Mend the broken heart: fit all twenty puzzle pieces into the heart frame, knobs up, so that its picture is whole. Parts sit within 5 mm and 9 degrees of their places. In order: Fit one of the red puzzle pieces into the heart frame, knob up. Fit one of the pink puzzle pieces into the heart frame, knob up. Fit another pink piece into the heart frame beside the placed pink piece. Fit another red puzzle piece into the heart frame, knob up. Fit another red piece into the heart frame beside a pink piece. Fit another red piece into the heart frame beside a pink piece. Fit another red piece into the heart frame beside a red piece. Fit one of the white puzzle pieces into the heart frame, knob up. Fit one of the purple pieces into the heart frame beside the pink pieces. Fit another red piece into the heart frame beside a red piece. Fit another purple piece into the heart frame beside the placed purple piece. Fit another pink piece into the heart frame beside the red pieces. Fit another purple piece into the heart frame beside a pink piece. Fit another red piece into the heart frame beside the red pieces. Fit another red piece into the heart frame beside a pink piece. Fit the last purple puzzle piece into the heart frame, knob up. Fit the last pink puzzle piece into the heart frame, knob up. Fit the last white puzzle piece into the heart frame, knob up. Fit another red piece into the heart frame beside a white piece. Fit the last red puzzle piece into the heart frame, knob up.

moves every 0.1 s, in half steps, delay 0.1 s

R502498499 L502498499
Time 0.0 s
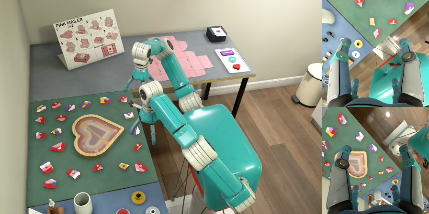C546 R494761534499600500529500404126t500427623i572500623m500572623r428500623e521742591 L506757466499600501470499595126t500573623i573500623m500427623r427500623e550722411

R502492501 L502492501
R502482501e500488500 L502482501e490496494
R504468501e502472501 L504468501e483488492
R504456499e504460501 L504456501501500502500e486478494
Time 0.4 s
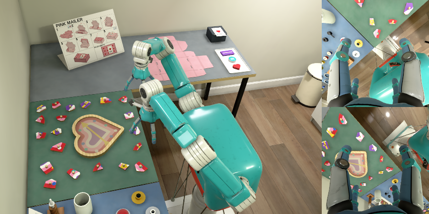C546 R494758534499600500529500404126t500427623i572500623m500572623r428500623e521742591 L506755466499600501470499595126t500573623i573500623m500427623r427500623e549722410

R504448501501500502500e501456498 L502448501e490474503
R502448501e501458498 L502448501e493472504
R500454500e502460499 L502454499e495470504
R500458500e502460499 L500456500e497470503
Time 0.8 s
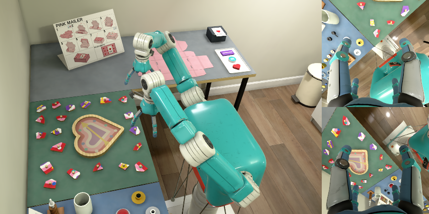C546 R495749534498600500529500404126t500427623i572500623m500572623r428500623e522732591 L507746466499600501470499595126t500573623i573500623m500427623r427500623e547717410

R502458499e502460499 L500458500e497468503
R502456501e502460501 L502458501e497468503
R501456502e502460501 L502458499e497468503
R500458500e500462500 L500458500e497468503
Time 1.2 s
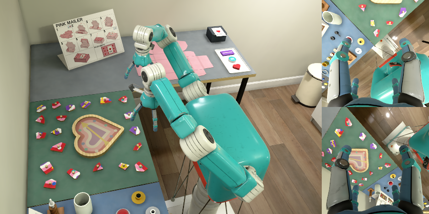C546 R495739534499600500529500404126t500427623i572500623m500572623r428500623e522723590 L507735466499600501470499595126t500573623i573500623m500427623r427500623e547710411

R500460500e498462501 L500460500e497466503
R502458499e500460500 L500458500e497466503
R502458499e500460500 L502456499e497468503
R500458500e500462500 L500458500e496470501
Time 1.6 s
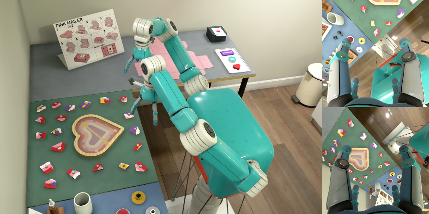C546 R495730534499600500529500404126t500427623i572500623m500572623r428500623e522715590 L507727466499600501470499595126t500573623i573500623m500427623r427500623e546703411

R500466500499500498500e501464502 L500466500e493472498
R500476500e501470504 L500476500e490478494
Le491492496
hold
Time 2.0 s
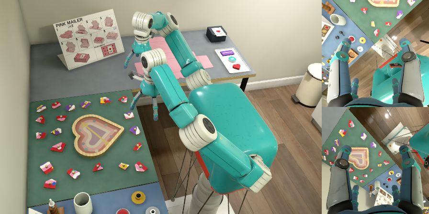C546 R494724534499600500529500404126t500427623i572500623m500572623r428500623e523707590 L506721466499600501470499595126t500573623i573500623m500427623r427500623e545697411

hold
hold
hold
B499500499
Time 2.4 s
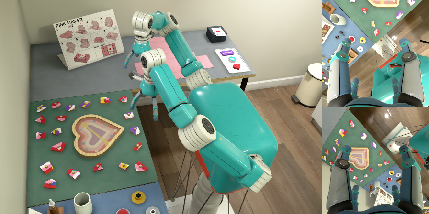C546 R494725534499600500529500404126t500427623i572500623m500572623r428500623e523707590 L506721466499600501470499595126t500573623i573500623m500427623r427500623e544697411

B492500495
B480500488
B466500478
L512494505 B454501470
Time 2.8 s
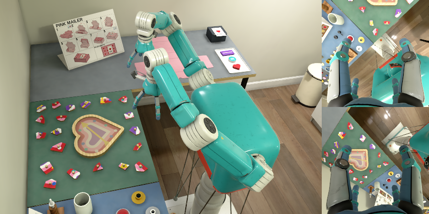C546 R500725537500600500528500404126t500427623i572500623m500572623r428500623e528707592 L511721469499600501472499596126t500573623i573500623m500427623r427500623e548697412

L507496504 B446500463
B441500460
R500498500 B440500456
B443499455
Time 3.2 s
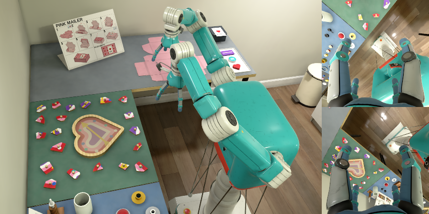C546 R530725550499600500519500402126t500427623i572500623m500572623r428500623e559706602 L534721481499600501480499598126t500573623i573500623m500427623r427500623e564697421

B450498457
B461498459
L494500500499500498500 B474498463
B488498471
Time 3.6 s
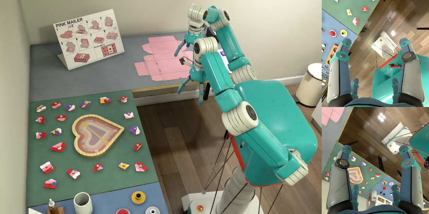C546 R554724559499600500513500401126t500427623i572500623m500572623r428500623e588707609 L554721490499600501486499599126t500573623i573500623m500427623r427500623e581697429

B499498478
B506498480
L498498499 B510498477
B513497472
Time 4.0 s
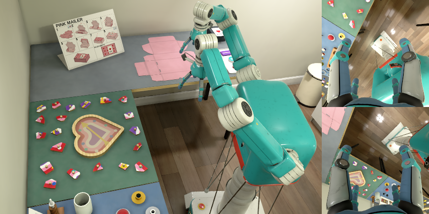C546 R559725564499600500507500400126t500427623i572500623m500572623r428500623e599707613 L555721496500600501493499600126t500573623i573500623m500427623r427500623e579697434

B516496467
B520494461
B524493454
B527492451
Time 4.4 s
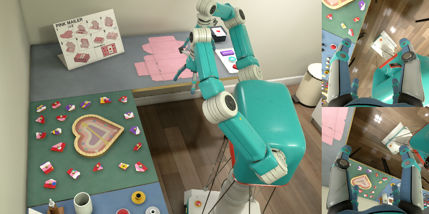C546 R564724575499600500491500400126t500427623i572500623m500572623r428500623e609707616 L549721508500600501508499600126t500573623i573500623m500427623r427500623e566697441

B529491451
R500498500 B531489447
B534487443
B536485440
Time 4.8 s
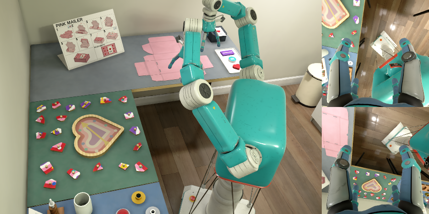C546 R572724588499600500471500404126t500427623i572500623m500572623r428500623e625707619 L544721525500600501529499596126t500573623i573500623m500427623r427500623e547697456

B536484438
B537482437
B537480440
B536479441
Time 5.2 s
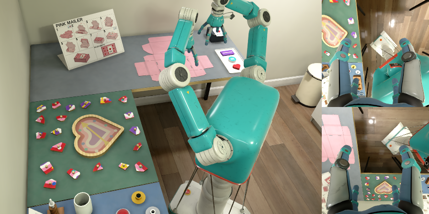C546 R582724599499600500451500413126t500427623i572500623m500572623r428500623e642707618 L541721544500600501548499588126t500573623i573500623m500427623r427500623e528697479

R501498502 L501498502 B534477443
L504496499 B533475449
B530473455
B527472459
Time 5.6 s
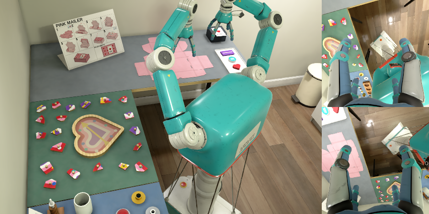C546 R594724609499600500433500426126t500427623i572500623m500572623r428500623e657707614 L542721565500600501567499575126t500573623i573500623m500427623r427500623e514697504

B524470466
B520468475
B516467483
R500498500 B512466492
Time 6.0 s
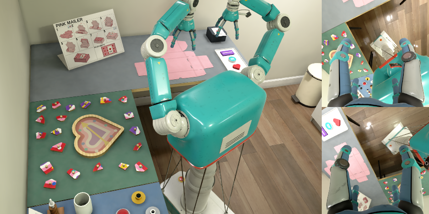C546 R604725616499600500421500439126t500427623i572500623m500572623r428500623e667707610 L545721581500600501579499561126t500573623i573500623m500427623r427500623e508697524

B508465501
B503464510
L501496496
hold
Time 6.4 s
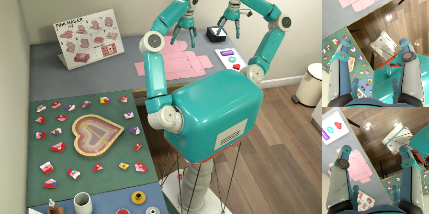C546 R605725619499600500419500441126t500427623i572500623m500572623r428500623e669707609 L545721586500600501581499559126t500573623i573500623m500427623r427500623e505697532

L499498498
hold
hold
hold
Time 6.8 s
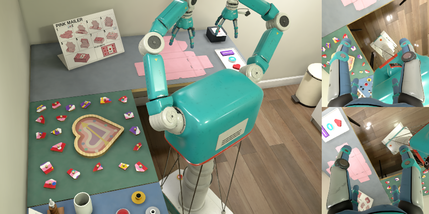C546 R603725619499600500420500440126t500427623i572500623m500572623r428500623e666707611 L543721585500600501580499561126t500573623i573500623m500427623r427500623e505697530

hold
hold
hold
hold
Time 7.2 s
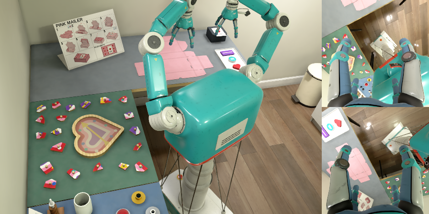C546 R603725619499600500420500440126t500427623i572500623m500572623r428500623e666707611 L543721585500600501580499560126t500573623i573500623m500427623r427500623e505697530

L498506499500502500500t500492500i491500500m500509500r509500500 B500500501
L492520500498504501500t500488500i488500500m500512500r512500500e486500496
L474538503498510501500t500489500i489500500m500511500r511500500e471502492
R505498496 L467548501501516502500t500491499i490500499m500510499r510500499
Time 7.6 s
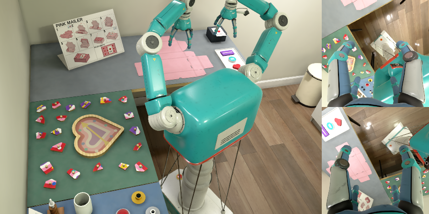C546 R602725620499600500420500440126t500427623i572500623m500572623r428500623e665707612 L541723585500600500580500560117t500566624i565500624m500435624r435500624e503697530

L465554499502518501500t500494500i489500500m500511500r511500500
L452558505500518500500t500495500i489500500m500511500r511500500
R497498503 L444560507499520498500t500495500i488500500m500512500r512500500
L447558504500520500500t500493500i488500500m500512500r512500500
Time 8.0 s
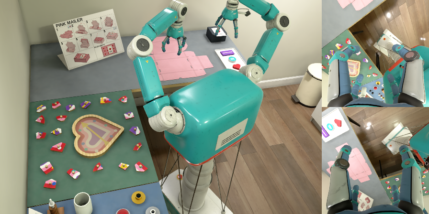C546 R603725619499600500420500440126t500427623i572500623m500572623r428500623e666707611 L532737586500600500588500547093t500556623i551500623m500449623r449500623e493701529

L453556503500520500500t500492500i488500500m500512500r512500500
R501496496 L451558501500520500500t500492500i488500500m500512500r512500500
L447558504500518500500t500492500i488500500m500512500r512500500
L447558504500518500500t500492500i488500500m500512500r512500500
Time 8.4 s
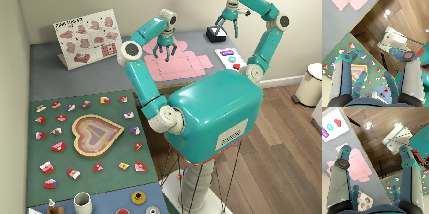C546 R603724619499600500420500440126t500427623i572500623m500572623r428500623e666707611 L521750587500600500594500533070t500546623i537500623m500463623r463500623e482709529

L452558505500520500500t500488500i489500500m500511500r511500500
L453556503500520500500t500488500i494500500m500506500r506500500
R502498499 L454556505500520500500t500488500i496500500m500504500r504500500
L450558506500518500500t500498499i497500499m500504499r503500499
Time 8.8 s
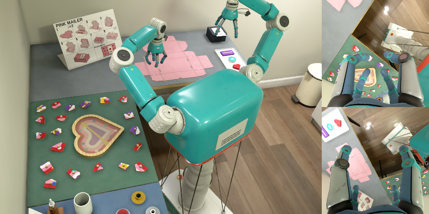C546 R603724619499600500420500440126t500427623i572500623m500572623r428500623e666707611 L511761588500600500598500521048t500535623i527500623m500473623r473500623e473717527

L450558506500520500500t500496498i491500497m500509497r509500497
L451556503500520500500t500497500i499500500m500501500r501500500e474530489
L451556503500518500500t500495500i496500499m500504499r504500499
L452558505500518500500t500495499i495500498m500505498r505500498
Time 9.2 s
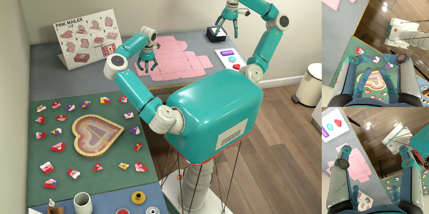C546 R603725619499600500420500440126t500427623i572500623m500572623r428500623e666707611 L499776590500600500600500505036t500528622i522500622m500479622r478500622e467725525

L450558506500520500500t500500501i502500501m500497501r498500501
L449558504501520502500t500499501i505500502r495500502
L449558504502520499500i506500502r494500502
L451558503502520499500
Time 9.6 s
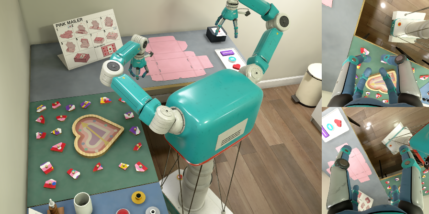C546 R603725619499600500420500440126t500427623i572500623m500572623r428500623e666707611 L488789591500600500600500490035t500526623i523500623m500477623r477500623e463733524

L452556505500518500500i501500500r499500500
L452556505500518500500
L452558505500520500500
L449558504500520500500
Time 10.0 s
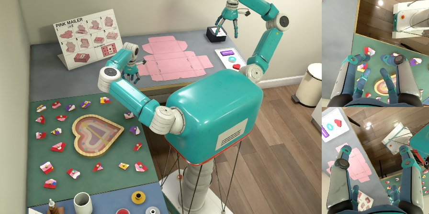C546 R603725619499600500420500440126t500427623i572500623m500572623r428500623e666707611 L479800592500600500598500478035t500525623i525500623m500476623r475500623e459741522

L454558505500518500500
L461554502501516502500
L475540501501512502500
L485526500502508499500
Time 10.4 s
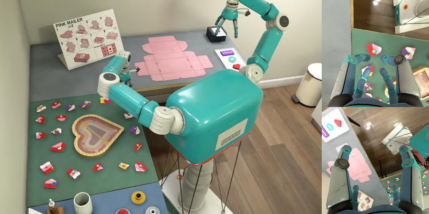C546 R603725619499600500420500440126t500427623i572500623m500572623r428500623e666707611 L468815593500600500593500464036t500525623i525500623m500476623r475500623e459749522

hold
L500502500500500500500
L500496500
hold
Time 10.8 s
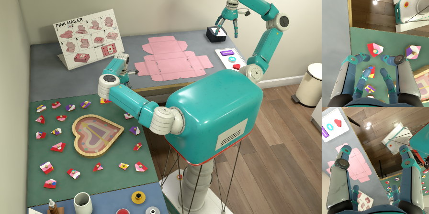C546 R603725619499600500420500440126t500427623i572500623m500572623r428500623e666707611 L466817594500600500592500462036t500525623i525500623m500476623r475500623e459751522

hold
hold
hold
hold
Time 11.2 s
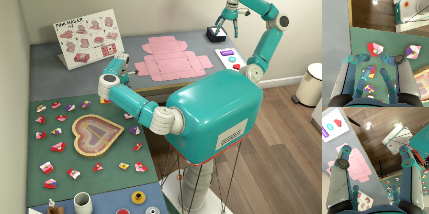C546 R603725619499600500420500440126t500427623i572500623m500572623r428500623e666707611 L466817594500600500592500462036t500525623i525500623m500476623r475500623e459751522

L503494497
hold
hold
hold
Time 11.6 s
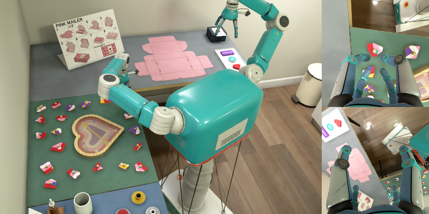C546 R603725619499600500420500440126t500427623i572500623m500572623r428500623e666707611 L467817593500600500592500462036t500525623i525500623m500476623r475500623e459751522

L502514499t500495500i496500500m500504500r504500500
L504532501i495500500m500505500r505500500
L506548500t500495500i495500500m500505500r505500500
L507554502t500495500i495500500m500505500r505500500
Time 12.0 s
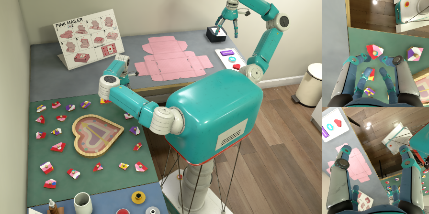C546 R603725619499600500420500440126t500427623i572500623m500572623r428500623e666707611 L467822594500600500592500462028t500521623i521500623m500479623r479500623e459753523

L506552500t500495500i495500500m500505500r505500500
L504540501t500495500i495500500m500506500r505500500
L502528499t500495500i494500500m500506500r506500500
L501518498t500495500i494500500m500506500r506500500
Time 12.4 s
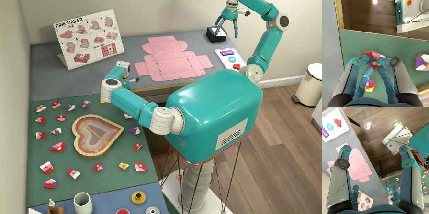C546 R603725619499600500420500440126t500427623i572500623m500572623r428500623e666707611 L468832594500600500592500462017t500515623i516500623m500485624r484500623e461759524

L501514498t500495500i494500500m500506500r506500500
L502512499t500495500i494500500m500506500r506500500
Lt500499499i498500499m500501499r506500499
L501508498t500496497i495500497m500505497r505500497
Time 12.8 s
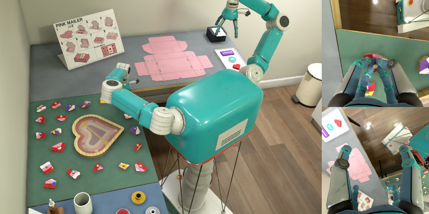C546 R603724619499600501420500440126t500427623i572500623m500572623r428500623e666707611 L468834594500600500592500462008t500511624i511500624m500489624r489500624e461761525

Lt500493495i490500494m500510494r510500494
Lt500493496r508500495
Li491500496
Lt500494497m500509496
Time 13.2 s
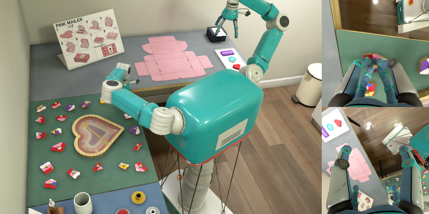C546 R603725619499600500420500440126t500427623i572500623m500572623r428500623e666707611 L468835594500600500592500462007t500510623i511500623m500490623r490500623e461761525

hold
hold
L501492496
L499474496
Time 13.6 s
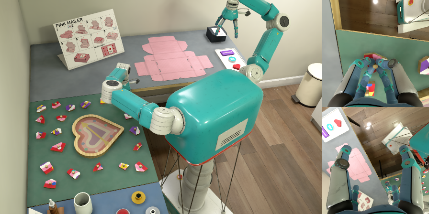C546 R603725619499600500420500440126t500427623i572500623m500572623r428500623e666707611 L468835594500600501592500462007t500510623i511500623m500490623r490500623e461761525

L493446491500496500500
L486428481500490500500
L465440456500478500500
L446466432500466500500
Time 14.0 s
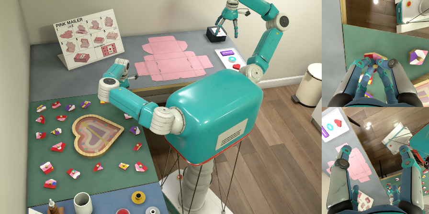C546 R603724619499600500420500440126t500427623i572500623m500572623r428500623e666707611 L466824591500600500594500467007t500510623i511500623m500490623r490500623e458756522

L430486413500458500500e450474416
L424494407500456500500
L422498405500454500500
L422500405498454501500
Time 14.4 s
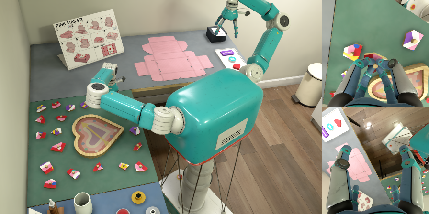C546 R603724619499600500420500440126t500427623i572500623m500572623r428500623e666706611 L451822573500600500600500497007t500510623i511500623m500490623r490500623e448750505

L422498405500456500500
L422496405500456500500
L421496404500456500500
L422496405500456500500
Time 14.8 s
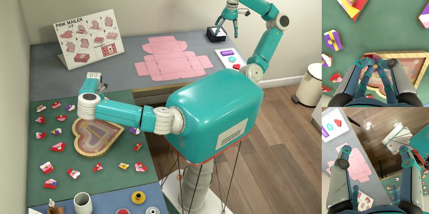C546 R603725619499600500420500440126t500427623i572500623m500572623r428500623e666706611 L433822553500600500595500531007t500510623i511500623m500490623r490500623e442748486

L425498409498456501500
L430500413498458501500
L449508435500466500500
L468518459500478500500
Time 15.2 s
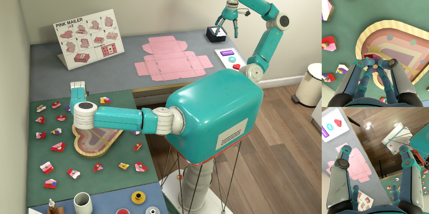C546 R603725619499600500420500440126t500427623i572500623m500572623r428500623e666706611 L419822536500600500583500556007t500510623i511500623m500490623r490500623e441746470

L484522481500490500500
L496522493
L502514499
hold
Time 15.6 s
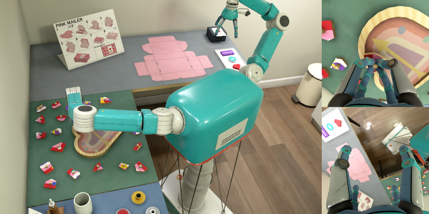C546 R603725619499600500420500440126t500427623i572500623m500572623r428500623e666706611 L415827530500600500577500564007t500510623i511500623m500490623r490500623e441748467

hold
L500496500
hold
hold
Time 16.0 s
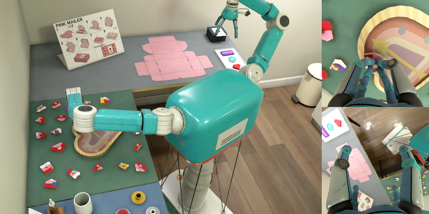C546 R603725619499600500420500440126t500427623i572500623m500572623r428500623e666706611 L415827530500600500577500564007t500510623i511500623m500490623r490500623e441748468

hold
L502500499500498500500
L504502499500496500500
L503504497
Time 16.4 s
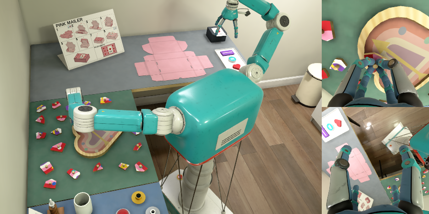C546 R603725619499600500420500440126t500427623i572500623m500572623r428500623e666706611 L415828530500600500576500565007t500510623i511500623m500490623r490500623e441748468

L501504498e499496502
L499506498t500494498i491501495m501509495
L500508500
L499508498
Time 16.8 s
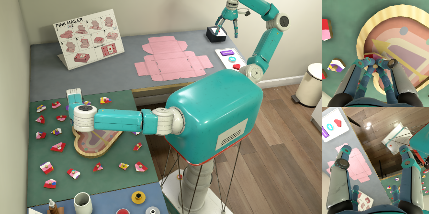C546 R603725619499600500420500440126t500427623i572500623m500572623r428500623e666707611 L415829530500600500576500566007t500510623i510500623m500490623r490500623e441748468

L497508497
L495504497
L495504497
L497504497
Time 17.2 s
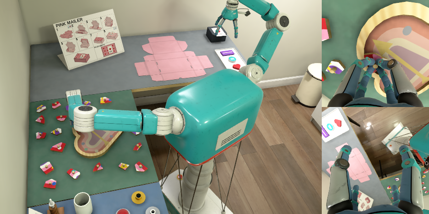C546 R603724619499600500420500440126t500427623i572500623m500572623r428500623e666707611 L414831530500600500576500565007t500510624i510500623m500490623r490500623e441749469

L499504498
hold
hold
Lt500497499i495500498m500505498r504500499
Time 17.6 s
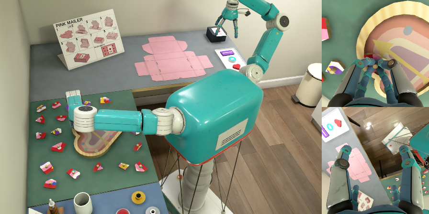C546 R603724619499600500420500440126t500427623i572500623m500572623r428500623e666707611 L414832530500600500576500565007t500510623i510500623m500490623r490500623e441750469

Lt500501500i499500500m500501500r501500500
L501502498500502500500t500502500i502500500m500499500r499500500
Lt500503500i503500500m500497500r497500500
L501500498t500504500i504500500m500496500r496500500
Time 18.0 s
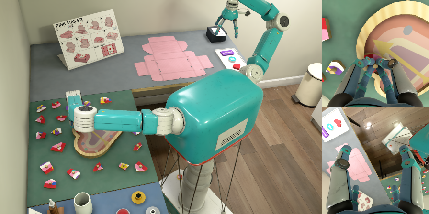C546 R603725619499600500420500440126t500427623i572500623m500572623r428500623e666707611 L414832530500600501576500565009t500512623i512500623m500489623r489500623e441750469

L499494498t500509500i508500500m500491500r491500500
L500482500t500515500i515500500m500484500r484500500
L499466498t500511500i511500500m500488500r489500500
L497442490500502500500t500505500m500494500r494500500
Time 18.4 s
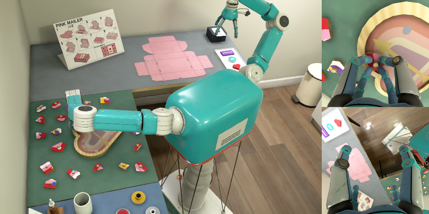C546 R603725619499600500420500440126t500427623i572500623m500572623r428500623e666707611 L414831530500600500576500565025t500520623i518500623m500481623r481500623e441749469

L492428477500506500500i502500500
L477440448500514500500
L464464415500520500500
L454484393500524500500
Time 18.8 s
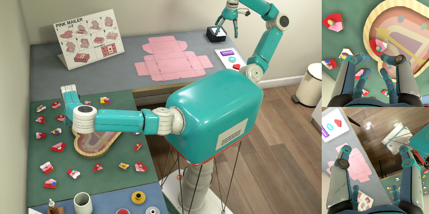C546 R603725619499600500420500440126t500427623i572500623m500572623r428500623e666707611 L410818522500600500581500559037t500525623i525500623m500475623r475500623e442743462

L449494385500526500500
L448496381500526500500
L448498381500526500500
L448498381500526500500
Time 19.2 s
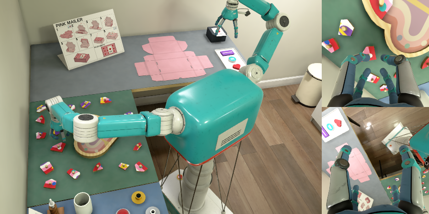C546 R603725619499600500420500440126t500427623i572500623m500572623r428500623e666707611 L399817497500600500590500543037t500525623i525500623m500475623r475500623e446741448

L448498381500526500500
L451498389500526500500
L457498404500524500500
L472496435500518500500
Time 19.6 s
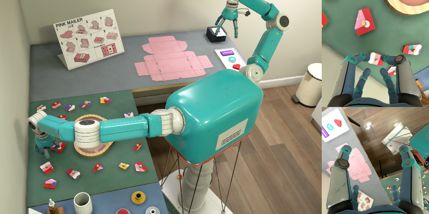C546 R603724619499600500420500440126t500427623i572500623m500572623r428500623e666707611 L388817473500600500597500526037t500525623i525500623m500475623r475500623e449740441

L486496464500510500500
R502498499 L494498485
L499498496
hold
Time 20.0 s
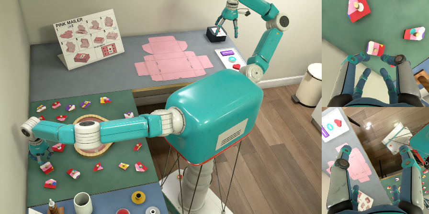C546 R603725619499600500420500440126t500427623i572500623m500572623r428500623e666707611 L385817466500600500598500520037t500525623i525500623m500475623r475500623e449741440

hold
hold
L502516501t500494500i495500500m500505500r505500500
L503534503e493510510
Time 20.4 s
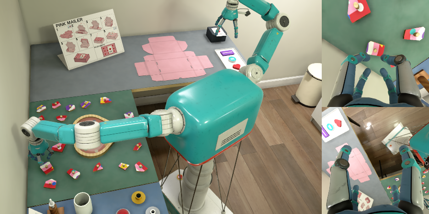C546 R603725619499600500420500440126t500427623i572500623m500572623r428500623e666707611 L385817466500600500598500520036t500525623i525500623m500475623r475500623e449741440

L505552505t500494500i495500500m500505500r505500500e492514515
L504558505t500494500i495500500m500505500r505500500
L505554505t500494500i495500500m500505500r505500500
L502542501t500494500i495500500m500505500r505500500
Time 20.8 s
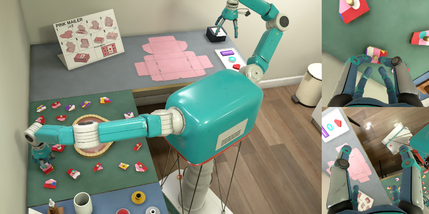C546 R603725619499600500420500440126t500427623i572500623m500572623r428500623e666707611 L386827467500600500598500520024t500518623i520500623m500480623r481500623e448744443

L502530501t500494500i495500500m500505500r506500500
L502520499t500494500i495500500m500505500r506500500
L500514500t500494500i495500500m500505500r506500500
L499510498t500494500i494500500m500506500r506500500
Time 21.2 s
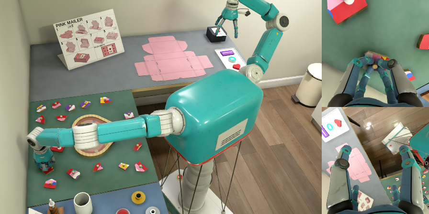C546 R603724619499600500420500440126t500427623i572500623m500572623r428500623e666707611 L386835468500600500598500519011t500511624i514500623m500486623r487500624e446748444

Lt500499499i494500499m500501499
Li496500500m500501499r501500499
Lt500494497i494500497m500508496r507500496
L500510500t500490496i491500495m500511495r510500495
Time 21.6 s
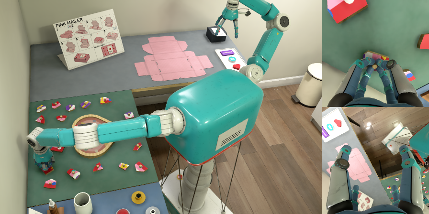C546 R604725619499600500420500440126t500427623i572500623m500572623r428500623e666707611 L386835467500600500598500520009t500510624i511500624m500487624r489500624e446748445

Lt500491496r511500495
hold
hold
L500496500
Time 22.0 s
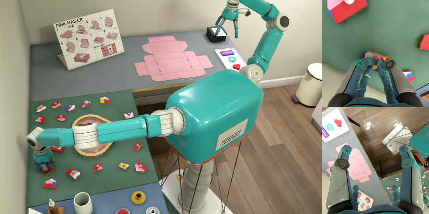C546 R604725619499600500420500440126t500427623i572500623m500572623r428500623e666707611 L386835468500600500598500520007t500508624i510500623m500488623r490500624e446748445

L502478499
L507450504
L520430511500498500500
L547442528500494500500
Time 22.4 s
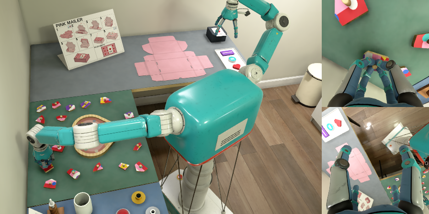C546 R603725619499600500420500440126t500427623i572500623m500572623r428500623e666707611 L387828468500600500598500520007t500508624i510500623m500488624r490500624e447745443

L573468546500490500500
L591488558500490500500
L601494563500490500500
L606498566500488500500
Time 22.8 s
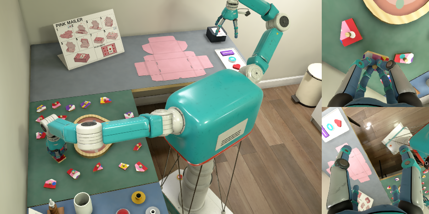C546 R603724619499600500420500440126t500427623i572500623m500572623r428500623e666707611 L403823479500600500597500526007t500508624i510500623m500488624r490500624e452737436

L606498566500488500500
L606498566500488500500
L605498564500488500500
L601498563500488500500
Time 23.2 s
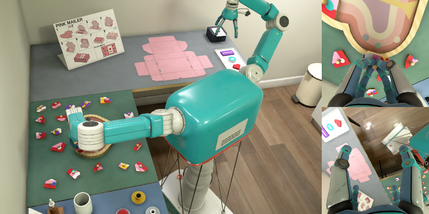C546 R603725619499600500420500440126t500427623i572500623m500572623r428500623e666707611 L426823493499600500594501534007t500508624i510500623m500488624r490500624e453735435

L593500559499488498500
L571508545501490498500e482512532
L545518529502494499500e485510527
L522524513
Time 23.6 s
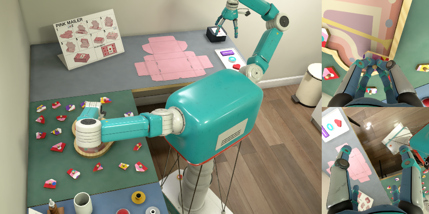C546 R603724619499600500420500440126t500427623i572500623m500572623r428500623e666707611 L443824504500600500591500541007t500508624i510500623m500488624r490500624e450737439

L507524502500498500500
L502514499
hold
hold
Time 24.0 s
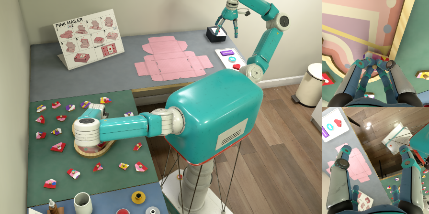C546 R603725619499600500420500440126t500427623i572500623m500572623r428500623e666707611 L445828505500600500591500542007t500508624i510500623m500488624r490500624e449739442

hold
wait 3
L498498499
hold
Lt500493497i491499495m499510495r510499495
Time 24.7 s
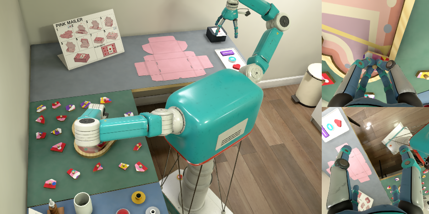C546 R603725619499600500420500440126t500427623i572500623m500572623r428500623e666707611 L445828505500600500591500542007t500508624i510500623m500488624r490500624e449739442

hold
hold
L502500499i491499495m499510495r510499495
L502502499i491499495m499510495r510499495
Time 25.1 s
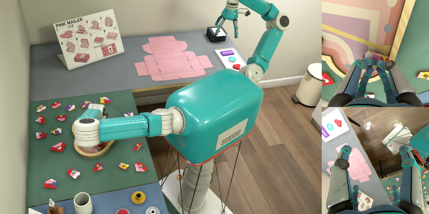C546 R603725619499600500420500440126t500427623i572500623m500572623r428500623e666707611 L445828505500600500591500542007t500508624i510500623m500488624r490500624e449739442

L502504499i491499495m499510495r510499494
L501506498i491499495m499510495r510499494
L503508497i491499495m499510495r510499495
L504508499i491499495m499510495r510499495
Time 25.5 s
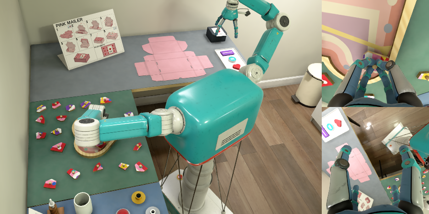C546 R603725619499600500420500440126t500427623i572500623m500572623r428500623e666707611 L445830505500600500591500542007t500508624i510500623m500488624r490500623e448740442

L506506498i491499495m499510495r510499495
L505502496i491499495m499510495r510499495
L503502497i491499495m499510495r510499495
L499502498i491499495m499510495r511499495
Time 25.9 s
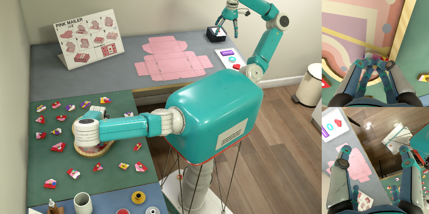C546 R603725619499600500420500440126t500427623i572500623m500572623r428500623e666707611 L446832505500600500591500542007t500508624i510500623m500488624r490500624e448740443

Li491499495m499511495r511499495
Li492499495m499511495r510499495
Li492499495m499511495r510499494
Li492499496m499511495r510499495
Lt500495497i494499497m499508496r508499496
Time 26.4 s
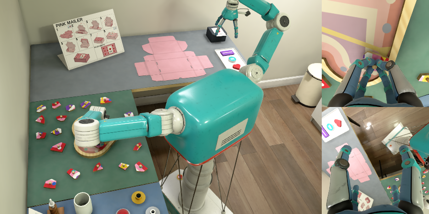C546 R603725619499600500420500440126t500427623i572500623m500572623r428500623e666707611 L446832505500600500591500542007t500508624i510500623m500487624r490500624e448740443

Lt500498499i498500499m500503499r503500499
L499500498500498500500t500501500i501500500m500499500r499500500
Lt500502500i502500500m500498500r498500500
Lt500504500i503500500m500496500r497500500
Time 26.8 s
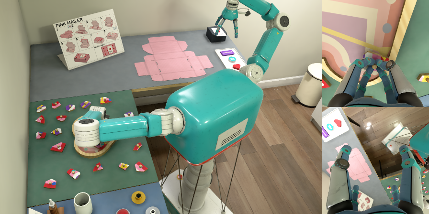C546 R603725619499600500420500440126t500427623i572500623m500572623r428500623e666707611 L446832505500600500590500543009t500509624i511500623m500486624r489500624e448740443

L500498500t500505500i504500500m500495500r496500500
L502492499t500515499i512500500m500487499r487500499
L502480499t500519499i512500500m500485499r485500499
L499466498t500511499i509500500m500492499r490500499
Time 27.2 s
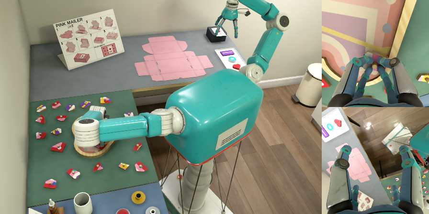C546 R603725619499600500420500440126t500427623i572500623m500572623r428500623e666707611 L446831505500600500590500543020t500515624i516500623m500481624r485500624e448740442

L495444491t500503500m500499500r496500500
L488430478
L474444451
L456466425
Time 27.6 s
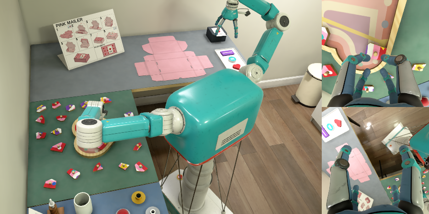C546 R603725619499600500420500440126t500427623i572500623m500572623r428500623e666707611 L444819501500600500590500543037t500525623i524500623m500475623r475500623e452735438

L445484405
L440494396
L437498393
L438498395499502498500
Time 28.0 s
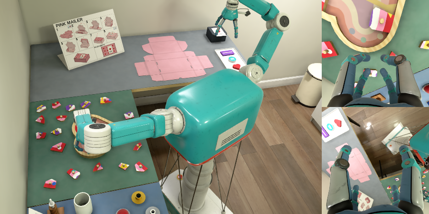C546 R603725619499600500420500440126t500427623i572500623m500572623r428500623e666707611 L434817484500600500590500543036t500525623i524500623m500475623r475500623e461728426

L444498402e525494477
L449498414
L465498441
L482498466
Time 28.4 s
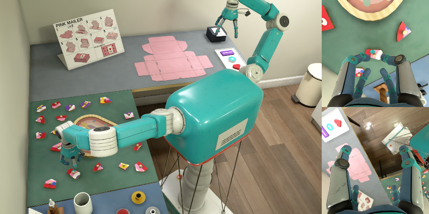C546 R603725619499600500420500440126t500427623i572500623m500572623r428500623e666707611 L420817461500600500591500542036t500525623i524500623m500475623r475500623e467726421

L494498487
hold
hold
hold
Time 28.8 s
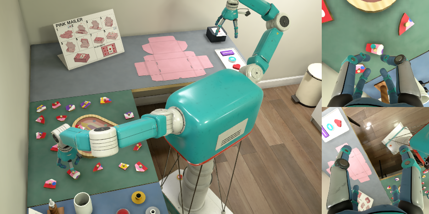C546 R603724619499600500420500440126t500427623i572500623m500572623r428500623e666707611 L419817459500600500591500542036t500525623i524500623m500475623r475500623e467725421

hold
hold
L501516502t500496500i496500500m500504500r504500500
L502534506t500495500i495500500
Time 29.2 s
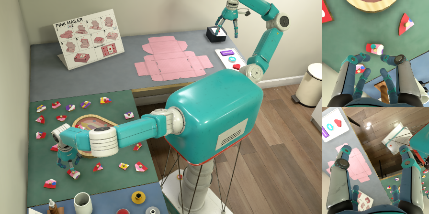C546 R603725619499600500420500440126t500427623i572500623m500572623r428500623e666707611 L419817459500600500591500542036t500525623i524500623m500475623r475500623e467725421

L502548508t500495500m500505500r504500500
L503556510t500495500i495500500m500505500r505500500
L504552507t500495500i495500500m500505500
L503540503t500495500i495500500m500505500r505500500
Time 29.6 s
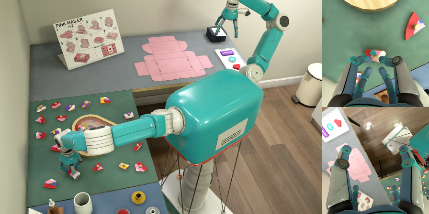C546 R603725619499600500420500440126t500427623i572500623m500572623r428500623e666707611 L419828461500600500591500542024t500518623i519500623m500481623r480500623e463728424

L502528499t500495500i495500500m500505500r505500500
L502520499t500495500i495500500m500505500r505500500
L500514500t500495500i495500500m500505500r505500500
L500508500t500495500i494500500m500505500r505500500
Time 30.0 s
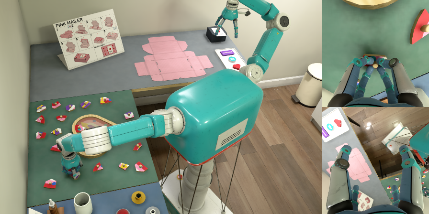C546 R603724619499600500420500440126t500427623i572500623m500572623r428500623e666707611 L419835461500600500591500542013t500512623i513500623m500486623r486500623e460731427

L499504498t500495500i495500500m500505500r505500500
Lt500500499i495500500m500501500r500500499
Lt500497498i497500498m500503498r504500498
Lt500494497i493500496m500508496r509500496
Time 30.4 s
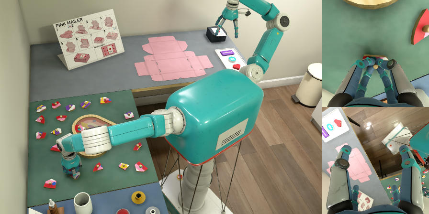C546 R604725619499600500420500440126t500427623i572500623m500572623r428500623e666707611 L419835461500600500591500542009t500511624i509500624m500489624r487500624e459732427

Lt500492497i493500496m500509496r511500495
L501504498m500509496
Li492500496
hold
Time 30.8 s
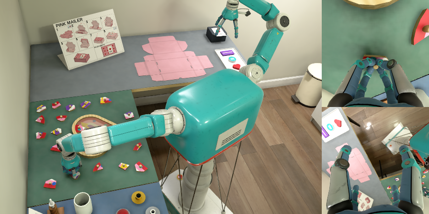C546 R604725619499600500420500440126t500427623i572500623m500572623r428500623e666707611 L419835461500600500591500542007t500510623i509500623m500489623r488500623e459732427

L501502498
L501490498
L502474499500498500500
L501448504501492502500
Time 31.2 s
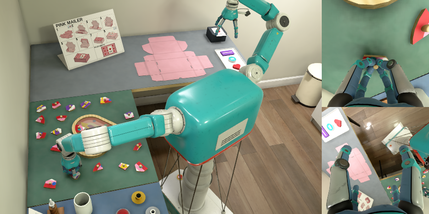C546 R603725619499600500420500440126t500427623i572500623m500572623r428500623e666707611 L419834461500600500591500542007t500509624i509500623m500489623r488500623e460731427

L503434512500480500500
L508448529500456500500
L513474546498432501500
L516490558498420501500
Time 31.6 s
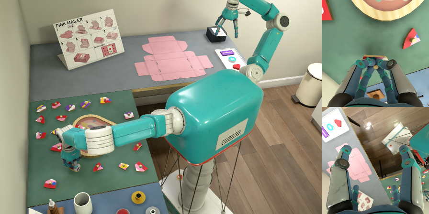C546 R603724619499600500420500440126t500427623i572500623m500572623r428500623e666707611 L420823465500600500578500562007t500509624i509500623m500489623r488500623e463728424

L518496564500414500500
L518498566500410500500
L518498564500410500500
L516498566501410502500
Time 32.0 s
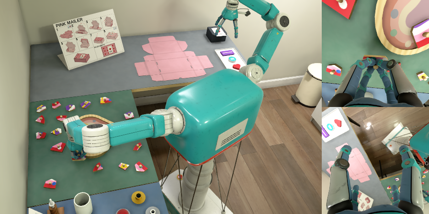C546 R603724619499600500420500440126t500427623i572500623m500572623r428500623e666707611 L424823477500600500534500594007t500509624i509500623m500489623r488500623e459730428

L516498566501410502500
L518498564501412502500
L516500558500416500500t500493496i493500496m499509495
L512508542500434500500m499509495e481512528
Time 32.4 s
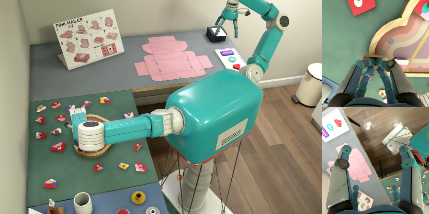C546 R603725619499600500420500440126t500427623i572500623m500572623r428500623e666707611 L428823493500600500463500593007t500509624i509500623m500489623r488500623e454734434

L507518527500454500500m499509495
L504522513500476500500m499509495
L502524501500492500500m499509495
L501514498m498509495
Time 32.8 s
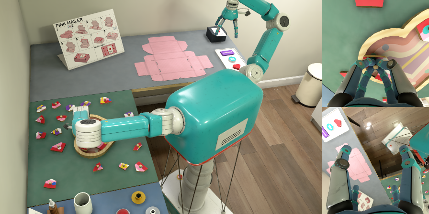C546 R603725619499600500420500440126t500427623i572500623m500572623r428500623e666707611 L429826498500600500438500579007t500509623i509500623m500489623r488500623e450737439

Lm498509496
Lm498509496
Lm498509496
Lm498509495
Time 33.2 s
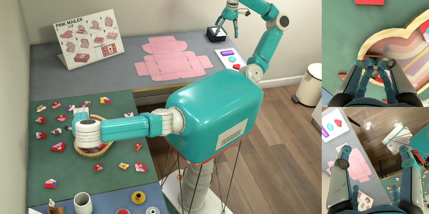C546 R603724619499600500420500440126t500427623i572500623m500572623r428500623e666707611 L429829498500600500438500578007t500509623i509500623m500489623r488500623e450738439

Lm498509495
Lm498509495
Lm498509496
L500498500m498509496
L501498502m498509496
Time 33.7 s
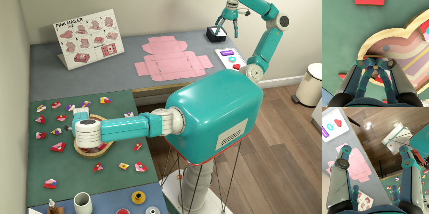C546 R603725619499600500420500440126t500427623i572500623m500572623r428500623e666707611 L429829498500600500438500578007t500509623i509500623m500489623r488500623e450738439

L501498504m498509495
L501498504m498509495
L501498504m498509496
L501502502i494500497m498509496
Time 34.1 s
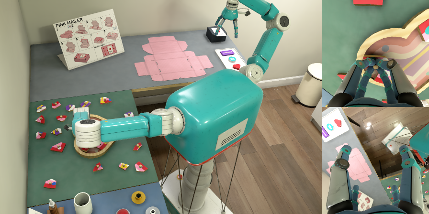C546 R603725619499600500420500440126t500427623i572500623m500572623r428500623e666707611 L429829499500600500438500578007t500509623i509500623m500489623r488500623e450738440

L500506500m498509496
L501510498m498509495
L503508495m498509495
L505504495m498509495
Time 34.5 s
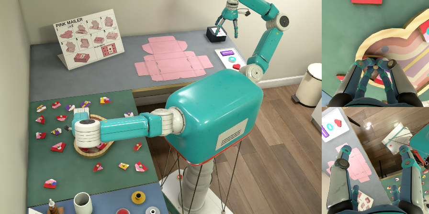C546 R603725619499600500420500440126t500427623i572500623m500572623r428500623e666707611 L429830499500600500438500578007t500509623i509500623m500489623r488500623e449739440

L505502495m498509496
L503502497m498509496
L501502498m498509496
Lm498509495
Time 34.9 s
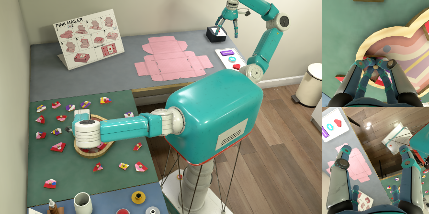C546 R603725619499600500420500440126t500427623i572500623m500572623r428500623e666707611 L430831498500600500438500578007t500509623i509500623m500489623r488500623e449739440

L500500500m498509495
Lm498509495
Lm498509495
Lt500495498i495500498m498507497r507500497
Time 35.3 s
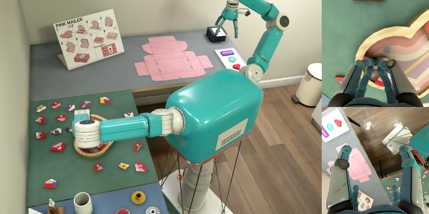C546 R603725619499600500420500440126t500427623i572500623m500572623r428500623e666707611 L430832498500600500438500578007t500509623i509500623m500489623r488500623e449739440

Lt500498499i498500499m499502499r503500499
L499498498500502500500t500501500i501500500m500499500r499500500
Lt500502500i502500500m500498500r498500500
Lt500503500i503500500m500497500r497500500
L502496499t500504500i505500500m500496500r496500500
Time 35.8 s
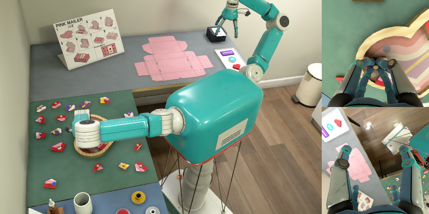C546 R603725619499600500420500440126t500427623i572500623m500572623r428500623e666707611 L430832498500600500439500579010t500511624i510500623m500487624r486500624e449739440

L502492499t500514500i513500500m500489500r487500500
L500480500t500514500i513500500
L499466498t500509500m500492500r493500500
L495444491500506500500
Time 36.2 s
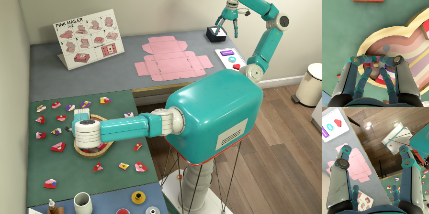C546 R603725619499600500420500440126t500427623i572500623m500572623r428500623e666707611 L430829498500600500439500579032t500524624i521500623m500478623r476500623e450738440

L488430480500516500500
L473444454500534500500
L457468429500550500500
L446488409499560498500
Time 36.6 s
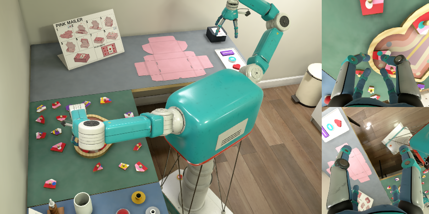C546 R603725619499600500420500440126t500427623i572500623m500572623r428500623e666707611 L426818491500600500454500589036t500525624i525500623m500476623r475500623e454733434

L442496402499566498500
L439498399500568500500
L438498397500568500500
L438496397500568500500
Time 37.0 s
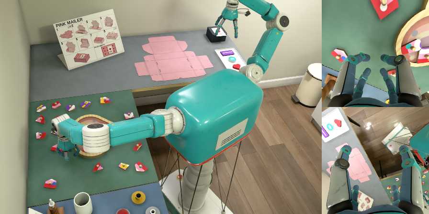C546 R603725619499600500420500440126t500427623i572500623m500572623r428500623e666707611 L413817470500600500499500600036t500525624i525500623m500476623r475500623e460730428

L439498401502568499500
L443498406502564499500
L450498418500560500500
L466498443500544500500
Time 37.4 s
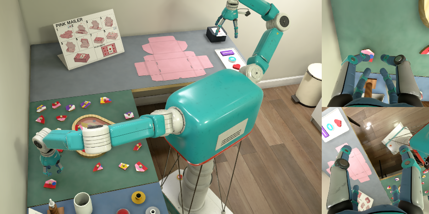C546 R603724619499600500420500440126t500427623i572500623m500572623r428500623e666707611 L400817449500600500545500589036t500525624i525500623m500476623r475500623e460730427

L481498470500526500500
L494498487
hold
hold
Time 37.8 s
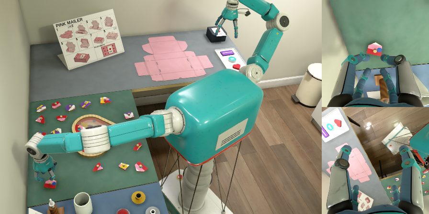C546 R603725619499600500420500440126t500427623i572500623m500572623r428500623e666707611 L396817444500600500559500581036t500525624i525500623m500476623r475500623e459731427

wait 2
L499514502t500494500i495500500m500506500r506500500
L499532504
L500550506t500494500i495500500m500506500r506500500
L498556507t500494500i494500500m500506500r506500500
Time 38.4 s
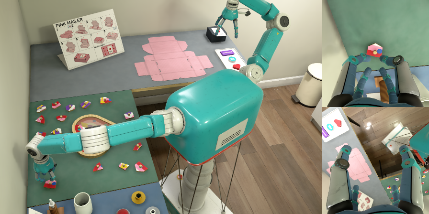C546 R603725619499600500420500440126t500427623i572500623m500572623r428500623e666707611 L396821444500600500559500581028t500521624i522500623m500479624r479500624e458733428

L499550504t500494500i495500500m500506500r506500500
L499540502t500494500i494500500m500506500r506500500
L500528500t500494499i494500499m500506499r506500499
L500518500t500494499i494500499m500506499r506500499
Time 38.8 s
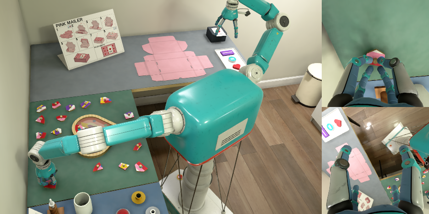C546 R603725619499600500420500440126t500427623i572500623m500572623r428500623e666707611 L396832445500600500559500581015t500514624i516500623m500485624r485500624e454738432

L501512498t500494500i495500500m500506500r506500500
L502510499t500500499i496500500m500501500r501500500e494500510
L500506500t500498499i499500500m500503499r502500499
Lt500494497i494500497m500507496r507500496
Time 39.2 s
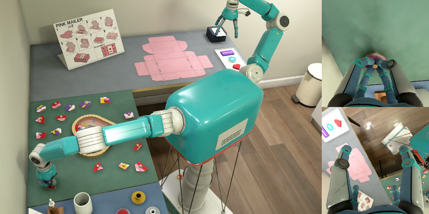C546 R603724619499600500420500440126t500427623i572500623m500572623r428500623e666707611 L396835445500600500559500581008t500510624i512500624m500489624r489500624e453739433

Lt500492496i492500495m500510495r510500495
hold
hold
L502490499r508500496
L502474501500500500500
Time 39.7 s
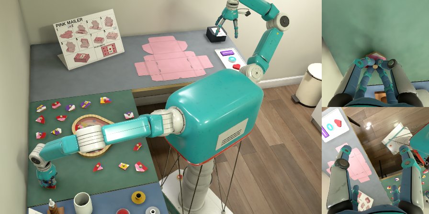C546 R603725619499600500420500440126t500427623i572500623m500572623r428500623e666707611 L396835445500600500559500581007t500510623i511500623m500489623r490500623e453739433

L502448508501492502500
L510432520500480500500
L520446550500456500500
L532472578498434501500
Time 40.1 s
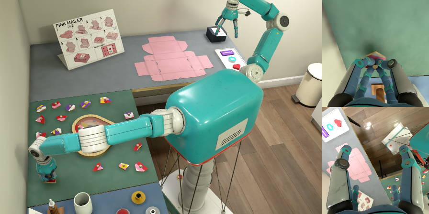C546 R603724619499600500420500440126t500427623i572500623m500572623r428500623e666707611 L397824448500600500550500587007t500510623i511500623m500489623r490500623e456734430

L539490595498420501500
L543496602500416500500
L545498608500414500500
L543498610501410502500
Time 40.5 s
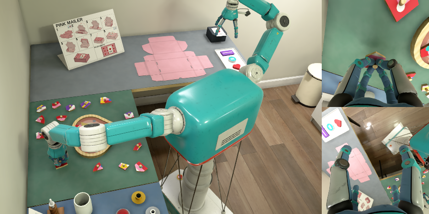C546 R603725619499600500420500440126t500427623i572500623m500572623r428500623e666707611 L404823466500600500502500600007t500510623i511500623m500489623r490500623e456733431

L546498612500408500500
L546498612500410500500
L546498612500410500500
L546498612501410502500e471514560
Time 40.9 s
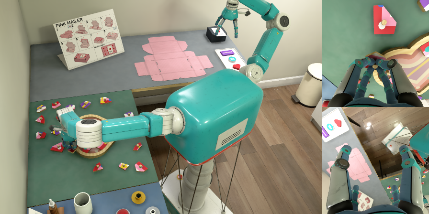C546 R603725619499600500420500440126t500427623i572500623m500572623r428500623e666707611 L415823494500600500435500576007t500510623i511500623m500489623r490500623e451736438

L545498610501410502500e471512568
L545498610500410500500e472514578
L545498610500410500500
L545498610500410500500
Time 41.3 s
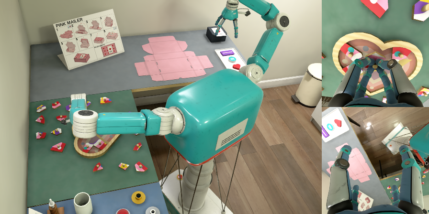C546 R603725619499600500420500440126t500427623i572500623m500572623r428500623e666707611 L425823518500600500402500521007t500510623i511500623m500489623r490500623e445739452

L545498608501410502500
L542500600501414502500
L532508578500430500500
L522516550500452500500
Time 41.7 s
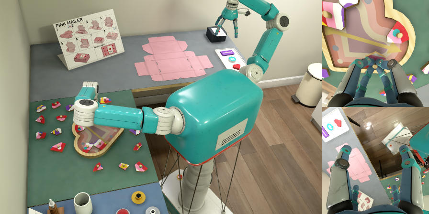C546 R603725619499600500420500440126t500427623i572500623m500572623r428500623e666707611 L434823540500600500409500459007t500510623i511500623m500489623r490500623e442743471

L510522522500474500500
L504524505
L502514499
hold
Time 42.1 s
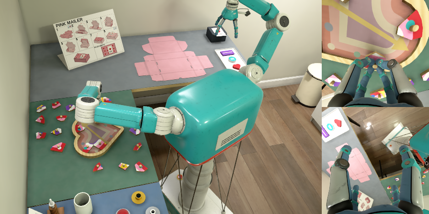C546 R603725619499600500420500440126t500427623i572500623m500572623r428500623e666707611 L436828545500600499417500445007t500510623i511500623m500489623r490500623e442746478

L499498498i492501496m500509496r508501496
Li492501496r508501496
Li492501496r508501496
Lt500494497i492501496r508501496
Li492501496r508501496
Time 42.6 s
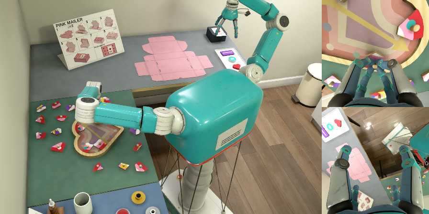C546 R603725619499600500420500440126t500427623i572500623m500572623r428500623e666707611 L436829545500600500417500445007t500510623i511500623m500489624r490500623e442746478

Li492501496r508501496
Li492501496r508501496
Li492501496r508501496
L498496501i492501496r508501496
L496498501i492501496r508501496
L496500501i492501496r508501496
L498504501i492501496r508501496
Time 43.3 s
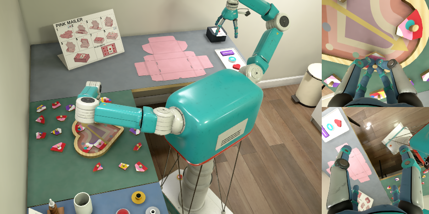C546 R603725619499600500420500440126t500427623i572500623m500572623r428500623e666707611 L435828545500600500417500445007t500510623i511500623m500489624r490500623e442746479

L500506500i492501496r508501496
L500508500i492501496r508501496
L501508502i492501496r508501496
L503506503i492501496r508501496
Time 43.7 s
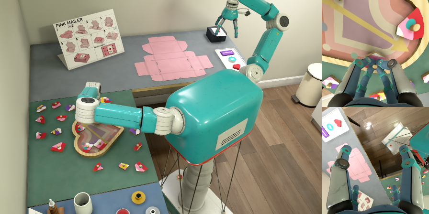C546 R603725619499600500420500440126t500427623i572500623m500572623r428500623e666707611 L435830545500600500417500445007t500510623i511500623m500489624r490500623e442748479

L503502503i492501496r508502496
L501502502i492502496r508502496
L500502500i492502496r508502496
Li491502495r508502496
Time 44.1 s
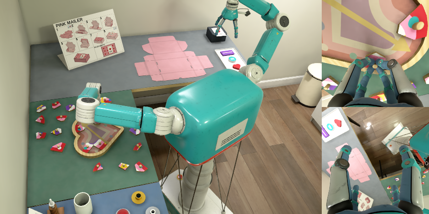C546 R603724619499600500420500440126t500427623i572500623m500572623r428500623e666707611 L435832546500600499417500445007t500510623i511500623m500489623r490500623e442748480

Li491502495m501508496r508502496
Li491502495m501508496r508502496
Li491502495m501508496r508502496
Lt500495498i493501496m501506497r506501497
L502500499500502500500t500498499i497501499m500503499r502501499
Lt500501500i501500500m500499500r499500500
Lt500502500i502500500m500498500r498500500
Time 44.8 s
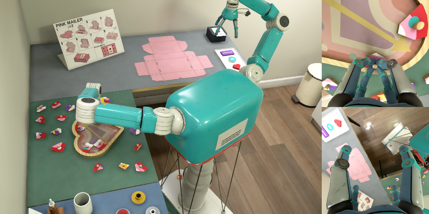C546 R603725619499600500420500440126t500427623i572500623m500572623r428500623e666707611 L435832546500600500416500445007t500510623i511500623m500489623r490500623e442748480

Lt500503500i503500500m500496500r497500500
L500498500t500504500i504500500m500495500r496500500
L500492500t500513500i511500500m500487500r487500500
L500482500t500516499m500486500r486500500
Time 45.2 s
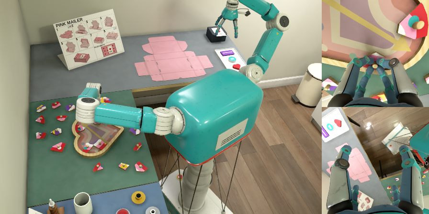C546 R603725619499600500420500440126t500427623i572500623m500572623r428500623e666707611 L435832546500600500416500446015t500514623i515500623m500486623r487500623e442748480

L502468499t500510500i508500500m500491500r490500500
L504446505500508500500t500503500
L504430515500518500500
L507442542500538500500e506474529
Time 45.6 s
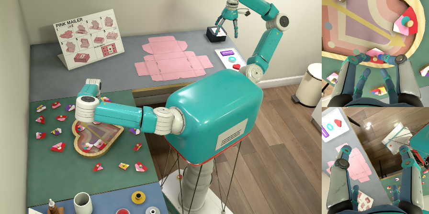C546 R603724619499600500420500440126t500427623i572500623m500572623r428500623e666707611 L435823547500600500414500449037t500526623i524500623m500475623r475500623e442746479

L512466567500560500500t500499500e509490562
L516484587500574500500e512512582
L517494597500580500500e519520590
Re501496496 L519498598500582500500
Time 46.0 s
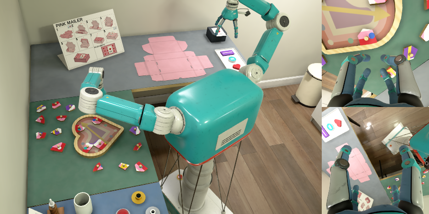C546 R603725619499600500420500440126t500427623i572500623m500572623r428500623e666707611 L438817562500600500400500492037t500525623i524500623m500475623r475500623e444744490

L519496598500582500500
L517496593502580499500
L517500583502574499500
L510498557500554500500
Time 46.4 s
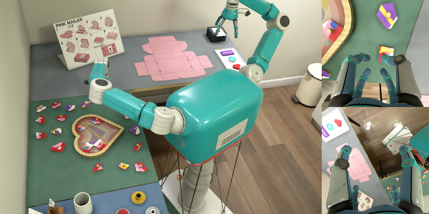C546 R603725619499600500420500440126t500427623i572500623m500572623r428500623e666706611 L442817583500600500413500549036t500525623i524500623m500475623r475500623e451748510

L506498529500532500500
L503496510
L501496502
hold
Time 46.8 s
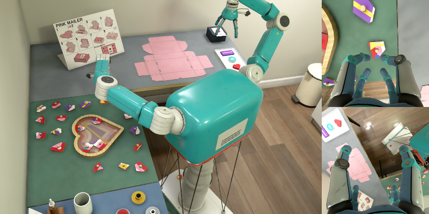C546 R603724619499600500420500440126t500427623i572500623m500572623r428500623e666706611 L443817589500600500425500566036t500525623i524500623m500475623r475500623e456751519

hold
hold
hold
L498514501t500495500i495500500m500505500r505500500
L496532501
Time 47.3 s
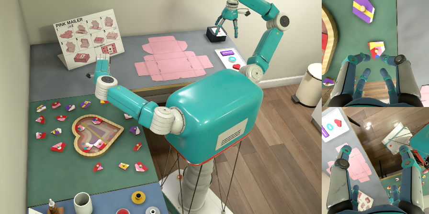C546 R603725619499600500420500440126t500427623i572500623m500572623r428500623e666706611 L443817589500600500424500565036t500525623i524500623m500475623r475500623e456751519

L492548502500502500500t500495500m500505500r505500500
L490554503t500495500i495500500m500505500r505500500
L494550502t500495500i495500500m500505500r505500500
L498540501t500495500i495500500m500505500r505500500
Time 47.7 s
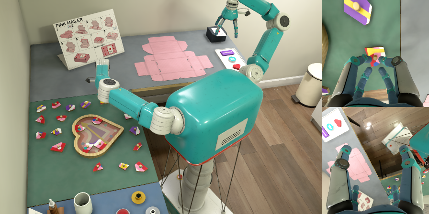C546 R603725619499600500420500440126t500427623i572500623m500572623r428500623e666706611 L441827590500600500425500566025t500519623i519500623m500480623r480500623e458757521

L500526500t500495500i495500500m500505500r505500500
L502518499t500495500i495500500m500505500r505500500
L500510500t500495500i495500500m500505500r505500500
L499508498t500495500i495500500m500506500r506500500
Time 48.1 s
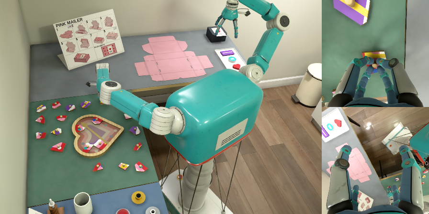C546 R603725619499600500420500440126t500427623i572500623m500572623r428500623e666706611 L441834590500600500425500566013t500512623i514500623m500486623r486500623e460761523

L501504498t500495500i494500500m500506500r506500500
L501504498t500500499i499500499m500501499r506500499
Lt500496498i494500497m500506497r505500497
L501506498500500500500t500493495i490500494m500510494r509500494
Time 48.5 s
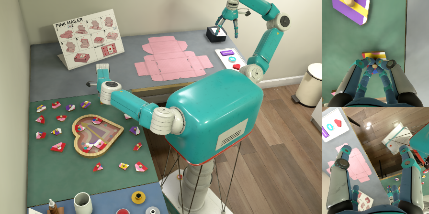C546 R603725619499600500420500440126t500427623i572500623m500572623r428500623e666706611 L441834590500600500425500566009t500510624i512500624m500488624r490500624e460762523

Lt500493496r508500495
hold
Lt500494497
hold
L501500498
L501490498
L501472496
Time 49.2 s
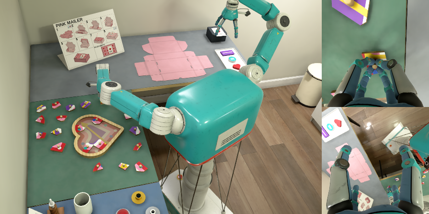C546 R603725619499600500420500440126t500427623i572500623m500572623r428500623e666706611 L441835590500600500425500566007t500509623i511500623m500489623r490500623e460762523

L501446489500496500500
L503432474500490500500
L508448440500482500500
L515472405500472500500
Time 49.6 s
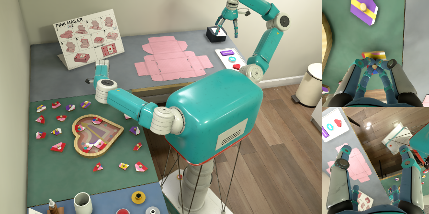C546 R603725619499600500420500440126t500427623i572500623m500572623r428500623e666706611 L441824587500600500422500562007t500509623i511500623m500489623r490500623e456755519

L519490381500466500500
L522496369500464500500
L523496367500464500500
L523496365500464500500
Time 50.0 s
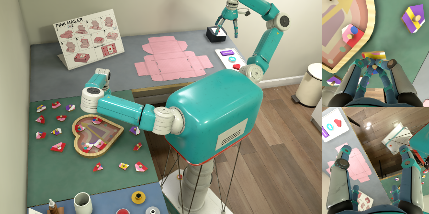C546 R603725619499600500420500440126t500427623i572500623m500572623r428500623e666706611 L445823561499600500409499541007t500509623i511500623m500489623r490500623e444747495

L523498365499464498500
L523498367499464498500
L522498371499464498500
L521500380498466501500
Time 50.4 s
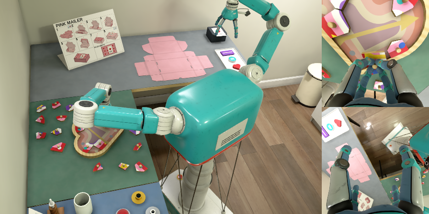C546 R603725619499600500420500440126t500427623i572500623m500572623r428500623e666706611 L449823533499600501401499515007t500509623i511500623m500489623r490500623e442742468

L517508410498474501500
L511518443499482498500
L503524474
L500524492
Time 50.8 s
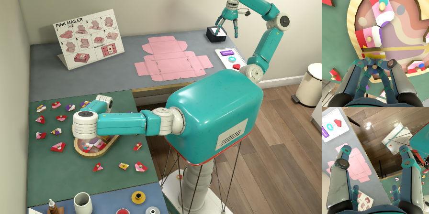C546 R603725619499600500420500440126t500427623i572500623m500572623r428500623e666706611 L452826515500600500400500497007t500509623i511500623m500489623r490500623e445739451

L500514500e497502511
Lm501509496
hold
Lm501509496
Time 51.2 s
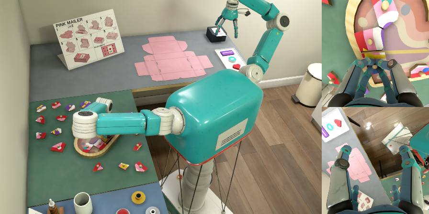C546 R603725619499600500420500440126t500427623i572500623m500572623r428500623e666706611 L452828515500600500400500497007t500509623i511500623m500488623r490500623e445740452

Lm501509495
Lm501509495
Lm501509495
Lm501509496
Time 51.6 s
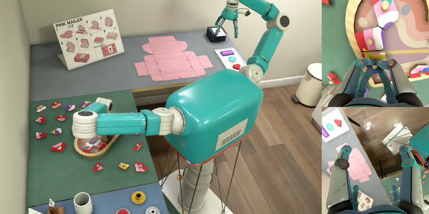C546 R603725619499600500420500440126t500427623i572500623m500572623r428500623e666706611 L452828515500600500400500497007t500509623i511500623m500488623r490500623e445740452

Lm501509496
L502498499m501509496
L504498499m501509495
L504500499m502509495
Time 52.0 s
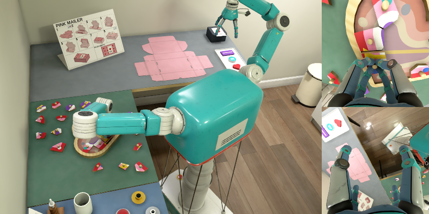C546 R603725619499600500420500440126t500427623i572500623m500572623r428500623e666706611 L452828515500600500400500497007t500509623i511500623m500488623r490500623e445740452

L504500499500498500500m502509495
L502504499m502509496
L502508499m502509496
L501508498m502509496
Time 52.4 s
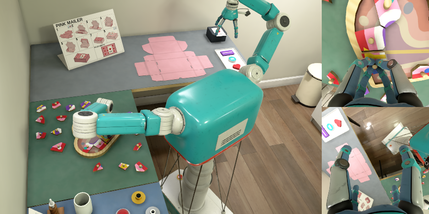C546 R603725619499600500420500440126t500427623i572500623m500572623r428500623e666706611 L453829515500600500400500497007t500509623i511500623m500488623r490500623e445740452

L501506496m502509495
L500504494m502509495
L501504496m502509495
L501502498m502509496
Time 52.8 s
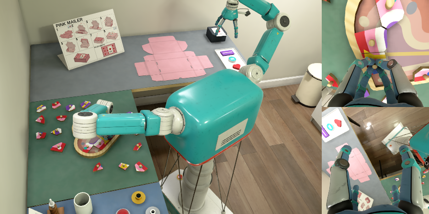C546 R603725619499600500420500440126t500427623i572500623m500572623r428500623e666706611 L453831515500600500400500497007t500509623i511500623m500488623r490500623e445741452

L501502498m502509496
Lm502509496
Lm502509496
Lm502509496
Lm502509496
Lt500496498i493500497m501507497r506500497
Lt500498499i497500499m500502499r502500499
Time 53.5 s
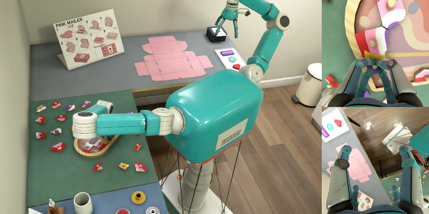C546 R603725619499600500420500440126t500427623i572500623m500572623r428500623e666706611 L453832514500600500400500497007t500509623i511500623m500488623r490500623e445741452

L500500500501502502500t500501500i501500500m500499500r499500500
Lt500502500i502500500m500498500r498500500
Lt500503500i504500500m500497500r497500500
L502498499t500504500i505500500m500495500r495500500
L502492499t500513500i513500500m500486500r486500500
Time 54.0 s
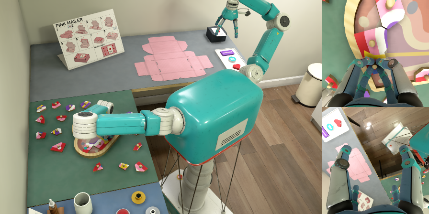C546 R603725619499600500420500440126t500427623i572500623m500572623r428500623e666706611 L453832514499600500400499497011t500511623i512500623m500487623r488500623e445741452

L500480500t500514500i514500500m500485500r486500500
L499466498500502500500t500510500i509500500m500492500r490500500
L499444490500508500500t500503500i503500500r496500500
L499430480500518500500m500501500
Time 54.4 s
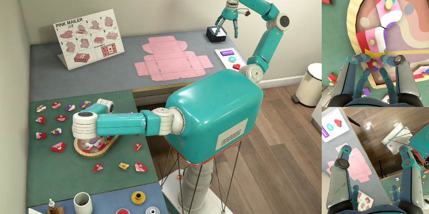C546 R603725619499600500420500440126t500427623i572500623m500572623r428500623e666706611 L453828514500600500400500498037t500525623i525500623m500474623r476500623e445740451

L495442454500540500500
L495466429499562498500
L493484408499576498500
L491494401500580500500
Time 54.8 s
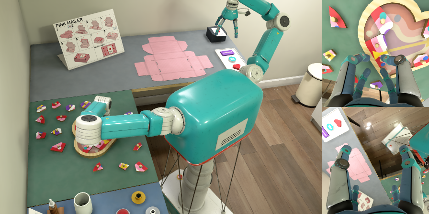C546 R603725619499600500420500440126t500427623i572500623m500572623r428500623e666706611 L452818507499600500402499519036t500525623i525500623m500475623r475500623e451733439

L490498397500582500500
L491498399498584501500
L490498405498580501500e564480441
L492498417499572498500
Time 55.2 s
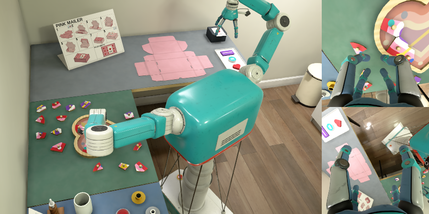C546 R603724619499600500420500440126t500427623i572500623m500572623r428500623e666706611 L450817484499600500434499576036t500525623i525500623m500475623r475500623e465727422

L495498443499552498500
L498498469500532500500
L499498490500514500500
hold
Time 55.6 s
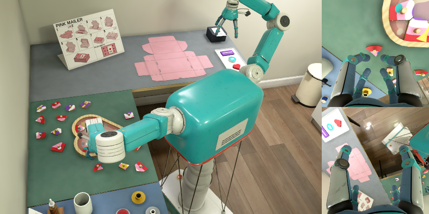C546 R603724619499600500420500440126t500427623i572500623m500572623r428500623e666706611 L448817471500600500467500594036t500525623i525500623m500475623r475500623e474725415

hold
hold
hold
L498514501t500495500i495500500m500505500r505500500
L496532501
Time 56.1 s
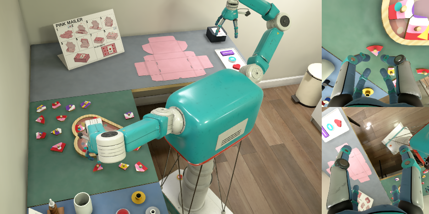C546 R603725619499600500420500440126t500427623i572500623m500572623r428500623e666706611 L448817471500600500470500595036t500525623i525500623m500475623r475500623e474725415

L492548502t500495500i495500500m500505500r505500500
L492554502t500495500i495500500m500505500r505500500
L496550501t500495500i495500500m500505500r505500500
L498540501t500495500i495500500m500505500r505500500
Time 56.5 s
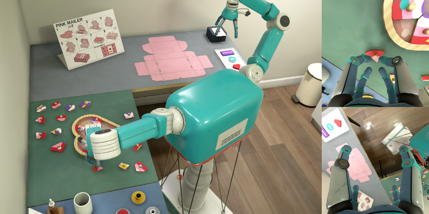C546 R603725619499600500420500440126t500427623i572500623m500572623r428500623e666706611 L447827471500600500470500595025t500519623i519500623m500480623r480500623e468727419

L498528501t500495500i495500500m500505500r505500500
L500518500t500495500i495500500m500505500r505500500
L502512499t500495500i495500500m500505500r505500500
L500508500t500495500i494500500m500505500r505500500
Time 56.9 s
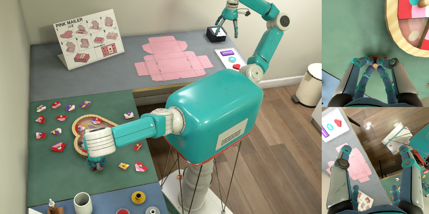C546 R603724619499600500420500440126t500427623i572500623m500572623r428500623e666706611 L447833471500600500470500595014t500513623i515500623m500485623r485500623e464729423

L500504500t500495500i494500500m500506500r506500500
Lt500499499i498500499m500502499r502500499
Lt500495497i494500496m500507496r507500496
Lt500493495i491500494m500510494r510500494
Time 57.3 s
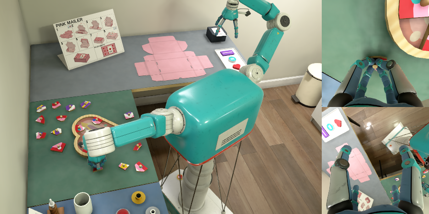C546 R603725619499600500420500440126t500427623i572500623m500572623r428500623e666706611 L447835471500600500470500595008t500510624i511500624m500488625r489500624e463729423

Lt500493496r509500495
hold
Lt500494497i492500496
hold
L499498498
L499486498
L500470500
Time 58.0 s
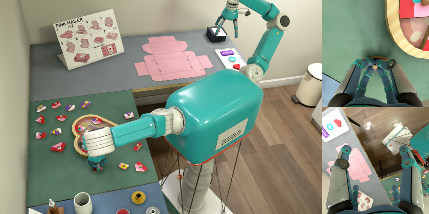C546 R603725619499600500420500440126t500427623i572500623m500572623r428500623e666706611 L447835471500600500470500595007t500509623i510500623m500489623r489500623e463729423

L496448507500494500500
L488436516500482500500
L469450538500462500500
L448476560500442500500
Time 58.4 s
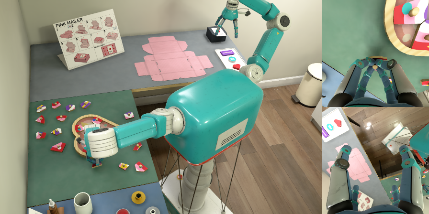C546 R603724619499600500420500440126t500427623i572500623m500572623r428500623e666706611 L445826473500600500464500593007t500509623i510500623m500489623r489500623e467727420

L435492578500428500500
L430496584500424500500
L432498583501424502500
L437500578501428502500
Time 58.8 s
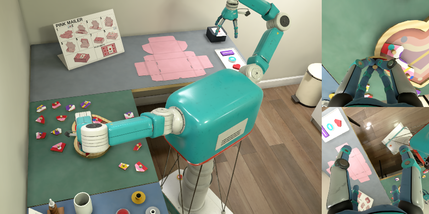C546 R603725619499600500420500440126t500427623i572500623m500572623r428500623e666706611 L433823488500600500425500566007t500509623i510500623m500489623r489500623e457732431

L452510557501442502500e465520560
L468518536500460500500e475514546
L486522516500480500500
L497522503
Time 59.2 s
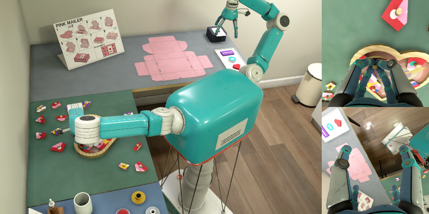C546 R603725619499600500420500440126t500427623i572500623m500572623r428500623e666706611 L422825501500600500404500528007t500509623i510500623m500489623r489500623e449736443

L501514498501500502500
hold
hold
hold
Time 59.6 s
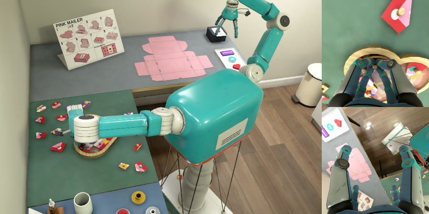C546 R603725619499600500420500440126t500427623i572500623m500572623r428500623e666706611 L421828502500600500403500526007t500509623i510500623m500489623r489500623e448738445

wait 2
L501500498
L501504498
L501508498
L501510498
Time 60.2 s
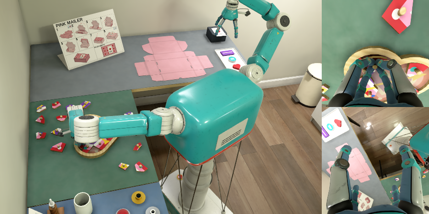C546 R603725619499600500420500440126t500427623i572500623m500572623r428500623e666706611 L421829501500600500403500526007t500509623i510500623m500489623r489500623e448738445

L501508496
L500504494
L500502494
L501502496
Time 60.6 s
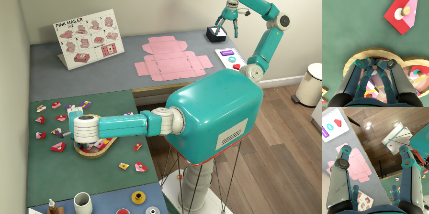C546 R603725619499600500420500440126t500427623i572500623m500572623r428500623e666706611 L421831501500600500403500526007t500509623i510500623m500489623r489500623e447738445

L499502498
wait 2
Lt500496498i494500497m500507497r507500497
Lt500498499i498500499m500502499r502500499
L500500500500502500500t500501500i501500500m500499500r499500500
Lt500502500i502500500m500498500r498500500
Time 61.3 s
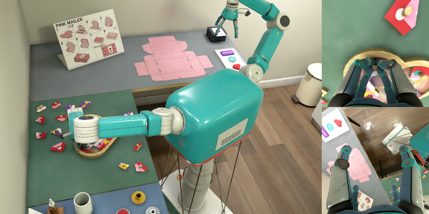C546 R603725619499600500420500440126t500427623i572500623m500572623r428500623e666706611 L421832500500600500403500526008t500509623i510500623m500488623r489500623e447739445

L501496498t500504500i503500500m500497500r497500500
L501492498t500505500i504500500m500496500r495500500
L500480500t500512500i512500500m500488500r488500500
L498466501t500512500
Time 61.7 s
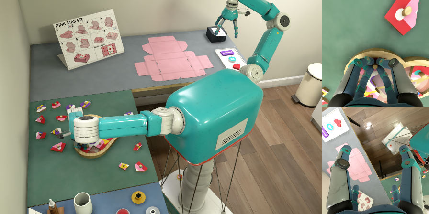C546 R603725619499600500420500440126t500427623i572500623m500572623r428500623e666706611 L421831500500600500404500527014t500513623i513500623m500485623r486500623e448738445

L491444498500508500500i509500500m500492500
L479432498500520500500
L445446497500546500500t500501500
L415468499499570498500
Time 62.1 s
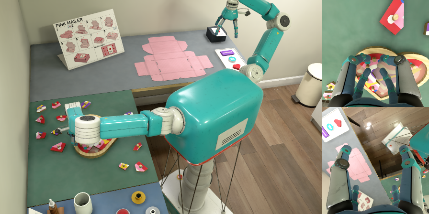C546 R603725619499600500420500440126t500427623i572500623m500572623r428500623e666706611 L419821500500600500406500533036t500525623i524500623m500476623r476500623e449735442

L401488496499582498500
L405496495500580500500
L432498496500558500500
L464496498500534500500
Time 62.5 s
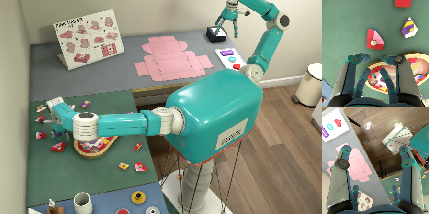C546 R603725619499600500420500440126t500427623i572500623m500572623r428500623e666706611 L400817499500600500436500577036t500525623i524500623m500475623r476500623e446739449

L485496498501516502500
hold
hold
hold
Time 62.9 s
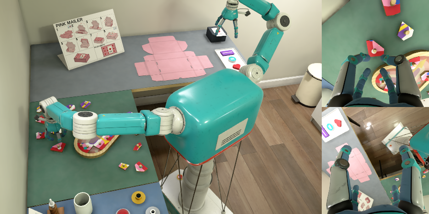C546 R603725619499600500420500440126t500427623i572500623m500572623r428500623e666706611 L395817499500600500449500586036t500525623i525500623m500475623r475500623e445740452

hold
L498514499t500494500i495500500m500506500r505500500e498500509
L496532499
L494548500t500494500i495500500r506500500
L494556500t500494500i495500500m500506500r506500500
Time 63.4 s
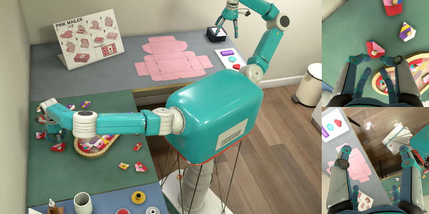C546 R603725619499600500420500440126t500427623i572500623m500572623r428500623e666706611 L394821499500600500449500586029t500521623i522500623m500478624r478500623e444741454

L494552500t500495500i495500500m500506500r506500500
L498540499t500494500i495500500m500506500r506500500
L499528498t500494500i494500500m500506500r506500500
L499518498t500494500i494500500m500506500r506500500
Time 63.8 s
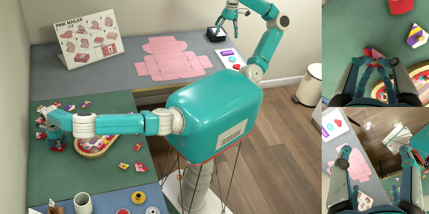C546 R603725619499600500420500440126t500427623i572500623m500572623r428500623e666706611 L393832499500600500449500586016t500514623i516500623m500485624r485500624e443747457

L500512500t500494500i494500500m500506500r506500500
L502508499t500497499i494500499m500502499r507500499
L502508499t500500499r501500499
Lt500495497i494500496m500508496r507500496
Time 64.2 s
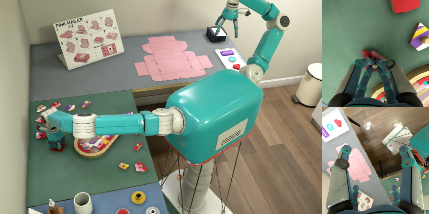C546 R604725619499600500420500440126t500427623i572500623m500572623r428500623e666706611 L393834499499600500449500586008t500510624i511500624m500488625r489500624e443748458

Lt500492496i490500494m500512494r510500494
Li491500495r510500495
Lm500511495
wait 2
L501492498
L502476499
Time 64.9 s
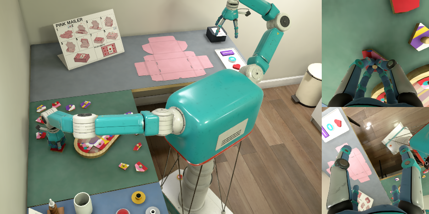C546 R603725619499600500420500440126t500427623i572500623m500572623r428500623e666706611 L393835499499600500449500586007t500509623i511500623m500489623r490500623e443748458

L509448504500494500500
L524432510500486500500
L554444522500470500500
L585472537500454500500
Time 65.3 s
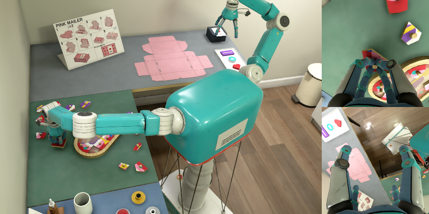C546 R603724619499600500420500440126t500427623i572500623m500572623r428500623e666706611 L395826500500600500445500584007t500509623i511500623m500489624r490500623e444743455

L607490547500446500500
L616496551500442500500
L620496552500438500500e502482506
L621496554500438500500
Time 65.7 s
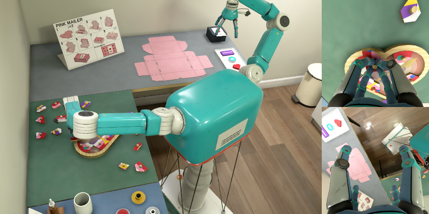C546 R603724619499600500420500440126t500427623i572500623m500572623r428500623e666706611 L419823511500600500415500553007t500509623i511500623m500489624r490500623e446739451

L621498554500438500500
L620500552500438500500
L614498551500440500500
L607498549500442500500
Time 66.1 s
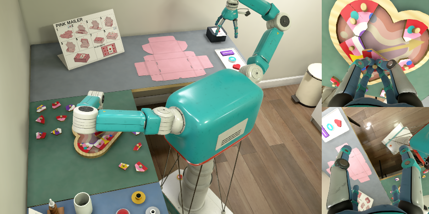C546 R603725619499600500420500440126t500427623i572500623m500572623r428500623e666706611 L445823522500600500401500512007t500509623i511500623m500489624r490500623e444737456

L581508536500454500500
L551518521502468499500e495510541
L525524510502482499500
L509522502
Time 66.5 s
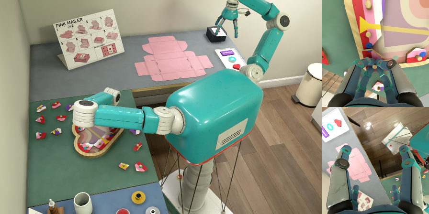C546 R603724619499600500420500440126t500427623i572500623m500572623r428500623e666706611 L460826529500600500402500482007t500509623i511500623m500489624r490500623e442739466

L499514498
hold
hold
hold
hold
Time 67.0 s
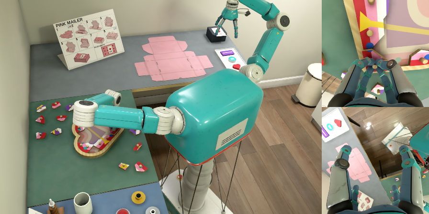C546 R603725619499600500420500440126t500427623i572500623m500572623r428500623e666706611 L460828530500600500402500481007t500509623i511500623m500489624r490500623e442741468

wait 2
L501496502502502491500
L499498502503502482500
L496498501505500480500
L496498499505500482500
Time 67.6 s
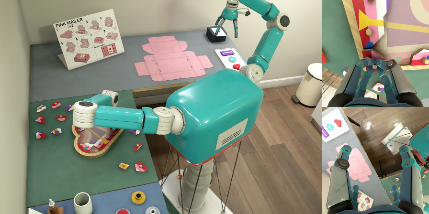C546 R603725619499600500420500440126t500427623i572500623m500572623r428500623e666706611 L460828530508600502402508482007t500509623i511500623m500489624r490500623e442741467

L498502499505500488500
L499506498
L499504498
L499500498
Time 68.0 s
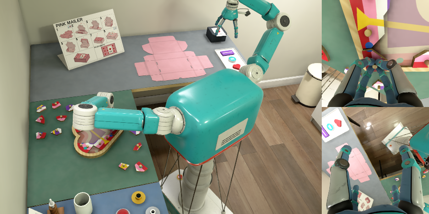C546 R603725619499600500420500440126t500427623i572500623m500572623r428500623e666706611 L460829530515599504403515482007t500509623i511500623m500489624r490500623e442742464

L498498499
L497498497499500502500
L501502498498500509500
L504504501496500516500
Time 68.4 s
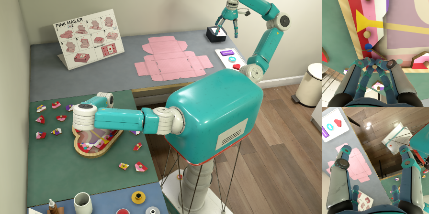C546 R603725619499600500420500440126t500427623i572500623m500572623r428500623e666706611 L459830530513599504403514482007t500509623i511500623m500489624r490500623e442742464

L509506504495500518500
L511504503495500518500
L506504500497500513500
L504502499
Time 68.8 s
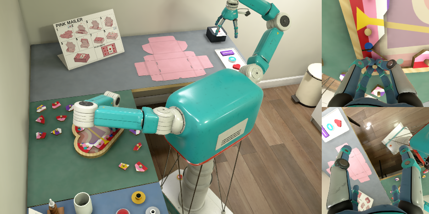C546 R603725619499600500420500440126t500427623i572500623m500572623r428500623e666706611 L461831530501600500402501482007t500509623i511500623m500489624r490500623e442743469

hold
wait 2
Lt500496498i495500498m500505498r505500498
L500500500500502500500t500499500i499500500m500500501r501500500
Lt500502500i501500500m500498500r499500500
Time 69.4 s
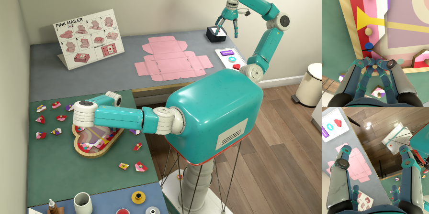C546 R603725619499600500420500440126t500427623i572500623m500572623r428500623e666706611 L461832530500600500402500482007t500509624i511500623m500489624r490500623e442743469

Lt500503500i503500500m500497500r497500500
L499498498t500504499i504500499m500496499r496500499
L499492498t500509500i508500500m500492500r491500500
L500480500t500514500i513500500m500486500r487500500
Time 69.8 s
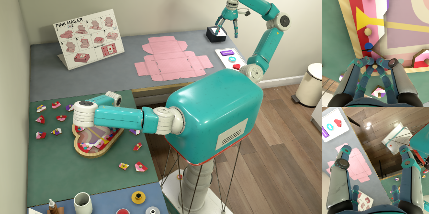C546 R603725619499600500420500440126t500427623i572500623m500572623r428500623e666706611 L461832530500600500401500483014t500513623i514500623m500486623r487500623e442743469

L502466501t500511500i510500500m500490500
L506444507500508500500t500506500i506500500r493500500
L511430518500520500500r497500500
L526442543500542500500e504474538
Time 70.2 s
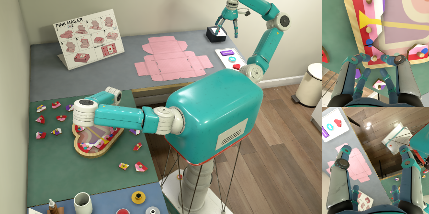C546 R603724619499600500420500440126t500427623i572500623m500572623r428500623e666706611 L461823531500600500401500487036t500525623i524500623m500475623r476500623e442740468

L543466567500564500500
L553486587498578501500
L557494594500584500500
L558498588499582498500
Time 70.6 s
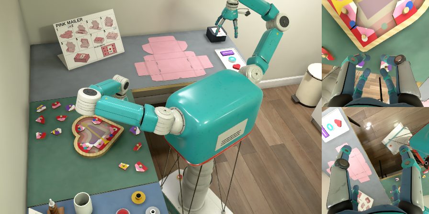C546 R603724619499600500420500440126t500427623i572500623m500572623r428500623e666707611 L471817547500600500406500535037t500525624i524500623m500475623r475500623e443737481

L551498577499574498500
L535498552500554500500
L521498530502530499500
L507498510502512499500
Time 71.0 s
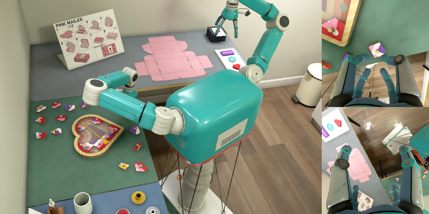C546 R603725619499600500420500440126t500427623i572500623m500572623r428500623e666707611 L480817561500600499432501574037t500525624i524500623m500475623r475500623e447740500

hold
hold
hold
hold
L499514498t500494500i495500500m500505500r505500500
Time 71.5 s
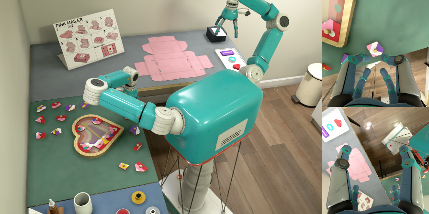C546 R603725619499600500420500440126t500427623i572500623m500572623r428500623e666707611 L480817562500600500434500575037t500525624i524500623m500475623r475500623e447741501

L496532499
L494546500t500494500i495500500m500505500r505500500e499520511
L492554500t500494500i495500500m500505500r506500500
L494550502t500494500i495500500m500505500r506500500
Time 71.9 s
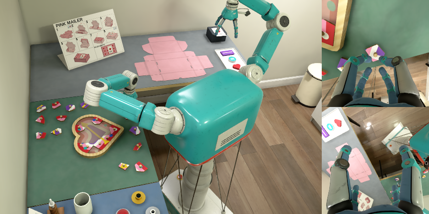C546 R603724619499600500420500440126t500427623i572500623m500572623r428500623e666706611 L479825562500600500434500575026t500519624i520500623m500479623r480500623e447744502

L498542499t500494500i495500500m500505500r506500500
L498526501t500494500i494500500m500506500r506500500
L501518498t500494500i494500500m500506500r506500500
L502512499t500494500i494500500m500506500r506500500
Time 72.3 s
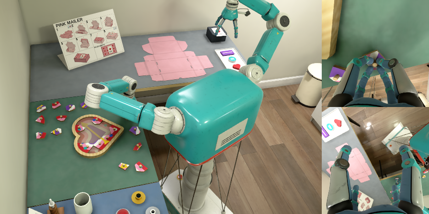C546 R603725619499600500420500440126t500427623i572500623m500572623r428500623e666706611 L478833562500600500434500575015t500512624i515500624m500484624r486500624e448749504

L502508499t500494499i494500499m500506499r506500499
L500504500t500499499i498500499m500501499r507500499
Lt500496497i494500496m500507496r505500497
Lt500492495i489500494m500512494r509500494
Lt500492496r508500495
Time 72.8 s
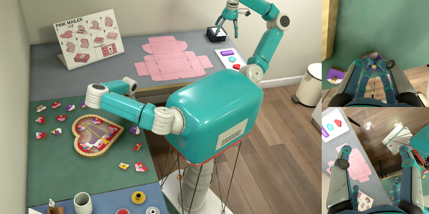C546 R603725619499600500420500440126t500427623i572500623m500572623r428500623e666706611 L479835562500600500434500575008t500509624i512500624m500487624r491500624e448750504

Lt500493497i490500495m500511495
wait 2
L501488498
L499472496
L494446493501492502500
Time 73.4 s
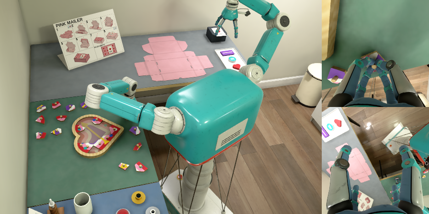C546 R603725619499600500420500440126t500427623i572500623m500572623r428500623e666706611 L479834562500600500434500575007t500508624i511500623m500487624r491500623e448750504

L489434484501480502500
L473448464500456500500
L455474444500434500500
L443490431500420500500e482480422
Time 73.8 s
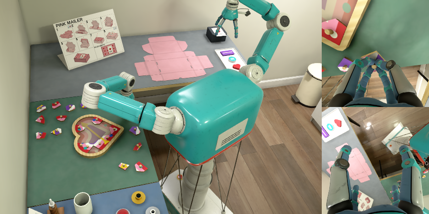C546 R603725619499600500420500440126t500427623i572500623m500572623r428500623e666706611 L474823557500600500419500558007t500508624i511500623m500487624r491500623e446744498

L439496423500414500500
L439496422500412500500
L439498422500412500500
L440498425498414501500
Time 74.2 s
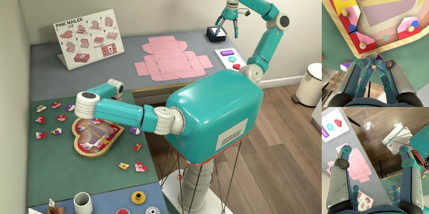C546 R603725619499600500420500440126t500427623i572500623m500572623r428500623e666706611 L461822541500600500400500498007t500508624i511500623m500487624r491500623e442740479

L443500431498418501500i490499495m501511495r508499496
L458508447500434500500i490499495m501511495r508499496
L474518466500456500500i490499495m501511495r508499496
L487524483498478501500i490499495m501511495r508499496e499502498
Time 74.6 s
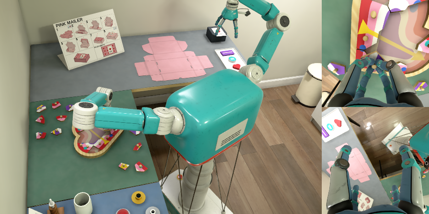C546 R603724619499600500420500440126t500427623i572500623m500572623r428500623e666706611 L450824528500600500415500447007t500508624i511500623m500488624r491500623e443739463

L496522495i490499495m501511495r508499496
L502512499501500502500i490499495m502511495r508499496
L502504499i490499495m502511494r508499496
Li490499495m502511494r508499496
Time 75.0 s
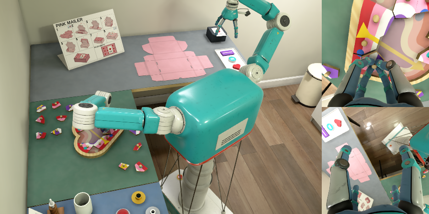C546 R603725619499600500420500440126t500427623i572500623m500572623r428500623e666706611 L449828527500600500419500442007t500508624i511500623m500488624r491500623e443740463

Li490499495m502511494r507499496
Li490499495m502511495r507499496
Li490499495m502511495r507499496
Li490499495m502511495r507499496
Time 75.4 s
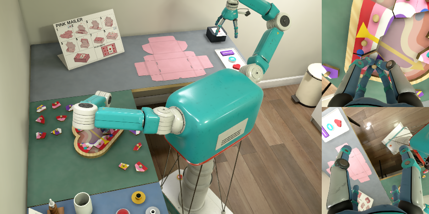C546 R603725619499600500420500440126t500427623i572500623m500572623r428500623e666706611 L449828527500600500418499442007t500508624i511500623m500488624r491500623e443740463

Li490499495m502511494r507499496
Li490499495m502511494r507499496
L499498498i490499496m502511495r507499497
L499500498i490499495m502511495r507499497
L499504498i490499495m502511495r507499497
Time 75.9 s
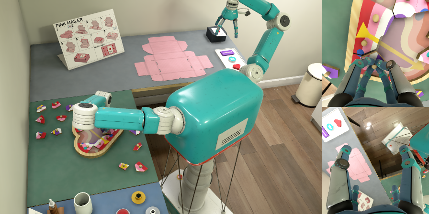C546 R603725619499600500420500440126t500427623i572500623m500572623r428500623e666706611 L449828527500600500418499442007t500508624i511500623m500488623r491500623e443740463

L499508498i490499495m502511495r507499497
L501508498i490499495m502511495r507499497
L504506499i490499495m502511495r507499497
L504504499i490499495m502511495r507499496
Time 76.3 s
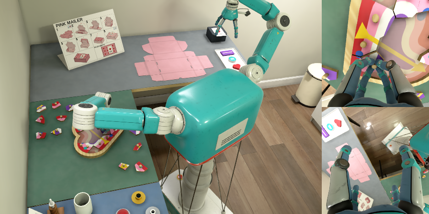C546 R603725619499600500420500440126t500427623i572500623m500572623r428500623e666706611 L449830526500600500418500442007t500508624i511500624m500487624r491500623e442741464

L504504499i490499495m502511495r507499496
Li490499495m502511495r507499496
L502502499t501494497i490499495m502511495r507499497
Lt501494497i490499495m502511495r507499497
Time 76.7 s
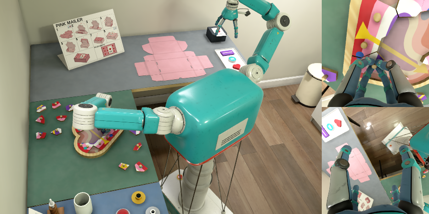C546 R603725619499600500420500440126t500427623i572500623m500572623r428500623e666706611 L450831526500600500418499442007t500508624i511500624m500488624r491500623e442741464

Lt501494497i490499495m502511495r507499497
Li490499494m502511494r507499496
Li490499494m502511494r507499496
Lt500495497i492499496m502508496r505499497
Lt500498499i497500499m501503499r502500499
Lt500501500i501500500m500499500r499500500
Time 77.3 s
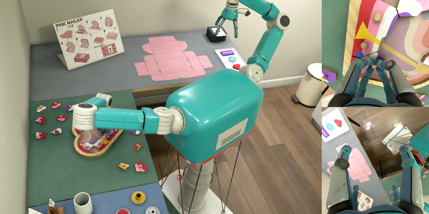C546 R603725619499600500420500440126t500427623i572500623m500572623r428500623e666706611 L450832526500600500418500442007t500508624i511500624m500488624r490500623e442742464

L500498500502502499500t500502500i502500500m500498500r498500500
Lt500503500i503500500m500497500r497500500
L501496498500500500500t500504500i504500500m500496500r495500500
L501492498t500513500i511500500m500488500r489500500
L500480500t500514500i511500500m500488500r487500500
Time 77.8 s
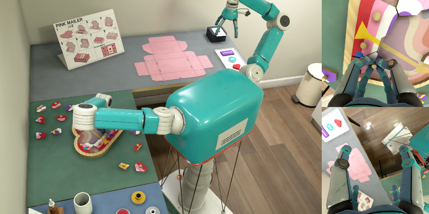C546 R603725619499600500420500440126t500427623i572500623m500572623r428500623e666706611 L450832526500600500418500443013t500511624i514500624m500485624r488500623e442742464

L502466499500502500500m500493500r490500500
L511444501500508500500i504500500
L524430504500520500500
L555444512500542500500
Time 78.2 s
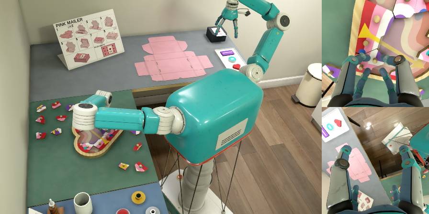C546 R603725619499600500420500440126t500427623i572500623m500572623r428500623e666706611 L451825527500600500417500445036t500525624i525500624m500475624r476500623e443739462

L588468517500564500500t500500499
L612486523500578500500e494498554
L621494525500584500500e497498578
L616498522499582498500
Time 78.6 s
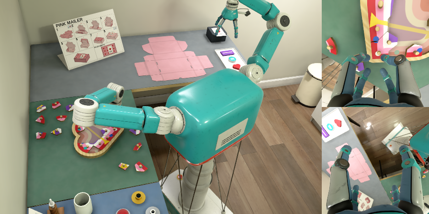C546 R603725619499600500420500440126t500427623i572500623m500572623r428500623e666706611 L464817529500600500403500476037t500525623i525500624m500475624r475500623e443736467

L603498519499574498500
L570498514500552500500
L539498506500530500500
L515498502
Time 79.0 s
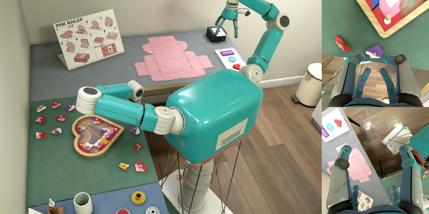C546 R603725619499600500420500440126t500427623i572500623m500572623r428500623e666706611 L489817534500600500407500536037t500525623i525500624m500475624r475500623e443737484

hold
L499498498500500500500
hold
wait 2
L499514498t500496500i494500499m500506499r506500499
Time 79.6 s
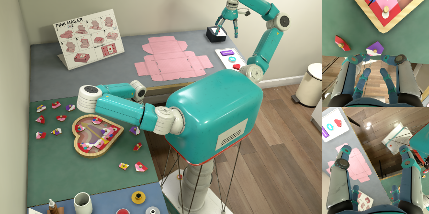C546 R603725619499600500420500440126t500427623i572500623m500572623r428500623e666706611 L490817534500600500409500541037t500525623i525500624m500475624r475500623e444738486

L497532497
L495548495t500496501i494500500m500506500r505500500
L495554497t500496500i495500500m500505500r504500500
L495550497t500495500i495500500m500505500r504500500
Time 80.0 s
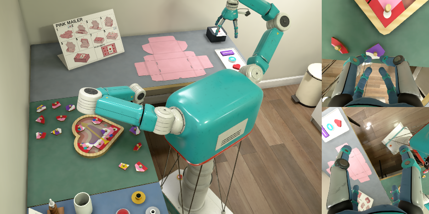C546 R603725619499600500420500440126t500427623i572500623m500572623r428500623e666706611 L490824534500600500409500541028t500521623i520500623m500480623r480500623e443742486

L497540497t500494500i495500500m500506500r505500500
L499528498502500499500t500495500i495500500m500505500r505500500e499512504
L502518499t500495500i495500500m500505500r505500500e502510508
L500512500t500495500i494500500m500506500r505500500
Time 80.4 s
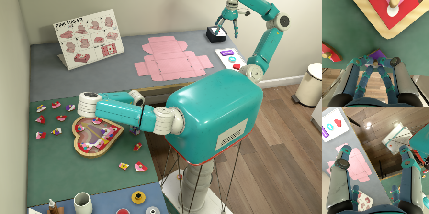C546 R603724619499600500420500440126t500427623i572500623m500572623r428500623e666706611 L489833534500600500409500541016t500515623i515500623m500486623r485500623e443748488

L500510500t500495500i494500500m500506500r505500500
Lt500495500i494500500m500506500r505500500
Lt500497498i496500498m500504498r504500498
Lt500494495i491500494m500509494r509500494
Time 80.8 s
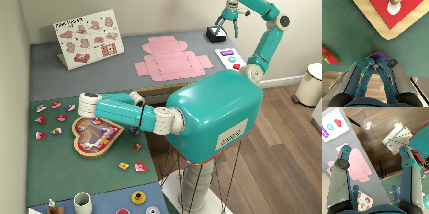C546 R603724619499600500420500440126t500427623i572500623m500572623r428500623e666706611 L489835534500600501409500541008t500512624i510500624m500490624r488500624e443749488

Lt500493495
Li492500495
Lt500494497m500508496r508500496
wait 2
L499488498
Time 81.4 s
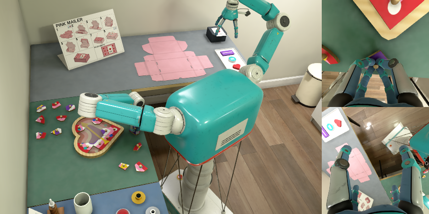C546 R603725619499600500420500440126t500427623i572500623m500572623r428500623e666706611 L489835534500600500409500541007t500511623i510500623m500491623r489500623e443749488

L499470498500502500500
L497446497500508500500
L490434494500520500500
L475450490500546500500
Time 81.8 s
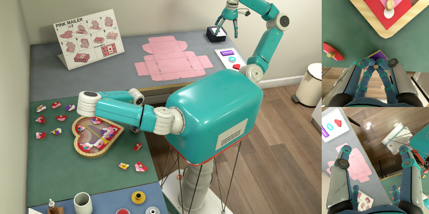C546 R603725619499600500420500440126t500427623i572500623m500572623r428500623e666706611 L489829534500600500410500543007t500511623i510500623m500490623r489500623e443745486

L463474485500570500500e499468459
L452490482498584501500
L447494480498590501500
L444498478500592500500
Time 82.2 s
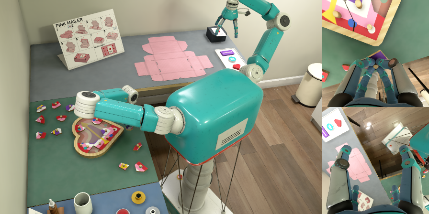C546 R603724619499600500420500440126t500427623i572500623m500572623r428500623e666706611 L480823531500600500445500583007t500511623i510500623m500490623r489500623e442738478

L444498478500594500500
L445498480500594500500
L445498480499594498500e506488461
L445498480499594498500
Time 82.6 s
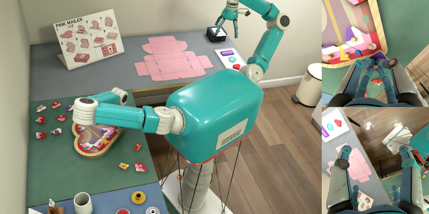C546 R603725619499600500420500440126t500427623i572500623m500572623r428500623e666706611 L467823526500600500510500600007t500511623i510500623m500490623r489500623e443737467

L445498480500594500500
L444498478500594500500
L445498480500594500500
L445498480500592500500
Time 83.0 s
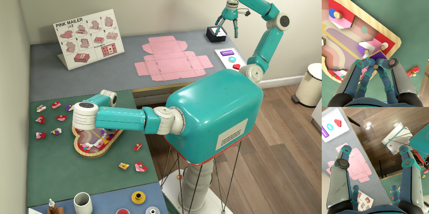C546 R603724619499600500420500440126t500427623i572500623m500572623r428500623e666706611 L455823522500600500571500571007t500511623i510500623m500490623r489500623e444735459

L445498480500594500500e506494476
L445498480500594500500e505494482
L447496480500594500500e505496482
L447498481500592500500e504500484
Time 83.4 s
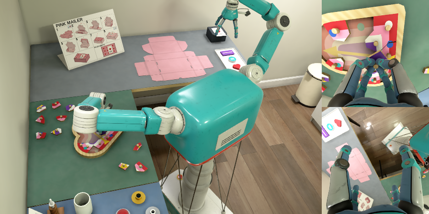C546 R603724619499600500420500440126t500427623i572500623m500572623r428500623e666706611 L444823518500600500598500519007t500511623i510500623m500490623r489500623e445735455

L451500480499588498500e503502487
L463508485499570498500e499504498
L477518492500548500500i493501496m499508496r508501496
L491524496500524500500
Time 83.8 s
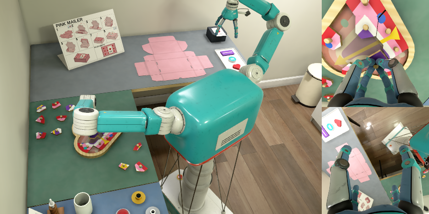C546 R603724619499600500420500440126t500427623i572500623m500572623r428500623e666706611 L434824515500600500590500456007t500511623i510500623m500490623r489500623e446735452

L498522499500508500500
L499512498
hold
L502498499
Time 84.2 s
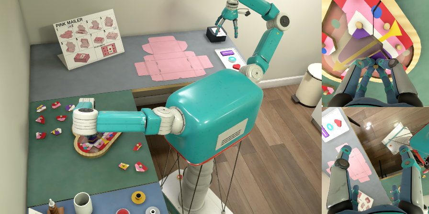C546 R603725619499600500420500440126t500427623i572500623m500572623r428500623e666706611 L433828514500600500586500450007t500511623i510500623m500490623r489500623e445737454

hold
Li493501497m499508496r509501496
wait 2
L501498498i492501496m499508496r508501496
L501498496
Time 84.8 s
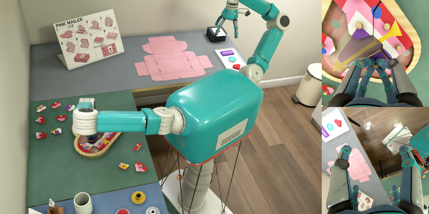C546 R603725619499600500420500440126t500427623i572500623m500572623r428500623e666706611 L433828514500600500586500450007t500511623i510500623m500490623r489500623e445737454

L500498494i492501496m499508496r508501495
L501500496i492501496m499508496r508501495
L501504498i492501496m499508496r508501496
L501508498i492501496m499508496r508501496
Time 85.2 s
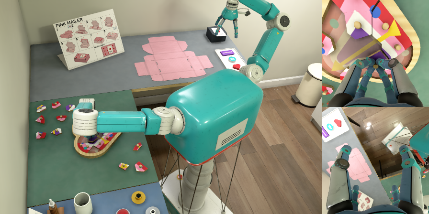C546 R603725619499600500420500440126t500427623i572500623m500572623r428500623e666706611 L433829514500600500586500450007t500511623i510500623m500490623r489500623e445737453

L501508498i492501496m499508496r508501496
L501508496i493501496m499508496r508501496
L501506496i493501496m499508496r508501496
L501502496i493501496m499508496r509501496
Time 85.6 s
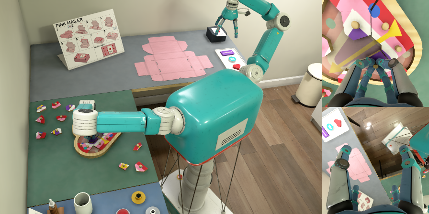C546 R603725619499600500420500440126t500427623i572500623m500572623r428500623e666706611 L433831513500600500586500450007t500511623i510500623m500490623r489500623e445738453

L501502498i493501496m499508496r509501496
L502502499i493501496m499508496r509501496
Li493501496m499508496r508501495
Li493501496m499508496r509501495
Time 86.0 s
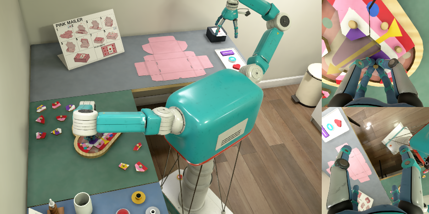C546 R603725619499600500420500440126t500427623i572500623m500572623r428500623e666706611 L433832513500600500586500450007t500511623i510500623m500490623r489500623e445738453

Li493501496m499508496r509501495
Li493501497m499508496r508501496
Rt500504500i496500500m500496500r504500500 Lt500496498i494501498m499506497r506501497
Rt500512500i488500500m500488500r512500500 Lt500499499i498500499m500502499r502500499
Lt500501500i501500500m500499500r499500500
Rt500510499i490500499m500490499r510500499 Lt500502500i502500500m500498500r498500500
Rt500507499i490500499m500490499r510500499 Lt500503500i504500500m500496500r497500500
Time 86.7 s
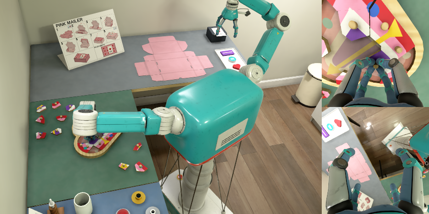C546 R603725619499600500420500440112t500437624i562500624m500562624r438500624e666706611 L433832513500600500586500450009t500512623i510500623m500490623r488500623e445738453

Rt500506500i489500500m500489500r511500500 L499496498t500504500i505500500m500495500r496500500
Rt500505500i488500500m500488500r512500500 L499492498t500511500i514500500m500485500r489500500
Rt500505500i487500500m500487500r513500500 L500478500i512500500m500487500
Rt500507500i488500500m500488500r512500500 L502462499m500491500
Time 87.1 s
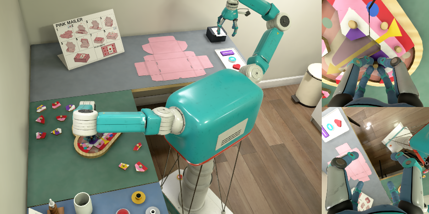C546 R603725619499600500420500440094t500445623i552500623m500552623r448500623e666706611 L433832513500600500586500450016t500516623i514500623m500486623r485500623e445738453

Rt500508500i488500500m500488500r512500500 L511436501
Rt500509500i488500500m500488500r512500500 L526414503
Rt500509500i488500500m500488500r512500500 L559402511
Rt500512500i488500500m500488500r512500500 L594400517r499500500
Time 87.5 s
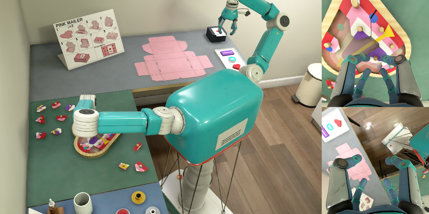C546 R603725619499600500420500440069t500454623i536500623m500536623r464500623e666706611 L435819513500600500586500450036t500524623i525500623m500475623r476500623e447734449

Rt500512500i495500500m500495500r505500500 L616402522500500500500
Rt500512500i495500500m500495500r505500500 L625402523
Rt500506500i498500500m500498500r502500500 L620406523500500500500e502466531
Rt500502499i491500498m500491498r509500498 L607416520e502460537
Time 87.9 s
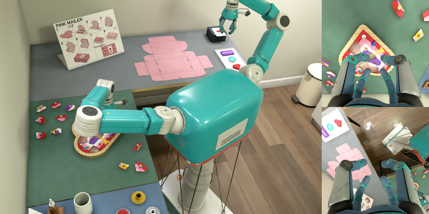C546 R603725619499600500420500440045t500468623i527500623m500527623r473500623e666706611 L459798518500600500587500450036t500525623i525500623m500475623r475500623e449728447

Rt500503500i499500500m500499500r501500500 L574444513e500474531
Rt500503500i497500499m500497499r503500499 L539472506
Rt500506499i494500498m500494498r506500498 L515490502
Rt500499500i501500500m500501500r499500500
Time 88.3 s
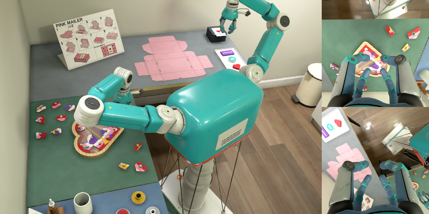C546 R603725619499600500420500440037t500473623i523500623m500523623r477500623e666706611 L475786521500600500586500450036t500525623i525500623m500475623r475500623e449722454

Rt500501500i503500501m500503501r497500501
Rt500500501
Ri503500501m500503501r497500501
hold
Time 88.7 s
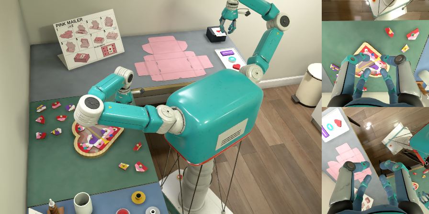C546 R603725619499600500420500440036t500474623i523500623m500523623r477500623e666706611 L476786521500600500586500450036t500525623i525500623m500475623r475500623e449722454

hold
R501496498
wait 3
B504500504
B516500518
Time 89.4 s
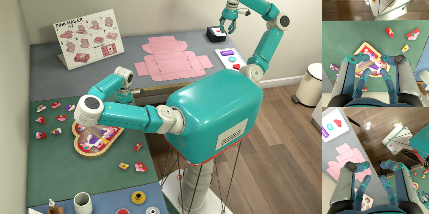C546 R603724619499600500420500440036t500475623i524500623m500524623r476500623e666706611 L476786521500600500586500450036t500525623i525500623m500475623r475500623e449722454

R497498503 L498498501 B530501538
R490500509 L495500504 B541502560
B545502567
R499498498 L501498498 B542503565
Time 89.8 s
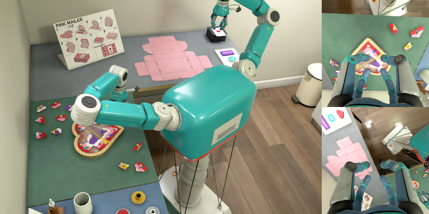C546 R593724626499600501423500437036t500475623i524500623m500524623r476500623e652706625 L470785523500600500589500454036t500525623i525500623m500475623r475500623e446722454

B531505546
B516506521
R509496495500500500500 L503496497 B505508502
B500509503
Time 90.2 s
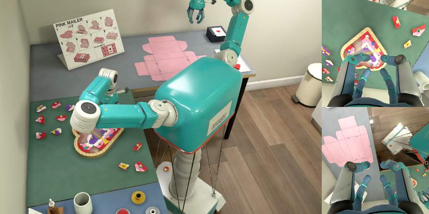C546 R562725641500600500434500425036t500475623i524500623m500524623r476500623e627706645 L459786518501600500595499469036t500525623i525500623m500475623r475500623e448722446

L504496499 B499508513
B499508525
R496498499 B498509535
L501496498 B498509542
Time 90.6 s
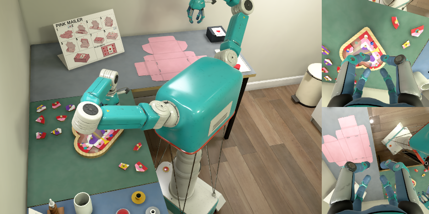C546 R561724640500600500436500423036t500475623i524500623m500524623r476500623e625706647 L460786515500600500596500471036t500525623i525500623m500475623r475500623e450722444

R503496497 L503496495 B498510550
B498512556
B498512562
B498513568
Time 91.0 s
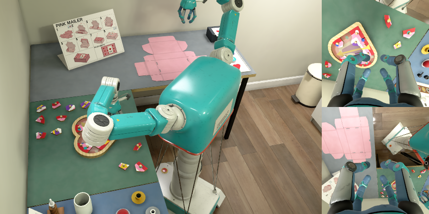C546 R549724638500600500446500416036t500475623i524500623m500524623r476500623e610706653 L464786502500600500599500483036t500525623i525500623m500475623r475500623e463722430

B497515570
R498498499 B496517575
L502498499 B496518580
B496520584
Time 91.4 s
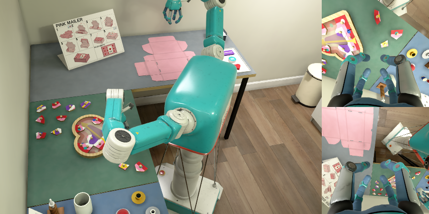C546 R529724633500600500463500407036t500475623i524500623m500524623r476500623e586706660 L471786483500600500600500502036t500525623i525500623m500475623r475500623e484722412

L499498498 B496522586
B495524586
B495527585
B494529587
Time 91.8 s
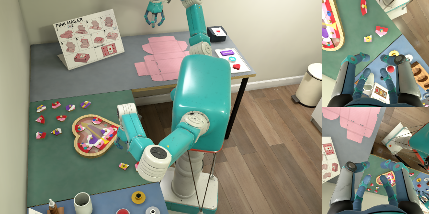C546 R505724622500600500487500401036t500475623i524500623m500524623r476500623e555706661 L486786462500600500596500526036t500525623i525500623m500475623r475500623e515722397

R499498498 B494531587
B494533585
B494536583
R499498498 B494539574
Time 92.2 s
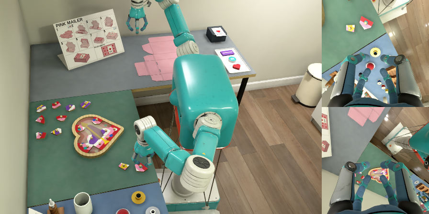C546 R483724604500600500513500401036t500475623i524500623m500524623r476500623e520706655 L506786445500600500586500550036t500525623i525500623m500475623r475500623e551722389

B494541570
B493543570
B493545568
B493547571
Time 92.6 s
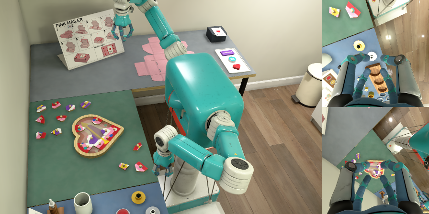C546 R468724585500600500533500406036t500475623i524500623m500524623r476500623e494706643 L524786434500600500574500567036t500525623i525500623m500475623r475500623e580722390

B495549576
B497550572
B499551565
B501553556
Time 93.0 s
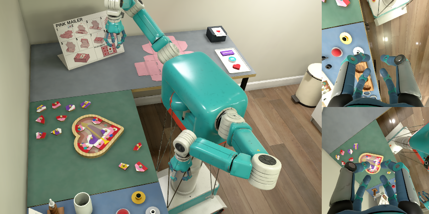C546 R461724569500600500549500413036t500475623i524500623m500524623r476500623e477706630 L541786430500600500561500579036t500525623i525500623m500475623r475500623e604722395

B503554550
R501498496 B505555529
L498498499 B506556509
R500498508 B505557499
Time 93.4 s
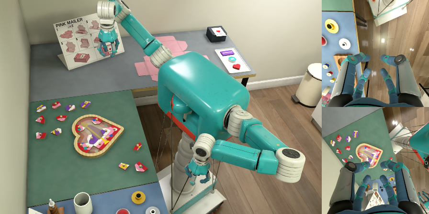C546 R456724550500600500563500422036t500475623i524500623m500524623r476500623e461706614 L558786426500600501547500588036t500525623i525500623m500475623r475500623e626722403

L501496502 B504557495
hold
hold
hold
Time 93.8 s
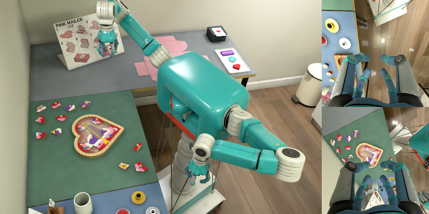C546 R455724551500600500562500422036t500475623i524500623m500524623r476500623e461706614 L557786426500600500548500588036t500525623i525500623m500475623r475500623e625722403

hold
hold
R494516502500492500500 B500500500
R484538500500480500500
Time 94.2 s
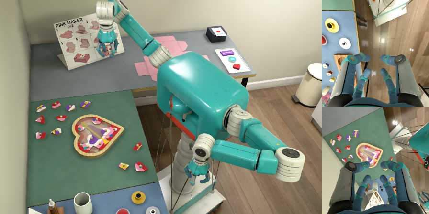C546 R455724551500600500562500422036t500475623i524500623m500524623r476500623e461706614 L557786426500600500548500588036t500525623i525500623m500475623r475500623e625722403

R463570500500456500500
R440592508498436499500 L497498503500502500500
R419610508499422498500 L492498502
R414608503500416500500
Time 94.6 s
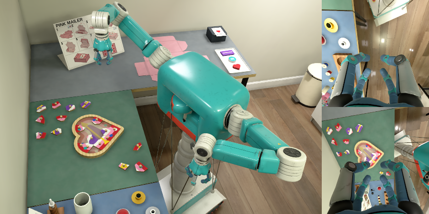C546 R447738551501600500583499444036t500475623i524500623m500524623r476500623e459712617 L557786427500600500548500588036t500525623i525500623m500475623r475500623e625722403

R415606499498412501500 L506496500
R412608496498410501500e481526491 L506498498
R408612497498410501500e479524483
R410610496496412501500 L502498501500498500500
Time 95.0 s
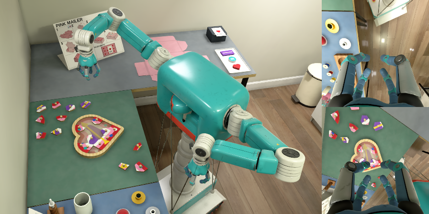C546 R428762551501600500600499504036t500475623i524500623m500524623r476500623e455719617 L556786426500600500548500588036t500525623i525500623m500475623r475500623e624722403

R410608498496412501500
R411608500499412502500 L502496501
R411610500499412502500
R411608500498414501500
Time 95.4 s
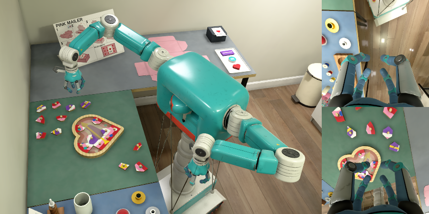C546 R408787551501600500577499563036t500475623i524500623m500524623r476500623e448727611 L556786426500600500548500588036t500525623i525500623m500475623r475500623e625722403

R416608498496416501500
R427604498496422501500e472554443
R450580499499444502500e479546456
R473550499499468502500e489532474
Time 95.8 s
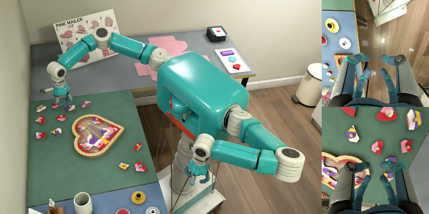C546 R391811551501600500527500596036t500475623i524500623m500524623r476500623e441738600 L556785426500600500548500588036t500525623i525500623m500475623r475500623e625722403

R492522500
hold
hold
R500496500
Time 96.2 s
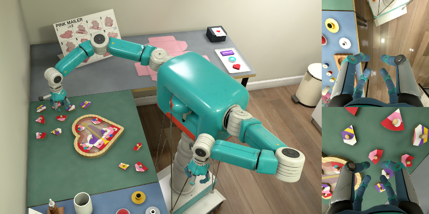C546 R387818551500600500513500599036t500475623i524500623m500524623r476500623e440743596 L556786426500600500548500588036t500525623i525500623m500475623r475500623e625722403

hold
R502496499500498500500
hold
hold
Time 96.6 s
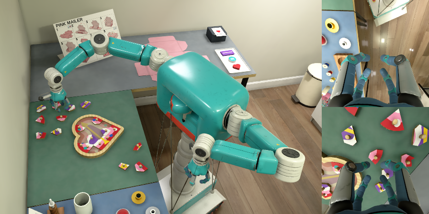C546 R387818551500600500513500599036t500475623i524500623m500524623r476500623e440743596 L556786426500600500548500588036t500525623i525500623m500475623r475500623e625722403

hold
hold
R498514499t500505500i495500500m500495500r505500500
R493532496
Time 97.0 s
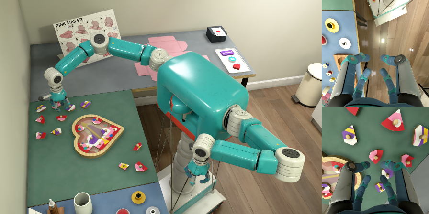C546 R387817551500600500513500599036t500475623i524500623m500524623r476500623e440743596 L556786426500600500548500588036t500525623i525500623m500475623r475500623e624722403

R490548494t500505500i495500500m500495500r505500500
R490554494t500505500i495500500m500495500r505500500
R493550496t500505500i495500500m500495500r505500500
R495540497t500505500i495500500m500495500r505500500
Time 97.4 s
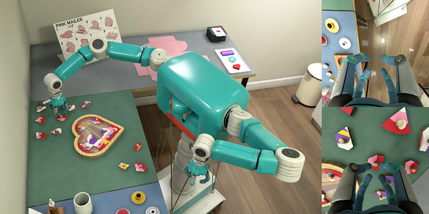C546 R385827550500600500513500599025t500481623i519500623m500519623r481500623e438749592 L556786426500600500548500588036t500525623i525500623m500475623r475500623e624722403

R499528498t500505500i495500500m500495500r505500500
R500520500t500505500i495500500m500495500r505500500
R502514501t500505500i494500500m500494500r506500500
R502512501t500505500i494500500m500494500r506500500
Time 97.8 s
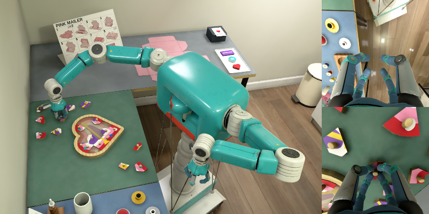C546 R384834550500600500512500599013t500487623i514500624m500514624r486500624e438753589 L556786426500600500548500588036t500525623i525500623m500475623r475500623e625722403

Rt500505500i494500500m500499500r501500500
R501512502500500500500t500500499r500500499
Rt500504497i494500496m500493496r507500496
Rt500506496i492500495m500488494r513500494
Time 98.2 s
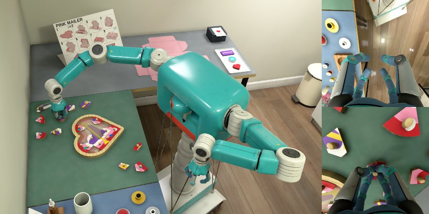C546 R384834550500600500513500599009t500490624i509500624m500512624r487500624e438753589 L557786426500600500548500588036t500525623i525500623m500475623r475500623e624722403

Ri493500496m500489495r512500495
hold
Ri493500496
hold
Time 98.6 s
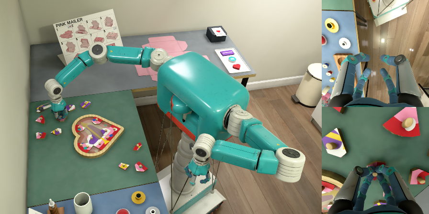C546 R384835550500600500513500599007t500491623i509500623m500511623r488500623e438754589 L557786426500600500548500588036t500525623i525500623m500475623r475500623e624722403

R502508501
R502498501
R502480501
R509450502
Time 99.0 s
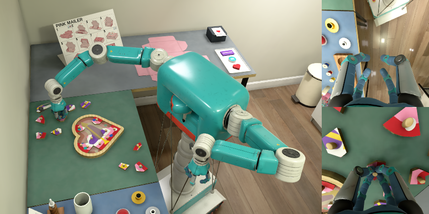C546 R384835550500600500513500599007t500491623i509500623m500511623r488500623e438753590 L557786426500600500548500588036t500525623i525500623m500475623r475500623e624722403

R523426500m499490495
R551436498m499490495
R578464497m499490495
R598484496m498490495
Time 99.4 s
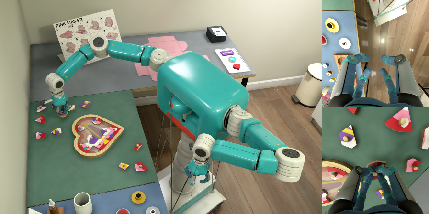C546 R390823549500600500513500599007t500491623i509500623m500511623r488500624e439745596 L557785426500600500548500588036t500525623i525500623m500475623r475500623e625722403

R607492495m498490495
R609496495m498490495e516472535
R601500497m498490495
R576508498m498490495
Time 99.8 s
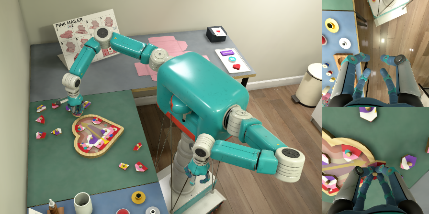C546 R411822548499600500513501599007t500491623i509500623m500511623r488500624e443738606 L556786426500600500548500588036t500525623i525500623m500475623r475500623e624722403

R549520497m498490495
R525524499m498490495
R508522500m498490495
R502514501m498490495
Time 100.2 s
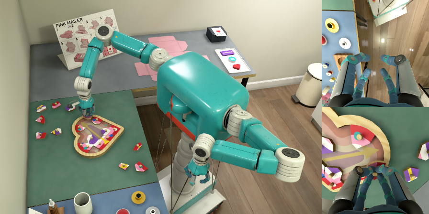C546 R423825547500600499513501599007t500491623i509500623m500511623r488500624e444738608 L556786426500600500548500588036t500525623i525500623m500475623r475500623e624722403

Rm498490495
Ri494500497m498490495
R500496500m498490495
Rm498490495
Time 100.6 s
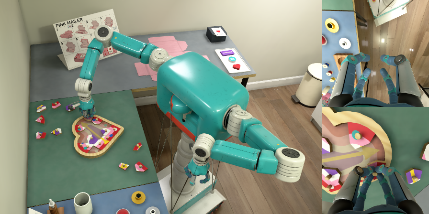C546 R423827547500600499513501599007t500491623i509500623m500511623r488500624e444739608 L556786426500600500548500588036t500525623i525500623m500475623r475500623e625722403

Rm498490495r512500494
Rm498490495
Rm498490495
Rm498490495
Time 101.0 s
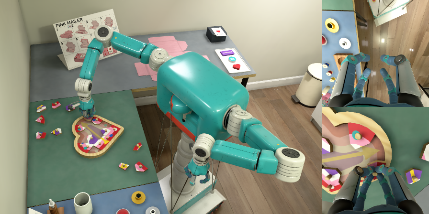C546 R423827547500600499513501599007t500491623i509500623m500511623r488500624e444739608 L556786426500600500548500588036t500525623i525500623m500475623r475500623e625722403

R500498500502500499500m497490495
R499498498m497490495
R499500496500498500500m497490495
R499502498m497490495
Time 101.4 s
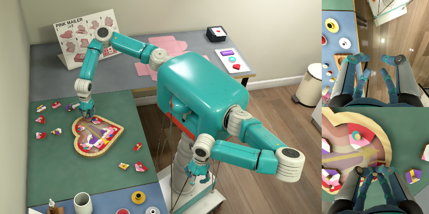C546 R423827547500600500513500599007t500491623i509500623m500511623r488500624e443739607 L556786426500600500548500588036t500525623i525500623m500475623r475500623e625722403

R500504500i495500497m497490495
R500506500m497490495
R500506500m497490495
R501508502m497490495
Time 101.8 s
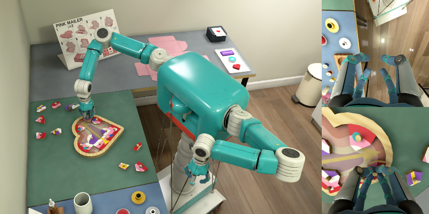C546 R422829546500600500512500599007t500491623i509500623m500511623r488500624e443740606 L557786426500600500548500588036t500525623i525500623m500475623r475500623e625722403

R503508503m497490495
R504506505t499505498m497490495
R505504505t499505498m497490495
R505504505t499505498m497490495
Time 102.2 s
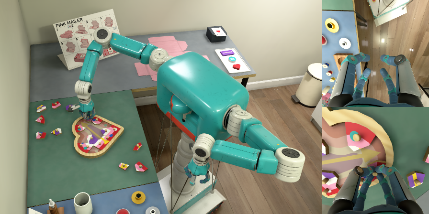C546 R422831547500600500512500599007t500491623i509500623m500511623r488500624e443741606 L556786426500600500548500588036t500525623i525500623m500475623r475500623e625722403

R503504503t499505497m497490495
R501504502t499505497i495500498m497490495
Rt499505497m497490495
Rt499505497m497490495
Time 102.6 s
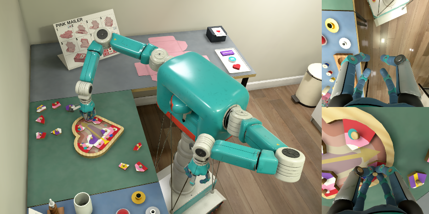C546 R423832547500600500512500599007t500491623i509500623m500511623r488500623e443741606 L557786426500600500548500588036t500525623i525500623m500475623r475500623e625722403

Rt499505497m497490495
Rt499505497m497490495
Rt499504498i496500498m498492496r509500496
Rt500501500i499500500m499497499r503500499
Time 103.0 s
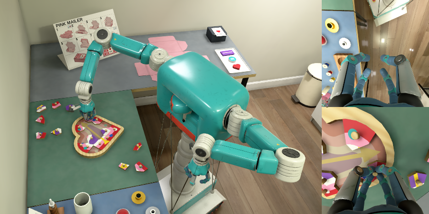C546 R423832547500600500512500599007t500491623i509500623m500511623r488500623e443741606 L557786426500600500548500588036t500525623i525500623m500475623r475500623e625722403

R501502502500498500500t500499500i501500500m500501500r499500500
Rt500498500i502500500m500502500r498500500
Rt500497500i504500500m500503500r497500500
R502500501t500496500i505500500m500505500r495500500
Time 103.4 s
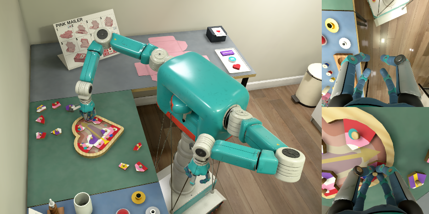C546 R423832547500600500511500599009t500489623i510500623m500512623r487500624e443741607 L557786426500600500548500588036t500525623i525500623m500475623r475500623e625722403

R502494501t500487500i515500500m500513500r487500500
R501482502t500485500i517500500m500516500r485500500
R501466502t500489500i511500500m500510500r491500500
R498444507500498500500t500497500i504500500m500503500r497500500
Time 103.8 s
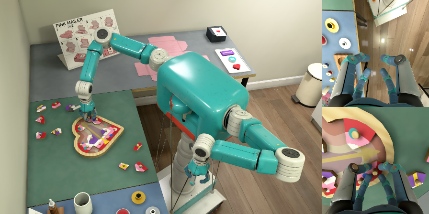C546 R423831548500600500511500599025t500481623i518500623m500519623r480500623e443741607 L556786426500600500548500588036t500525623i525500623m500475623r475500623e625722403

R495428518500496500500r501500500
R488440545500490500500
R480464570500484500500
R475486588500480500500
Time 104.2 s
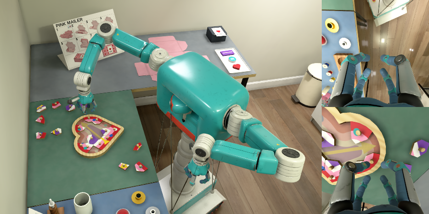C546 R422819550500600500509500600037t500475623i525500623m500525623r475500623e447735614 L556786426500600500548500588036t500525623i525500623m500475623r475500623e625722403

R472496595500480500500
R474498592500480500500
R477496581500482500500
R484496554500486500500
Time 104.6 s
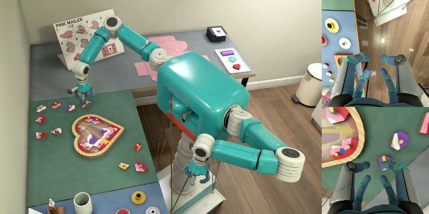C546 R417817569500600500495500600037t500475623i525500623m500525623r475500623e454734625 L557786426500600500548500588036t500525623i525500623m500475623r475500623e625722403

R492498529500492500500
R497498511
R499498504
hold
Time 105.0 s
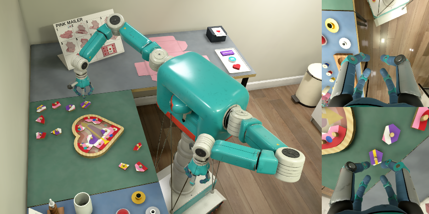C546 R414817580500600500486500599037t500475623i525500623m500525623r475500623e457733629 L557786426500600500548500588036t500525623i525500623m500475623r475500623e625722403

hold
hold
R499514498t500505500i496500500m500495500r505500500
R499532498
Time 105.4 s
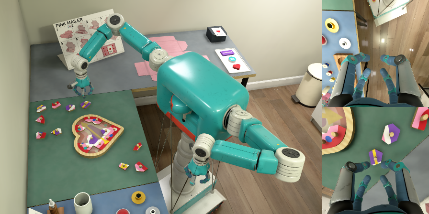C546 R414817580500600500486500599037t500475623i525500623m500525623r475500623e457733629 L557786426500600500548500588036t500525623i525500623m500475623r475500623e625722403

R498550499t500505500i496500500m500495500r505500500
R497556497t500505500i495500500m500495500r505500500e479514477
R498552499t500505500m500495500r505500500
R499540496t500505500i495500500m500495500r505500500
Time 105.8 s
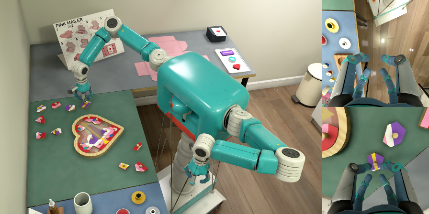C546 R413825579501600500486500599027t500480623i521500623m500520623r480500623e454736625 L557786426500600500548500588036t500525623i525500623m500475623r475500623e625722403

R502530499t500505500i495500500m500495500r505500500
R501518502t500505500i495500500m500495500r506500500
R500512500t500505500i495500500m500495500r506500500
R500510500t500505500i495500500m500495500r506500500
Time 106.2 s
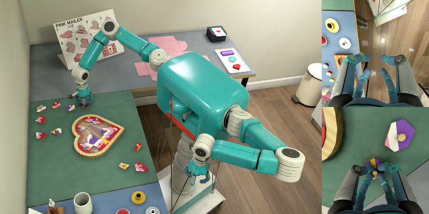C546 R413834579500600500486500599014t500487623i515500623m500514623r486500624e452738623 L557786426500600500548500588036t500525623i525500623m500475623r475500623e625722403

Rt500505500i495500500r506500500
Rt500500499i495500500m500500499r500500499
R503506503500500500500t500503498i497500498m500495498r504500498
Rt500507496i492500495m500490495r510500495
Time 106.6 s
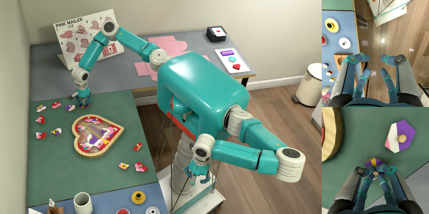C546 R412835578500600500486500599008t500490624i512500624m500512624r490500624e451739623 L557786426500600500548500588036t500525623i525500623m500475623r475500623e625722403

Rr511500495
hold
hold
R502492501
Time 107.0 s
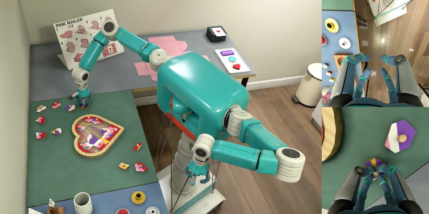C546 R413835578500600500486500599007t500491623i511500623m500511623r490500623e451739623 L557786426500600500548500588036t500525623i525500623m500475623r475500623e625722403

R502474501
R504448493500508500500
R509432481500520500500
R521448455500546500500
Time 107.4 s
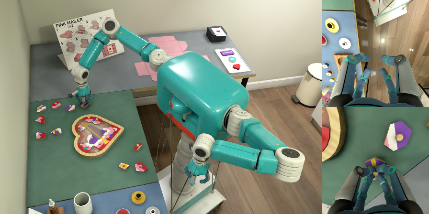C546 R413830578500600500488500599007t500491623i511500623m500511623r490500623e453737624 L556786426500600500548500588036t500525623i525500623m500475623r475500623e625722403

R534472428500568500500
R543490407502582499500
R545494400502588499500e465500441
R546498398500592500500
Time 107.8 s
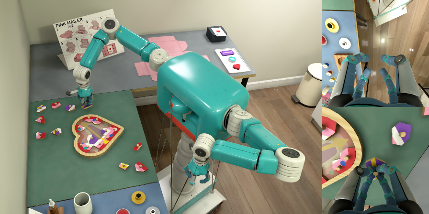C546 R419823564500600500532500595007t500491623i511500623m500511623r490500623e450736620 L557786426500600500548500588036t500525623i525500623m500475623r475500623e625722403

R548498397500592500500
R548498397500592500500
R546496396501592502500
R547498400502590499500e476502407
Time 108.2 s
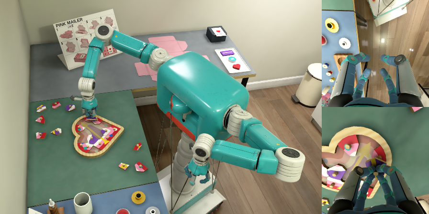C546 R428823544500600500579500562007t500491623i511500623m500511623r490500623e443737605 L557786426500600500547500588036t500525623i525500623m500475623r475500623e625722403

R543500407500586500500e482502414
R533508433500568500500
R522518459500546500500
R509524481500524500500
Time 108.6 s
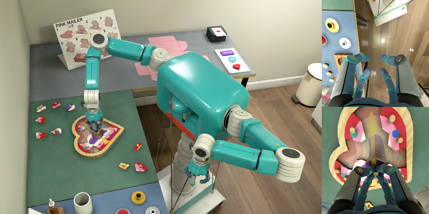C546 R437823523500600500600500503007t500491623i511500623m500511623r490500623e439738587 L557785426500600500548500588036t500525623i525500623m500475623r475500623e625722403

R503522495
R501512502500502500500
R501502502
hold
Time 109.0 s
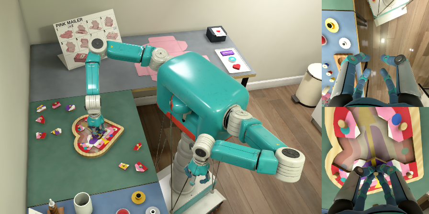C546 R439828520500600500599500488007t500491623i511500623m500511623r490500623e438741584 L557786426500600500548500588036t500525623i525500623m500475623r475500623e625722403

hold
hold
hold
hold
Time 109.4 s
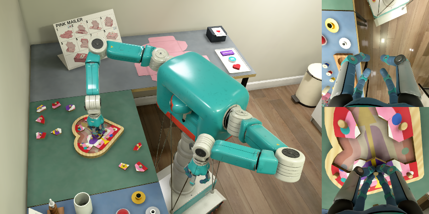C546 R439828520500600500599500488007t500491623i511500623m500511623r490500623e438741584 L557786426500600500548500588036t500525623i525500623m500475623r475500623e625722403

R504498501496500509500
R509498502494500516500
R509496502493500519500
R505498503495502518500
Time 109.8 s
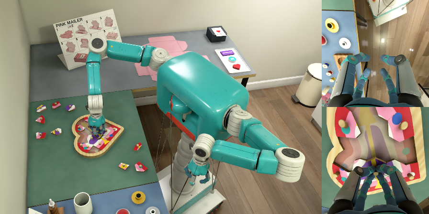C546 R439829520496600499599504488007t500491623i511500623m500511623r490500623e438740584 L556786426500600500548500588036t500525623i525500623m500475623r475500623e625722403

R503502503497502511500
R502506501499500504500m499490495
R502504501
R504500501m499490496
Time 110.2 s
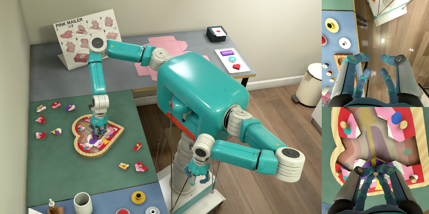C546 R440829520486599495598514487007t500491623i511500623m500511623r490500623e438740585 L557786426500600500548500588036t500525623i525500623m500475623r475500623e625722403

R505498503m499490496
R505498503m499490495
R502502501502500493500m499490495r510500495
R498506499506500484500m499490495
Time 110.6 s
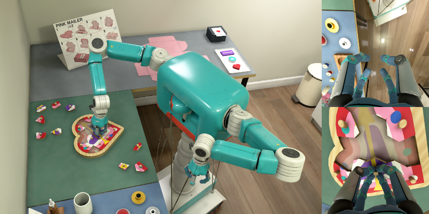C546 R441830520486599495598514487007t500491623i511500623m500511624r490500623e438741585 L557786426500600500548500588036t500525623i525500623m500475623r475500623e625722403

R495506497507500479500m499491495
R495504495505500482500m499491495
R497504497503500489500m499490495
R499504498m499490495
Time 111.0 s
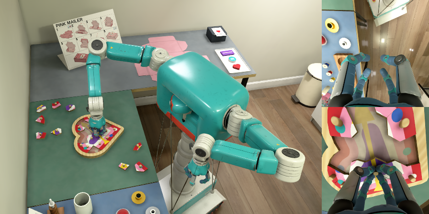C546 R440831520498600500599502487007t500491623i511500623m500511623r490500623e438743583 L557786426500600500548500588036t500525623i525500623m500475623r475500623e625722403

Rm499490495
Rm499490495
Rm499490495
R501500502m499490495
Rt500505497i495500497m499493496r507500496
Rt500502499i498500499m500497499r503500499
R501500502500498500500t500499500i501500500m500501500r499500500
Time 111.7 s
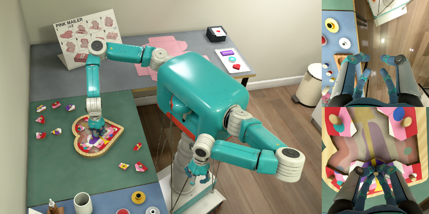C546 R440832519500600500599500487007t500491623i512500623m500511623r490500623e438743583 L557786426500600500548500588036t500525623i525500623m500475623r475500623e625722403

Rt500498500i502500500m500502500r498500500
Rt500496500i503500500m500503500r496500500
R501498502t500495500i504500500m500505500r495500500
R501492502t500486500i512500500m500513500r486500500
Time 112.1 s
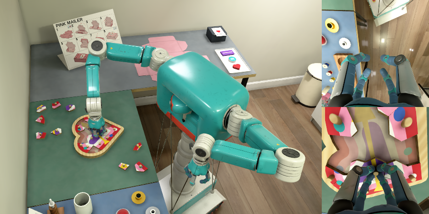C546 R440832519500600500599500488012t500488623i514500623m500513623r488500623e438743583 L557786426500600500548500588036t500525623i525500623m500475623r475500623e625722403

R500480500t500484500i510500500m500515500r484500500
R501466498t500490500m500509500r490500500e503476503
R508444492500490500500t500497500m500503500r496500500
R518430483500476500500t500501500
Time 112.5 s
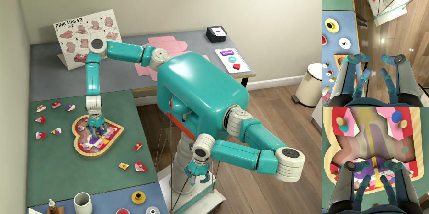C546 R440827519500600500599500489039t500474623i524500623m500526623r475500623e438741583 L556786426500600500548500588036t500525623i525500623m500475623r475500623e625722403

R540444456500452500500
R563468428500426500500t500501500
R580486407500410500500
R589494401500404500500e515508388
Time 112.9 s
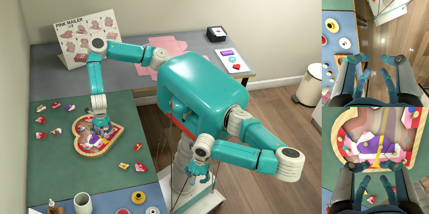C546 R450817507500600500595500531037t500475623i524500623m500525623r475500623e439736576 L557786426500600500548500588036t500525623i525500623m500475623r475500623e625722403

R590498398498402501500e525510381
R590498398498402499500
R584496406498406499500
R575498417499414498500
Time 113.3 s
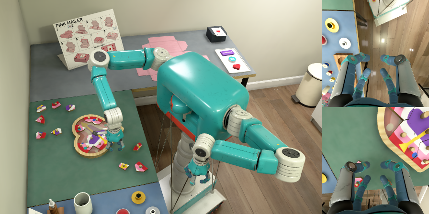C546 R469817485500600500551500586037t500475623i524500623m500525623r475500623e444739552 L557786426500600500547500588036t500525623i525500623m500475623r475500623e625722403

R551498444500438500500
R529498471498466501500
R510496491498486501500
hold
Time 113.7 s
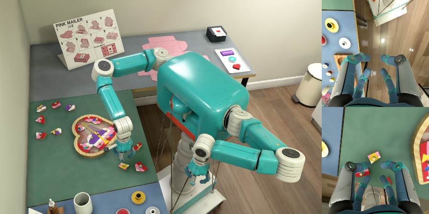C546 R478817475500600500515500599037t500475623i524500623m500525623r475500623e450742538 L557786426500600500548500588036t500525623i525500623m500475623r475500623e625722403

R500498500
hold
hold
hold
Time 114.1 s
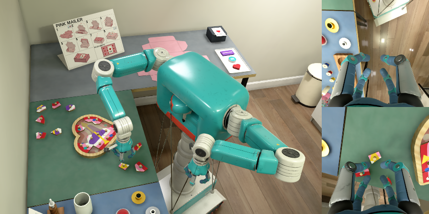C546 R478817474500600500514500599037t500475623i524500623m500525623r475500623e450742538 L557786426500600500548500588036t500525623i525500623m500475623r475500623e625722403

R500514500t500505500i495500500m500495500r505500500
R499530496
R496546495t500505500i495500500m500495500r505500500
R496554493t500505500i495500500m500495500r505500500
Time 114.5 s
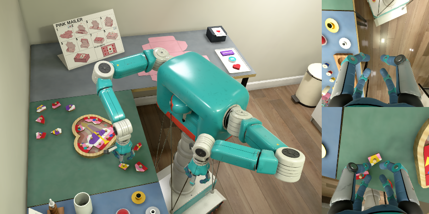C546 R478822474500600500514500599029t500479623i521500623m500521623r479500623e451744537 L557786426500600500548500588036t500525623i525500623m500475623r475500623e625722403

R498550494t500505500i495500500m500495500r505500500
R499540498t500505500i495500500m500495500r505500500
R500526500t500505500i495500500m500494500r505500500
R502518499t500505500i495500500m500494500r505500500
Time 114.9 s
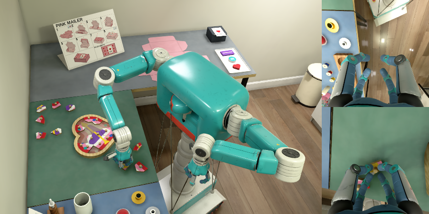C546 R477832473500600500514500599018t500485623i516500623m500516623r484500623e452751535 L557786426500600500548500588036t500525623i525500623m500475623r475500623e625722403

R502512499t500505500i495500500m500494500r505500500
R501508502t500505500i494500500m500494500r506500500
R501504502i494500500r506500500
Rt500500499m500499499r501500499
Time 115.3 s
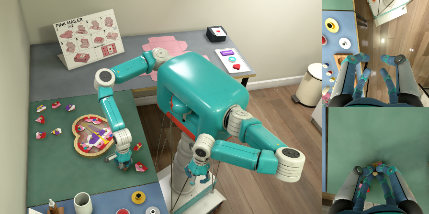C546 R477835473500600500514500599009t500489624i511500624m500511624r488500624e452753534 L557785426500600500548500588036t500525623i525500623m500475623r475500623e625722403

Rt500505497i494500496m500493496r507500496
Rt500508496i491500494m500489494r510500494
hold
Rm500490495
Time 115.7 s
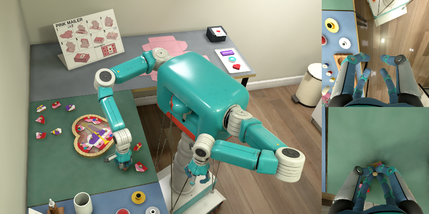C546 R477835473499600500514500599007t500490623i509500623m500511623r488500623e452753534 L557786426500600500548500588036t500525623i525500623m500475623r475500623e625722403

Rt500506497
hold
R501500502
R501490502
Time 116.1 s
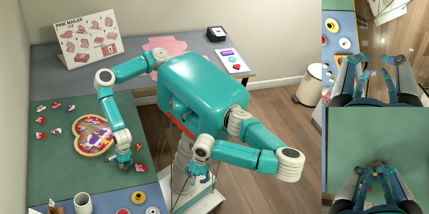C546 R477835473499600500514500599007t500490623i509500623m500511623r489500623e452753534 L557786426500600500548500588036t500525623i525500623m500475623r475500623e625722403

R499474502
R494448508500506500500
R484432519500514500500
R464448543500532500500e471458552
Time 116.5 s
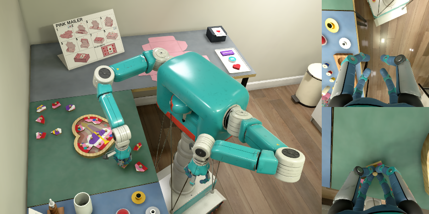C546 R476828474500600500517500599007t500490623i509500623m500511623r489500623e451750536 L557786426500600500548500588036t500525623i525500623m500475623r475500623e625722403

R442474568500548500500e462466573
R427492587500558500500
R418496593500562500500
R417498596502562499500
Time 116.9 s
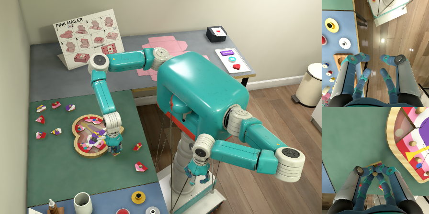C546 R465823486500600499546501589007t500490623i509500623m500511623r489500623e444742550 L557786426500600500547500588036t500525623i525500623m500475623r475500623e625722403

R417498596502562499500
R417498596500564500500
R415498598500564500500
R415496598502564499500e501486593
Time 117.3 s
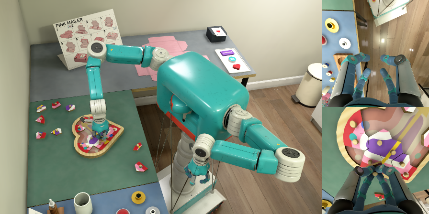C546 R445823509500600499585500553007t500490623i509500623m500511623r489500623e438740573 L557786426500600501548500588036t500525623i525500623m500475623r475500623e624722403

R418496593502562501500
R419496589501562502500
R424500585500558500500
R443510566500546500500
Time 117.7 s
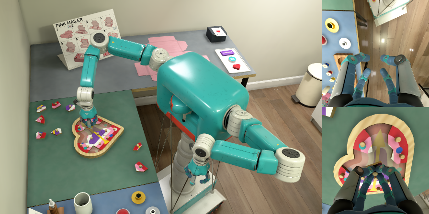C546 R427823530500600500600500509007t500490623i509500623m500511623r489500623e440738592 L557786426500600500548500588036t500525623i525500623m500475623r475500623e625722403

R466518541502530499500m499490495
R484522519502516501500m499490495
R496522507m499490495
R502514501m499490495
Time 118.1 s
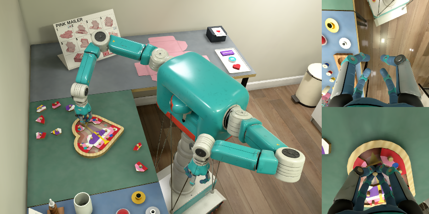C546 R420826537500600500599500490007t500490623i509500623m500511623r489500623e441740599 L557786426500600500548500588036t500525623i525500623m500475623r475500623e625722403

Rm498490495
Ri493500496m498490495
Rm498490495
R500496500m498490495
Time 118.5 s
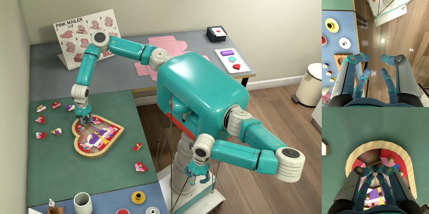C546 R420829537500600501599500489007t500490623i509500623m500511623r489500623e440741598 L557786426500600500548500588036t500525623i525500623m500475623r475500623e625722403

Rm498490495r510500495
Rm498490495
Rm498490495
Rm498490495
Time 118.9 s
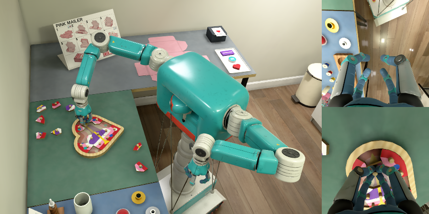C546 R420828537500600501599500490007t500490623i509500623m500511623r489500623e440741598 L557786426500600500548500588036t500525623i525500623m500475623r475500623e625722403

Rm498490495
R501498502499500498500m498490495
R497498503502500493500m498490495
R491498505506500486500m498490495
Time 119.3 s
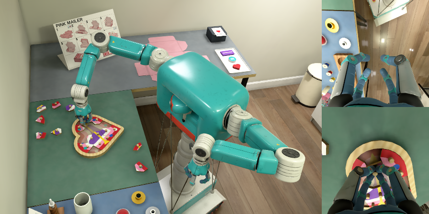C546 R420828538501600501599499490007t500490623i509500623m500511623r489500623e440741598 L557786426500600500548500588036t500525623i525500623m500475623r475500623e625722403

R490498503510500483500m498490495
R494498500510500483500m498490495
R499500498m498490495
R500504500503498497500m498490495
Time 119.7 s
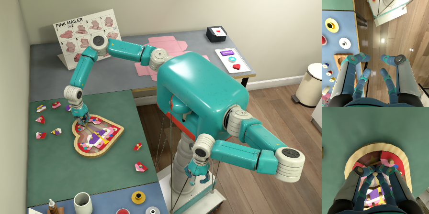C546 R418829538513599507599488489007t500490623i509500623m500511623r489500623e439743594 L556786426500600500548500588036t500525623i525500623m500475623r475500623e625722403

R500504500m498490495
R499502498500500500500m498490495
Rm498490495
R499498498499500502500t499507496m498490495
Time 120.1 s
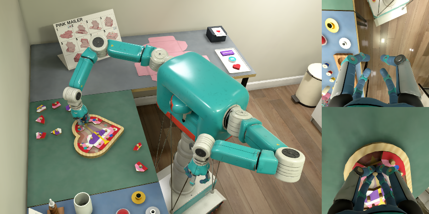C546 R418830538513599508599488490007t500490623i509500623m500511623r489500623e439744592 L557786426500600500548500588036t500525623i525500623m500475623r475500623e625722403

R502500499496500507500m498490495
R505504503491500513500m498490496
R505506505490500517500m498490495
R505506505490502517500m498490495e505488519
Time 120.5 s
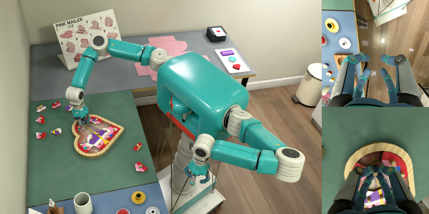C546 R418830537508600505599493490007t500490623i510500623m500511624r489500623e439744594 L557786426500600500548500588036t500525623i525500623m500475623r475500623e625722403

R505504503493502510500m498490495
R502502501497500503500i493500497m498490495
Rm498490495
Rm498490495
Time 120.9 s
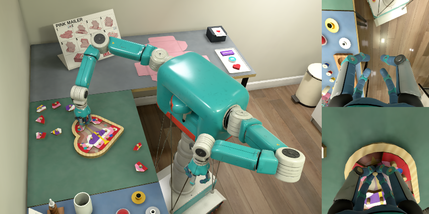C546 R419832538500600499599500490007t500490623i510500623m500510624r489500623e440742597 L557786426500600500548500588036t500525623i525500623m500475623r475500623e625722403

Rm498490495
Rm498490495
Rt500505497i495500497m498493496r507500496
Rt500502499i498500499m499497499r503500499
Rt500499500i501500500m500501500r499500500
Rt500498500i502500500m500502500r498500500
Rt500497500i503500500m500504500r496500500
R502498501t500496500i505500500m500505500r495500500
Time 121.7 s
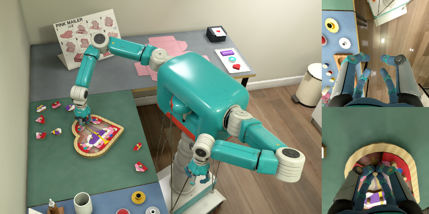C546 R419832538500600499599500490010t500489623i511500623m500512624r487500623e440742597 L557786426500600500548500588036t500525623i525500623m500475623r475500623e625722403

R502492501t500487500i514500500m500513500r487500500
R501480502t500484500i515500500m500513500r486500500
R498466501500502500500t500490500i510500500m500509500r492500500
R493444498t500497500i504500500m500504500
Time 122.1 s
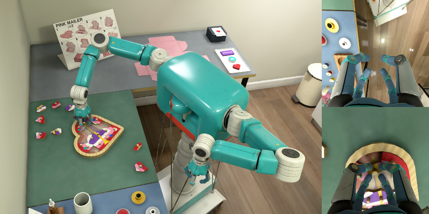C546 R419830538500600500599500490030t500478623i521500623m500521623r478500623e440741598 L556786426500600500548500588036t500525623i525500623m500475623r475500623e625722403

R481430491500504500500t500501500
R452444478500510500500r501500500
R426468466500516500500
R407488457500520500500
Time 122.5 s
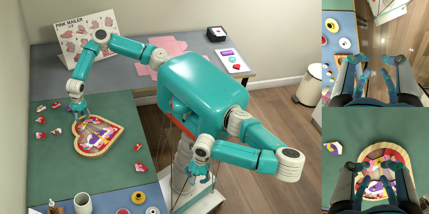C546 R416819536500600499599500487037t500475623i525500623m500525623r475500623e441738597 L557785426500600500548500588036t500525623i525500623m500475623r475500623e625722403

R400496453500520500500
R405498456500520500500
R415498461501518502500
R439498475501514502500
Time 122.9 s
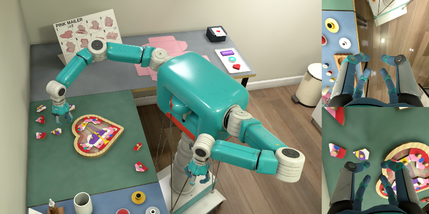C546 R396817527501600500596499473037t500475623i525500623m500525623r475500623e438744580 L556786426500600500548500588036t500525623i525500623m500475623r475500623e625722403

R465496487
R485496498499504502500
R496496501
hold
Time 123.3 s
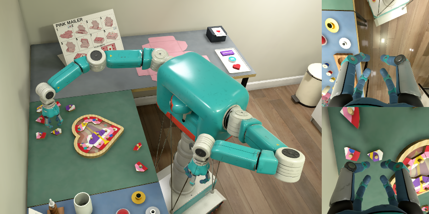C546 R385817522501600500594499465037t500475623i525500623m500525623r475500623e438749569 L556786426500600500548500588036t500525623i525500623m500475623r475500623e625722403

hold
hold
R500514506t500505500i495500500m500495500r505500500
R501530510
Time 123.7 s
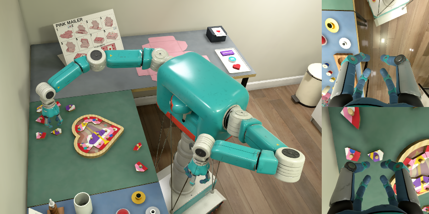C546 R384817522500600499594500465037t500475623i525500623m500525623r476500623e438749569 L557786426500600500548500588036t500525623i525500623m500475623r475500623e625722403

R501548512t500505500i495500500m500495500r505500500
R499554513t500505500i495500500m500494500r505500500
R499548511t500505500i495500500m500495500r505500500
R500538506t500505500i495500500m500494500r505500500
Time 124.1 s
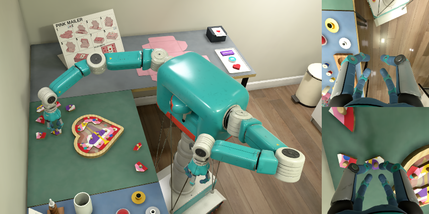C546 R384828525500600500594500465024t500482623i519500623m500519623r481500623e438754570 L556786426500600500548500588036t500525623i525500623m500475623r475500623e625722403

R503526503t500505500i495500500m500494500r505500500
R501516502t500505500i495500500m500494500r506500500
R501512502t500505500i495500500m500494500r506500500
R502510501t500505500i494500500m500494500r506500500
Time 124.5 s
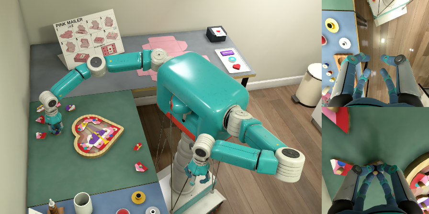C546 R384833525500600500594500465013t500487623i514500623m500513624r486500624e438758569 L556786426500600500548500588036t500525623i525500623m500475623r475500623e625722403

Rt500502500i494500500m500498500r506500500
Rt500503498i497500498m500496498r504500498
R501504502502500499500t500506496i492500495m500491495r509500495
Rt500507496i491500494m500489494r510500494
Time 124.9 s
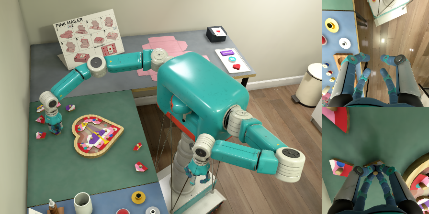C546 R384834525500600499594500465009t500489624i511500624m500511624r490500625e439759568 L557786426500600500548500588036t500525623i525500623m500475623r475500623e625722403

Rr509500495
R502502501m500491495
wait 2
R501488502
R502472501
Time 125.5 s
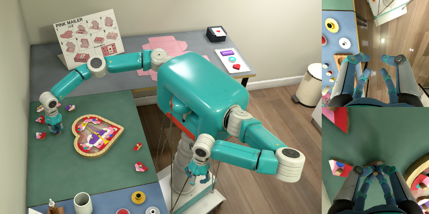C546 R384834525500600500594500465007t500490623i511500623m500510623r490500623e439759568 L557786426500600500548500588036t500525623i525500623m500475623r475500623e625722403

R511446503500496500500
R525434508500490500500
R552448515500482500500e496438559
R580474519500472500500
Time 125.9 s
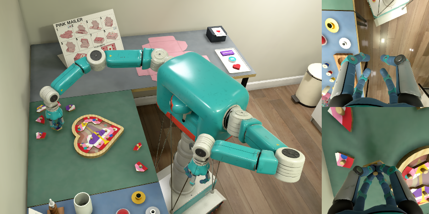C546 R386826526500600500595500468007t500490623i511500623m500510623r490500623e438752573 L556786426500600500548500588036t500525623i525500623m500475623r475500623e625722403

R603488525500464500500
R618494529499460498500
R624496528499460498500
R620498527499460498500
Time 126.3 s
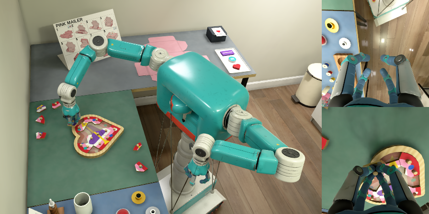C546 R410822532500600500600500495007t500490623i511500623m500510623r490500623e439741590 L557786426500600500548500588036t500525623i525500623m500475623r475500623e625722403

R593508522499468498500
R562518514499478498500
R533524507500488500500
R511524503
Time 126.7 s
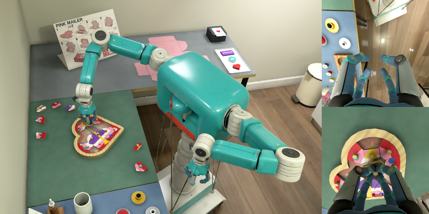C546 R426825535500600500599500515007t500490623i511500623m500510623r490500623e441739598 L557786426500600500548500588036t500525623i525500623m500475623r475500623e625722403

R502516501
R500506500499500498500
hold
hold
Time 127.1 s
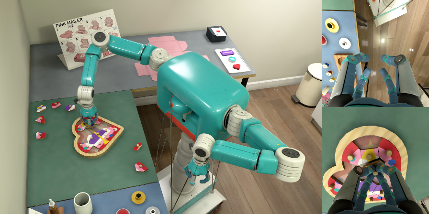C546 R427829535500600500599500517007t500490623i511500623m500510623r490500623e440740598 L557786426500600500548500588036t500525623i525500623m500475623r475500623e625722403

R502496501
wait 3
R500498500
R499500498
R500504500
R501508502
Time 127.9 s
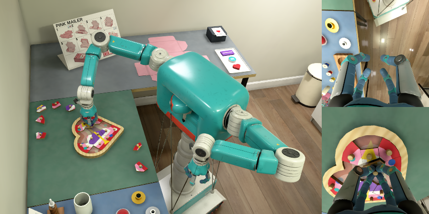C546 R427828535500600500599500517007t500490623i511500623m500510623r490500623e440740598 L557786426500600500548500588036t500525623i525500623m500475623r475500623e625722403

R501508504
R499508504
R497504505501502502500
R497502505
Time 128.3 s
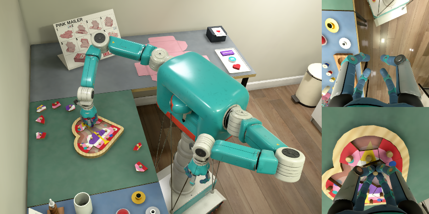C546 R427831536500600500599500517007t500490623i511500623m500510623r490500623e440742598 L557786426500600500548500588036t500525623i525500623m500475623r475500623e625722403

R499502502500500500500
R501502502
hold
hold
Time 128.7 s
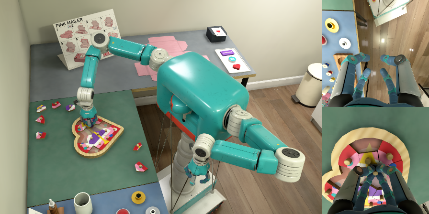C546 R427832536500600500599500516007t500490623i511500623m500510623r490500623e440742598 L557786426500600500548500588036t500525623i525500623m500475623r475500623e625722403

Rt500503499i496500498m500495498r504500498
R501500502500498500500t500501500i499500500m500499500r501500500
Rt500498500i501500500m500502500r498500500
Rt500497500i503500500m500503500r497500500
R501496502t500496500i504500500m500504500r496500500
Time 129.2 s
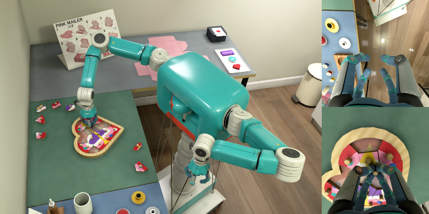C546 R427832536500600500599500517010t500488623i512500624m500511624r489500624e440742598 L557786426500600500548500588036t500525623i525500623m500475623r475500623e625722403

R500492500t500492500i509500500m500509500r491500500
R500480500t500487500i512500500m500513500r486500500
R502466499t500490500m500510500r489500500e505476503
R509444495t500495500i506500500e506470507
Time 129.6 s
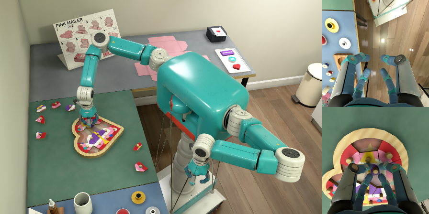C546 R427829536500600500599500517029t500478623i521500623m500521623r479500623e440741598 L556786426500600500548500588036t500525623i525500623m500475623r475500623e625722403

R520430484500498500500r498500500e507468502
R544442463500496500500e501474481
R569468443502492499500
R585484426500490500500
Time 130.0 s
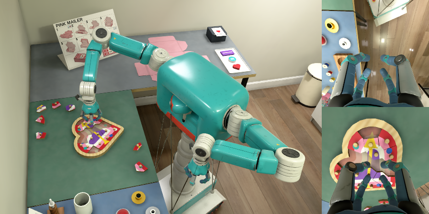C546 R433818531500600500598500519036t500475623i525500623m500524624r475500623e441735598 L557786426500600500548500588036t500525623i525500623m500475623r475500623e625723403

R594494420500490500500
R597498417500492500500
R597498417500492500500
R597498417500490500500e507500392
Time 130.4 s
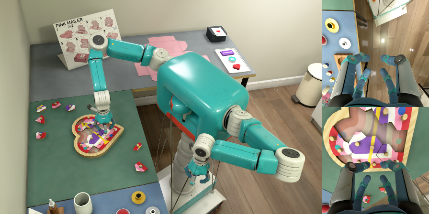C546 R453817513500600500597500526036t500475623i525500623m500525624r475500623e439735581 L557786426500600500548500588036t500525623i525500623m500475623r475500623e625722403

R595496417500490500500
R595498417500490500500
R597498417500490500500
R597498417498492501500
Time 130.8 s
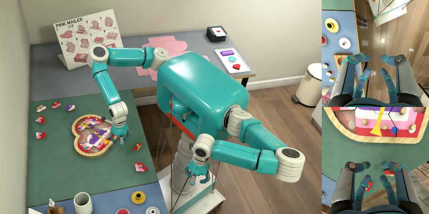C546 R471817497500600501595500532036t500475623i525500623m500525624r475500623e442736557 L557786426500600500547500588036t500525623i525500623m500475623r475500623e625722403

R595496417498492499500
R589496423499490498500
R579498434500492500500
R554498456498494501500
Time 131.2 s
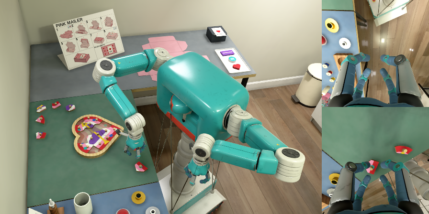C546 R493817478500600501592500539036t500475623i525500623m500525624r475500623e452739535 L557786426500600500548500588036t500525623i525500623m500475623r475500623e625722403

R528496475
R510498491
R504498499
hold
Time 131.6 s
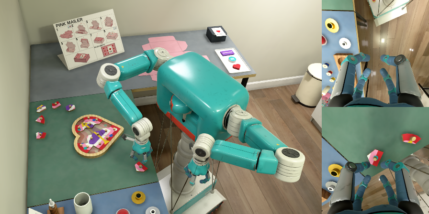C546 R499817473500600500591500541036t500475623i525500623m500525624r475500623e458740528 L556786426500600500548500588036t500525623i525500623m500475623r475500623e625722403

hold
hold
hold
R500514500t500505500i495500500m500495500r505500500
R498532501t500506500m500494500
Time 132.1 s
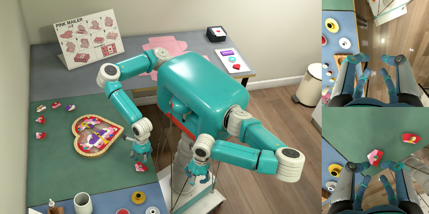C546 R499817473500600500591500541036t500475623i525500623m500525624r475500623e458740528 L557786426500600500548500588036t500525623i525500623m500475623r475500623e625722403

R496548501t500506500i495500500m500494500r506500500
R494554502t500506500i494500500m500494500r506500500
R497550503t500506500i495500500m500494500r506500500e504528493
R501540502t500506500i494500500m500494500r506500500e506520492
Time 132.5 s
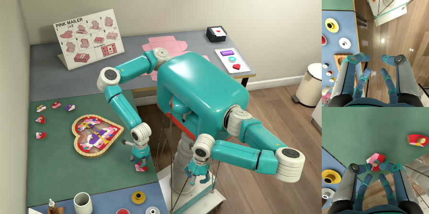C546 R498827473500600500591500541023t500482623i520500623m500519624r481500624e458746527 L557786426500600500548500588036t500525623i525500623m500475623r475500623e625722403

R500528500500500500500t500506500i494500500m500493500r506500500
R500518500t500506500i494500500m500493500r506500500
R501512502t500506499i494500499m500493499r506500499
R502510501t500501499i494500499m500498499r503500499
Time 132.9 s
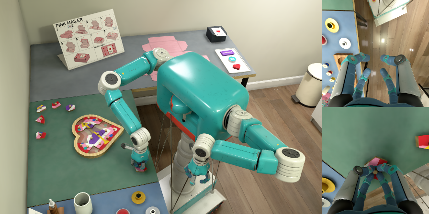C546 R498834473500600500591500541009t500489624i513500624m500512624r487500624e459750526 L557786426500600500548500588036t500525623i525500623m500475623r475500623e625722403

Ri494500499r501500499
Rt500505498i496500498m500493497r506500497
Rt500509496i492500495m500488495r511500495
hold
Ri492500495
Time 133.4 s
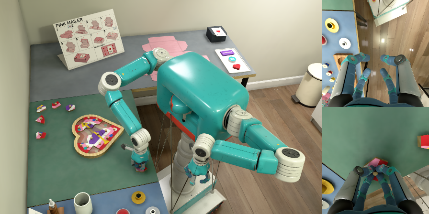C546 R498835473500600500591500541007t500490624i510500623m500510624r489500624e459751526 L557786426500600500548500588036t500525623i525500623m500475623r475500623e625722403

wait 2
R501488502
R499472502
R494448508500498500500
R487434520
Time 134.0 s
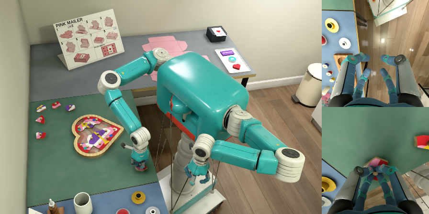C546 R498831473500600500591500541007t500490624i510500623m500510624r489500624e459749526 L556786426500600500548500588036t500525623i525500623m500475623r475500623e625722403

R466448543501494502500
R448474568500492500500
R433490587500492500500
R427496597500490500500
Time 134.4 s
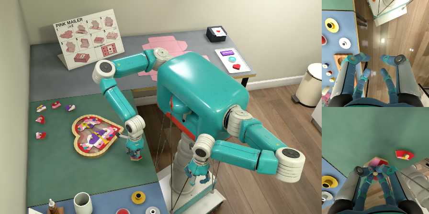C546 R491823481500600500590500545007t500490624i510500623m500510624r489500624e452742536 L557786426500600500548500588036t500525623i525500623m500475623r475500623e625722403

R425496598500490500500
R425496598500490500500e463480612
R427498597500490500500
R427498597502490499500i492499496r510499495
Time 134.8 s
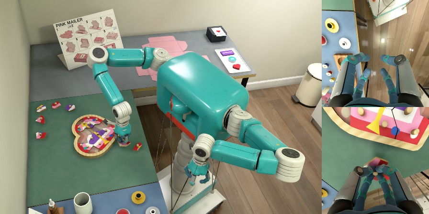C546 R473822505500600499586500552007t500490624i510500623m500510624r489500624e441738559 L556786426500600500548500588036t500525623i525500623m500475623r475500623e625722403

R425498598502490499500
R425498598500490500500i492499496r510499495e501486616
R429496595500490500500i492499496r510499495
R435498589501490502500i492499496r510499495
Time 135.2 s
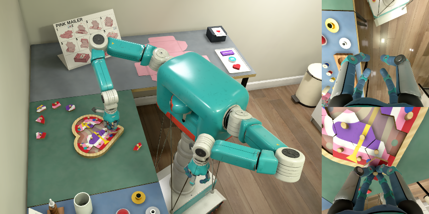C546 R457822526500600500582500558007t500490624i510500623m500510624r489500624e439735585 L556785426500600500547500588036t500525623i525500623m500475623r475500623e625722403

R452510567500492500500i492499496r510499495
R468518542500494500500i492499496r510499495
R484522519i492498496r510498495
R495522505i492498496r510498495
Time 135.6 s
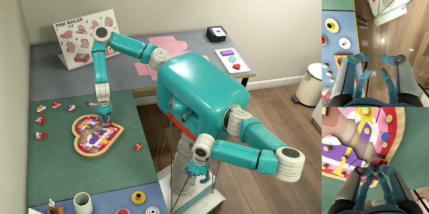C546 R448825538500600500578500562007t500490624i510500623m500510624r489500624e442735601 L557786426500600500548500588036t500525623i525500623m500475623r475500623e625722403

R502514499i492498496r510498495
Ri492498496r510498495
Ri492498496r510498495
Ri492498496r510498495
Ri492498496r510498495
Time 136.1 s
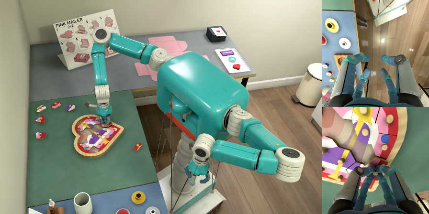C546 R447828538500600500578500562007t500490624i510500623m500510624r489500624e442737600 L557786426500600500548500588036t500525623i525500623m500475623r475500623e625722403

Ri492498496r510498495
Ri492498496m500490495r510498495
Ri492498496r510498495
Ri492498496r510498494
Ri492498496r510498494
Ri492498496r510498495
R499498498509498502500i492498496r510498495
R501500496516496506500i492498496r510498495
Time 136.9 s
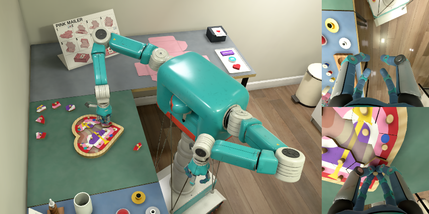C546 R447828539500600501578500562007t500490624i510500623m500510624r489500623e442737600 L557786426500600500548500588036t500525623i525500623m500475623r475500623e625722403

R500500494519498507500i492498496r510498495
R501498496518500505500i492498496r510498495
R502500499511500503500i492498496r510498495
R502504499i492498496r510498495
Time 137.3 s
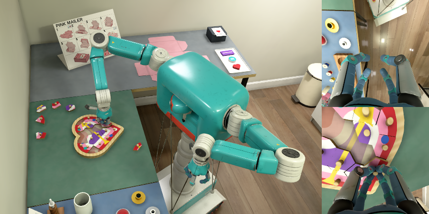C546 R447828538496599514578494563007t500490624i510500623m500510624r489500624e440737592 L557786426500600500548500588036t500525623i525500623m500475623r475500623e625722403

R502504499i492498496r510498495
R501500498i492498496r510498495
R503498497i492498496r510498495
R503498497i493498496r510498495
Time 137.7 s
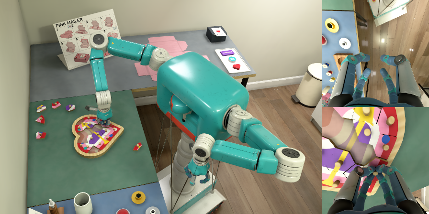C546 R447829537496599514578494563007t500490624i510500623m500510624r489500624e439738590 L557786426500600500548500588036t500525623i525500623m500475623r475500623e625722403

R502502499493500498500i493498496r510498495e501498512
R499508504484500496500i492498496r510498495e504500530
R500508508479500493500i492498496r510498495e507502540
R501504510482500495500i492498496r510498495
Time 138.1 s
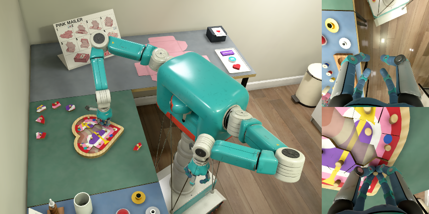C546 R447831537498600507577497563007t500490624i510500623m500510624r489500623e440738593 L556785426500600500548500588036t500525623i525500623m500475623r475500623e625722403

R502502508489500497500i492498496r510498495
R501502504i492498496r510498495
R500502500i492498496r510498495
Ri492498496r510498495
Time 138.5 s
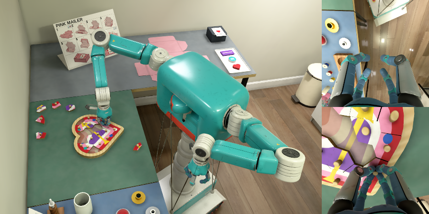C546 R448832538500600500577500564007t500490624i510500623m500510624r489500624e441738598 L557786426500600500547500588036t500525623i525500623m500475623r475500623e625722403

Ri492498496r510498495
Ri492497496r510497495
Rt500506497i494498498m500493497r507498497
Rt500502499i498499499m500497499r503499499
Rt500499500i501500500m500501500r499500500
Rt500498500i502500500m500502500r498500500
Rt500497500i503500500m500504500r497500500
R501496502t500496500i504500500m500505500r496500500
R501492502t500487499i512500499m500514499r487500499
R500480500t500486499i511500500m500514499r487500499
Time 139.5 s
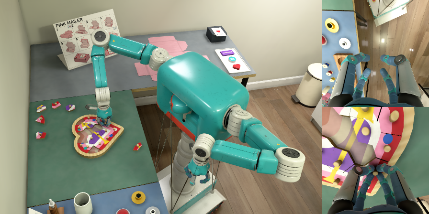C546 R448832538500600500577500563013t500487624i513500623m500513624r486500624e441739598 L557786426500600500548500588036t500525623i525500623m500475623r475500623e625722403

R502466499500498500500t500491499i509500500m500509499r491500499
R509444495500494500500t500497500m500504500r496500500
R522430488500488500500
R549444468500476500500
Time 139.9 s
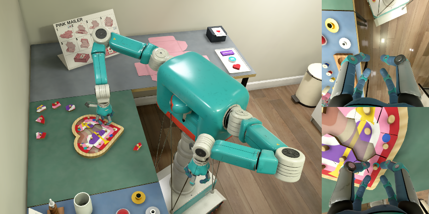C546 R448825538500600500576500565037t500475623i524500623m500525623r475500623e442735600 L556786426500600500548500588036t500525623i525500623m500475623r475500623e625722403

R577468448500462500500e490486434
R596486434500454500500e486492404
R605494429500452500500e489504385
R607496429500452500500e496508374
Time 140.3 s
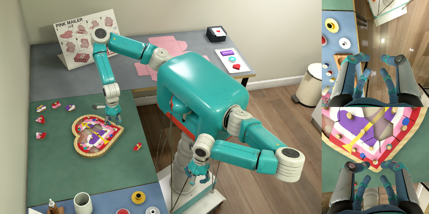C546 R460817529500600500561500579037t500475623i525500623m500525623r475500623e440732589 L557786426500600500548500588036t500525623i525500623m500475623r475500623e625722403

R607498429499452498500e509508369
R600498433499454498500e520506376
R587498440499458498500
R562498460500470500500
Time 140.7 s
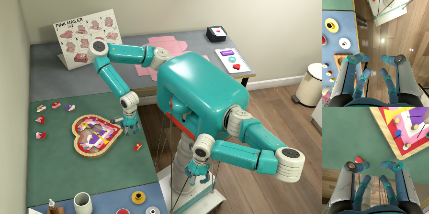C546 R485817512500600500526500597037t500475623i525500623m500525623r475500623e442733561 L557786426500600500548500588036t500525623i525500623m500475623r475500623e625722403

R534498480498484501500
R513498494498494501500
R504498499499498498500
hold
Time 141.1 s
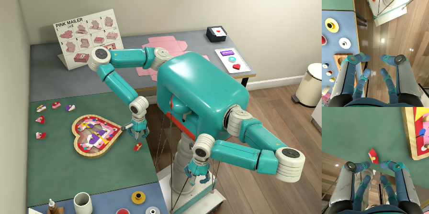C546 R494817506499600500511500599037t500475623i525500623m500525623r475500623e445734550 L557786426500600500548500588036t500525623i525500623m500475623r475500623e625722403

R500498500500500500500
hold
hold
R498512499t500505500i495500500m500495500r504500500
R496530495
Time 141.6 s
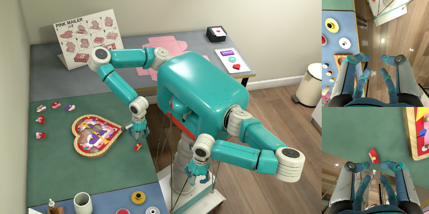C546 R494817506500600500510500599037t500475623i525500623m500525623r475500623e445734550 L557786426500600500548500588036t500525623i525500623m500475623r475500623e625722403

R498548492t500505500i495500500m500495500r505500500
R500556492t500505500i495500500m500495500r505500500
R498550494t500505500i495500500m500495500r505500500
R499540498t500505500i495500500m500495500r505500500
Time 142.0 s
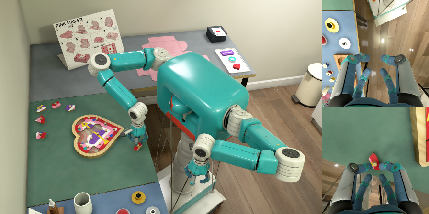C546 R493827504500600500510500599026t500481623i519500623m500520623r480500623e445741548 L557786426500600500548500588036t500525623i525500623m500475623r475500623e625722403

R500526500t500505500i495500500m500495500r505500500e504516491
R502518499t500505500i495500500m500495500r505500500
R502512499t500505500i495500500m500495500r505500500
R501510502t500505500i494500500m500494500r505500500
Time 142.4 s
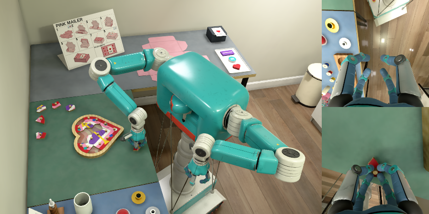C546 R493833504500600500510500599016t500486623i515500623m500515623r485500623e445746546 L556785426500600500548500588036t500525623i525500623m500475623r475500623e625722403

Rt500505500i494500500m500494500r505500500
Rt500500499i494500500m500499500r501500500
Rt500504498i495500497m500494497r506500497
Rt500507496i491500494m500489494r510500494
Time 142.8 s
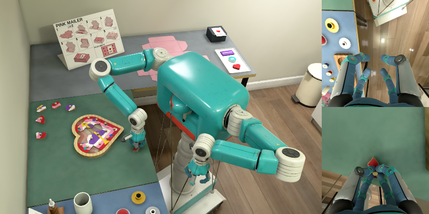C546 R493835504500600500510500599009t500490624i510500624m500512625r488500624e445746546 L557786426500600500548500588036t500525623i525500623m500475623r475500623e625722403

hold
Rm500490495
Rt500506497i493500496m500491495
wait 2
R501486502
R499470502
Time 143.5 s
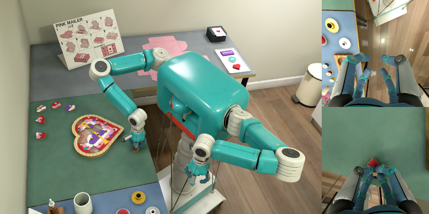C546 R493835504500600500510500599007t500491623i509500623m500511623r488500623e445747546 L557786426500600500548500588036t500525623i525500623m500475623r475500623e625722403

R491448505
R480436510
R449450525
R418474540500498500500e477470587
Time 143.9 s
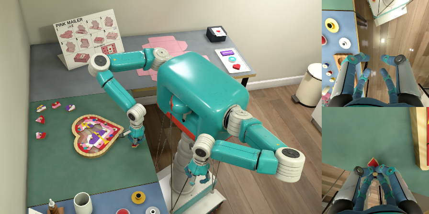C546 R491828505500600500510500599007t500491623i509500623m500511623r488500623e444740550 L557786426500600500548500588036t500525623i525500623m500475623r475500623e625722403

R394490550e477480604
R386496552500498500500e481488611
R380498554500498500500e489494609
R381500556500496500500e498496596
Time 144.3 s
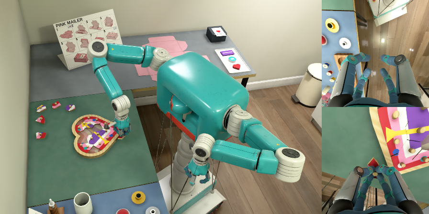C546 R470822514500600500509500600007t500491623i509500623m500511623r488500623e440735571 L556785426500600500548500588036t500525623i525500623m500475623r475500623e625722403

R381498556e503498586
R382498554e506498575
R382498554500498500500e508502558
R382498554500496500500e507506548
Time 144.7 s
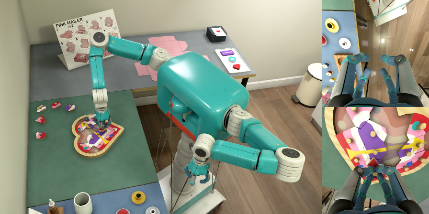C546 R444823527500600500508500600007t500491623i509500623m500511623r488500623e440735590 L557786426500600500548500588036t500525623i525500623m500475623r475500623e625722403

R384496553e506506538
R393498548499496502500
R421508537
R451518524
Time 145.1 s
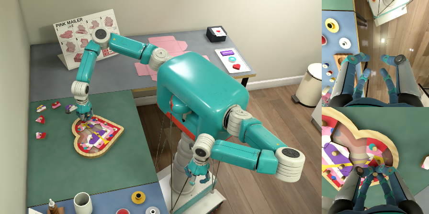C546 R419823538500600500506500600007t500491623i509500623m500511623r488500623e441736599 L557786426500600500548500588036t500525623i525500623m500475623r475500623e625722403

R478524510m499491495
R493522504m499491495
R501512502m499491495
Rm499491495
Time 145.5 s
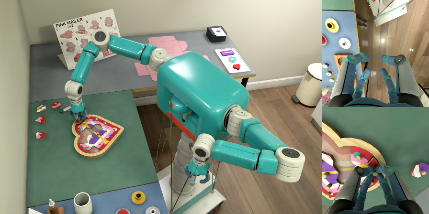C546 R412828541500600500505500600007t500491623i509500623m500511623r488500623e441740598 L557786426500600500548500588036t500525623i525500623m500475623r475500623e625722403

Rm499491495
Rm498491495
Rm498491496
Rm498491496
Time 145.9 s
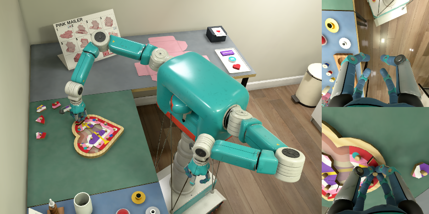C546 R412828541500600500505500600007t500491623i509500623m500511623r488500623e441740598 L557786426500600500548500588036t500525623i525500623m500475623r475500623e625722403

Rm498491496
Rm498491495
Rm498491495
Rm498491495
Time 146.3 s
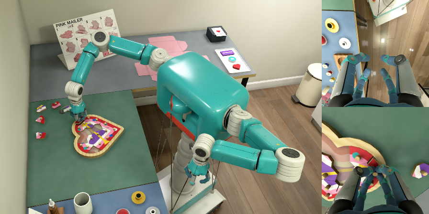C546 R412828541500600500505500600007t500491623i509500623m500511623r488500623e441740598 L557786426500600500548500588036t500525623i525500623m500475623r475500623e625722403

R500498500m498491496
R500498500504500507500m498491496
R501500498508498514500m498491496
R505500496509498518500m498491495
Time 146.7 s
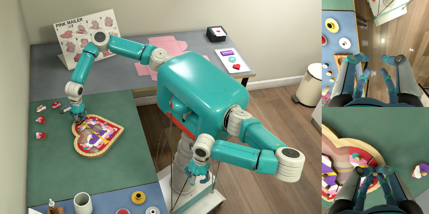C546 R412828541498600501505499600007t500491623i509500623m500511623r488500623e440740598 L556786426500600500548500588036t500525623i525500623m500475623r475500623e625722403

R506500498509500516500m498491495
R504502501m498491495
R502506501503500503500m498491496
Rm498491496
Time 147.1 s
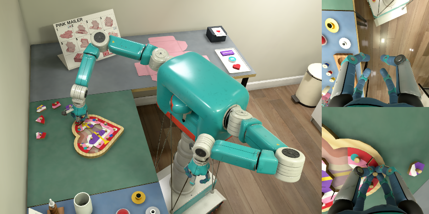C546 R412829541487599507505494600007t500491623i509500623m500511623r488500623e440739596 L557786426500600500548500588036t500525623i525500623m500475623r475500623e625722403

R504500499m498491496
R506498498m498491495
R508498498m498491495
R502500499496500493500m498491496
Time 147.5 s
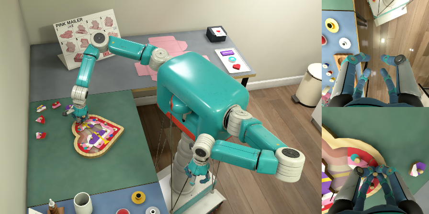C546 R413830540487599507505493600007t500491623i509500623m500511623r488500623e440739595 L557786426500600500548500588036t500525623i525500623m500475623r475500623e625722403

R498502501492500486500m498491496
R493502504489500482500m498491496
R493502504489500484500i494500497m498491496
R495502504495500489500m498491496
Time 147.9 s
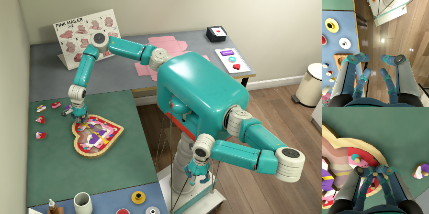C546 R413831540495600503504498600007t500491623i509500623m500511623r488500623e440741597 L556786426500600500548500588036t500525623i525500623m500475623r475500623e625722403

R499502502m498491496
R502502501m498491495
Rm498491495
Rm498491495
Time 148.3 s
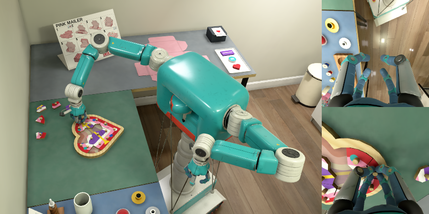C546 R412832541500600500504500600007t500491623i509500623m500511623r488500623e440742597 L557786426500600500548500588036t500525623i525500623m500475623r475500623e625722403

Rm498491496
Rt500504498i495500498m498493497r507500497
Rt500501499i498500499m499498499r502500499
Rt500499500i501500500m500501500r499500500
Rt500498500i502500500m500502500r498500500
Rt500497500i504500500m500503500r497500500
R501496502t500496500i505500500m500505500r496500500
R501490502t500486500i514500500m500513500r487500500
R500480500t500486500i513500500r489500500
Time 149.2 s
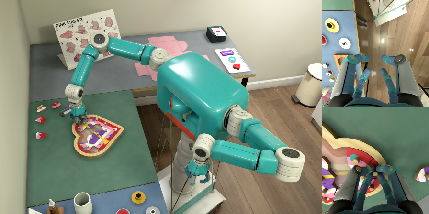C546 R412832541500600500504500600013t500488623i512500623m500514623r485500623e440742597 L557786426500600500548500588036t500525623i525500623m500475623r475500623e625722403

R500466500498498501500t500491500m500508500r492500500
R496444507498490501500i504500500r497500500
R488430518500480500500e512464522
R472444543500458500500
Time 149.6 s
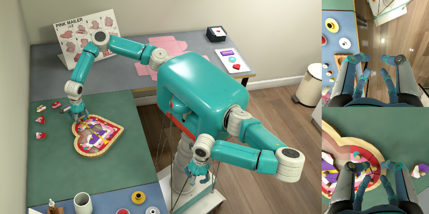C546 R412827541500600500503500600036t500475623i524500623m500525623r476500623e441739599 L556786426500600500548500588036t500525623i525500623m500475623r475500623e625722403

R456468566500436500500
R445488586500422500500
R440494589498416501500
R442498589498416501500
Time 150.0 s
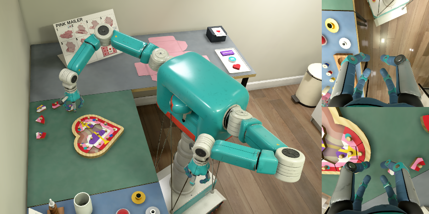C546 R403817554500600500460500592037t500475623i524500623m500525623r475500623e444736607 L556786426500600500548500588036t500525623i525500623m500475623r475500623e625722403

R449498578500424500500
R465498553500446500500
R481498528500468500500
R494498510500484500500
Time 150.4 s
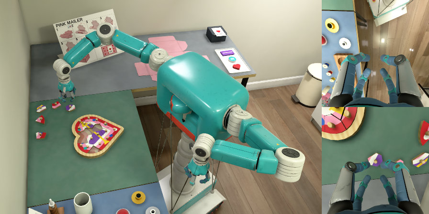C546 R393817570500600500420500560037t500475623i524500623m500525623r475500623e446738612 L556786426500600500548500588036t500525623i525500623m500475623r475500623e625722403

hold
hold
R501496502
hold
hold
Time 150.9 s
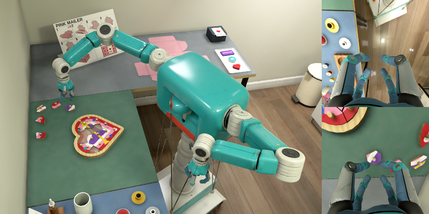C546 R392817571500600500416500554037t500475623i524500623m500525623r475500623e446738613 L557786426500600500548500588036t500525623i525500623m500475623r475500623e625722403

hold
R504514499t500506500i495500500m500495500r506500500
R506532498
R506550498t500506500i495500500m500495500
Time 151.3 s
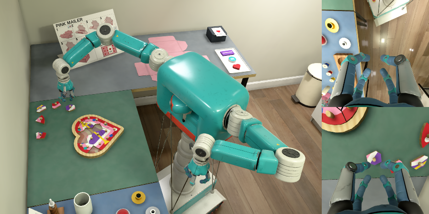C546 R392819571500600500416500554032t500478623i523500623m500523623r477500624e446739613 L557786426500600500548500588036t500525623i525500623m500475623r475500623e625722403

R506556498t500506500i495500500m500494500r506500500
R504550499t500506500i495500500m500494500r506500500e492516486
R502540499t500506500i495500500m500494500r506500500
R502526499t500506500i495500500m500494500r506500500
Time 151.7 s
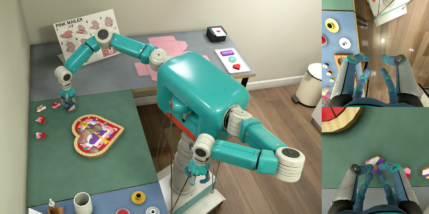C546 R393830571501600500416500554020t500484623i518500623m500518624r483500624e444743610 L556786426500600500548500588036t500525623i525500623m500475623r475500623e625722403

R502520501t500506500i495500500m500494500r506500500
R500512500t500506500i495500500m500494500r506500500
R500508500i494500499r507500499
Rt500500499i494500500m500499499r502500499
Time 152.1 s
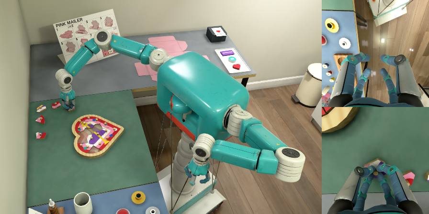C546 R393834571500600500416500554008t500490624i512500624m500512624r489500624e443745609 L557786426500600500548500588036t500525623i525500623m500475623r475500623e625722403

R502506501t500505497i496500498m500494497r506500497
Rt500509495i491500495m500489494r511500494
hold
Rt500508496
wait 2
R501492502
R502474501
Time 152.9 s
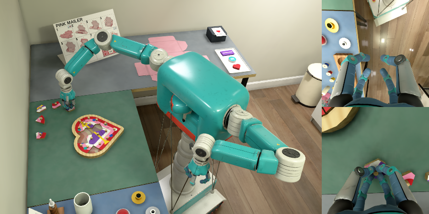C546 R393835571500600500416500554007t500491624i511500623m500512624r490500624e443745609 L557786426500600500548500588036t500525623i525500623m500475623r475500623e625722403

R507446494500492500500
R520432484500482500500
R544448463500458500500
R567472442500436500500
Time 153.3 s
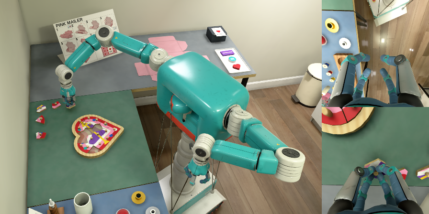C546 R395826569500600500413500549007t500491624i511500623m500512624r490500624e445741611 L557786426500600500548500588036t500525623i525500623m500475623r475500623e625722403

R585488426498422501500
R594494420498418501500e495488483
R597498417500416500500
R597498417500416500500
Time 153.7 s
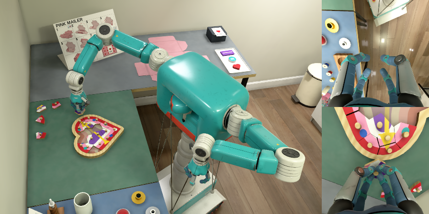C546 R411823554499600500400499497007t500491624i511500623m500512624r490500624e445738611 L557786426500600500548500588036t500525623i525500623m500475623r475500623e625722403

R594498420499418498500
R585498426499422498500
R566508444500438500500
R542520465500460500500
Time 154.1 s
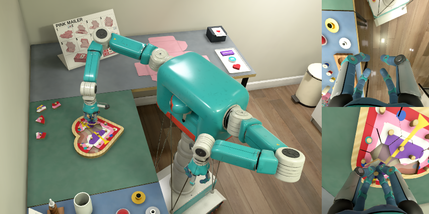C546 R433823535500600500424500435007t500491624i511500623m500512624r490500624e442738602 L557786426500600500548500588036t500525623i525500623m500475623r475500623e625722403

R520524484499480498500
R507522496
R500512500
Rt500507497i491501495m499489495
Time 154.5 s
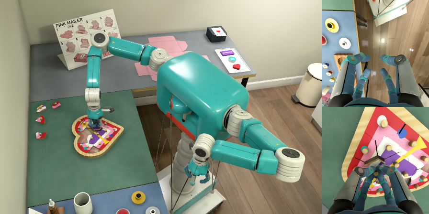C546 R437828532500600500433500426007t500491624i511500623m500512624r490500624e440741596 L557786426500600500548500588036t500525623i525500623m500475623r475500623e625722403

R500498500
hold
hold
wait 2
R505498503491500498500e504494513
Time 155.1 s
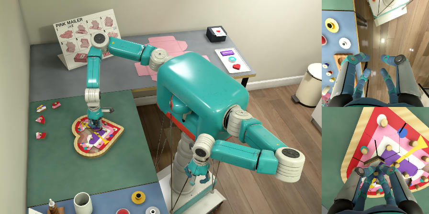C546 R437828532500600500433500426007t500491624i511500623m500512624r490500624e440742596 L557786426500600500548500588036t500525623i525500623m500475623r475500623e625722403

R509498502482500497500
R505498505480500495500
R502498506482500495500
R501502504489500497500
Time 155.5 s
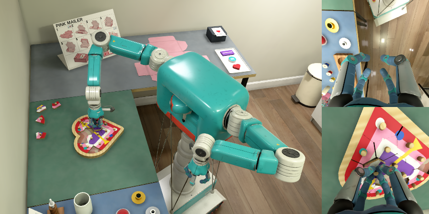C546 R438828532502600490433495426007t500491624i511500623m500512624r490500624e441741601 L557786426500600500548500588036t500525623i525500623m500475623r475500623e625722403

R501506502
R501506502
R499502504
R500498506
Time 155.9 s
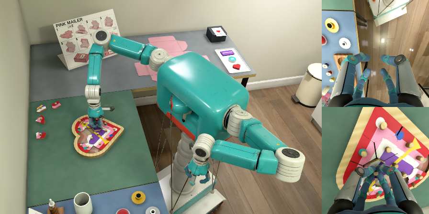C546 R437830532504599486433492426007t500491624i511500623m500512624r490500624e442742603 L557786426500600500548500588036t500525623i525500623m500475623r475500623e625722403

R500498506
R501502502509500502500
R501504498516500504500
R504504493518500505500i491501495m499489495r510501495
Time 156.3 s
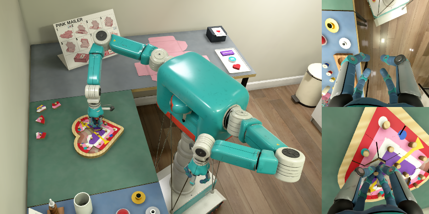C546 R437830533503599488433493426007t500491624i511500623m500512624r490500624e441742603 L557786426500600500548500588036t500525623i525500623m500475623r475500623e625722403

R505504495518500505500i491501495m499489495r510501495
R503502497512500505500i491501495m499489495r510501495
R502502499i491501495m499489495r510501495
Ri491501495m499489495r510501495
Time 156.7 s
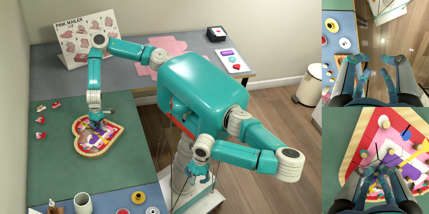C546 R438832532500600499433499426007t500491624i511500623m500512624r490500624e440743596 L557786426500600500548500588036t500525623i525500623m500475623r475500623e625722403

Ri491501495m499489495r510501495
Ri491501495m499489495r510501495
Ri491501495m499489495r510501495
Rt500505497i493501496m499492496r508501496
Rt500502499i498500499m500497499r503500499
R501500502500498500500t500499500i501500500m500501500r499500500
Rt500498500i502500500m500502500r498500500
Rt500497500i503500500m500504500r496500500
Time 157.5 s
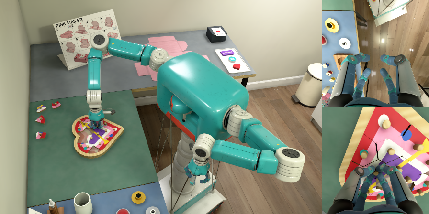C546 R438832532499600500433499426008t500490624i512500623m500512624r490500624e440743596 L557786426500600500548500588036t500525623i525500623m500475623r475500623e625722403

R502498501t500496500i504500500m500505500r495500500
R502492501t500486499i511500499m500513499r487500499
R500480500t500482499i511500500m500516499r485500499
R500466500t500489499m500509500r490500500
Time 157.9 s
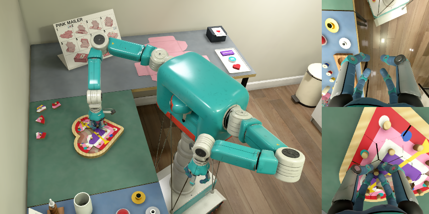C546 R438831532499600500433500425025t500481624i518500623m500520623r482500623e440743596 L557786426500600500548500588036t500525623i525500623m500475623r475500623e625722403

R502444499t500497500m500503500
R501430502m500499500r499500500
R501442502
R501466502t500501500m500499500
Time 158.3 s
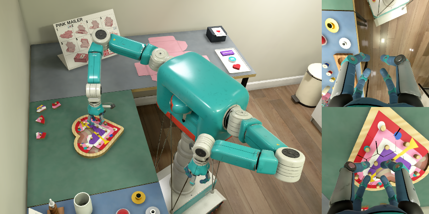C546 R438821532499600500434499425038t500474623i525500623m500526623r475500623e441738599 L557786426500600500548500588036t500525623i525500623m500475623r475500623e625722403

R500486500
hold
R502498499
hold
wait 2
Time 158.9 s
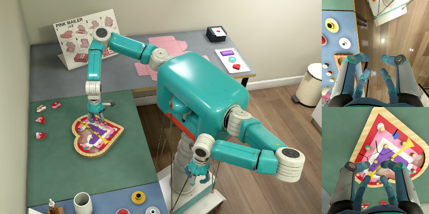C546 R438817532499600500433499425037t500475623i525500623m500525623r475500623e442736600 L557786426500600500548500588036t500525623i525500623m500475623r475500623e625722403

B501500504
B503500515
B506500532
B510501548
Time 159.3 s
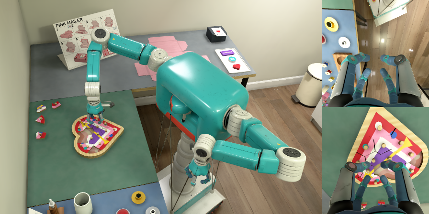C546 R437817529499600500435499424037t500475623i525500623m500525623r475500623e440736598 L558785426500600500545500589036t500525623i525500623m500475623r475500623e626722403

R499498496 L502498499 B512502560
L501500498 B514503568
R501498498 B515505570
B515508564
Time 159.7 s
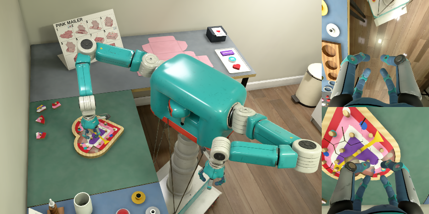C546 R435817506500600500448499415037t500475623i525500623m500525623r475500623e427736572 L571786423500600500531500595036t500525623i525500623m500475623r475500623e643722412

B513509554
B511512540
R499496504 B509514526
Re502492499 B506515512
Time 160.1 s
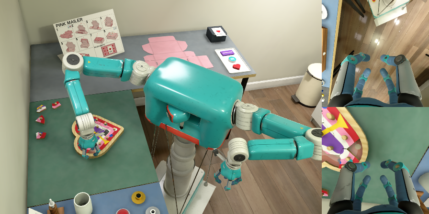C546 R438817475500600500467499405037t500475623i525500623m500525623r475500623e416736540 L589786423500600500510500600036t500525623i525500623m500475623r475500623e660722427

R499498502 L498498501
hold
R502496506500502500500
hold
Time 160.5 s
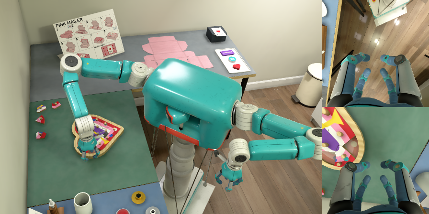C546 R438817473500600500468500405037t500475623i525500623m500525623r475500623e415735536 L589786423500600500509500600036t500525623i525500623m500475623r475500623e661722427

R500498500500500500500 L500498500
hold
hold
R491496507500504500500 B500500500
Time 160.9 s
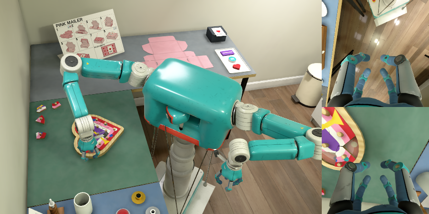C546 R438817473500600500468500405037t500475623i525500623m500525623r475500623e415735536 L588786422500600500509500600036t500525623i525500623m500475623r475500623e660722427

R479496514500510500500
R449498533500522500500
R420498549500534500500
R399496561500542500500
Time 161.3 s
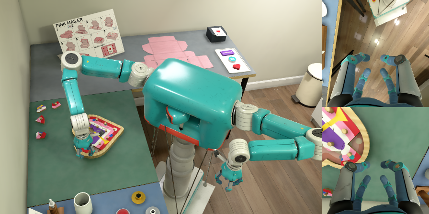C546 R430817478500600500457500410037t500475623i525500623m500525623r475500623e414735541 L588786422500600500509500600036t500525623i525500623m500475623r475500623e660722427

R390498566500544500500
R386498569500544500500
R386498569500544500500
R386496569500544500500e507496542
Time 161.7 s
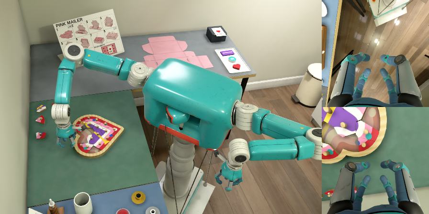C546 R406817492500600500430500429037t500475623i525500623m500525623r475500623e415735557 L588786422500600500509500600036t500525623i525500623m500475623r475500623e660722427

R386498567501544502500e506496528
R386498567501544502500e503502518
R388498568500544500500e500506508
R395498562500544500500
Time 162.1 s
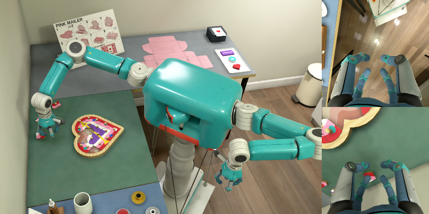C546 R384817505500600500413500452037t500475623i525500623m500525623r475500623e416735564 L588786422500600500509500600036t500525623i525500623m500475623r475500623e660722427

R407498555501540502500
R438498538501526502500
R467496522500514500500
R488496508500506500500
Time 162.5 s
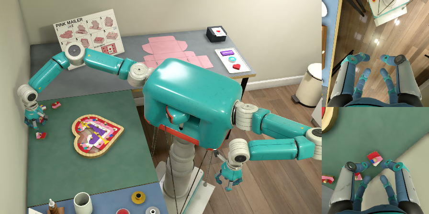C546 R365817517500600500403500477037t500475623i525500623m500525623r475500623e415737563 L588786422500600500509500600036t500525623i525500623m500475623r475500623e660722427

hold
hold
hold
hold
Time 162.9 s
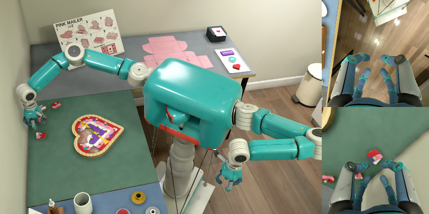C546 R364817518500600500402500480037t500475623i525500623m500525623r475500623e415738562 L588786422500600500509500600036t500525623i525500623m500475623r475500623e660722427

hold
hold
R500498500
hold
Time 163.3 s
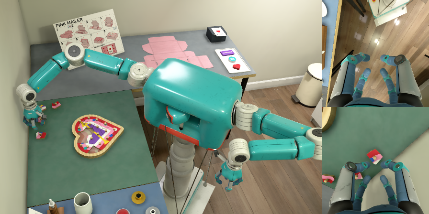C546 R364817518500600500402500480037t500475623i525500623m500525623r475500623e415738562 L588786422500600500509500600036t500525623i525500623m500475623r475500623e660722427

hold
hold
R504514499t500505500i494500500m500495500r504500500
R508532498
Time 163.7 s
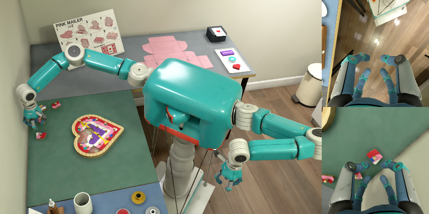C546 R364817518500600500402500480037t500475623i525500623m500525623r475500623e415738562 L588786422500600500509500600036t500525623i525500623m500475623r475500623e660722427

R510548497t500505500i494500500m500495500r504500500
R508554498t500505500i494500500m500495500r505500500
R506550498t500505500i494500500m500495500
R504540501t500505500i494500500m500495500r505500500
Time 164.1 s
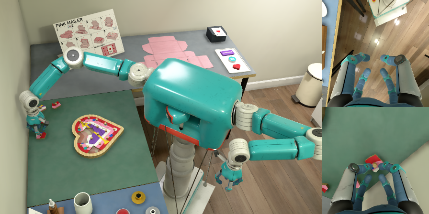C546 R365828517500600500402500480024t500482623i518500624m500519623r480500623e414741560 L588786422500600500509500600036t500525623i525500623m500475623r475500623e660722427

R504528501t500505500i494500499m500495500r505500500
R502518501t500505500i494500499m500495500r505500500
R500510500t500505500i494500500m500495500r505500500
R500508500t500505500i495500500m500494500r505500500
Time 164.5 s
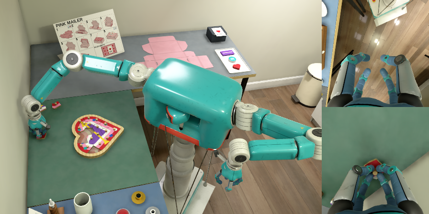C546 R366834517500600500402500480012t500488623i511500623m500514623r485500623e413744558 L588786422500600500509500600036t500525623i525500623m500475623r475500623e660722427

Rt500505500i495500500m500494500r505500500
Rt500502499i497500499m500498499r502500499
R501502502t500505497i493500496m500493496r508500496
Rt500507495i490500494m500491494r510500494
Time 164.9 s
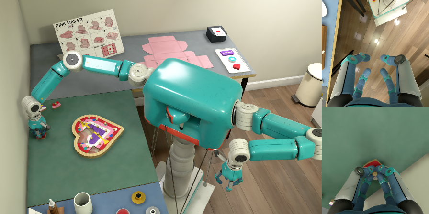C546 R366834517500600500402500480008t500490624i509500624m500511624r487500624e413745558 L589786422500600500509500600036t500525623i525500623m500475623r475500623e660722427

Ri491500495
hold
Rt500506497r509500496
Rm500492496
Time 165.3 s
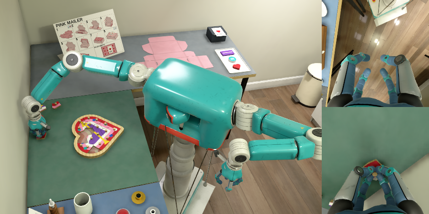C546 R366835516500600500402500480007t500491623i508500623m500511623r487500623e413745558 L589786422500600500509500600036t500525623i525500623m500475623r475500623e660722427

R501498502
R501486502
R502470501500502500500
R506446500500510500500
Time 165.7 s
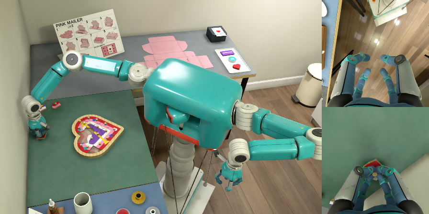C546 R366834517500600500402500480007t500491623i508500623m500511623r487500623e413744558 L588786422500600500509500600036t500525623i525500623m500475623r475500623e660722427

R512432499500524500500t500504498i495500497m500494498r506500497
R528446496500550500500
R545470496502576499500r507500497
R557488495502590499500m499494497e510476522
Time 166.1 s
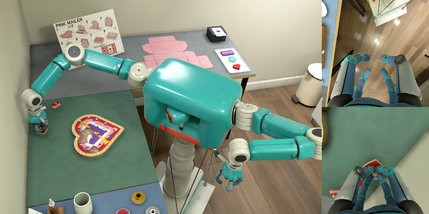C546 R370822516500600500400500507007t500491623i508500623m500511624r487500623e415739563 L589786422500600500509500600036t500525623i525500623m500475623r475500623e660722427

R562494493502598499500
R564498493500600500500
R565498494500600500500t500505497i493500496m499493496r508500496
R565498494502602499500i492500496m499492496r509500496
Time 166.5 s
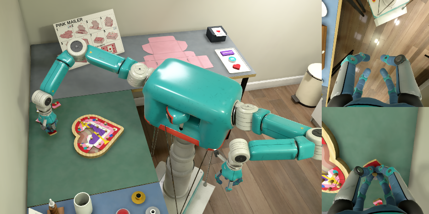C546 R383822514500600500429500570007t500491623i508500623m500511623r487500623e417735568 L589786422500600500509500600036t500525623i525500623m500475623r475500623e660722427

R564496493502602499500t500506497m499491496r510500495
R562498493500602500500m499492496
R564498493500602500500m499492496r509500495
R565498494502602499500m499492496
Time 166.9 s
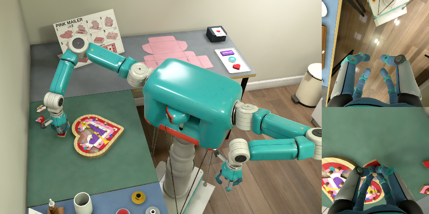C546 R397822512500600500495500600007t500491623i508500623m500511623r487500623e419733572 L589786422500600500509500600036t500525623i525500623m500475623r475500623e660722427

R565496494502600499500
R562498493500600500500
R562498493500600500500
R560498494502600499500e499494496
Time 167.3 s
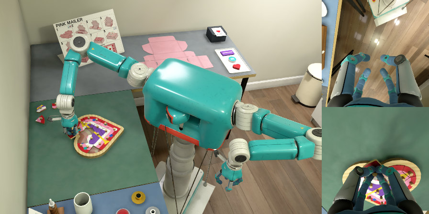C546 R411822511500600500563500578007t500491623i508500623m500511623r487500623e419733573 L589786422500600500509500600036t500525623i525500623m500475623r475500623e660722427

R557500495502596499500e497494490
R544508494500576500500
R529518498500552500500m499491496
R513524501502526499500m499491496
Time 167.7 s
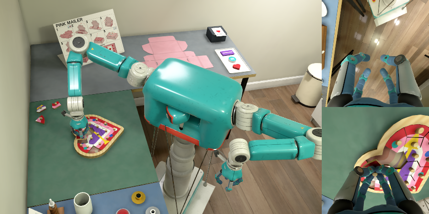C546 R421823509500600500596500527007t500491623i508500623m500511623r487500623e419732572 L589786422500600500509500600036t500525623i525500623m500475623r475500623e660722427

R504522501502510499500m499491496
R500514500500502500500m499492496
R501504502m499492495
Rm499491495
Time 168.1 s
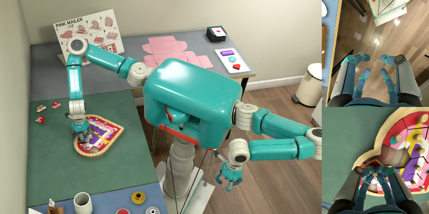C546 R422828509500600500598500520007t500491623i508500623m500511623r487500623e418734569 L589786422500600500509500600036t500525623i525500623m500475623r475500623e660722427

Rm499492496
Rm499492496
Rm499492496
Rm499492496
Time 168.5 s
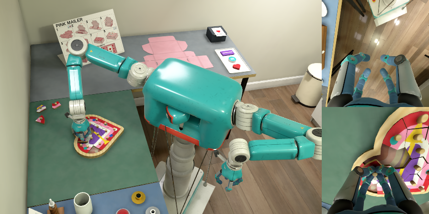C546 R422828509500600500598500520007t500491623i508500623m500511623r487500623e418734569 L589786422500600500509500600036t500525623i525500623m500475623r475500623e660722427

Rm499492496
Rm499492496
Rm499492496
Rm499492496
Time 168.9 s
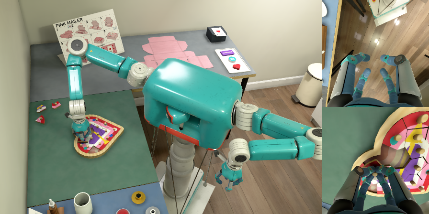C546 R422828509500600500598500520007t500491623i508500623m500511623r487500623e418734569 L589786422500600500509500600036t500525623i525500623m500475623r475500623e660722427

R496496501m499492496
R494498502501500502500m499492496
R494500502504500507500m499492496r509499496
R498504501510500512500i493499496m498492496r509499496
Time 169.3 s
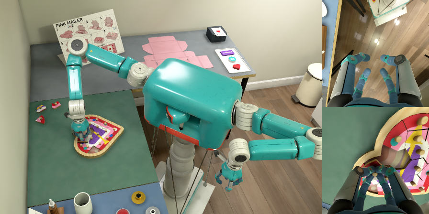C546 R421828509499600501598501520007t500491623i508500623m500511623r487500623e418734569 L589786422500600500509500600036t500525623i525500623m500475623r475500623e660722427

R501502498514500515500i493499496m498492496r509499496
R503500497514500515500i493499496m498492496
R502504499i493499496m498492496
R502508499503500503500i493499496m498492496
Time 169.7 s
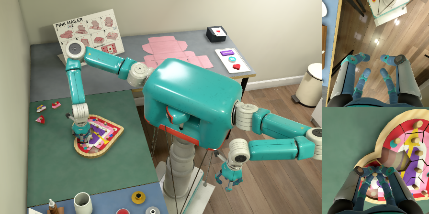C546 R421829509489599510598508520007t500491623i508500623m500511623r487500623e416735564 L589786422500600500509500600036t500525623i525500623m500475623r475500623e660722427

R502506501i493499496m498492496
R504502499m498492496
Ri493499497m498492496
R503498497498500499500i493499497m498492496
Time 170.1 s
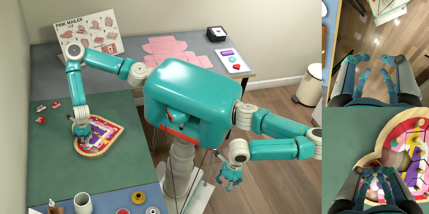C546 R422830509489599511598509520007t500491623i508500623m500511623r487500623e415736562 L589786422500600500509500600036t500525623i525500623m500475623r475500623e660722427

R502500499494500493500i493499497m498492496r510499495
R499504502489500489500i493499496m498492496r510499495
R495504505486500485500i493499496m498492496r509499495
R493504506486500487500i493499496m498492496r509499496
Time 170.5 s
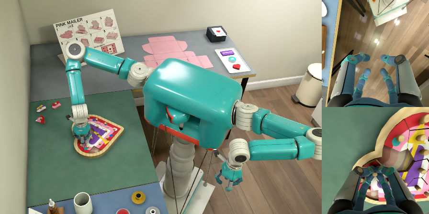C546 R422831509494600505598505520007t500491623i508500623m500511623r487500623e416736564 L589786422500600500509500600036t500525623i525500623m500475623r475500623e660722427

R495502504492500492500m498492496r509499496
R499502502m498492496r509499496
Ri493499496m498492496r510499495
Ri493499497m498492496r510499495
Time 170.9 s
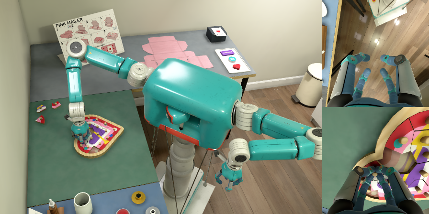C546 R421832509500600500598500520007t500491623i508500623m500511623r487500623e417735567 L589786422500600500509500600036t500525623i525500623m500475623r475500623e660722427

Ri493499497m498492496r509499496
Ri493499497m498492496r509499496
Ri493499496m498492496r509499495
Ri493499496m498492496r509499495
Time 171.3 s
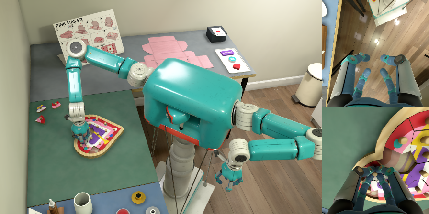C546 R421832509500600500598501520007t500491623i508500623m500511623r487500623e417735567 L589786422500600500509500600036t500525623i525500623m500475623r475500623e660722427

R501500502i493499496m498492496r509499495
Ri493499497m498492496r509499496
Ri493499497m498492496r509499496
Ri494499497m498492496r509499496
Ri494499496m498492496r510499495
Ri494499496m498492496r510499495
Rt500503498i497500498m499496498r505500498
R501500502500502500500t500499500i500500501m500499500r500500501
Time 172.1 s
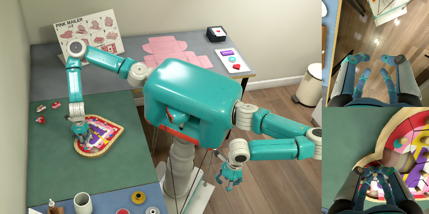C546 R421832509499600500598501520007t500491623i508500623m500511623r487500623e417735567 L589786422500600500509500600036t500525623i525500623m500475623r475500623e660722427

Rt500498500i501500500m500502500r498500500
Rt500497500i502500500m500503500r497500500
R501498502t500497500i504500500m500504500r496500500
R501496502t500491500i511500500m500509500r491500500
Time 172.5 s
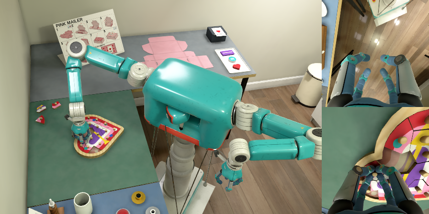C546 R421832509499600500598501519010t500489623i509500623m500512623r486500623e417735568 L589786422500600500509500600036t500525623i525500623m500475623r475500623e660722427

R500486500t500486500i516500500m500513500r485500500
R500474500t500489500i513500500m500509500r490500500
R497456503500504500500t500494500i508500500r496500500
R490434509500510500500r501500500
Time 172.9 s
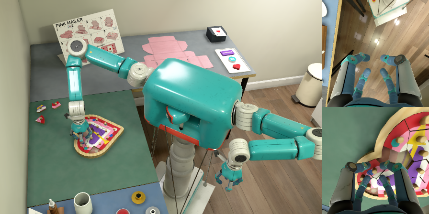C546 R421830509500600500598500519033t500477623i522500623m500523623r474500623e417734569 L589786422500600500509500600036t500525623i525500623m500475623r475500623e660722427

R472434525500528500500i501500500
R448454544500550500500
R425478558500566500500
R413492568500572500500
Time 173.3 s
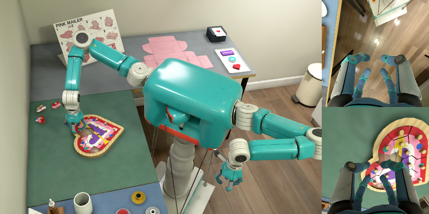C546 R413817516500600500600500492036t500475623i525500623m500524623r475500623e422731579 L589786422500600500509500600036t500525623i525500623m500475623r475500623e660722427

R410496573500576500500
R409498575500576500500e516502529
R406498574500576500500e509506518
R408498573500576500500
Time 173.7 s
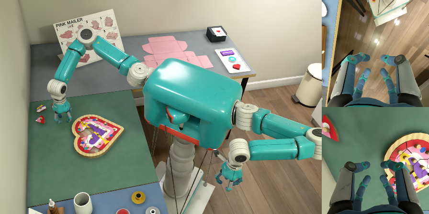C546 R393817532500600500580500440036t500475623i525500623m500524623r475500623e426730587 L589786423500600500509500600036t500525623i525500623m500475623r475500623e660722427

R408498573502576499500
R408498573502576501500
R408498573501576502500
R409498575500576500500
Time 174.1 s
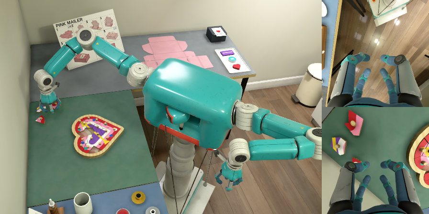C546 R374817548500600500534500406036t500475623i525500623m500524623r475500623e426731587 L589786422500600500509500600036t500525623i525500623m500475623r475500623e660722427

R412498570500574500500
R416498565502572501500
R433498552502558501500
R461496532501536502500
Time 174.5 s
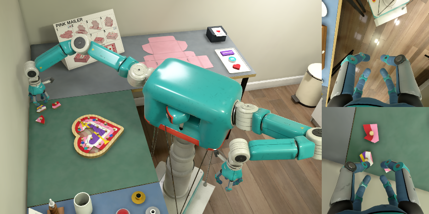C546 R357817561500600500487500401036t500475623i525500623m500524623r475500623e421734579 L589786422500600500509500600036t500525623i525500623m500475623r475500623e660722427

R481496516499518502500
hold
R499498502
hold
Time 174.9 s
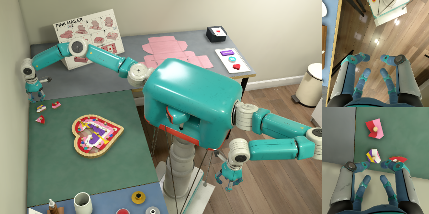C546 R352817565500600499469499405036t500475623i525500623m500524623r475500623e419736575 L589786423500600500509500600036t500525623i525500623m500475623r475500623e660722427

hold
hold
R503514503502500499500t500505500i496500500m500495500r505500500
R504534507
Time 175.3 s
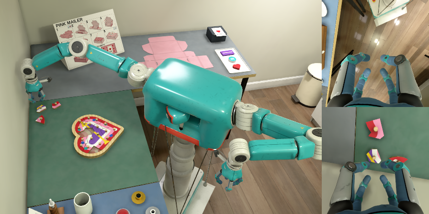C546 R352817565499600500469499405036t500475623i525500623m500524623r475500623e419736575 L589786422500600500509500600036t500525623i525500623m500475623r475500623e660722427

R505550509t500505500i495500500m500495500
R505556511t500505500i495500500m500495500r505500500
R507550509t500505500i495500500m500495500r505500500
R504540505t500505500i495500500m500495500r505500500
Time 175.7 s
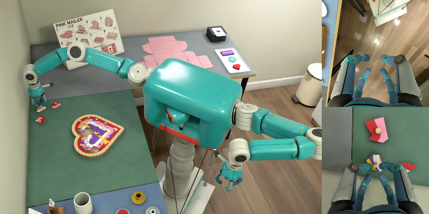C546 R353828567500600501470500405023t500482623i519500623m500518623r481500623e417740572 L589786422500600500509500600036t500525623i525500623m500475623r475500623e660722427

R501528502t500505500i495500500m500495500r505500500
R500520500t500505500i495500500m500495500r505500500
R502512501t500505500i495500500m500494500r505500500
R502508501t500505500i495500500m500494500r505500500
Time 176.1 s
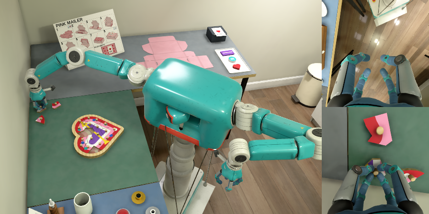C546 R353834567500600500470500405012t500488623i514500623m500513624r486500623e416744570 L589786422500600500509500600036t500525623i525500623m500475623r475500623e660722427

Rt500502500i495500500m500496500r505500500
R500506500499500498500t500500499i495500500m500500499r501500500
Rt500504498i497500498m500495498r504500498
Rt500507496i492500495m500490495r508500495
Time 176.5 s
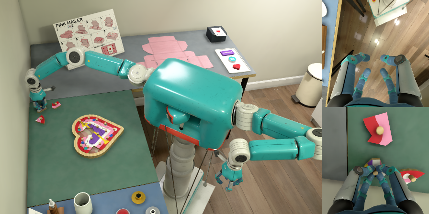C546 R353834567500600500469500405010t500489624i511500624m500511624r489500624e416745570 L589786422500600500509500600036t500525623i525500623m500475623r475500623e660722427

Rt500508497i491500495m500489495r510500495
hold
R502504501
hold
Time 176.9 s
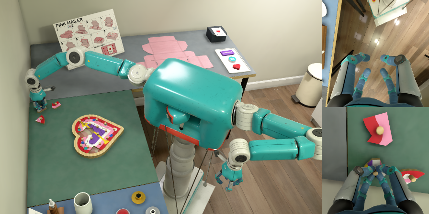C546 R353835567500600500469500405007t500490623i510500623m500510623r490500623e416745570 L589786422500600500509500600036t500525623i525500623m500475623r475500623e660722427

hold
R502492499
R502474499500498500500
R504448499500492500500
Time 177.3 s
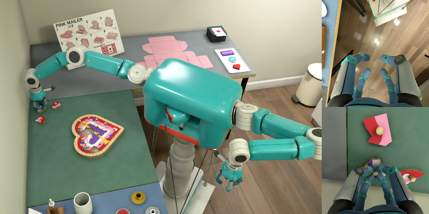C546 R353834567500600500470500405007t500490624i510500623m500510624r490500623e416745570 L588786422500600500509500600036t500525623i525500623m500475623r475500623e660722427

R513432494500478500500
R525448487500450500500
R540472479500426500500
R551490473498410501500
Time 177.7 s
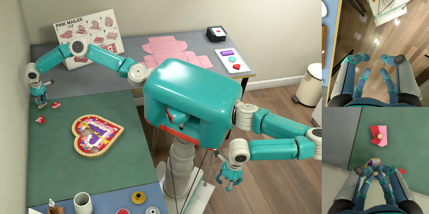C546 R356824566500600500488500401007t500490624i510500623m500510624r490500623e419737576 L589786422500600500509500600036t500525623i525500623m500475623r475500623e660722427

R556496470498404501500
R556496470500404500500
R556496470499402498500
R558498469499402498500e518494528
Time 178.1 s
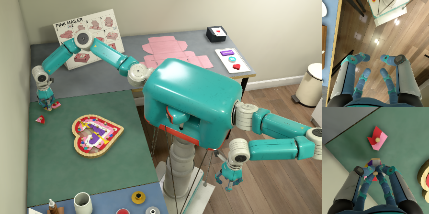C546 R368823559500600500561501421007t500490624i510500623m500510624r490500623e424732584 L589786422500600500509500600036t500525623i525500623m500475623r475500623e660722427

R558498469498402501500
R557498467498402501500
R557498474499404498500
R557498472499402498500
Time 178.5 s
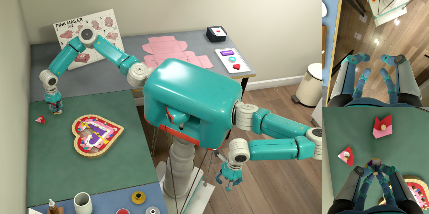C546 R381823552500600500598500482007t500490624i510500623m500510624r490500623e428730590 L589786423500600500509500600036t500525623i525500623m500475623r475500623e660722427

R556498470500402500500
R558498469498402501500
R558498469498402499500e507502510
R557498472499402498500e505504509
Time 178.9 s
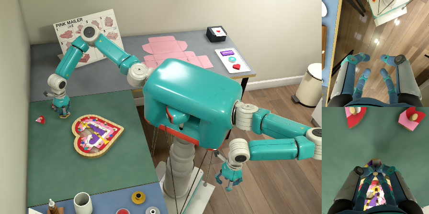C546 R393823545500600500585500552007t500490624i510500623m500510624r490500623e430729592 L589786422500600500509500600036t500525623i525500623m500475623r475500623e660722427

R556496470500404500500e504500505
R556498470498404501500
R556498470498402499500
R557498472499402498500
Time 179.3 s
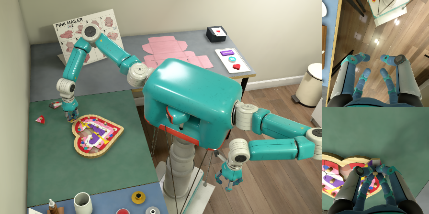C546 R403823539500600500538500592007t500490624i510500623m500510624r490500623e431729593 L589786423500600500509500600036t500525623i525500623m500475623r475500623e660722427

R558498469500402500500
R558498469500402500500
R556498470499402498500
R555498472499404498500
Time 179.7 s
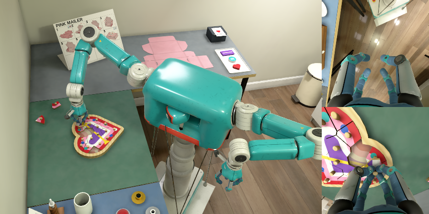C546 R417823532500600500458500591007t500490624i510500623m500510624r490500623e430729591 L589786422500600500509500600036t500525623i525500623m500475623r475500623e660722427

R551500473498410499500
R538510481498428501500
R523518487500452500500
R511524495499476498500
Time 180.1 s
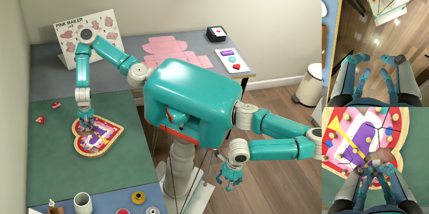C546 R426824527500600500417500555007t500490624i510500623m500510624r490500623e427730587 L589786422500600500509500600036t500525623i525500623m500475623r475500623e660722427

R504524499499492498500
R501514502
hold
hold
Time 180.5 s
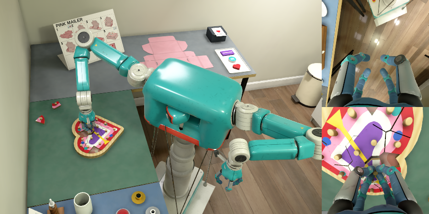C546 R427829526501600500411501545007t500490624i510500623m500510624r490500623e424731584 L589786422500600500509500600036t500525623i525500623m500475623r475500623e660722427

hold
hold
Rt500507496i491500495r508500496
hold
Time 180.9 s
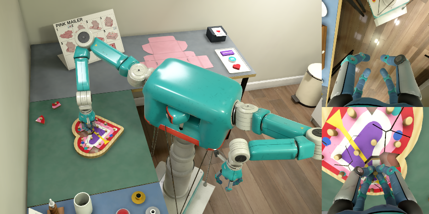C546 R427829526501600500411501546007t500490624i510500623m500510624r490500623e424731584 L589786422500600500509500600036t500525623i525500623m500475623r475500623e660722427

R500496500501500502500
hold
hold
hold
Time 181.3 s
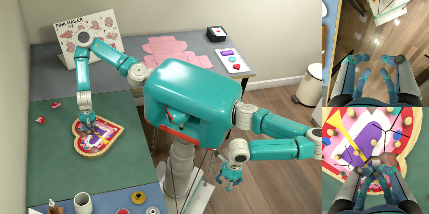C546 R427828526500600500411500546007t500490623i510500623m500510624r489500623e424731584 L589786422500600500509500600036t500525623i525500623m500475623r475500623e660722427

R501498502
R501498498504500501500
R502498491511498503500
R501498489516498506500
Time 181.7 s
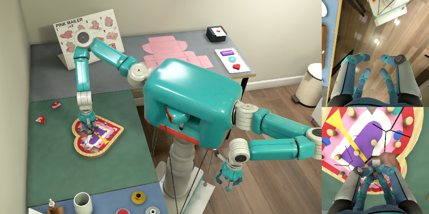C546 R428828526499600503411498545007t500490623i510500623m500510624r489500623e424731583 L589786423500600500509500600036t500525623i525500623m500475623r475500623e660722427

R502498491518500505500
R501500496516500504500
R501506498
R502506499
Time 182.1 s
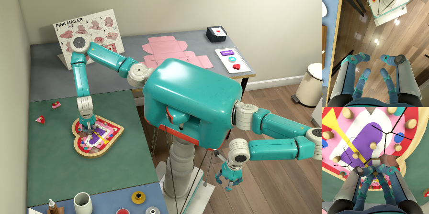C546 R428829524496599514411491544007t500490623i510500623m500510624r489500623e420734576 L589786422500600500509500600036t500525623i525500623m500475623r475500623e660722427

R502502501
R504498499
R506498498
R504500499496500499500
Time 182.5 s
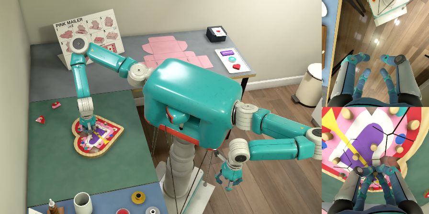C546 R428830524496599514411490544007t500490623i510500623m500510624r489500623e419734574 L589786422500600500509500600036t500525623i525500623m500475623r475500623e660722427

R502504501489500497500
R500506506482500495500
R498506509479500493500
R498504509484500496500
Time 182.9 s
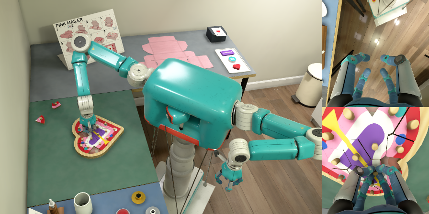C546 R428831524499600505411496545007t500490623i510500623m500510624r489500623e421734577 L589786422500600500509500600036t500525623i525500623m500475623r475500623e660722427

R500502506
R501502502
hold
hold
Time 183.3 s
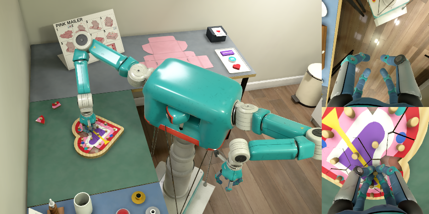C546 R428832525500600500411500545007t500490623i510500623m500510624r489500623e422732581 L589786422500600500509500600036t500525623i525500623m500475623r475500623e660722427

Rt500504498i496500498m500495498r504500498
R500500500499502498500t500501500i499500500m500499500r501500500
Rt500498500i501500500m500502500r499500500
Rt500497500i503500500m500503500r497500500
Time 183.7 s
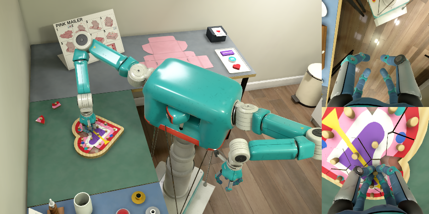C546 R428832525500600500411500546008t500489624i511500623m500511624r489500624e422732581 L589786422500600500509500600036t500525623i525500623m500475623r475500623e660722427

R500498500t500496500i504500500m500504500r496500500
R500492500t500492500i509500500m500509500r492500500
R500480500t500487500i512500500m500516500r487500500
R499466502m500511500r490500500
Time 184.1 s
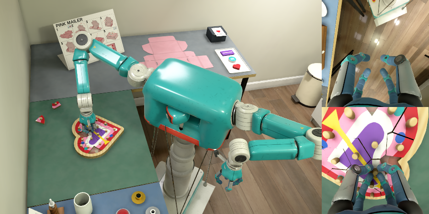C546 R428831525501600500411500546020t500483624i516500623m500516623r484500623e423732581 L588786422500600500509500600036t500525623i525500623m500475623r475500623e660722427

R494444508500504500500t500494500m500506500
R484430517501512502500
R464444535500528500500
R443468555500542500500
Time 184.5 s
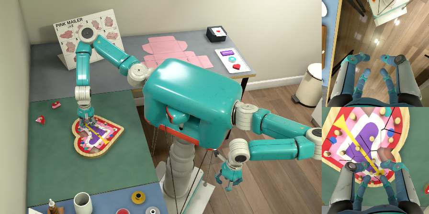C546 R426819528500600500414500551037t500475624i524500623m500525623r475500624e428729588 L589786422500600500509500600036t500525623i525500623m500475623r475500623e660722427

R426486568500552500500e540492545
R419494576500556500500e532498535
R416498577500556500500e526496526
R414498580500554500500e517496516
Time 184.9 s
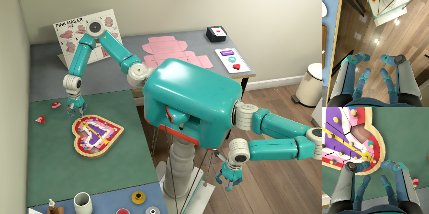C546 R412817540500600500436501577037t500475624i525500623m500525623r475500624e436726598 L589786422500600500509500600036t500525623i525500623m500475623r475500623e660722427

R416498579502554499500e509500510
R416498577502556501500
R416498577501556502500
R418498577501554502500
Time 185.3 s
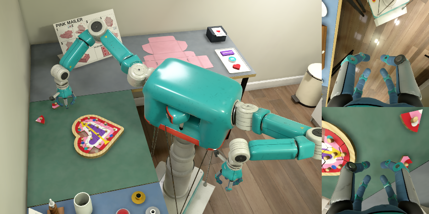C546 R394817557500600500472500596037t500475624i525500623m500525623r475500624e439726600 L589786423500600500509500600036t500525623i525500623m500475623r475500623e660722427

R423498573500552500500
R432498562500548500500
R454498542501534502500
R475498523502520501500
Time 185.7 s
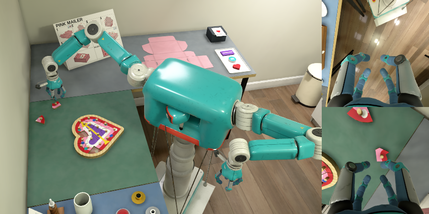C546 R376817574500600499514501599037t500475624i525500623m500525623r475500624e435727597 L588786423500600500509500600036t500525623i525500623m500475623r475500623e660722427

R491498511
R497498503500502500500
R500498500
hold
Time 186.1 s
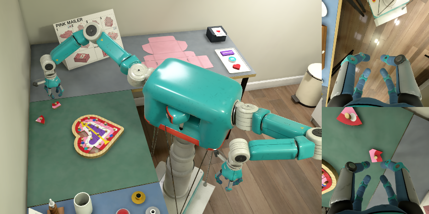C546 R374817576500600500520500598037t500475624i525500623m500525623r475500624e434727596 L589786422500600500509500600036t500525623i525500623m500475623r475500623e660722427

hold
hold
R498514499t500506500i495500500m500495500r506500500
R493532498
R491550496t500507500i495500500m500494500r506500500
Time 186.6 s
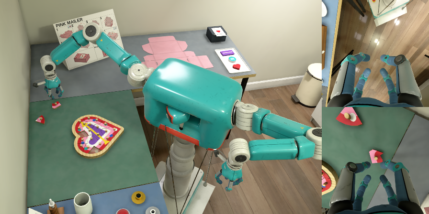C546 R374818576500600500520500598035t500476624i524500623m500524623r476500624e433728595 L589786423500600500509500600036t500525623i525500623m500475623r475500623e660722427

R491556496t500506500i494500500m500494500r506500500
R493550498t500506500i495500500m500494500r506500500
R496540499t500506500i494500500m500494500r506500500
R500528500t500506499i494500499m500494499r507500499
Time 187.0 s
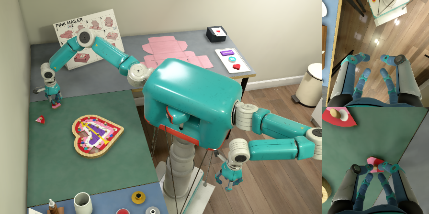C546 R372830575500600500519500598018t500485624i517500623m500516624r484500624e427731589 L589786422500600500509500600036t500525623i525500623m500475623r475500623e660722427

R501518502t500506499i494500499m500494499r507500499
R501514502t500506500i495500500m500494500r506500500
R500510500t500501500i495500500m500499500r506500500
Rt500502498i497500498m500496497r504500497
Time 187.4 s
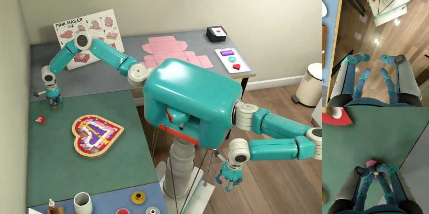C546 R372835575500600500519500598008t500491624i512500624m500512624r490500624e425733586 L589786422500600500509500600036t500525623i525500623m500475623r475500623e660722427

R500504500t500506495i491500494m500490494r508500494
Rt500506496
Ri492500496m500491496r508500496
Rt500505498
hold
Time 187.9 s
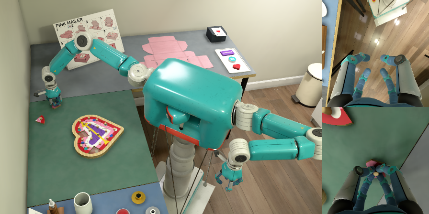C546 R372835575500600500519500598007t500491623i511500623m500512623r491500623e424733585 L589786422500600500509500600036t500525623i525500623m500475623r475500623e660722427

hold
R500488500
R501472498
R508448492500494500500
R518434483500482500500
R541448460500464500500
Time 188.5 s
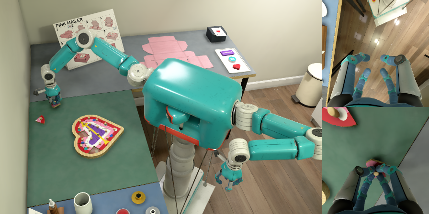C546 R372830574500600500518500598007t500491623i511500623m500512623r491500623e427731589 L588786422500600500509500600036t500525623i525500623m500475623r475500623e660722427

R562474433500446500500
R578490414500434500500
R584496406500428500500
R587498403499428498500
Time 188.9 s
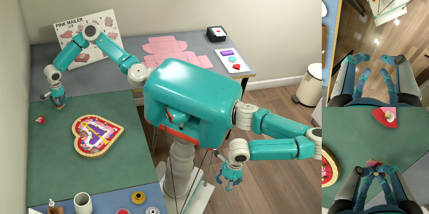C546 R382823564500600500488500599007t500491623i511500623m500512623r491500623e433727594 L589786423500600500509500600036t500525623i525500623m500475623r475500623e660722427

R589498403499428498500
R590498405499428498500
R588498405498428499500
R584498408498430499500
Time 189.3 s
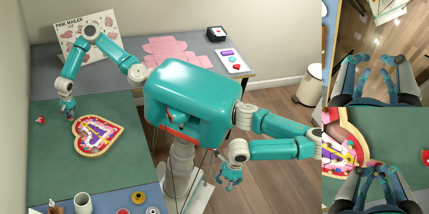C546 R403823540500600501433499575007t500491623i511500623m500512623r491500623e431727592 L589786422500600500509500600036t500525623i525500623m500475623r475500623e660722427

R578500414500434500500
R561510435500448500500
R538520458499464498500
R518524483499482498500
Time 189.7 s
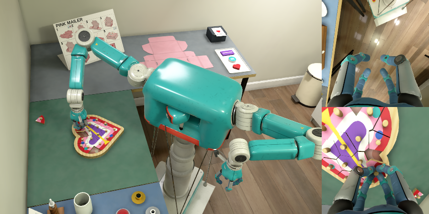C546 R419824522500600500407499536007t500491623i511500623m500512623r491500623e424731582 L589786422500600500509500600036t500525623i525500623m500475623r475500623e660722427

R505522495
R500512500
Ri492501496m501491496r507501497
R501498502
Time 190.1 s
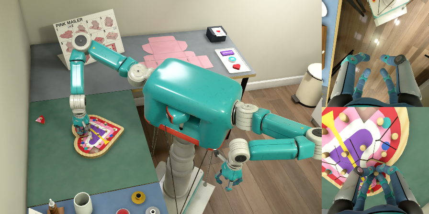C546 R421828519500600500404500528007t500491623i511500623m500512623r491500623e421733578 L589786422500600500509500600036t500525623i525500623m500475623r475500623e660722427

R501498502
Ri492501496m501491495r507501496
hold
hold
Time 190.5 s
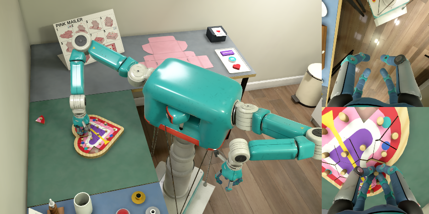C546 R421829519500600500404500528007t500491623i511500623m500512623r491500623e421733578 L589786422500600500509500600036t500525623i525500623m500475623r475500623e660722427

R500498500491502498500i492501496m501491496r507501497
R500498500484504496500i492501496m501491496r507501497
R499498502480502495500i492501496m501491496r507501497
R499498504482500495500i492501495m501491495r507501496
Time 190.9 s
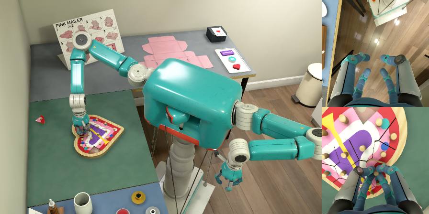C546 R421829519502600495405503530008t500491623i511500623m500512623r491500623e422732580 L589786422500600500509500600036t500525623i525500623m500475623r475500623e660722427

R499502504489500497500i492501495m501491495r507501496
R501504502i492501495m501491495r507501496
R501502502i492501496m501491495r507501496
R499500504i492501497m501491496r507501497
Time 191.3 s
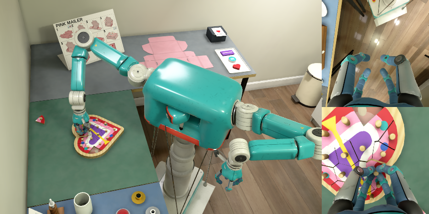C546 R421829519504599486405508529007t500491623i511500622m500512623r491500623e424731583 L589786423500600500509500600036t500525623i525500623m500475623r475500623e660722427

R498498507i492501497m501491496r507501497
R498498507i491501496m501491496r506501497
R501504502507500502500i491501495m501491495r507501496
R501508498516500504500i492501495m501491495r507501496
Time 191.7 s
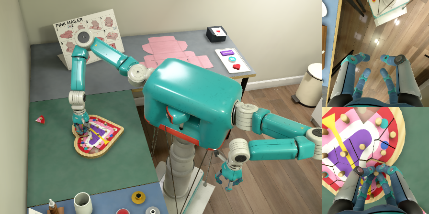C546 R421830520504599486405508529008t500491623i511500623m500512623r491500623e424731584 L589786422500600500509500600036t500525623i525500623m500475623r475500623e660722427

R502508493520500505500i492501495m502491495r507501496
R504504493518500505500t500504498i492501496m502491496r507501497
R505502495512500505500i492501496m502491496r506501497
R504502499i492501496m502491496r506501497
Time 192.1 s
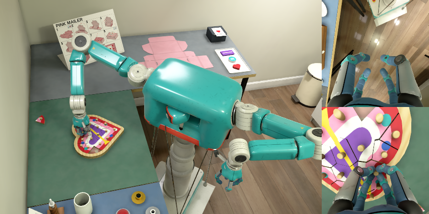C546 R421832520501600497405502530007t500491623i511500622m500512623r491500623e421734578 L588786422500600500509500600036t500525623i525500623m500475623r475500623e660722427

Ri492501496m502491496r507501497
R501500502i491501496m502491496r507501497
Ri491501496m502491496r506501497
Ri491501496m502491496r506501497
Ri493501497m501493497r505501498
Rt500501499i498500499m500498499r502500499
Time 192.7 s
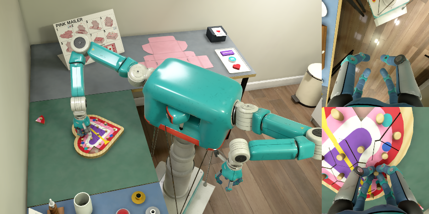C546 R421832519500600500405500530008t500491623i512500623m500512623r491500623e420734577 L589786422500600500509500600036t500525623i525500623m500475623r475500623e660722427

Rt500499500i501500500m500501500r499500500
Rt500498500i502500500m500502500r498500500
Rt500497500i503500500m500504500r496500500
R501498502t500495500i505500500m500505500r495500500
R501492502t500485500i514500500m500514500r485500500
R500480500t500485500i514500500
R500466500t500491500i508500500m500507500r490500500
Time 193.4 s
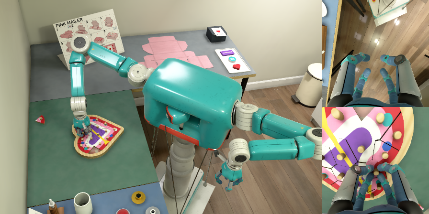C546 R421832519500600500405500530016t500486623i515500623m500516623r487500623e420734577 L589786422500600500509500600036t500525623i525500623m500475623r475500623e660722427

R493444504500502500500t500498500i502500500r496500500
R478432510500504500500
R448444523500506500500
R418468535500510500500
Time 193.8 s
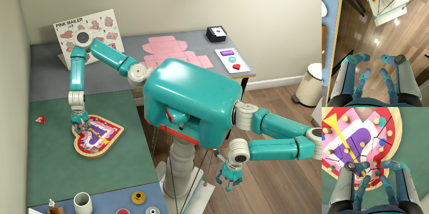C546 R419821520500600500405500531037t500475623i525500623m500525623r475500623e424730582 L589786422500600500509500600036t500525623i525500623m500475623r475500623e660722427

R396486543500512500500
R387494548500512500500
R383498549500514500500
R383498549498514501500
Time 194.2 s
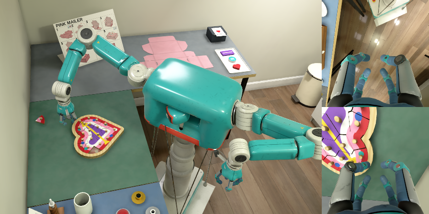C546 R402817528500600500407500538036t500475623i525500623m500525623r475500623e426728586 L589786422500600500509500600036t500525623i525500623m500475623r475500623e660722427

R383500549500512500500
R383498549501512502500
R391498547501512502500
R404498541501512502500
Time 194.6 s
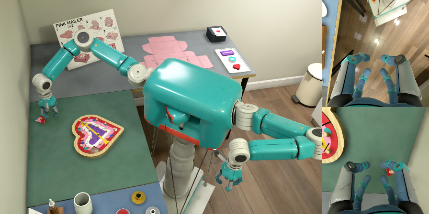C546 R373817540500600500412500548036t500475623i525500623m500525623r475500623e423731581 L589786422500600500509500600036t500525623i525500623m500475623r475500623e660722427

R435498528500508500500
R465496516e489508476
R486496508501502502500
hold
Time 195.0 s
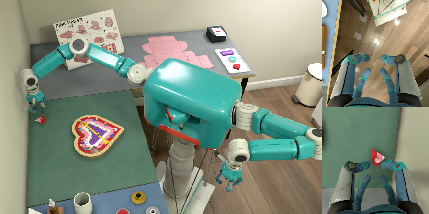C546 R359817546501600500415501553036t500475623i525500623m500525623r475500623e419736575 L588786422500600500509500600036t500525623i525500623m500475623r475500623e660722427

hold
hold
hold
R501514498t500504500i497500500m500497500r504500500
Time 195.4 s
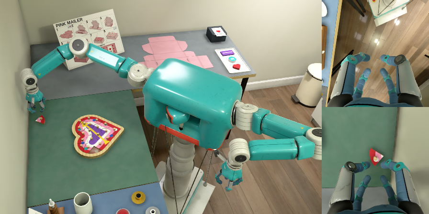C546 R358817546500600500415500553036t500475623i525500623m500525623r475500623e419736574 L589786422500600500509500600036t500525623i525500623m500475623r475500623e660722427

R501534498t500505500i496500500m500496500
R501550496m500496500r504500500
R503554495t500505500i496500500m500496500r505500500
R503550495t500505500i496500500m500496500
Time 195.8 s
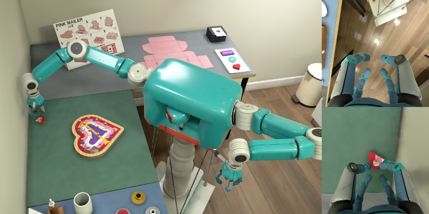C546 R358825545500600500415500553028t500480623i521500623m500521623r479500623e417738572 L589786422500600500509500600036t500525623i525500623m500475623r475500623e660722427

R502540499t500505500i496500500m500496500r505500500
R500528500t500505500i496500500m500496500r505500500
R500518500t500505500i496500500m500496500r505500500
R502512501t500505500i496500500m500495500r505500500
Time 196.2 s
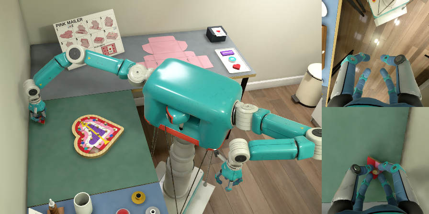C546 R358834545500600500415500553018t500486623i517500623m500517623r484500623e416742569 L589786422500600500509500600036t500525623i525500623m500475623r475500623e660722427

R502510501t500505500i496500500m500495500r505500500
Rt500505500i496500500m500495500r505500500
R500504500t500499500i496500500m500495500r503500500
Ri495500500m500501500r499500500
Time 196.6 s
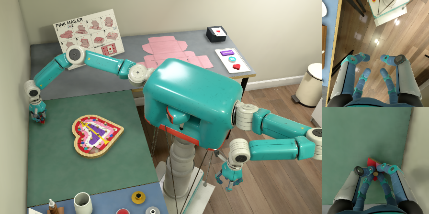C546 R359835545500600500415500553009t500490624i513500623m500513624r488500624e415743568 L589786422500600500509500600036t500525623i525500623m500475623r475500623e660722427

Ri495500500m500501499
Rt500501500i499500500m500499500r501500500
Rt500505498i495500497m500493497r507500497
Rt500507497i493500496m500489496r511500496
Rm500491496
R500502500i492500496
R500490500
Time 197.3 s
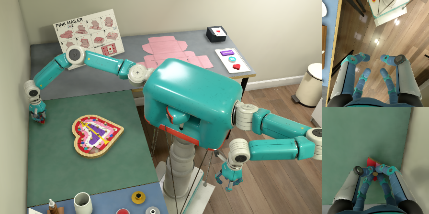C546 R359835545500600500415500553008t500490623i510500623m500511623r489500623e415743568 L589786422500600500509500600036t500525623i525500623m500475623r475500623e660722427

R502474499
R509448495498506501500
R522434488498514501500
R546448473500530500500
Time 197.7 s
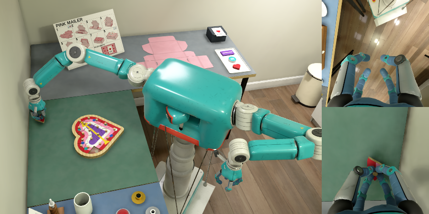C546 R359830544500600500416500555008t500490623i510500623m500511623r489500624e417740571 L588786422500600500509500600036t500525623i525500623m500475623r475500623e660723427

R573472455502546499500
R592488441502556499500
R601494437500560500500
R605498438499560498500
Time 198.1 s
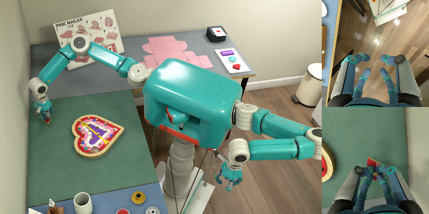C546 R373823535499600500436499577008t500490623i510500623m500511623r489500624e420734577 L589786422500600500509500600036t500525623i525500623m500475623r475500623e660722427

R607498435499560498500i493500496r510500494
R607498435500562500500
R605498436500562500500
R605498436500562500500
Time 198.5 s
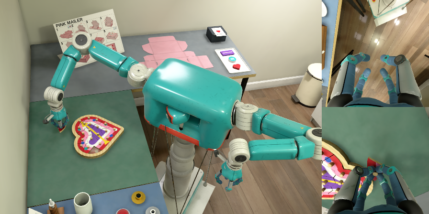C546 R395823521499600500475500597008t500490623i510500623m500511623r489500623e421732578 L589786422500600500509500600036t500525623i525500623m500475623r475500623e660722427

R605498436501562498500
R605498436501562498500e480504443
R605498436500562500500e479506433
R601496437500560500500m501491495r510500495
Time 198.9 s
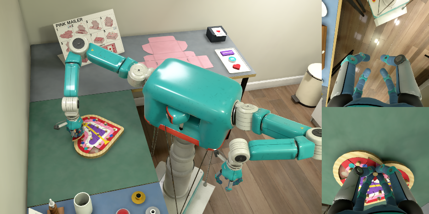C546 R415823509500600500514500599008t500490623i510500623m500511623r489500623e418734570 L589786423500600500509500600036t500525623i525500623m500475623r475500623e660722427

R595500445502558499500
R571510457500546500500
R544520473500532500500m501491496
R522524488499516498500m501491496
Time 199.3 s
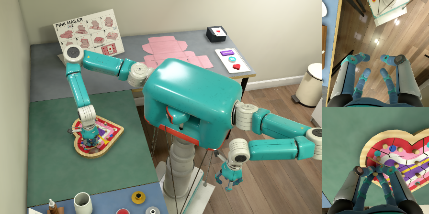C546 R437824495500600500555500583007t500490623i510500623m500511623r489500623e414737555 L589786422500600500509500600036t500525623i525500623m500475623r475500623e660722427

R508522498m501491496
R501514502500502500500i494500497m501491496
Rm501491496
Rm502491496
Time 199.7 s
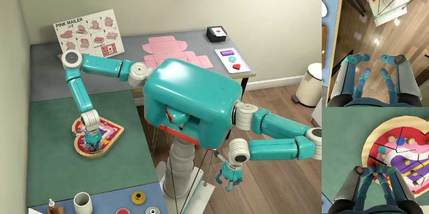C546 R440829493500600500561500579007t500490623i510500623m500511623r489500623e413740551 L589786422500600500509500600036t500525623i525500623m500475623r475500623e660722427

Rm502491496
Rm502491496
Rm502491495
Rm502491495
Rm502491495
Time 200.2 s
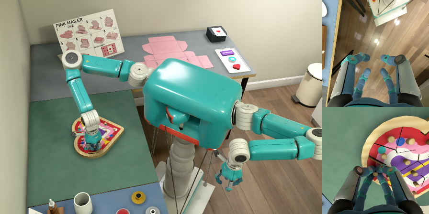C546 R440829493500600500562500579007t500490623i510500623m500511623r489500623e413740551 L589786422500600500509500600036t500525623i525500623m500475623r475500623e660722427

Rm502491496
Rm502491496
R500496500498500501500m502491496
R498496501491500498500m502491495
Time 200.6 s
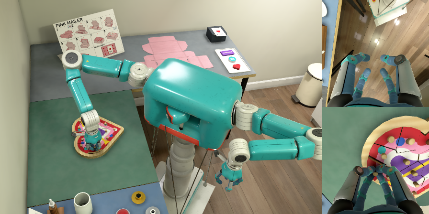C546 R440829493500600500562500579007t500490623i510500623m500511623r489500623e413740551 L589786422500600500509500600036t500525623i525500623m500475623r475500623e660722427

R496496501484500496500m502491495
R497496503480500495500m502491495
R499498504482500495500m502491495
R499504504489500497500m502491495
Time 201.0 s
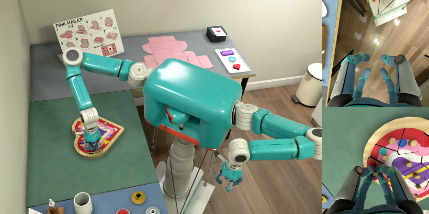C546 R439828493502600490562506579007t500490623i510500623m500511623r489500623e414739556 L589786422500600500509500600036t500525623i525500623m500475623r475500623e660722427

R501510504m502491495
R499508504m502491495
R497502505m502491496
R497498505m502491496
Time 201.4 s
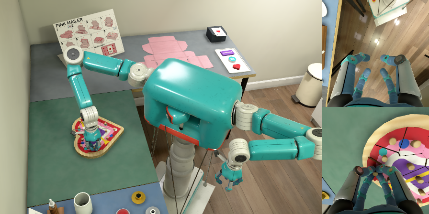C546 R439830493504599486562509578007t500490623i510500623m500511623r489500623e414740559 L589786422500600500509500600036t500525623i525500623m500475623r475500623e660722427

R498498507m502491495
R499500502507500502500m502491495
R501502498516500504500m502491495
R504502493520500505500m502491495
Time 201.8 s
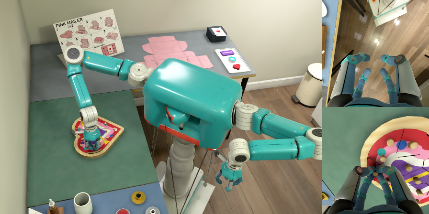C546 R438830494503599487562508578007t500490623i510500623m500511623r489500623e414740559 L589786423500600500509500600036t500525623i525500623m500475623r475500623e660722427

R504504491518500505500m502491495
R503504495512500505500m502491495
R502502499m502491495
Rm502491495
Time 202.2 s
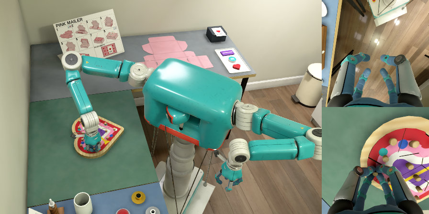C546 R439832493500600500562500579007t500491623i510500623m500511623r489500623e413742550 L589786422500600500509500600036t500525623i525500623m500475623r475500623e660722427

Ri493500496m502491495
Rm502491495
Rm503491495r509500495
Rt500504498i495500498m502493497r507500497
R501500502500498500500t500501499i498500499m501498499r502500499
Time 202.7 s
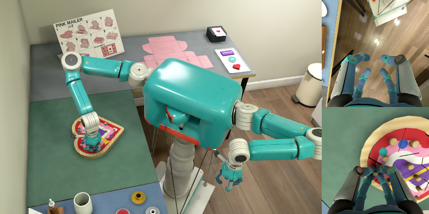C546 R439832493499600500562500579007t500491623i510500622m500511623r489500623e413742550 L589786422500600500509500600036t500525623i525500623m500475623r475500623e660722427

Rt500499500i501500500m500501500r499500500
Rt500498500i502500500m500502500r498500500
R500498500t500497500i503500500m500503500r496500500
R500496500t500495500i504500500m500504500r495500500
R500490500t500486500i512500500m500512500r486500500
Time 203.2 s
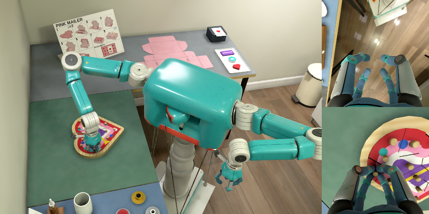C546 R439832493500600500561500579013t500488623i512500623m500514623r487500623e413742550 L589786422500600500509500600036t500525623i525500623m500475623r475500623e660722427

R501478502m500510500r489500500
R501464502i509500500
R501438502t500497500e508468514
R500416500
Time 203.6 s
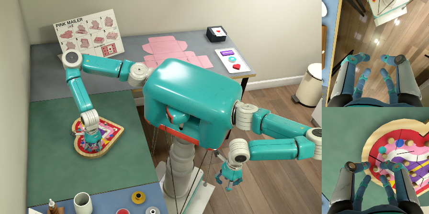C546 R439827493499600500561500579035t500475623i523500623m500524623r476500623e413740552 L589786422500600500509500600036t500525623i525500623m500475623r475500623e660722427

R502404499
R501406502
R501416502
R501432502
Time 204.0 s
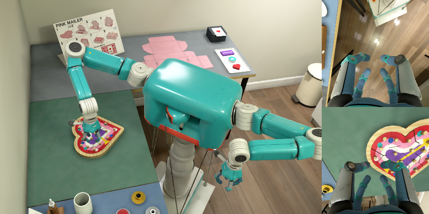C546 R439807493499600500561501579036t500475623i524500623m500524623r475500623e416732558 L589786422500600500509500600036t500525623i525500623m500475623r475500623e660723427

R500458500
hold
R500496500
hold
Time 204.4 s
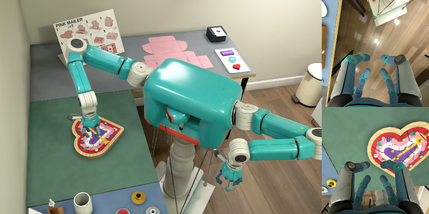C546 R439800493499600500561501579036t500475623i524500623m500524623r475500623e417730560 L589786422500600500509500600036t500525623i525500623m500475623r475500623e660723427

hold
hold
hold
hold
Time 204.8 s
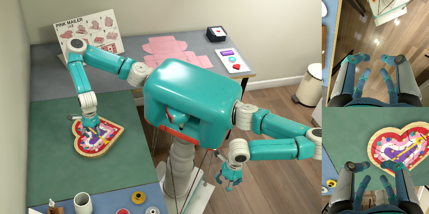C546 R439800493500600500561500579036t500475623i524500623m500524623r475500623e417730560 L589786422500600500509500600036t500525623i525500623m500475623r475500623e660723427

hold
hold
hold
hold
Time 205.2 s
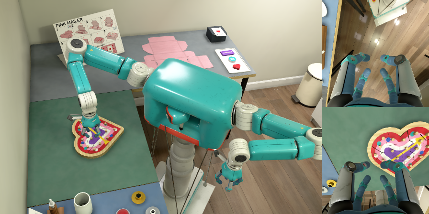C546 R439800493499600500561500579036t500475623i524500623m500524623r475500623e417730560 L589786422500600500509500600036t500525623i525500623m500475623r475500623e660723427

done
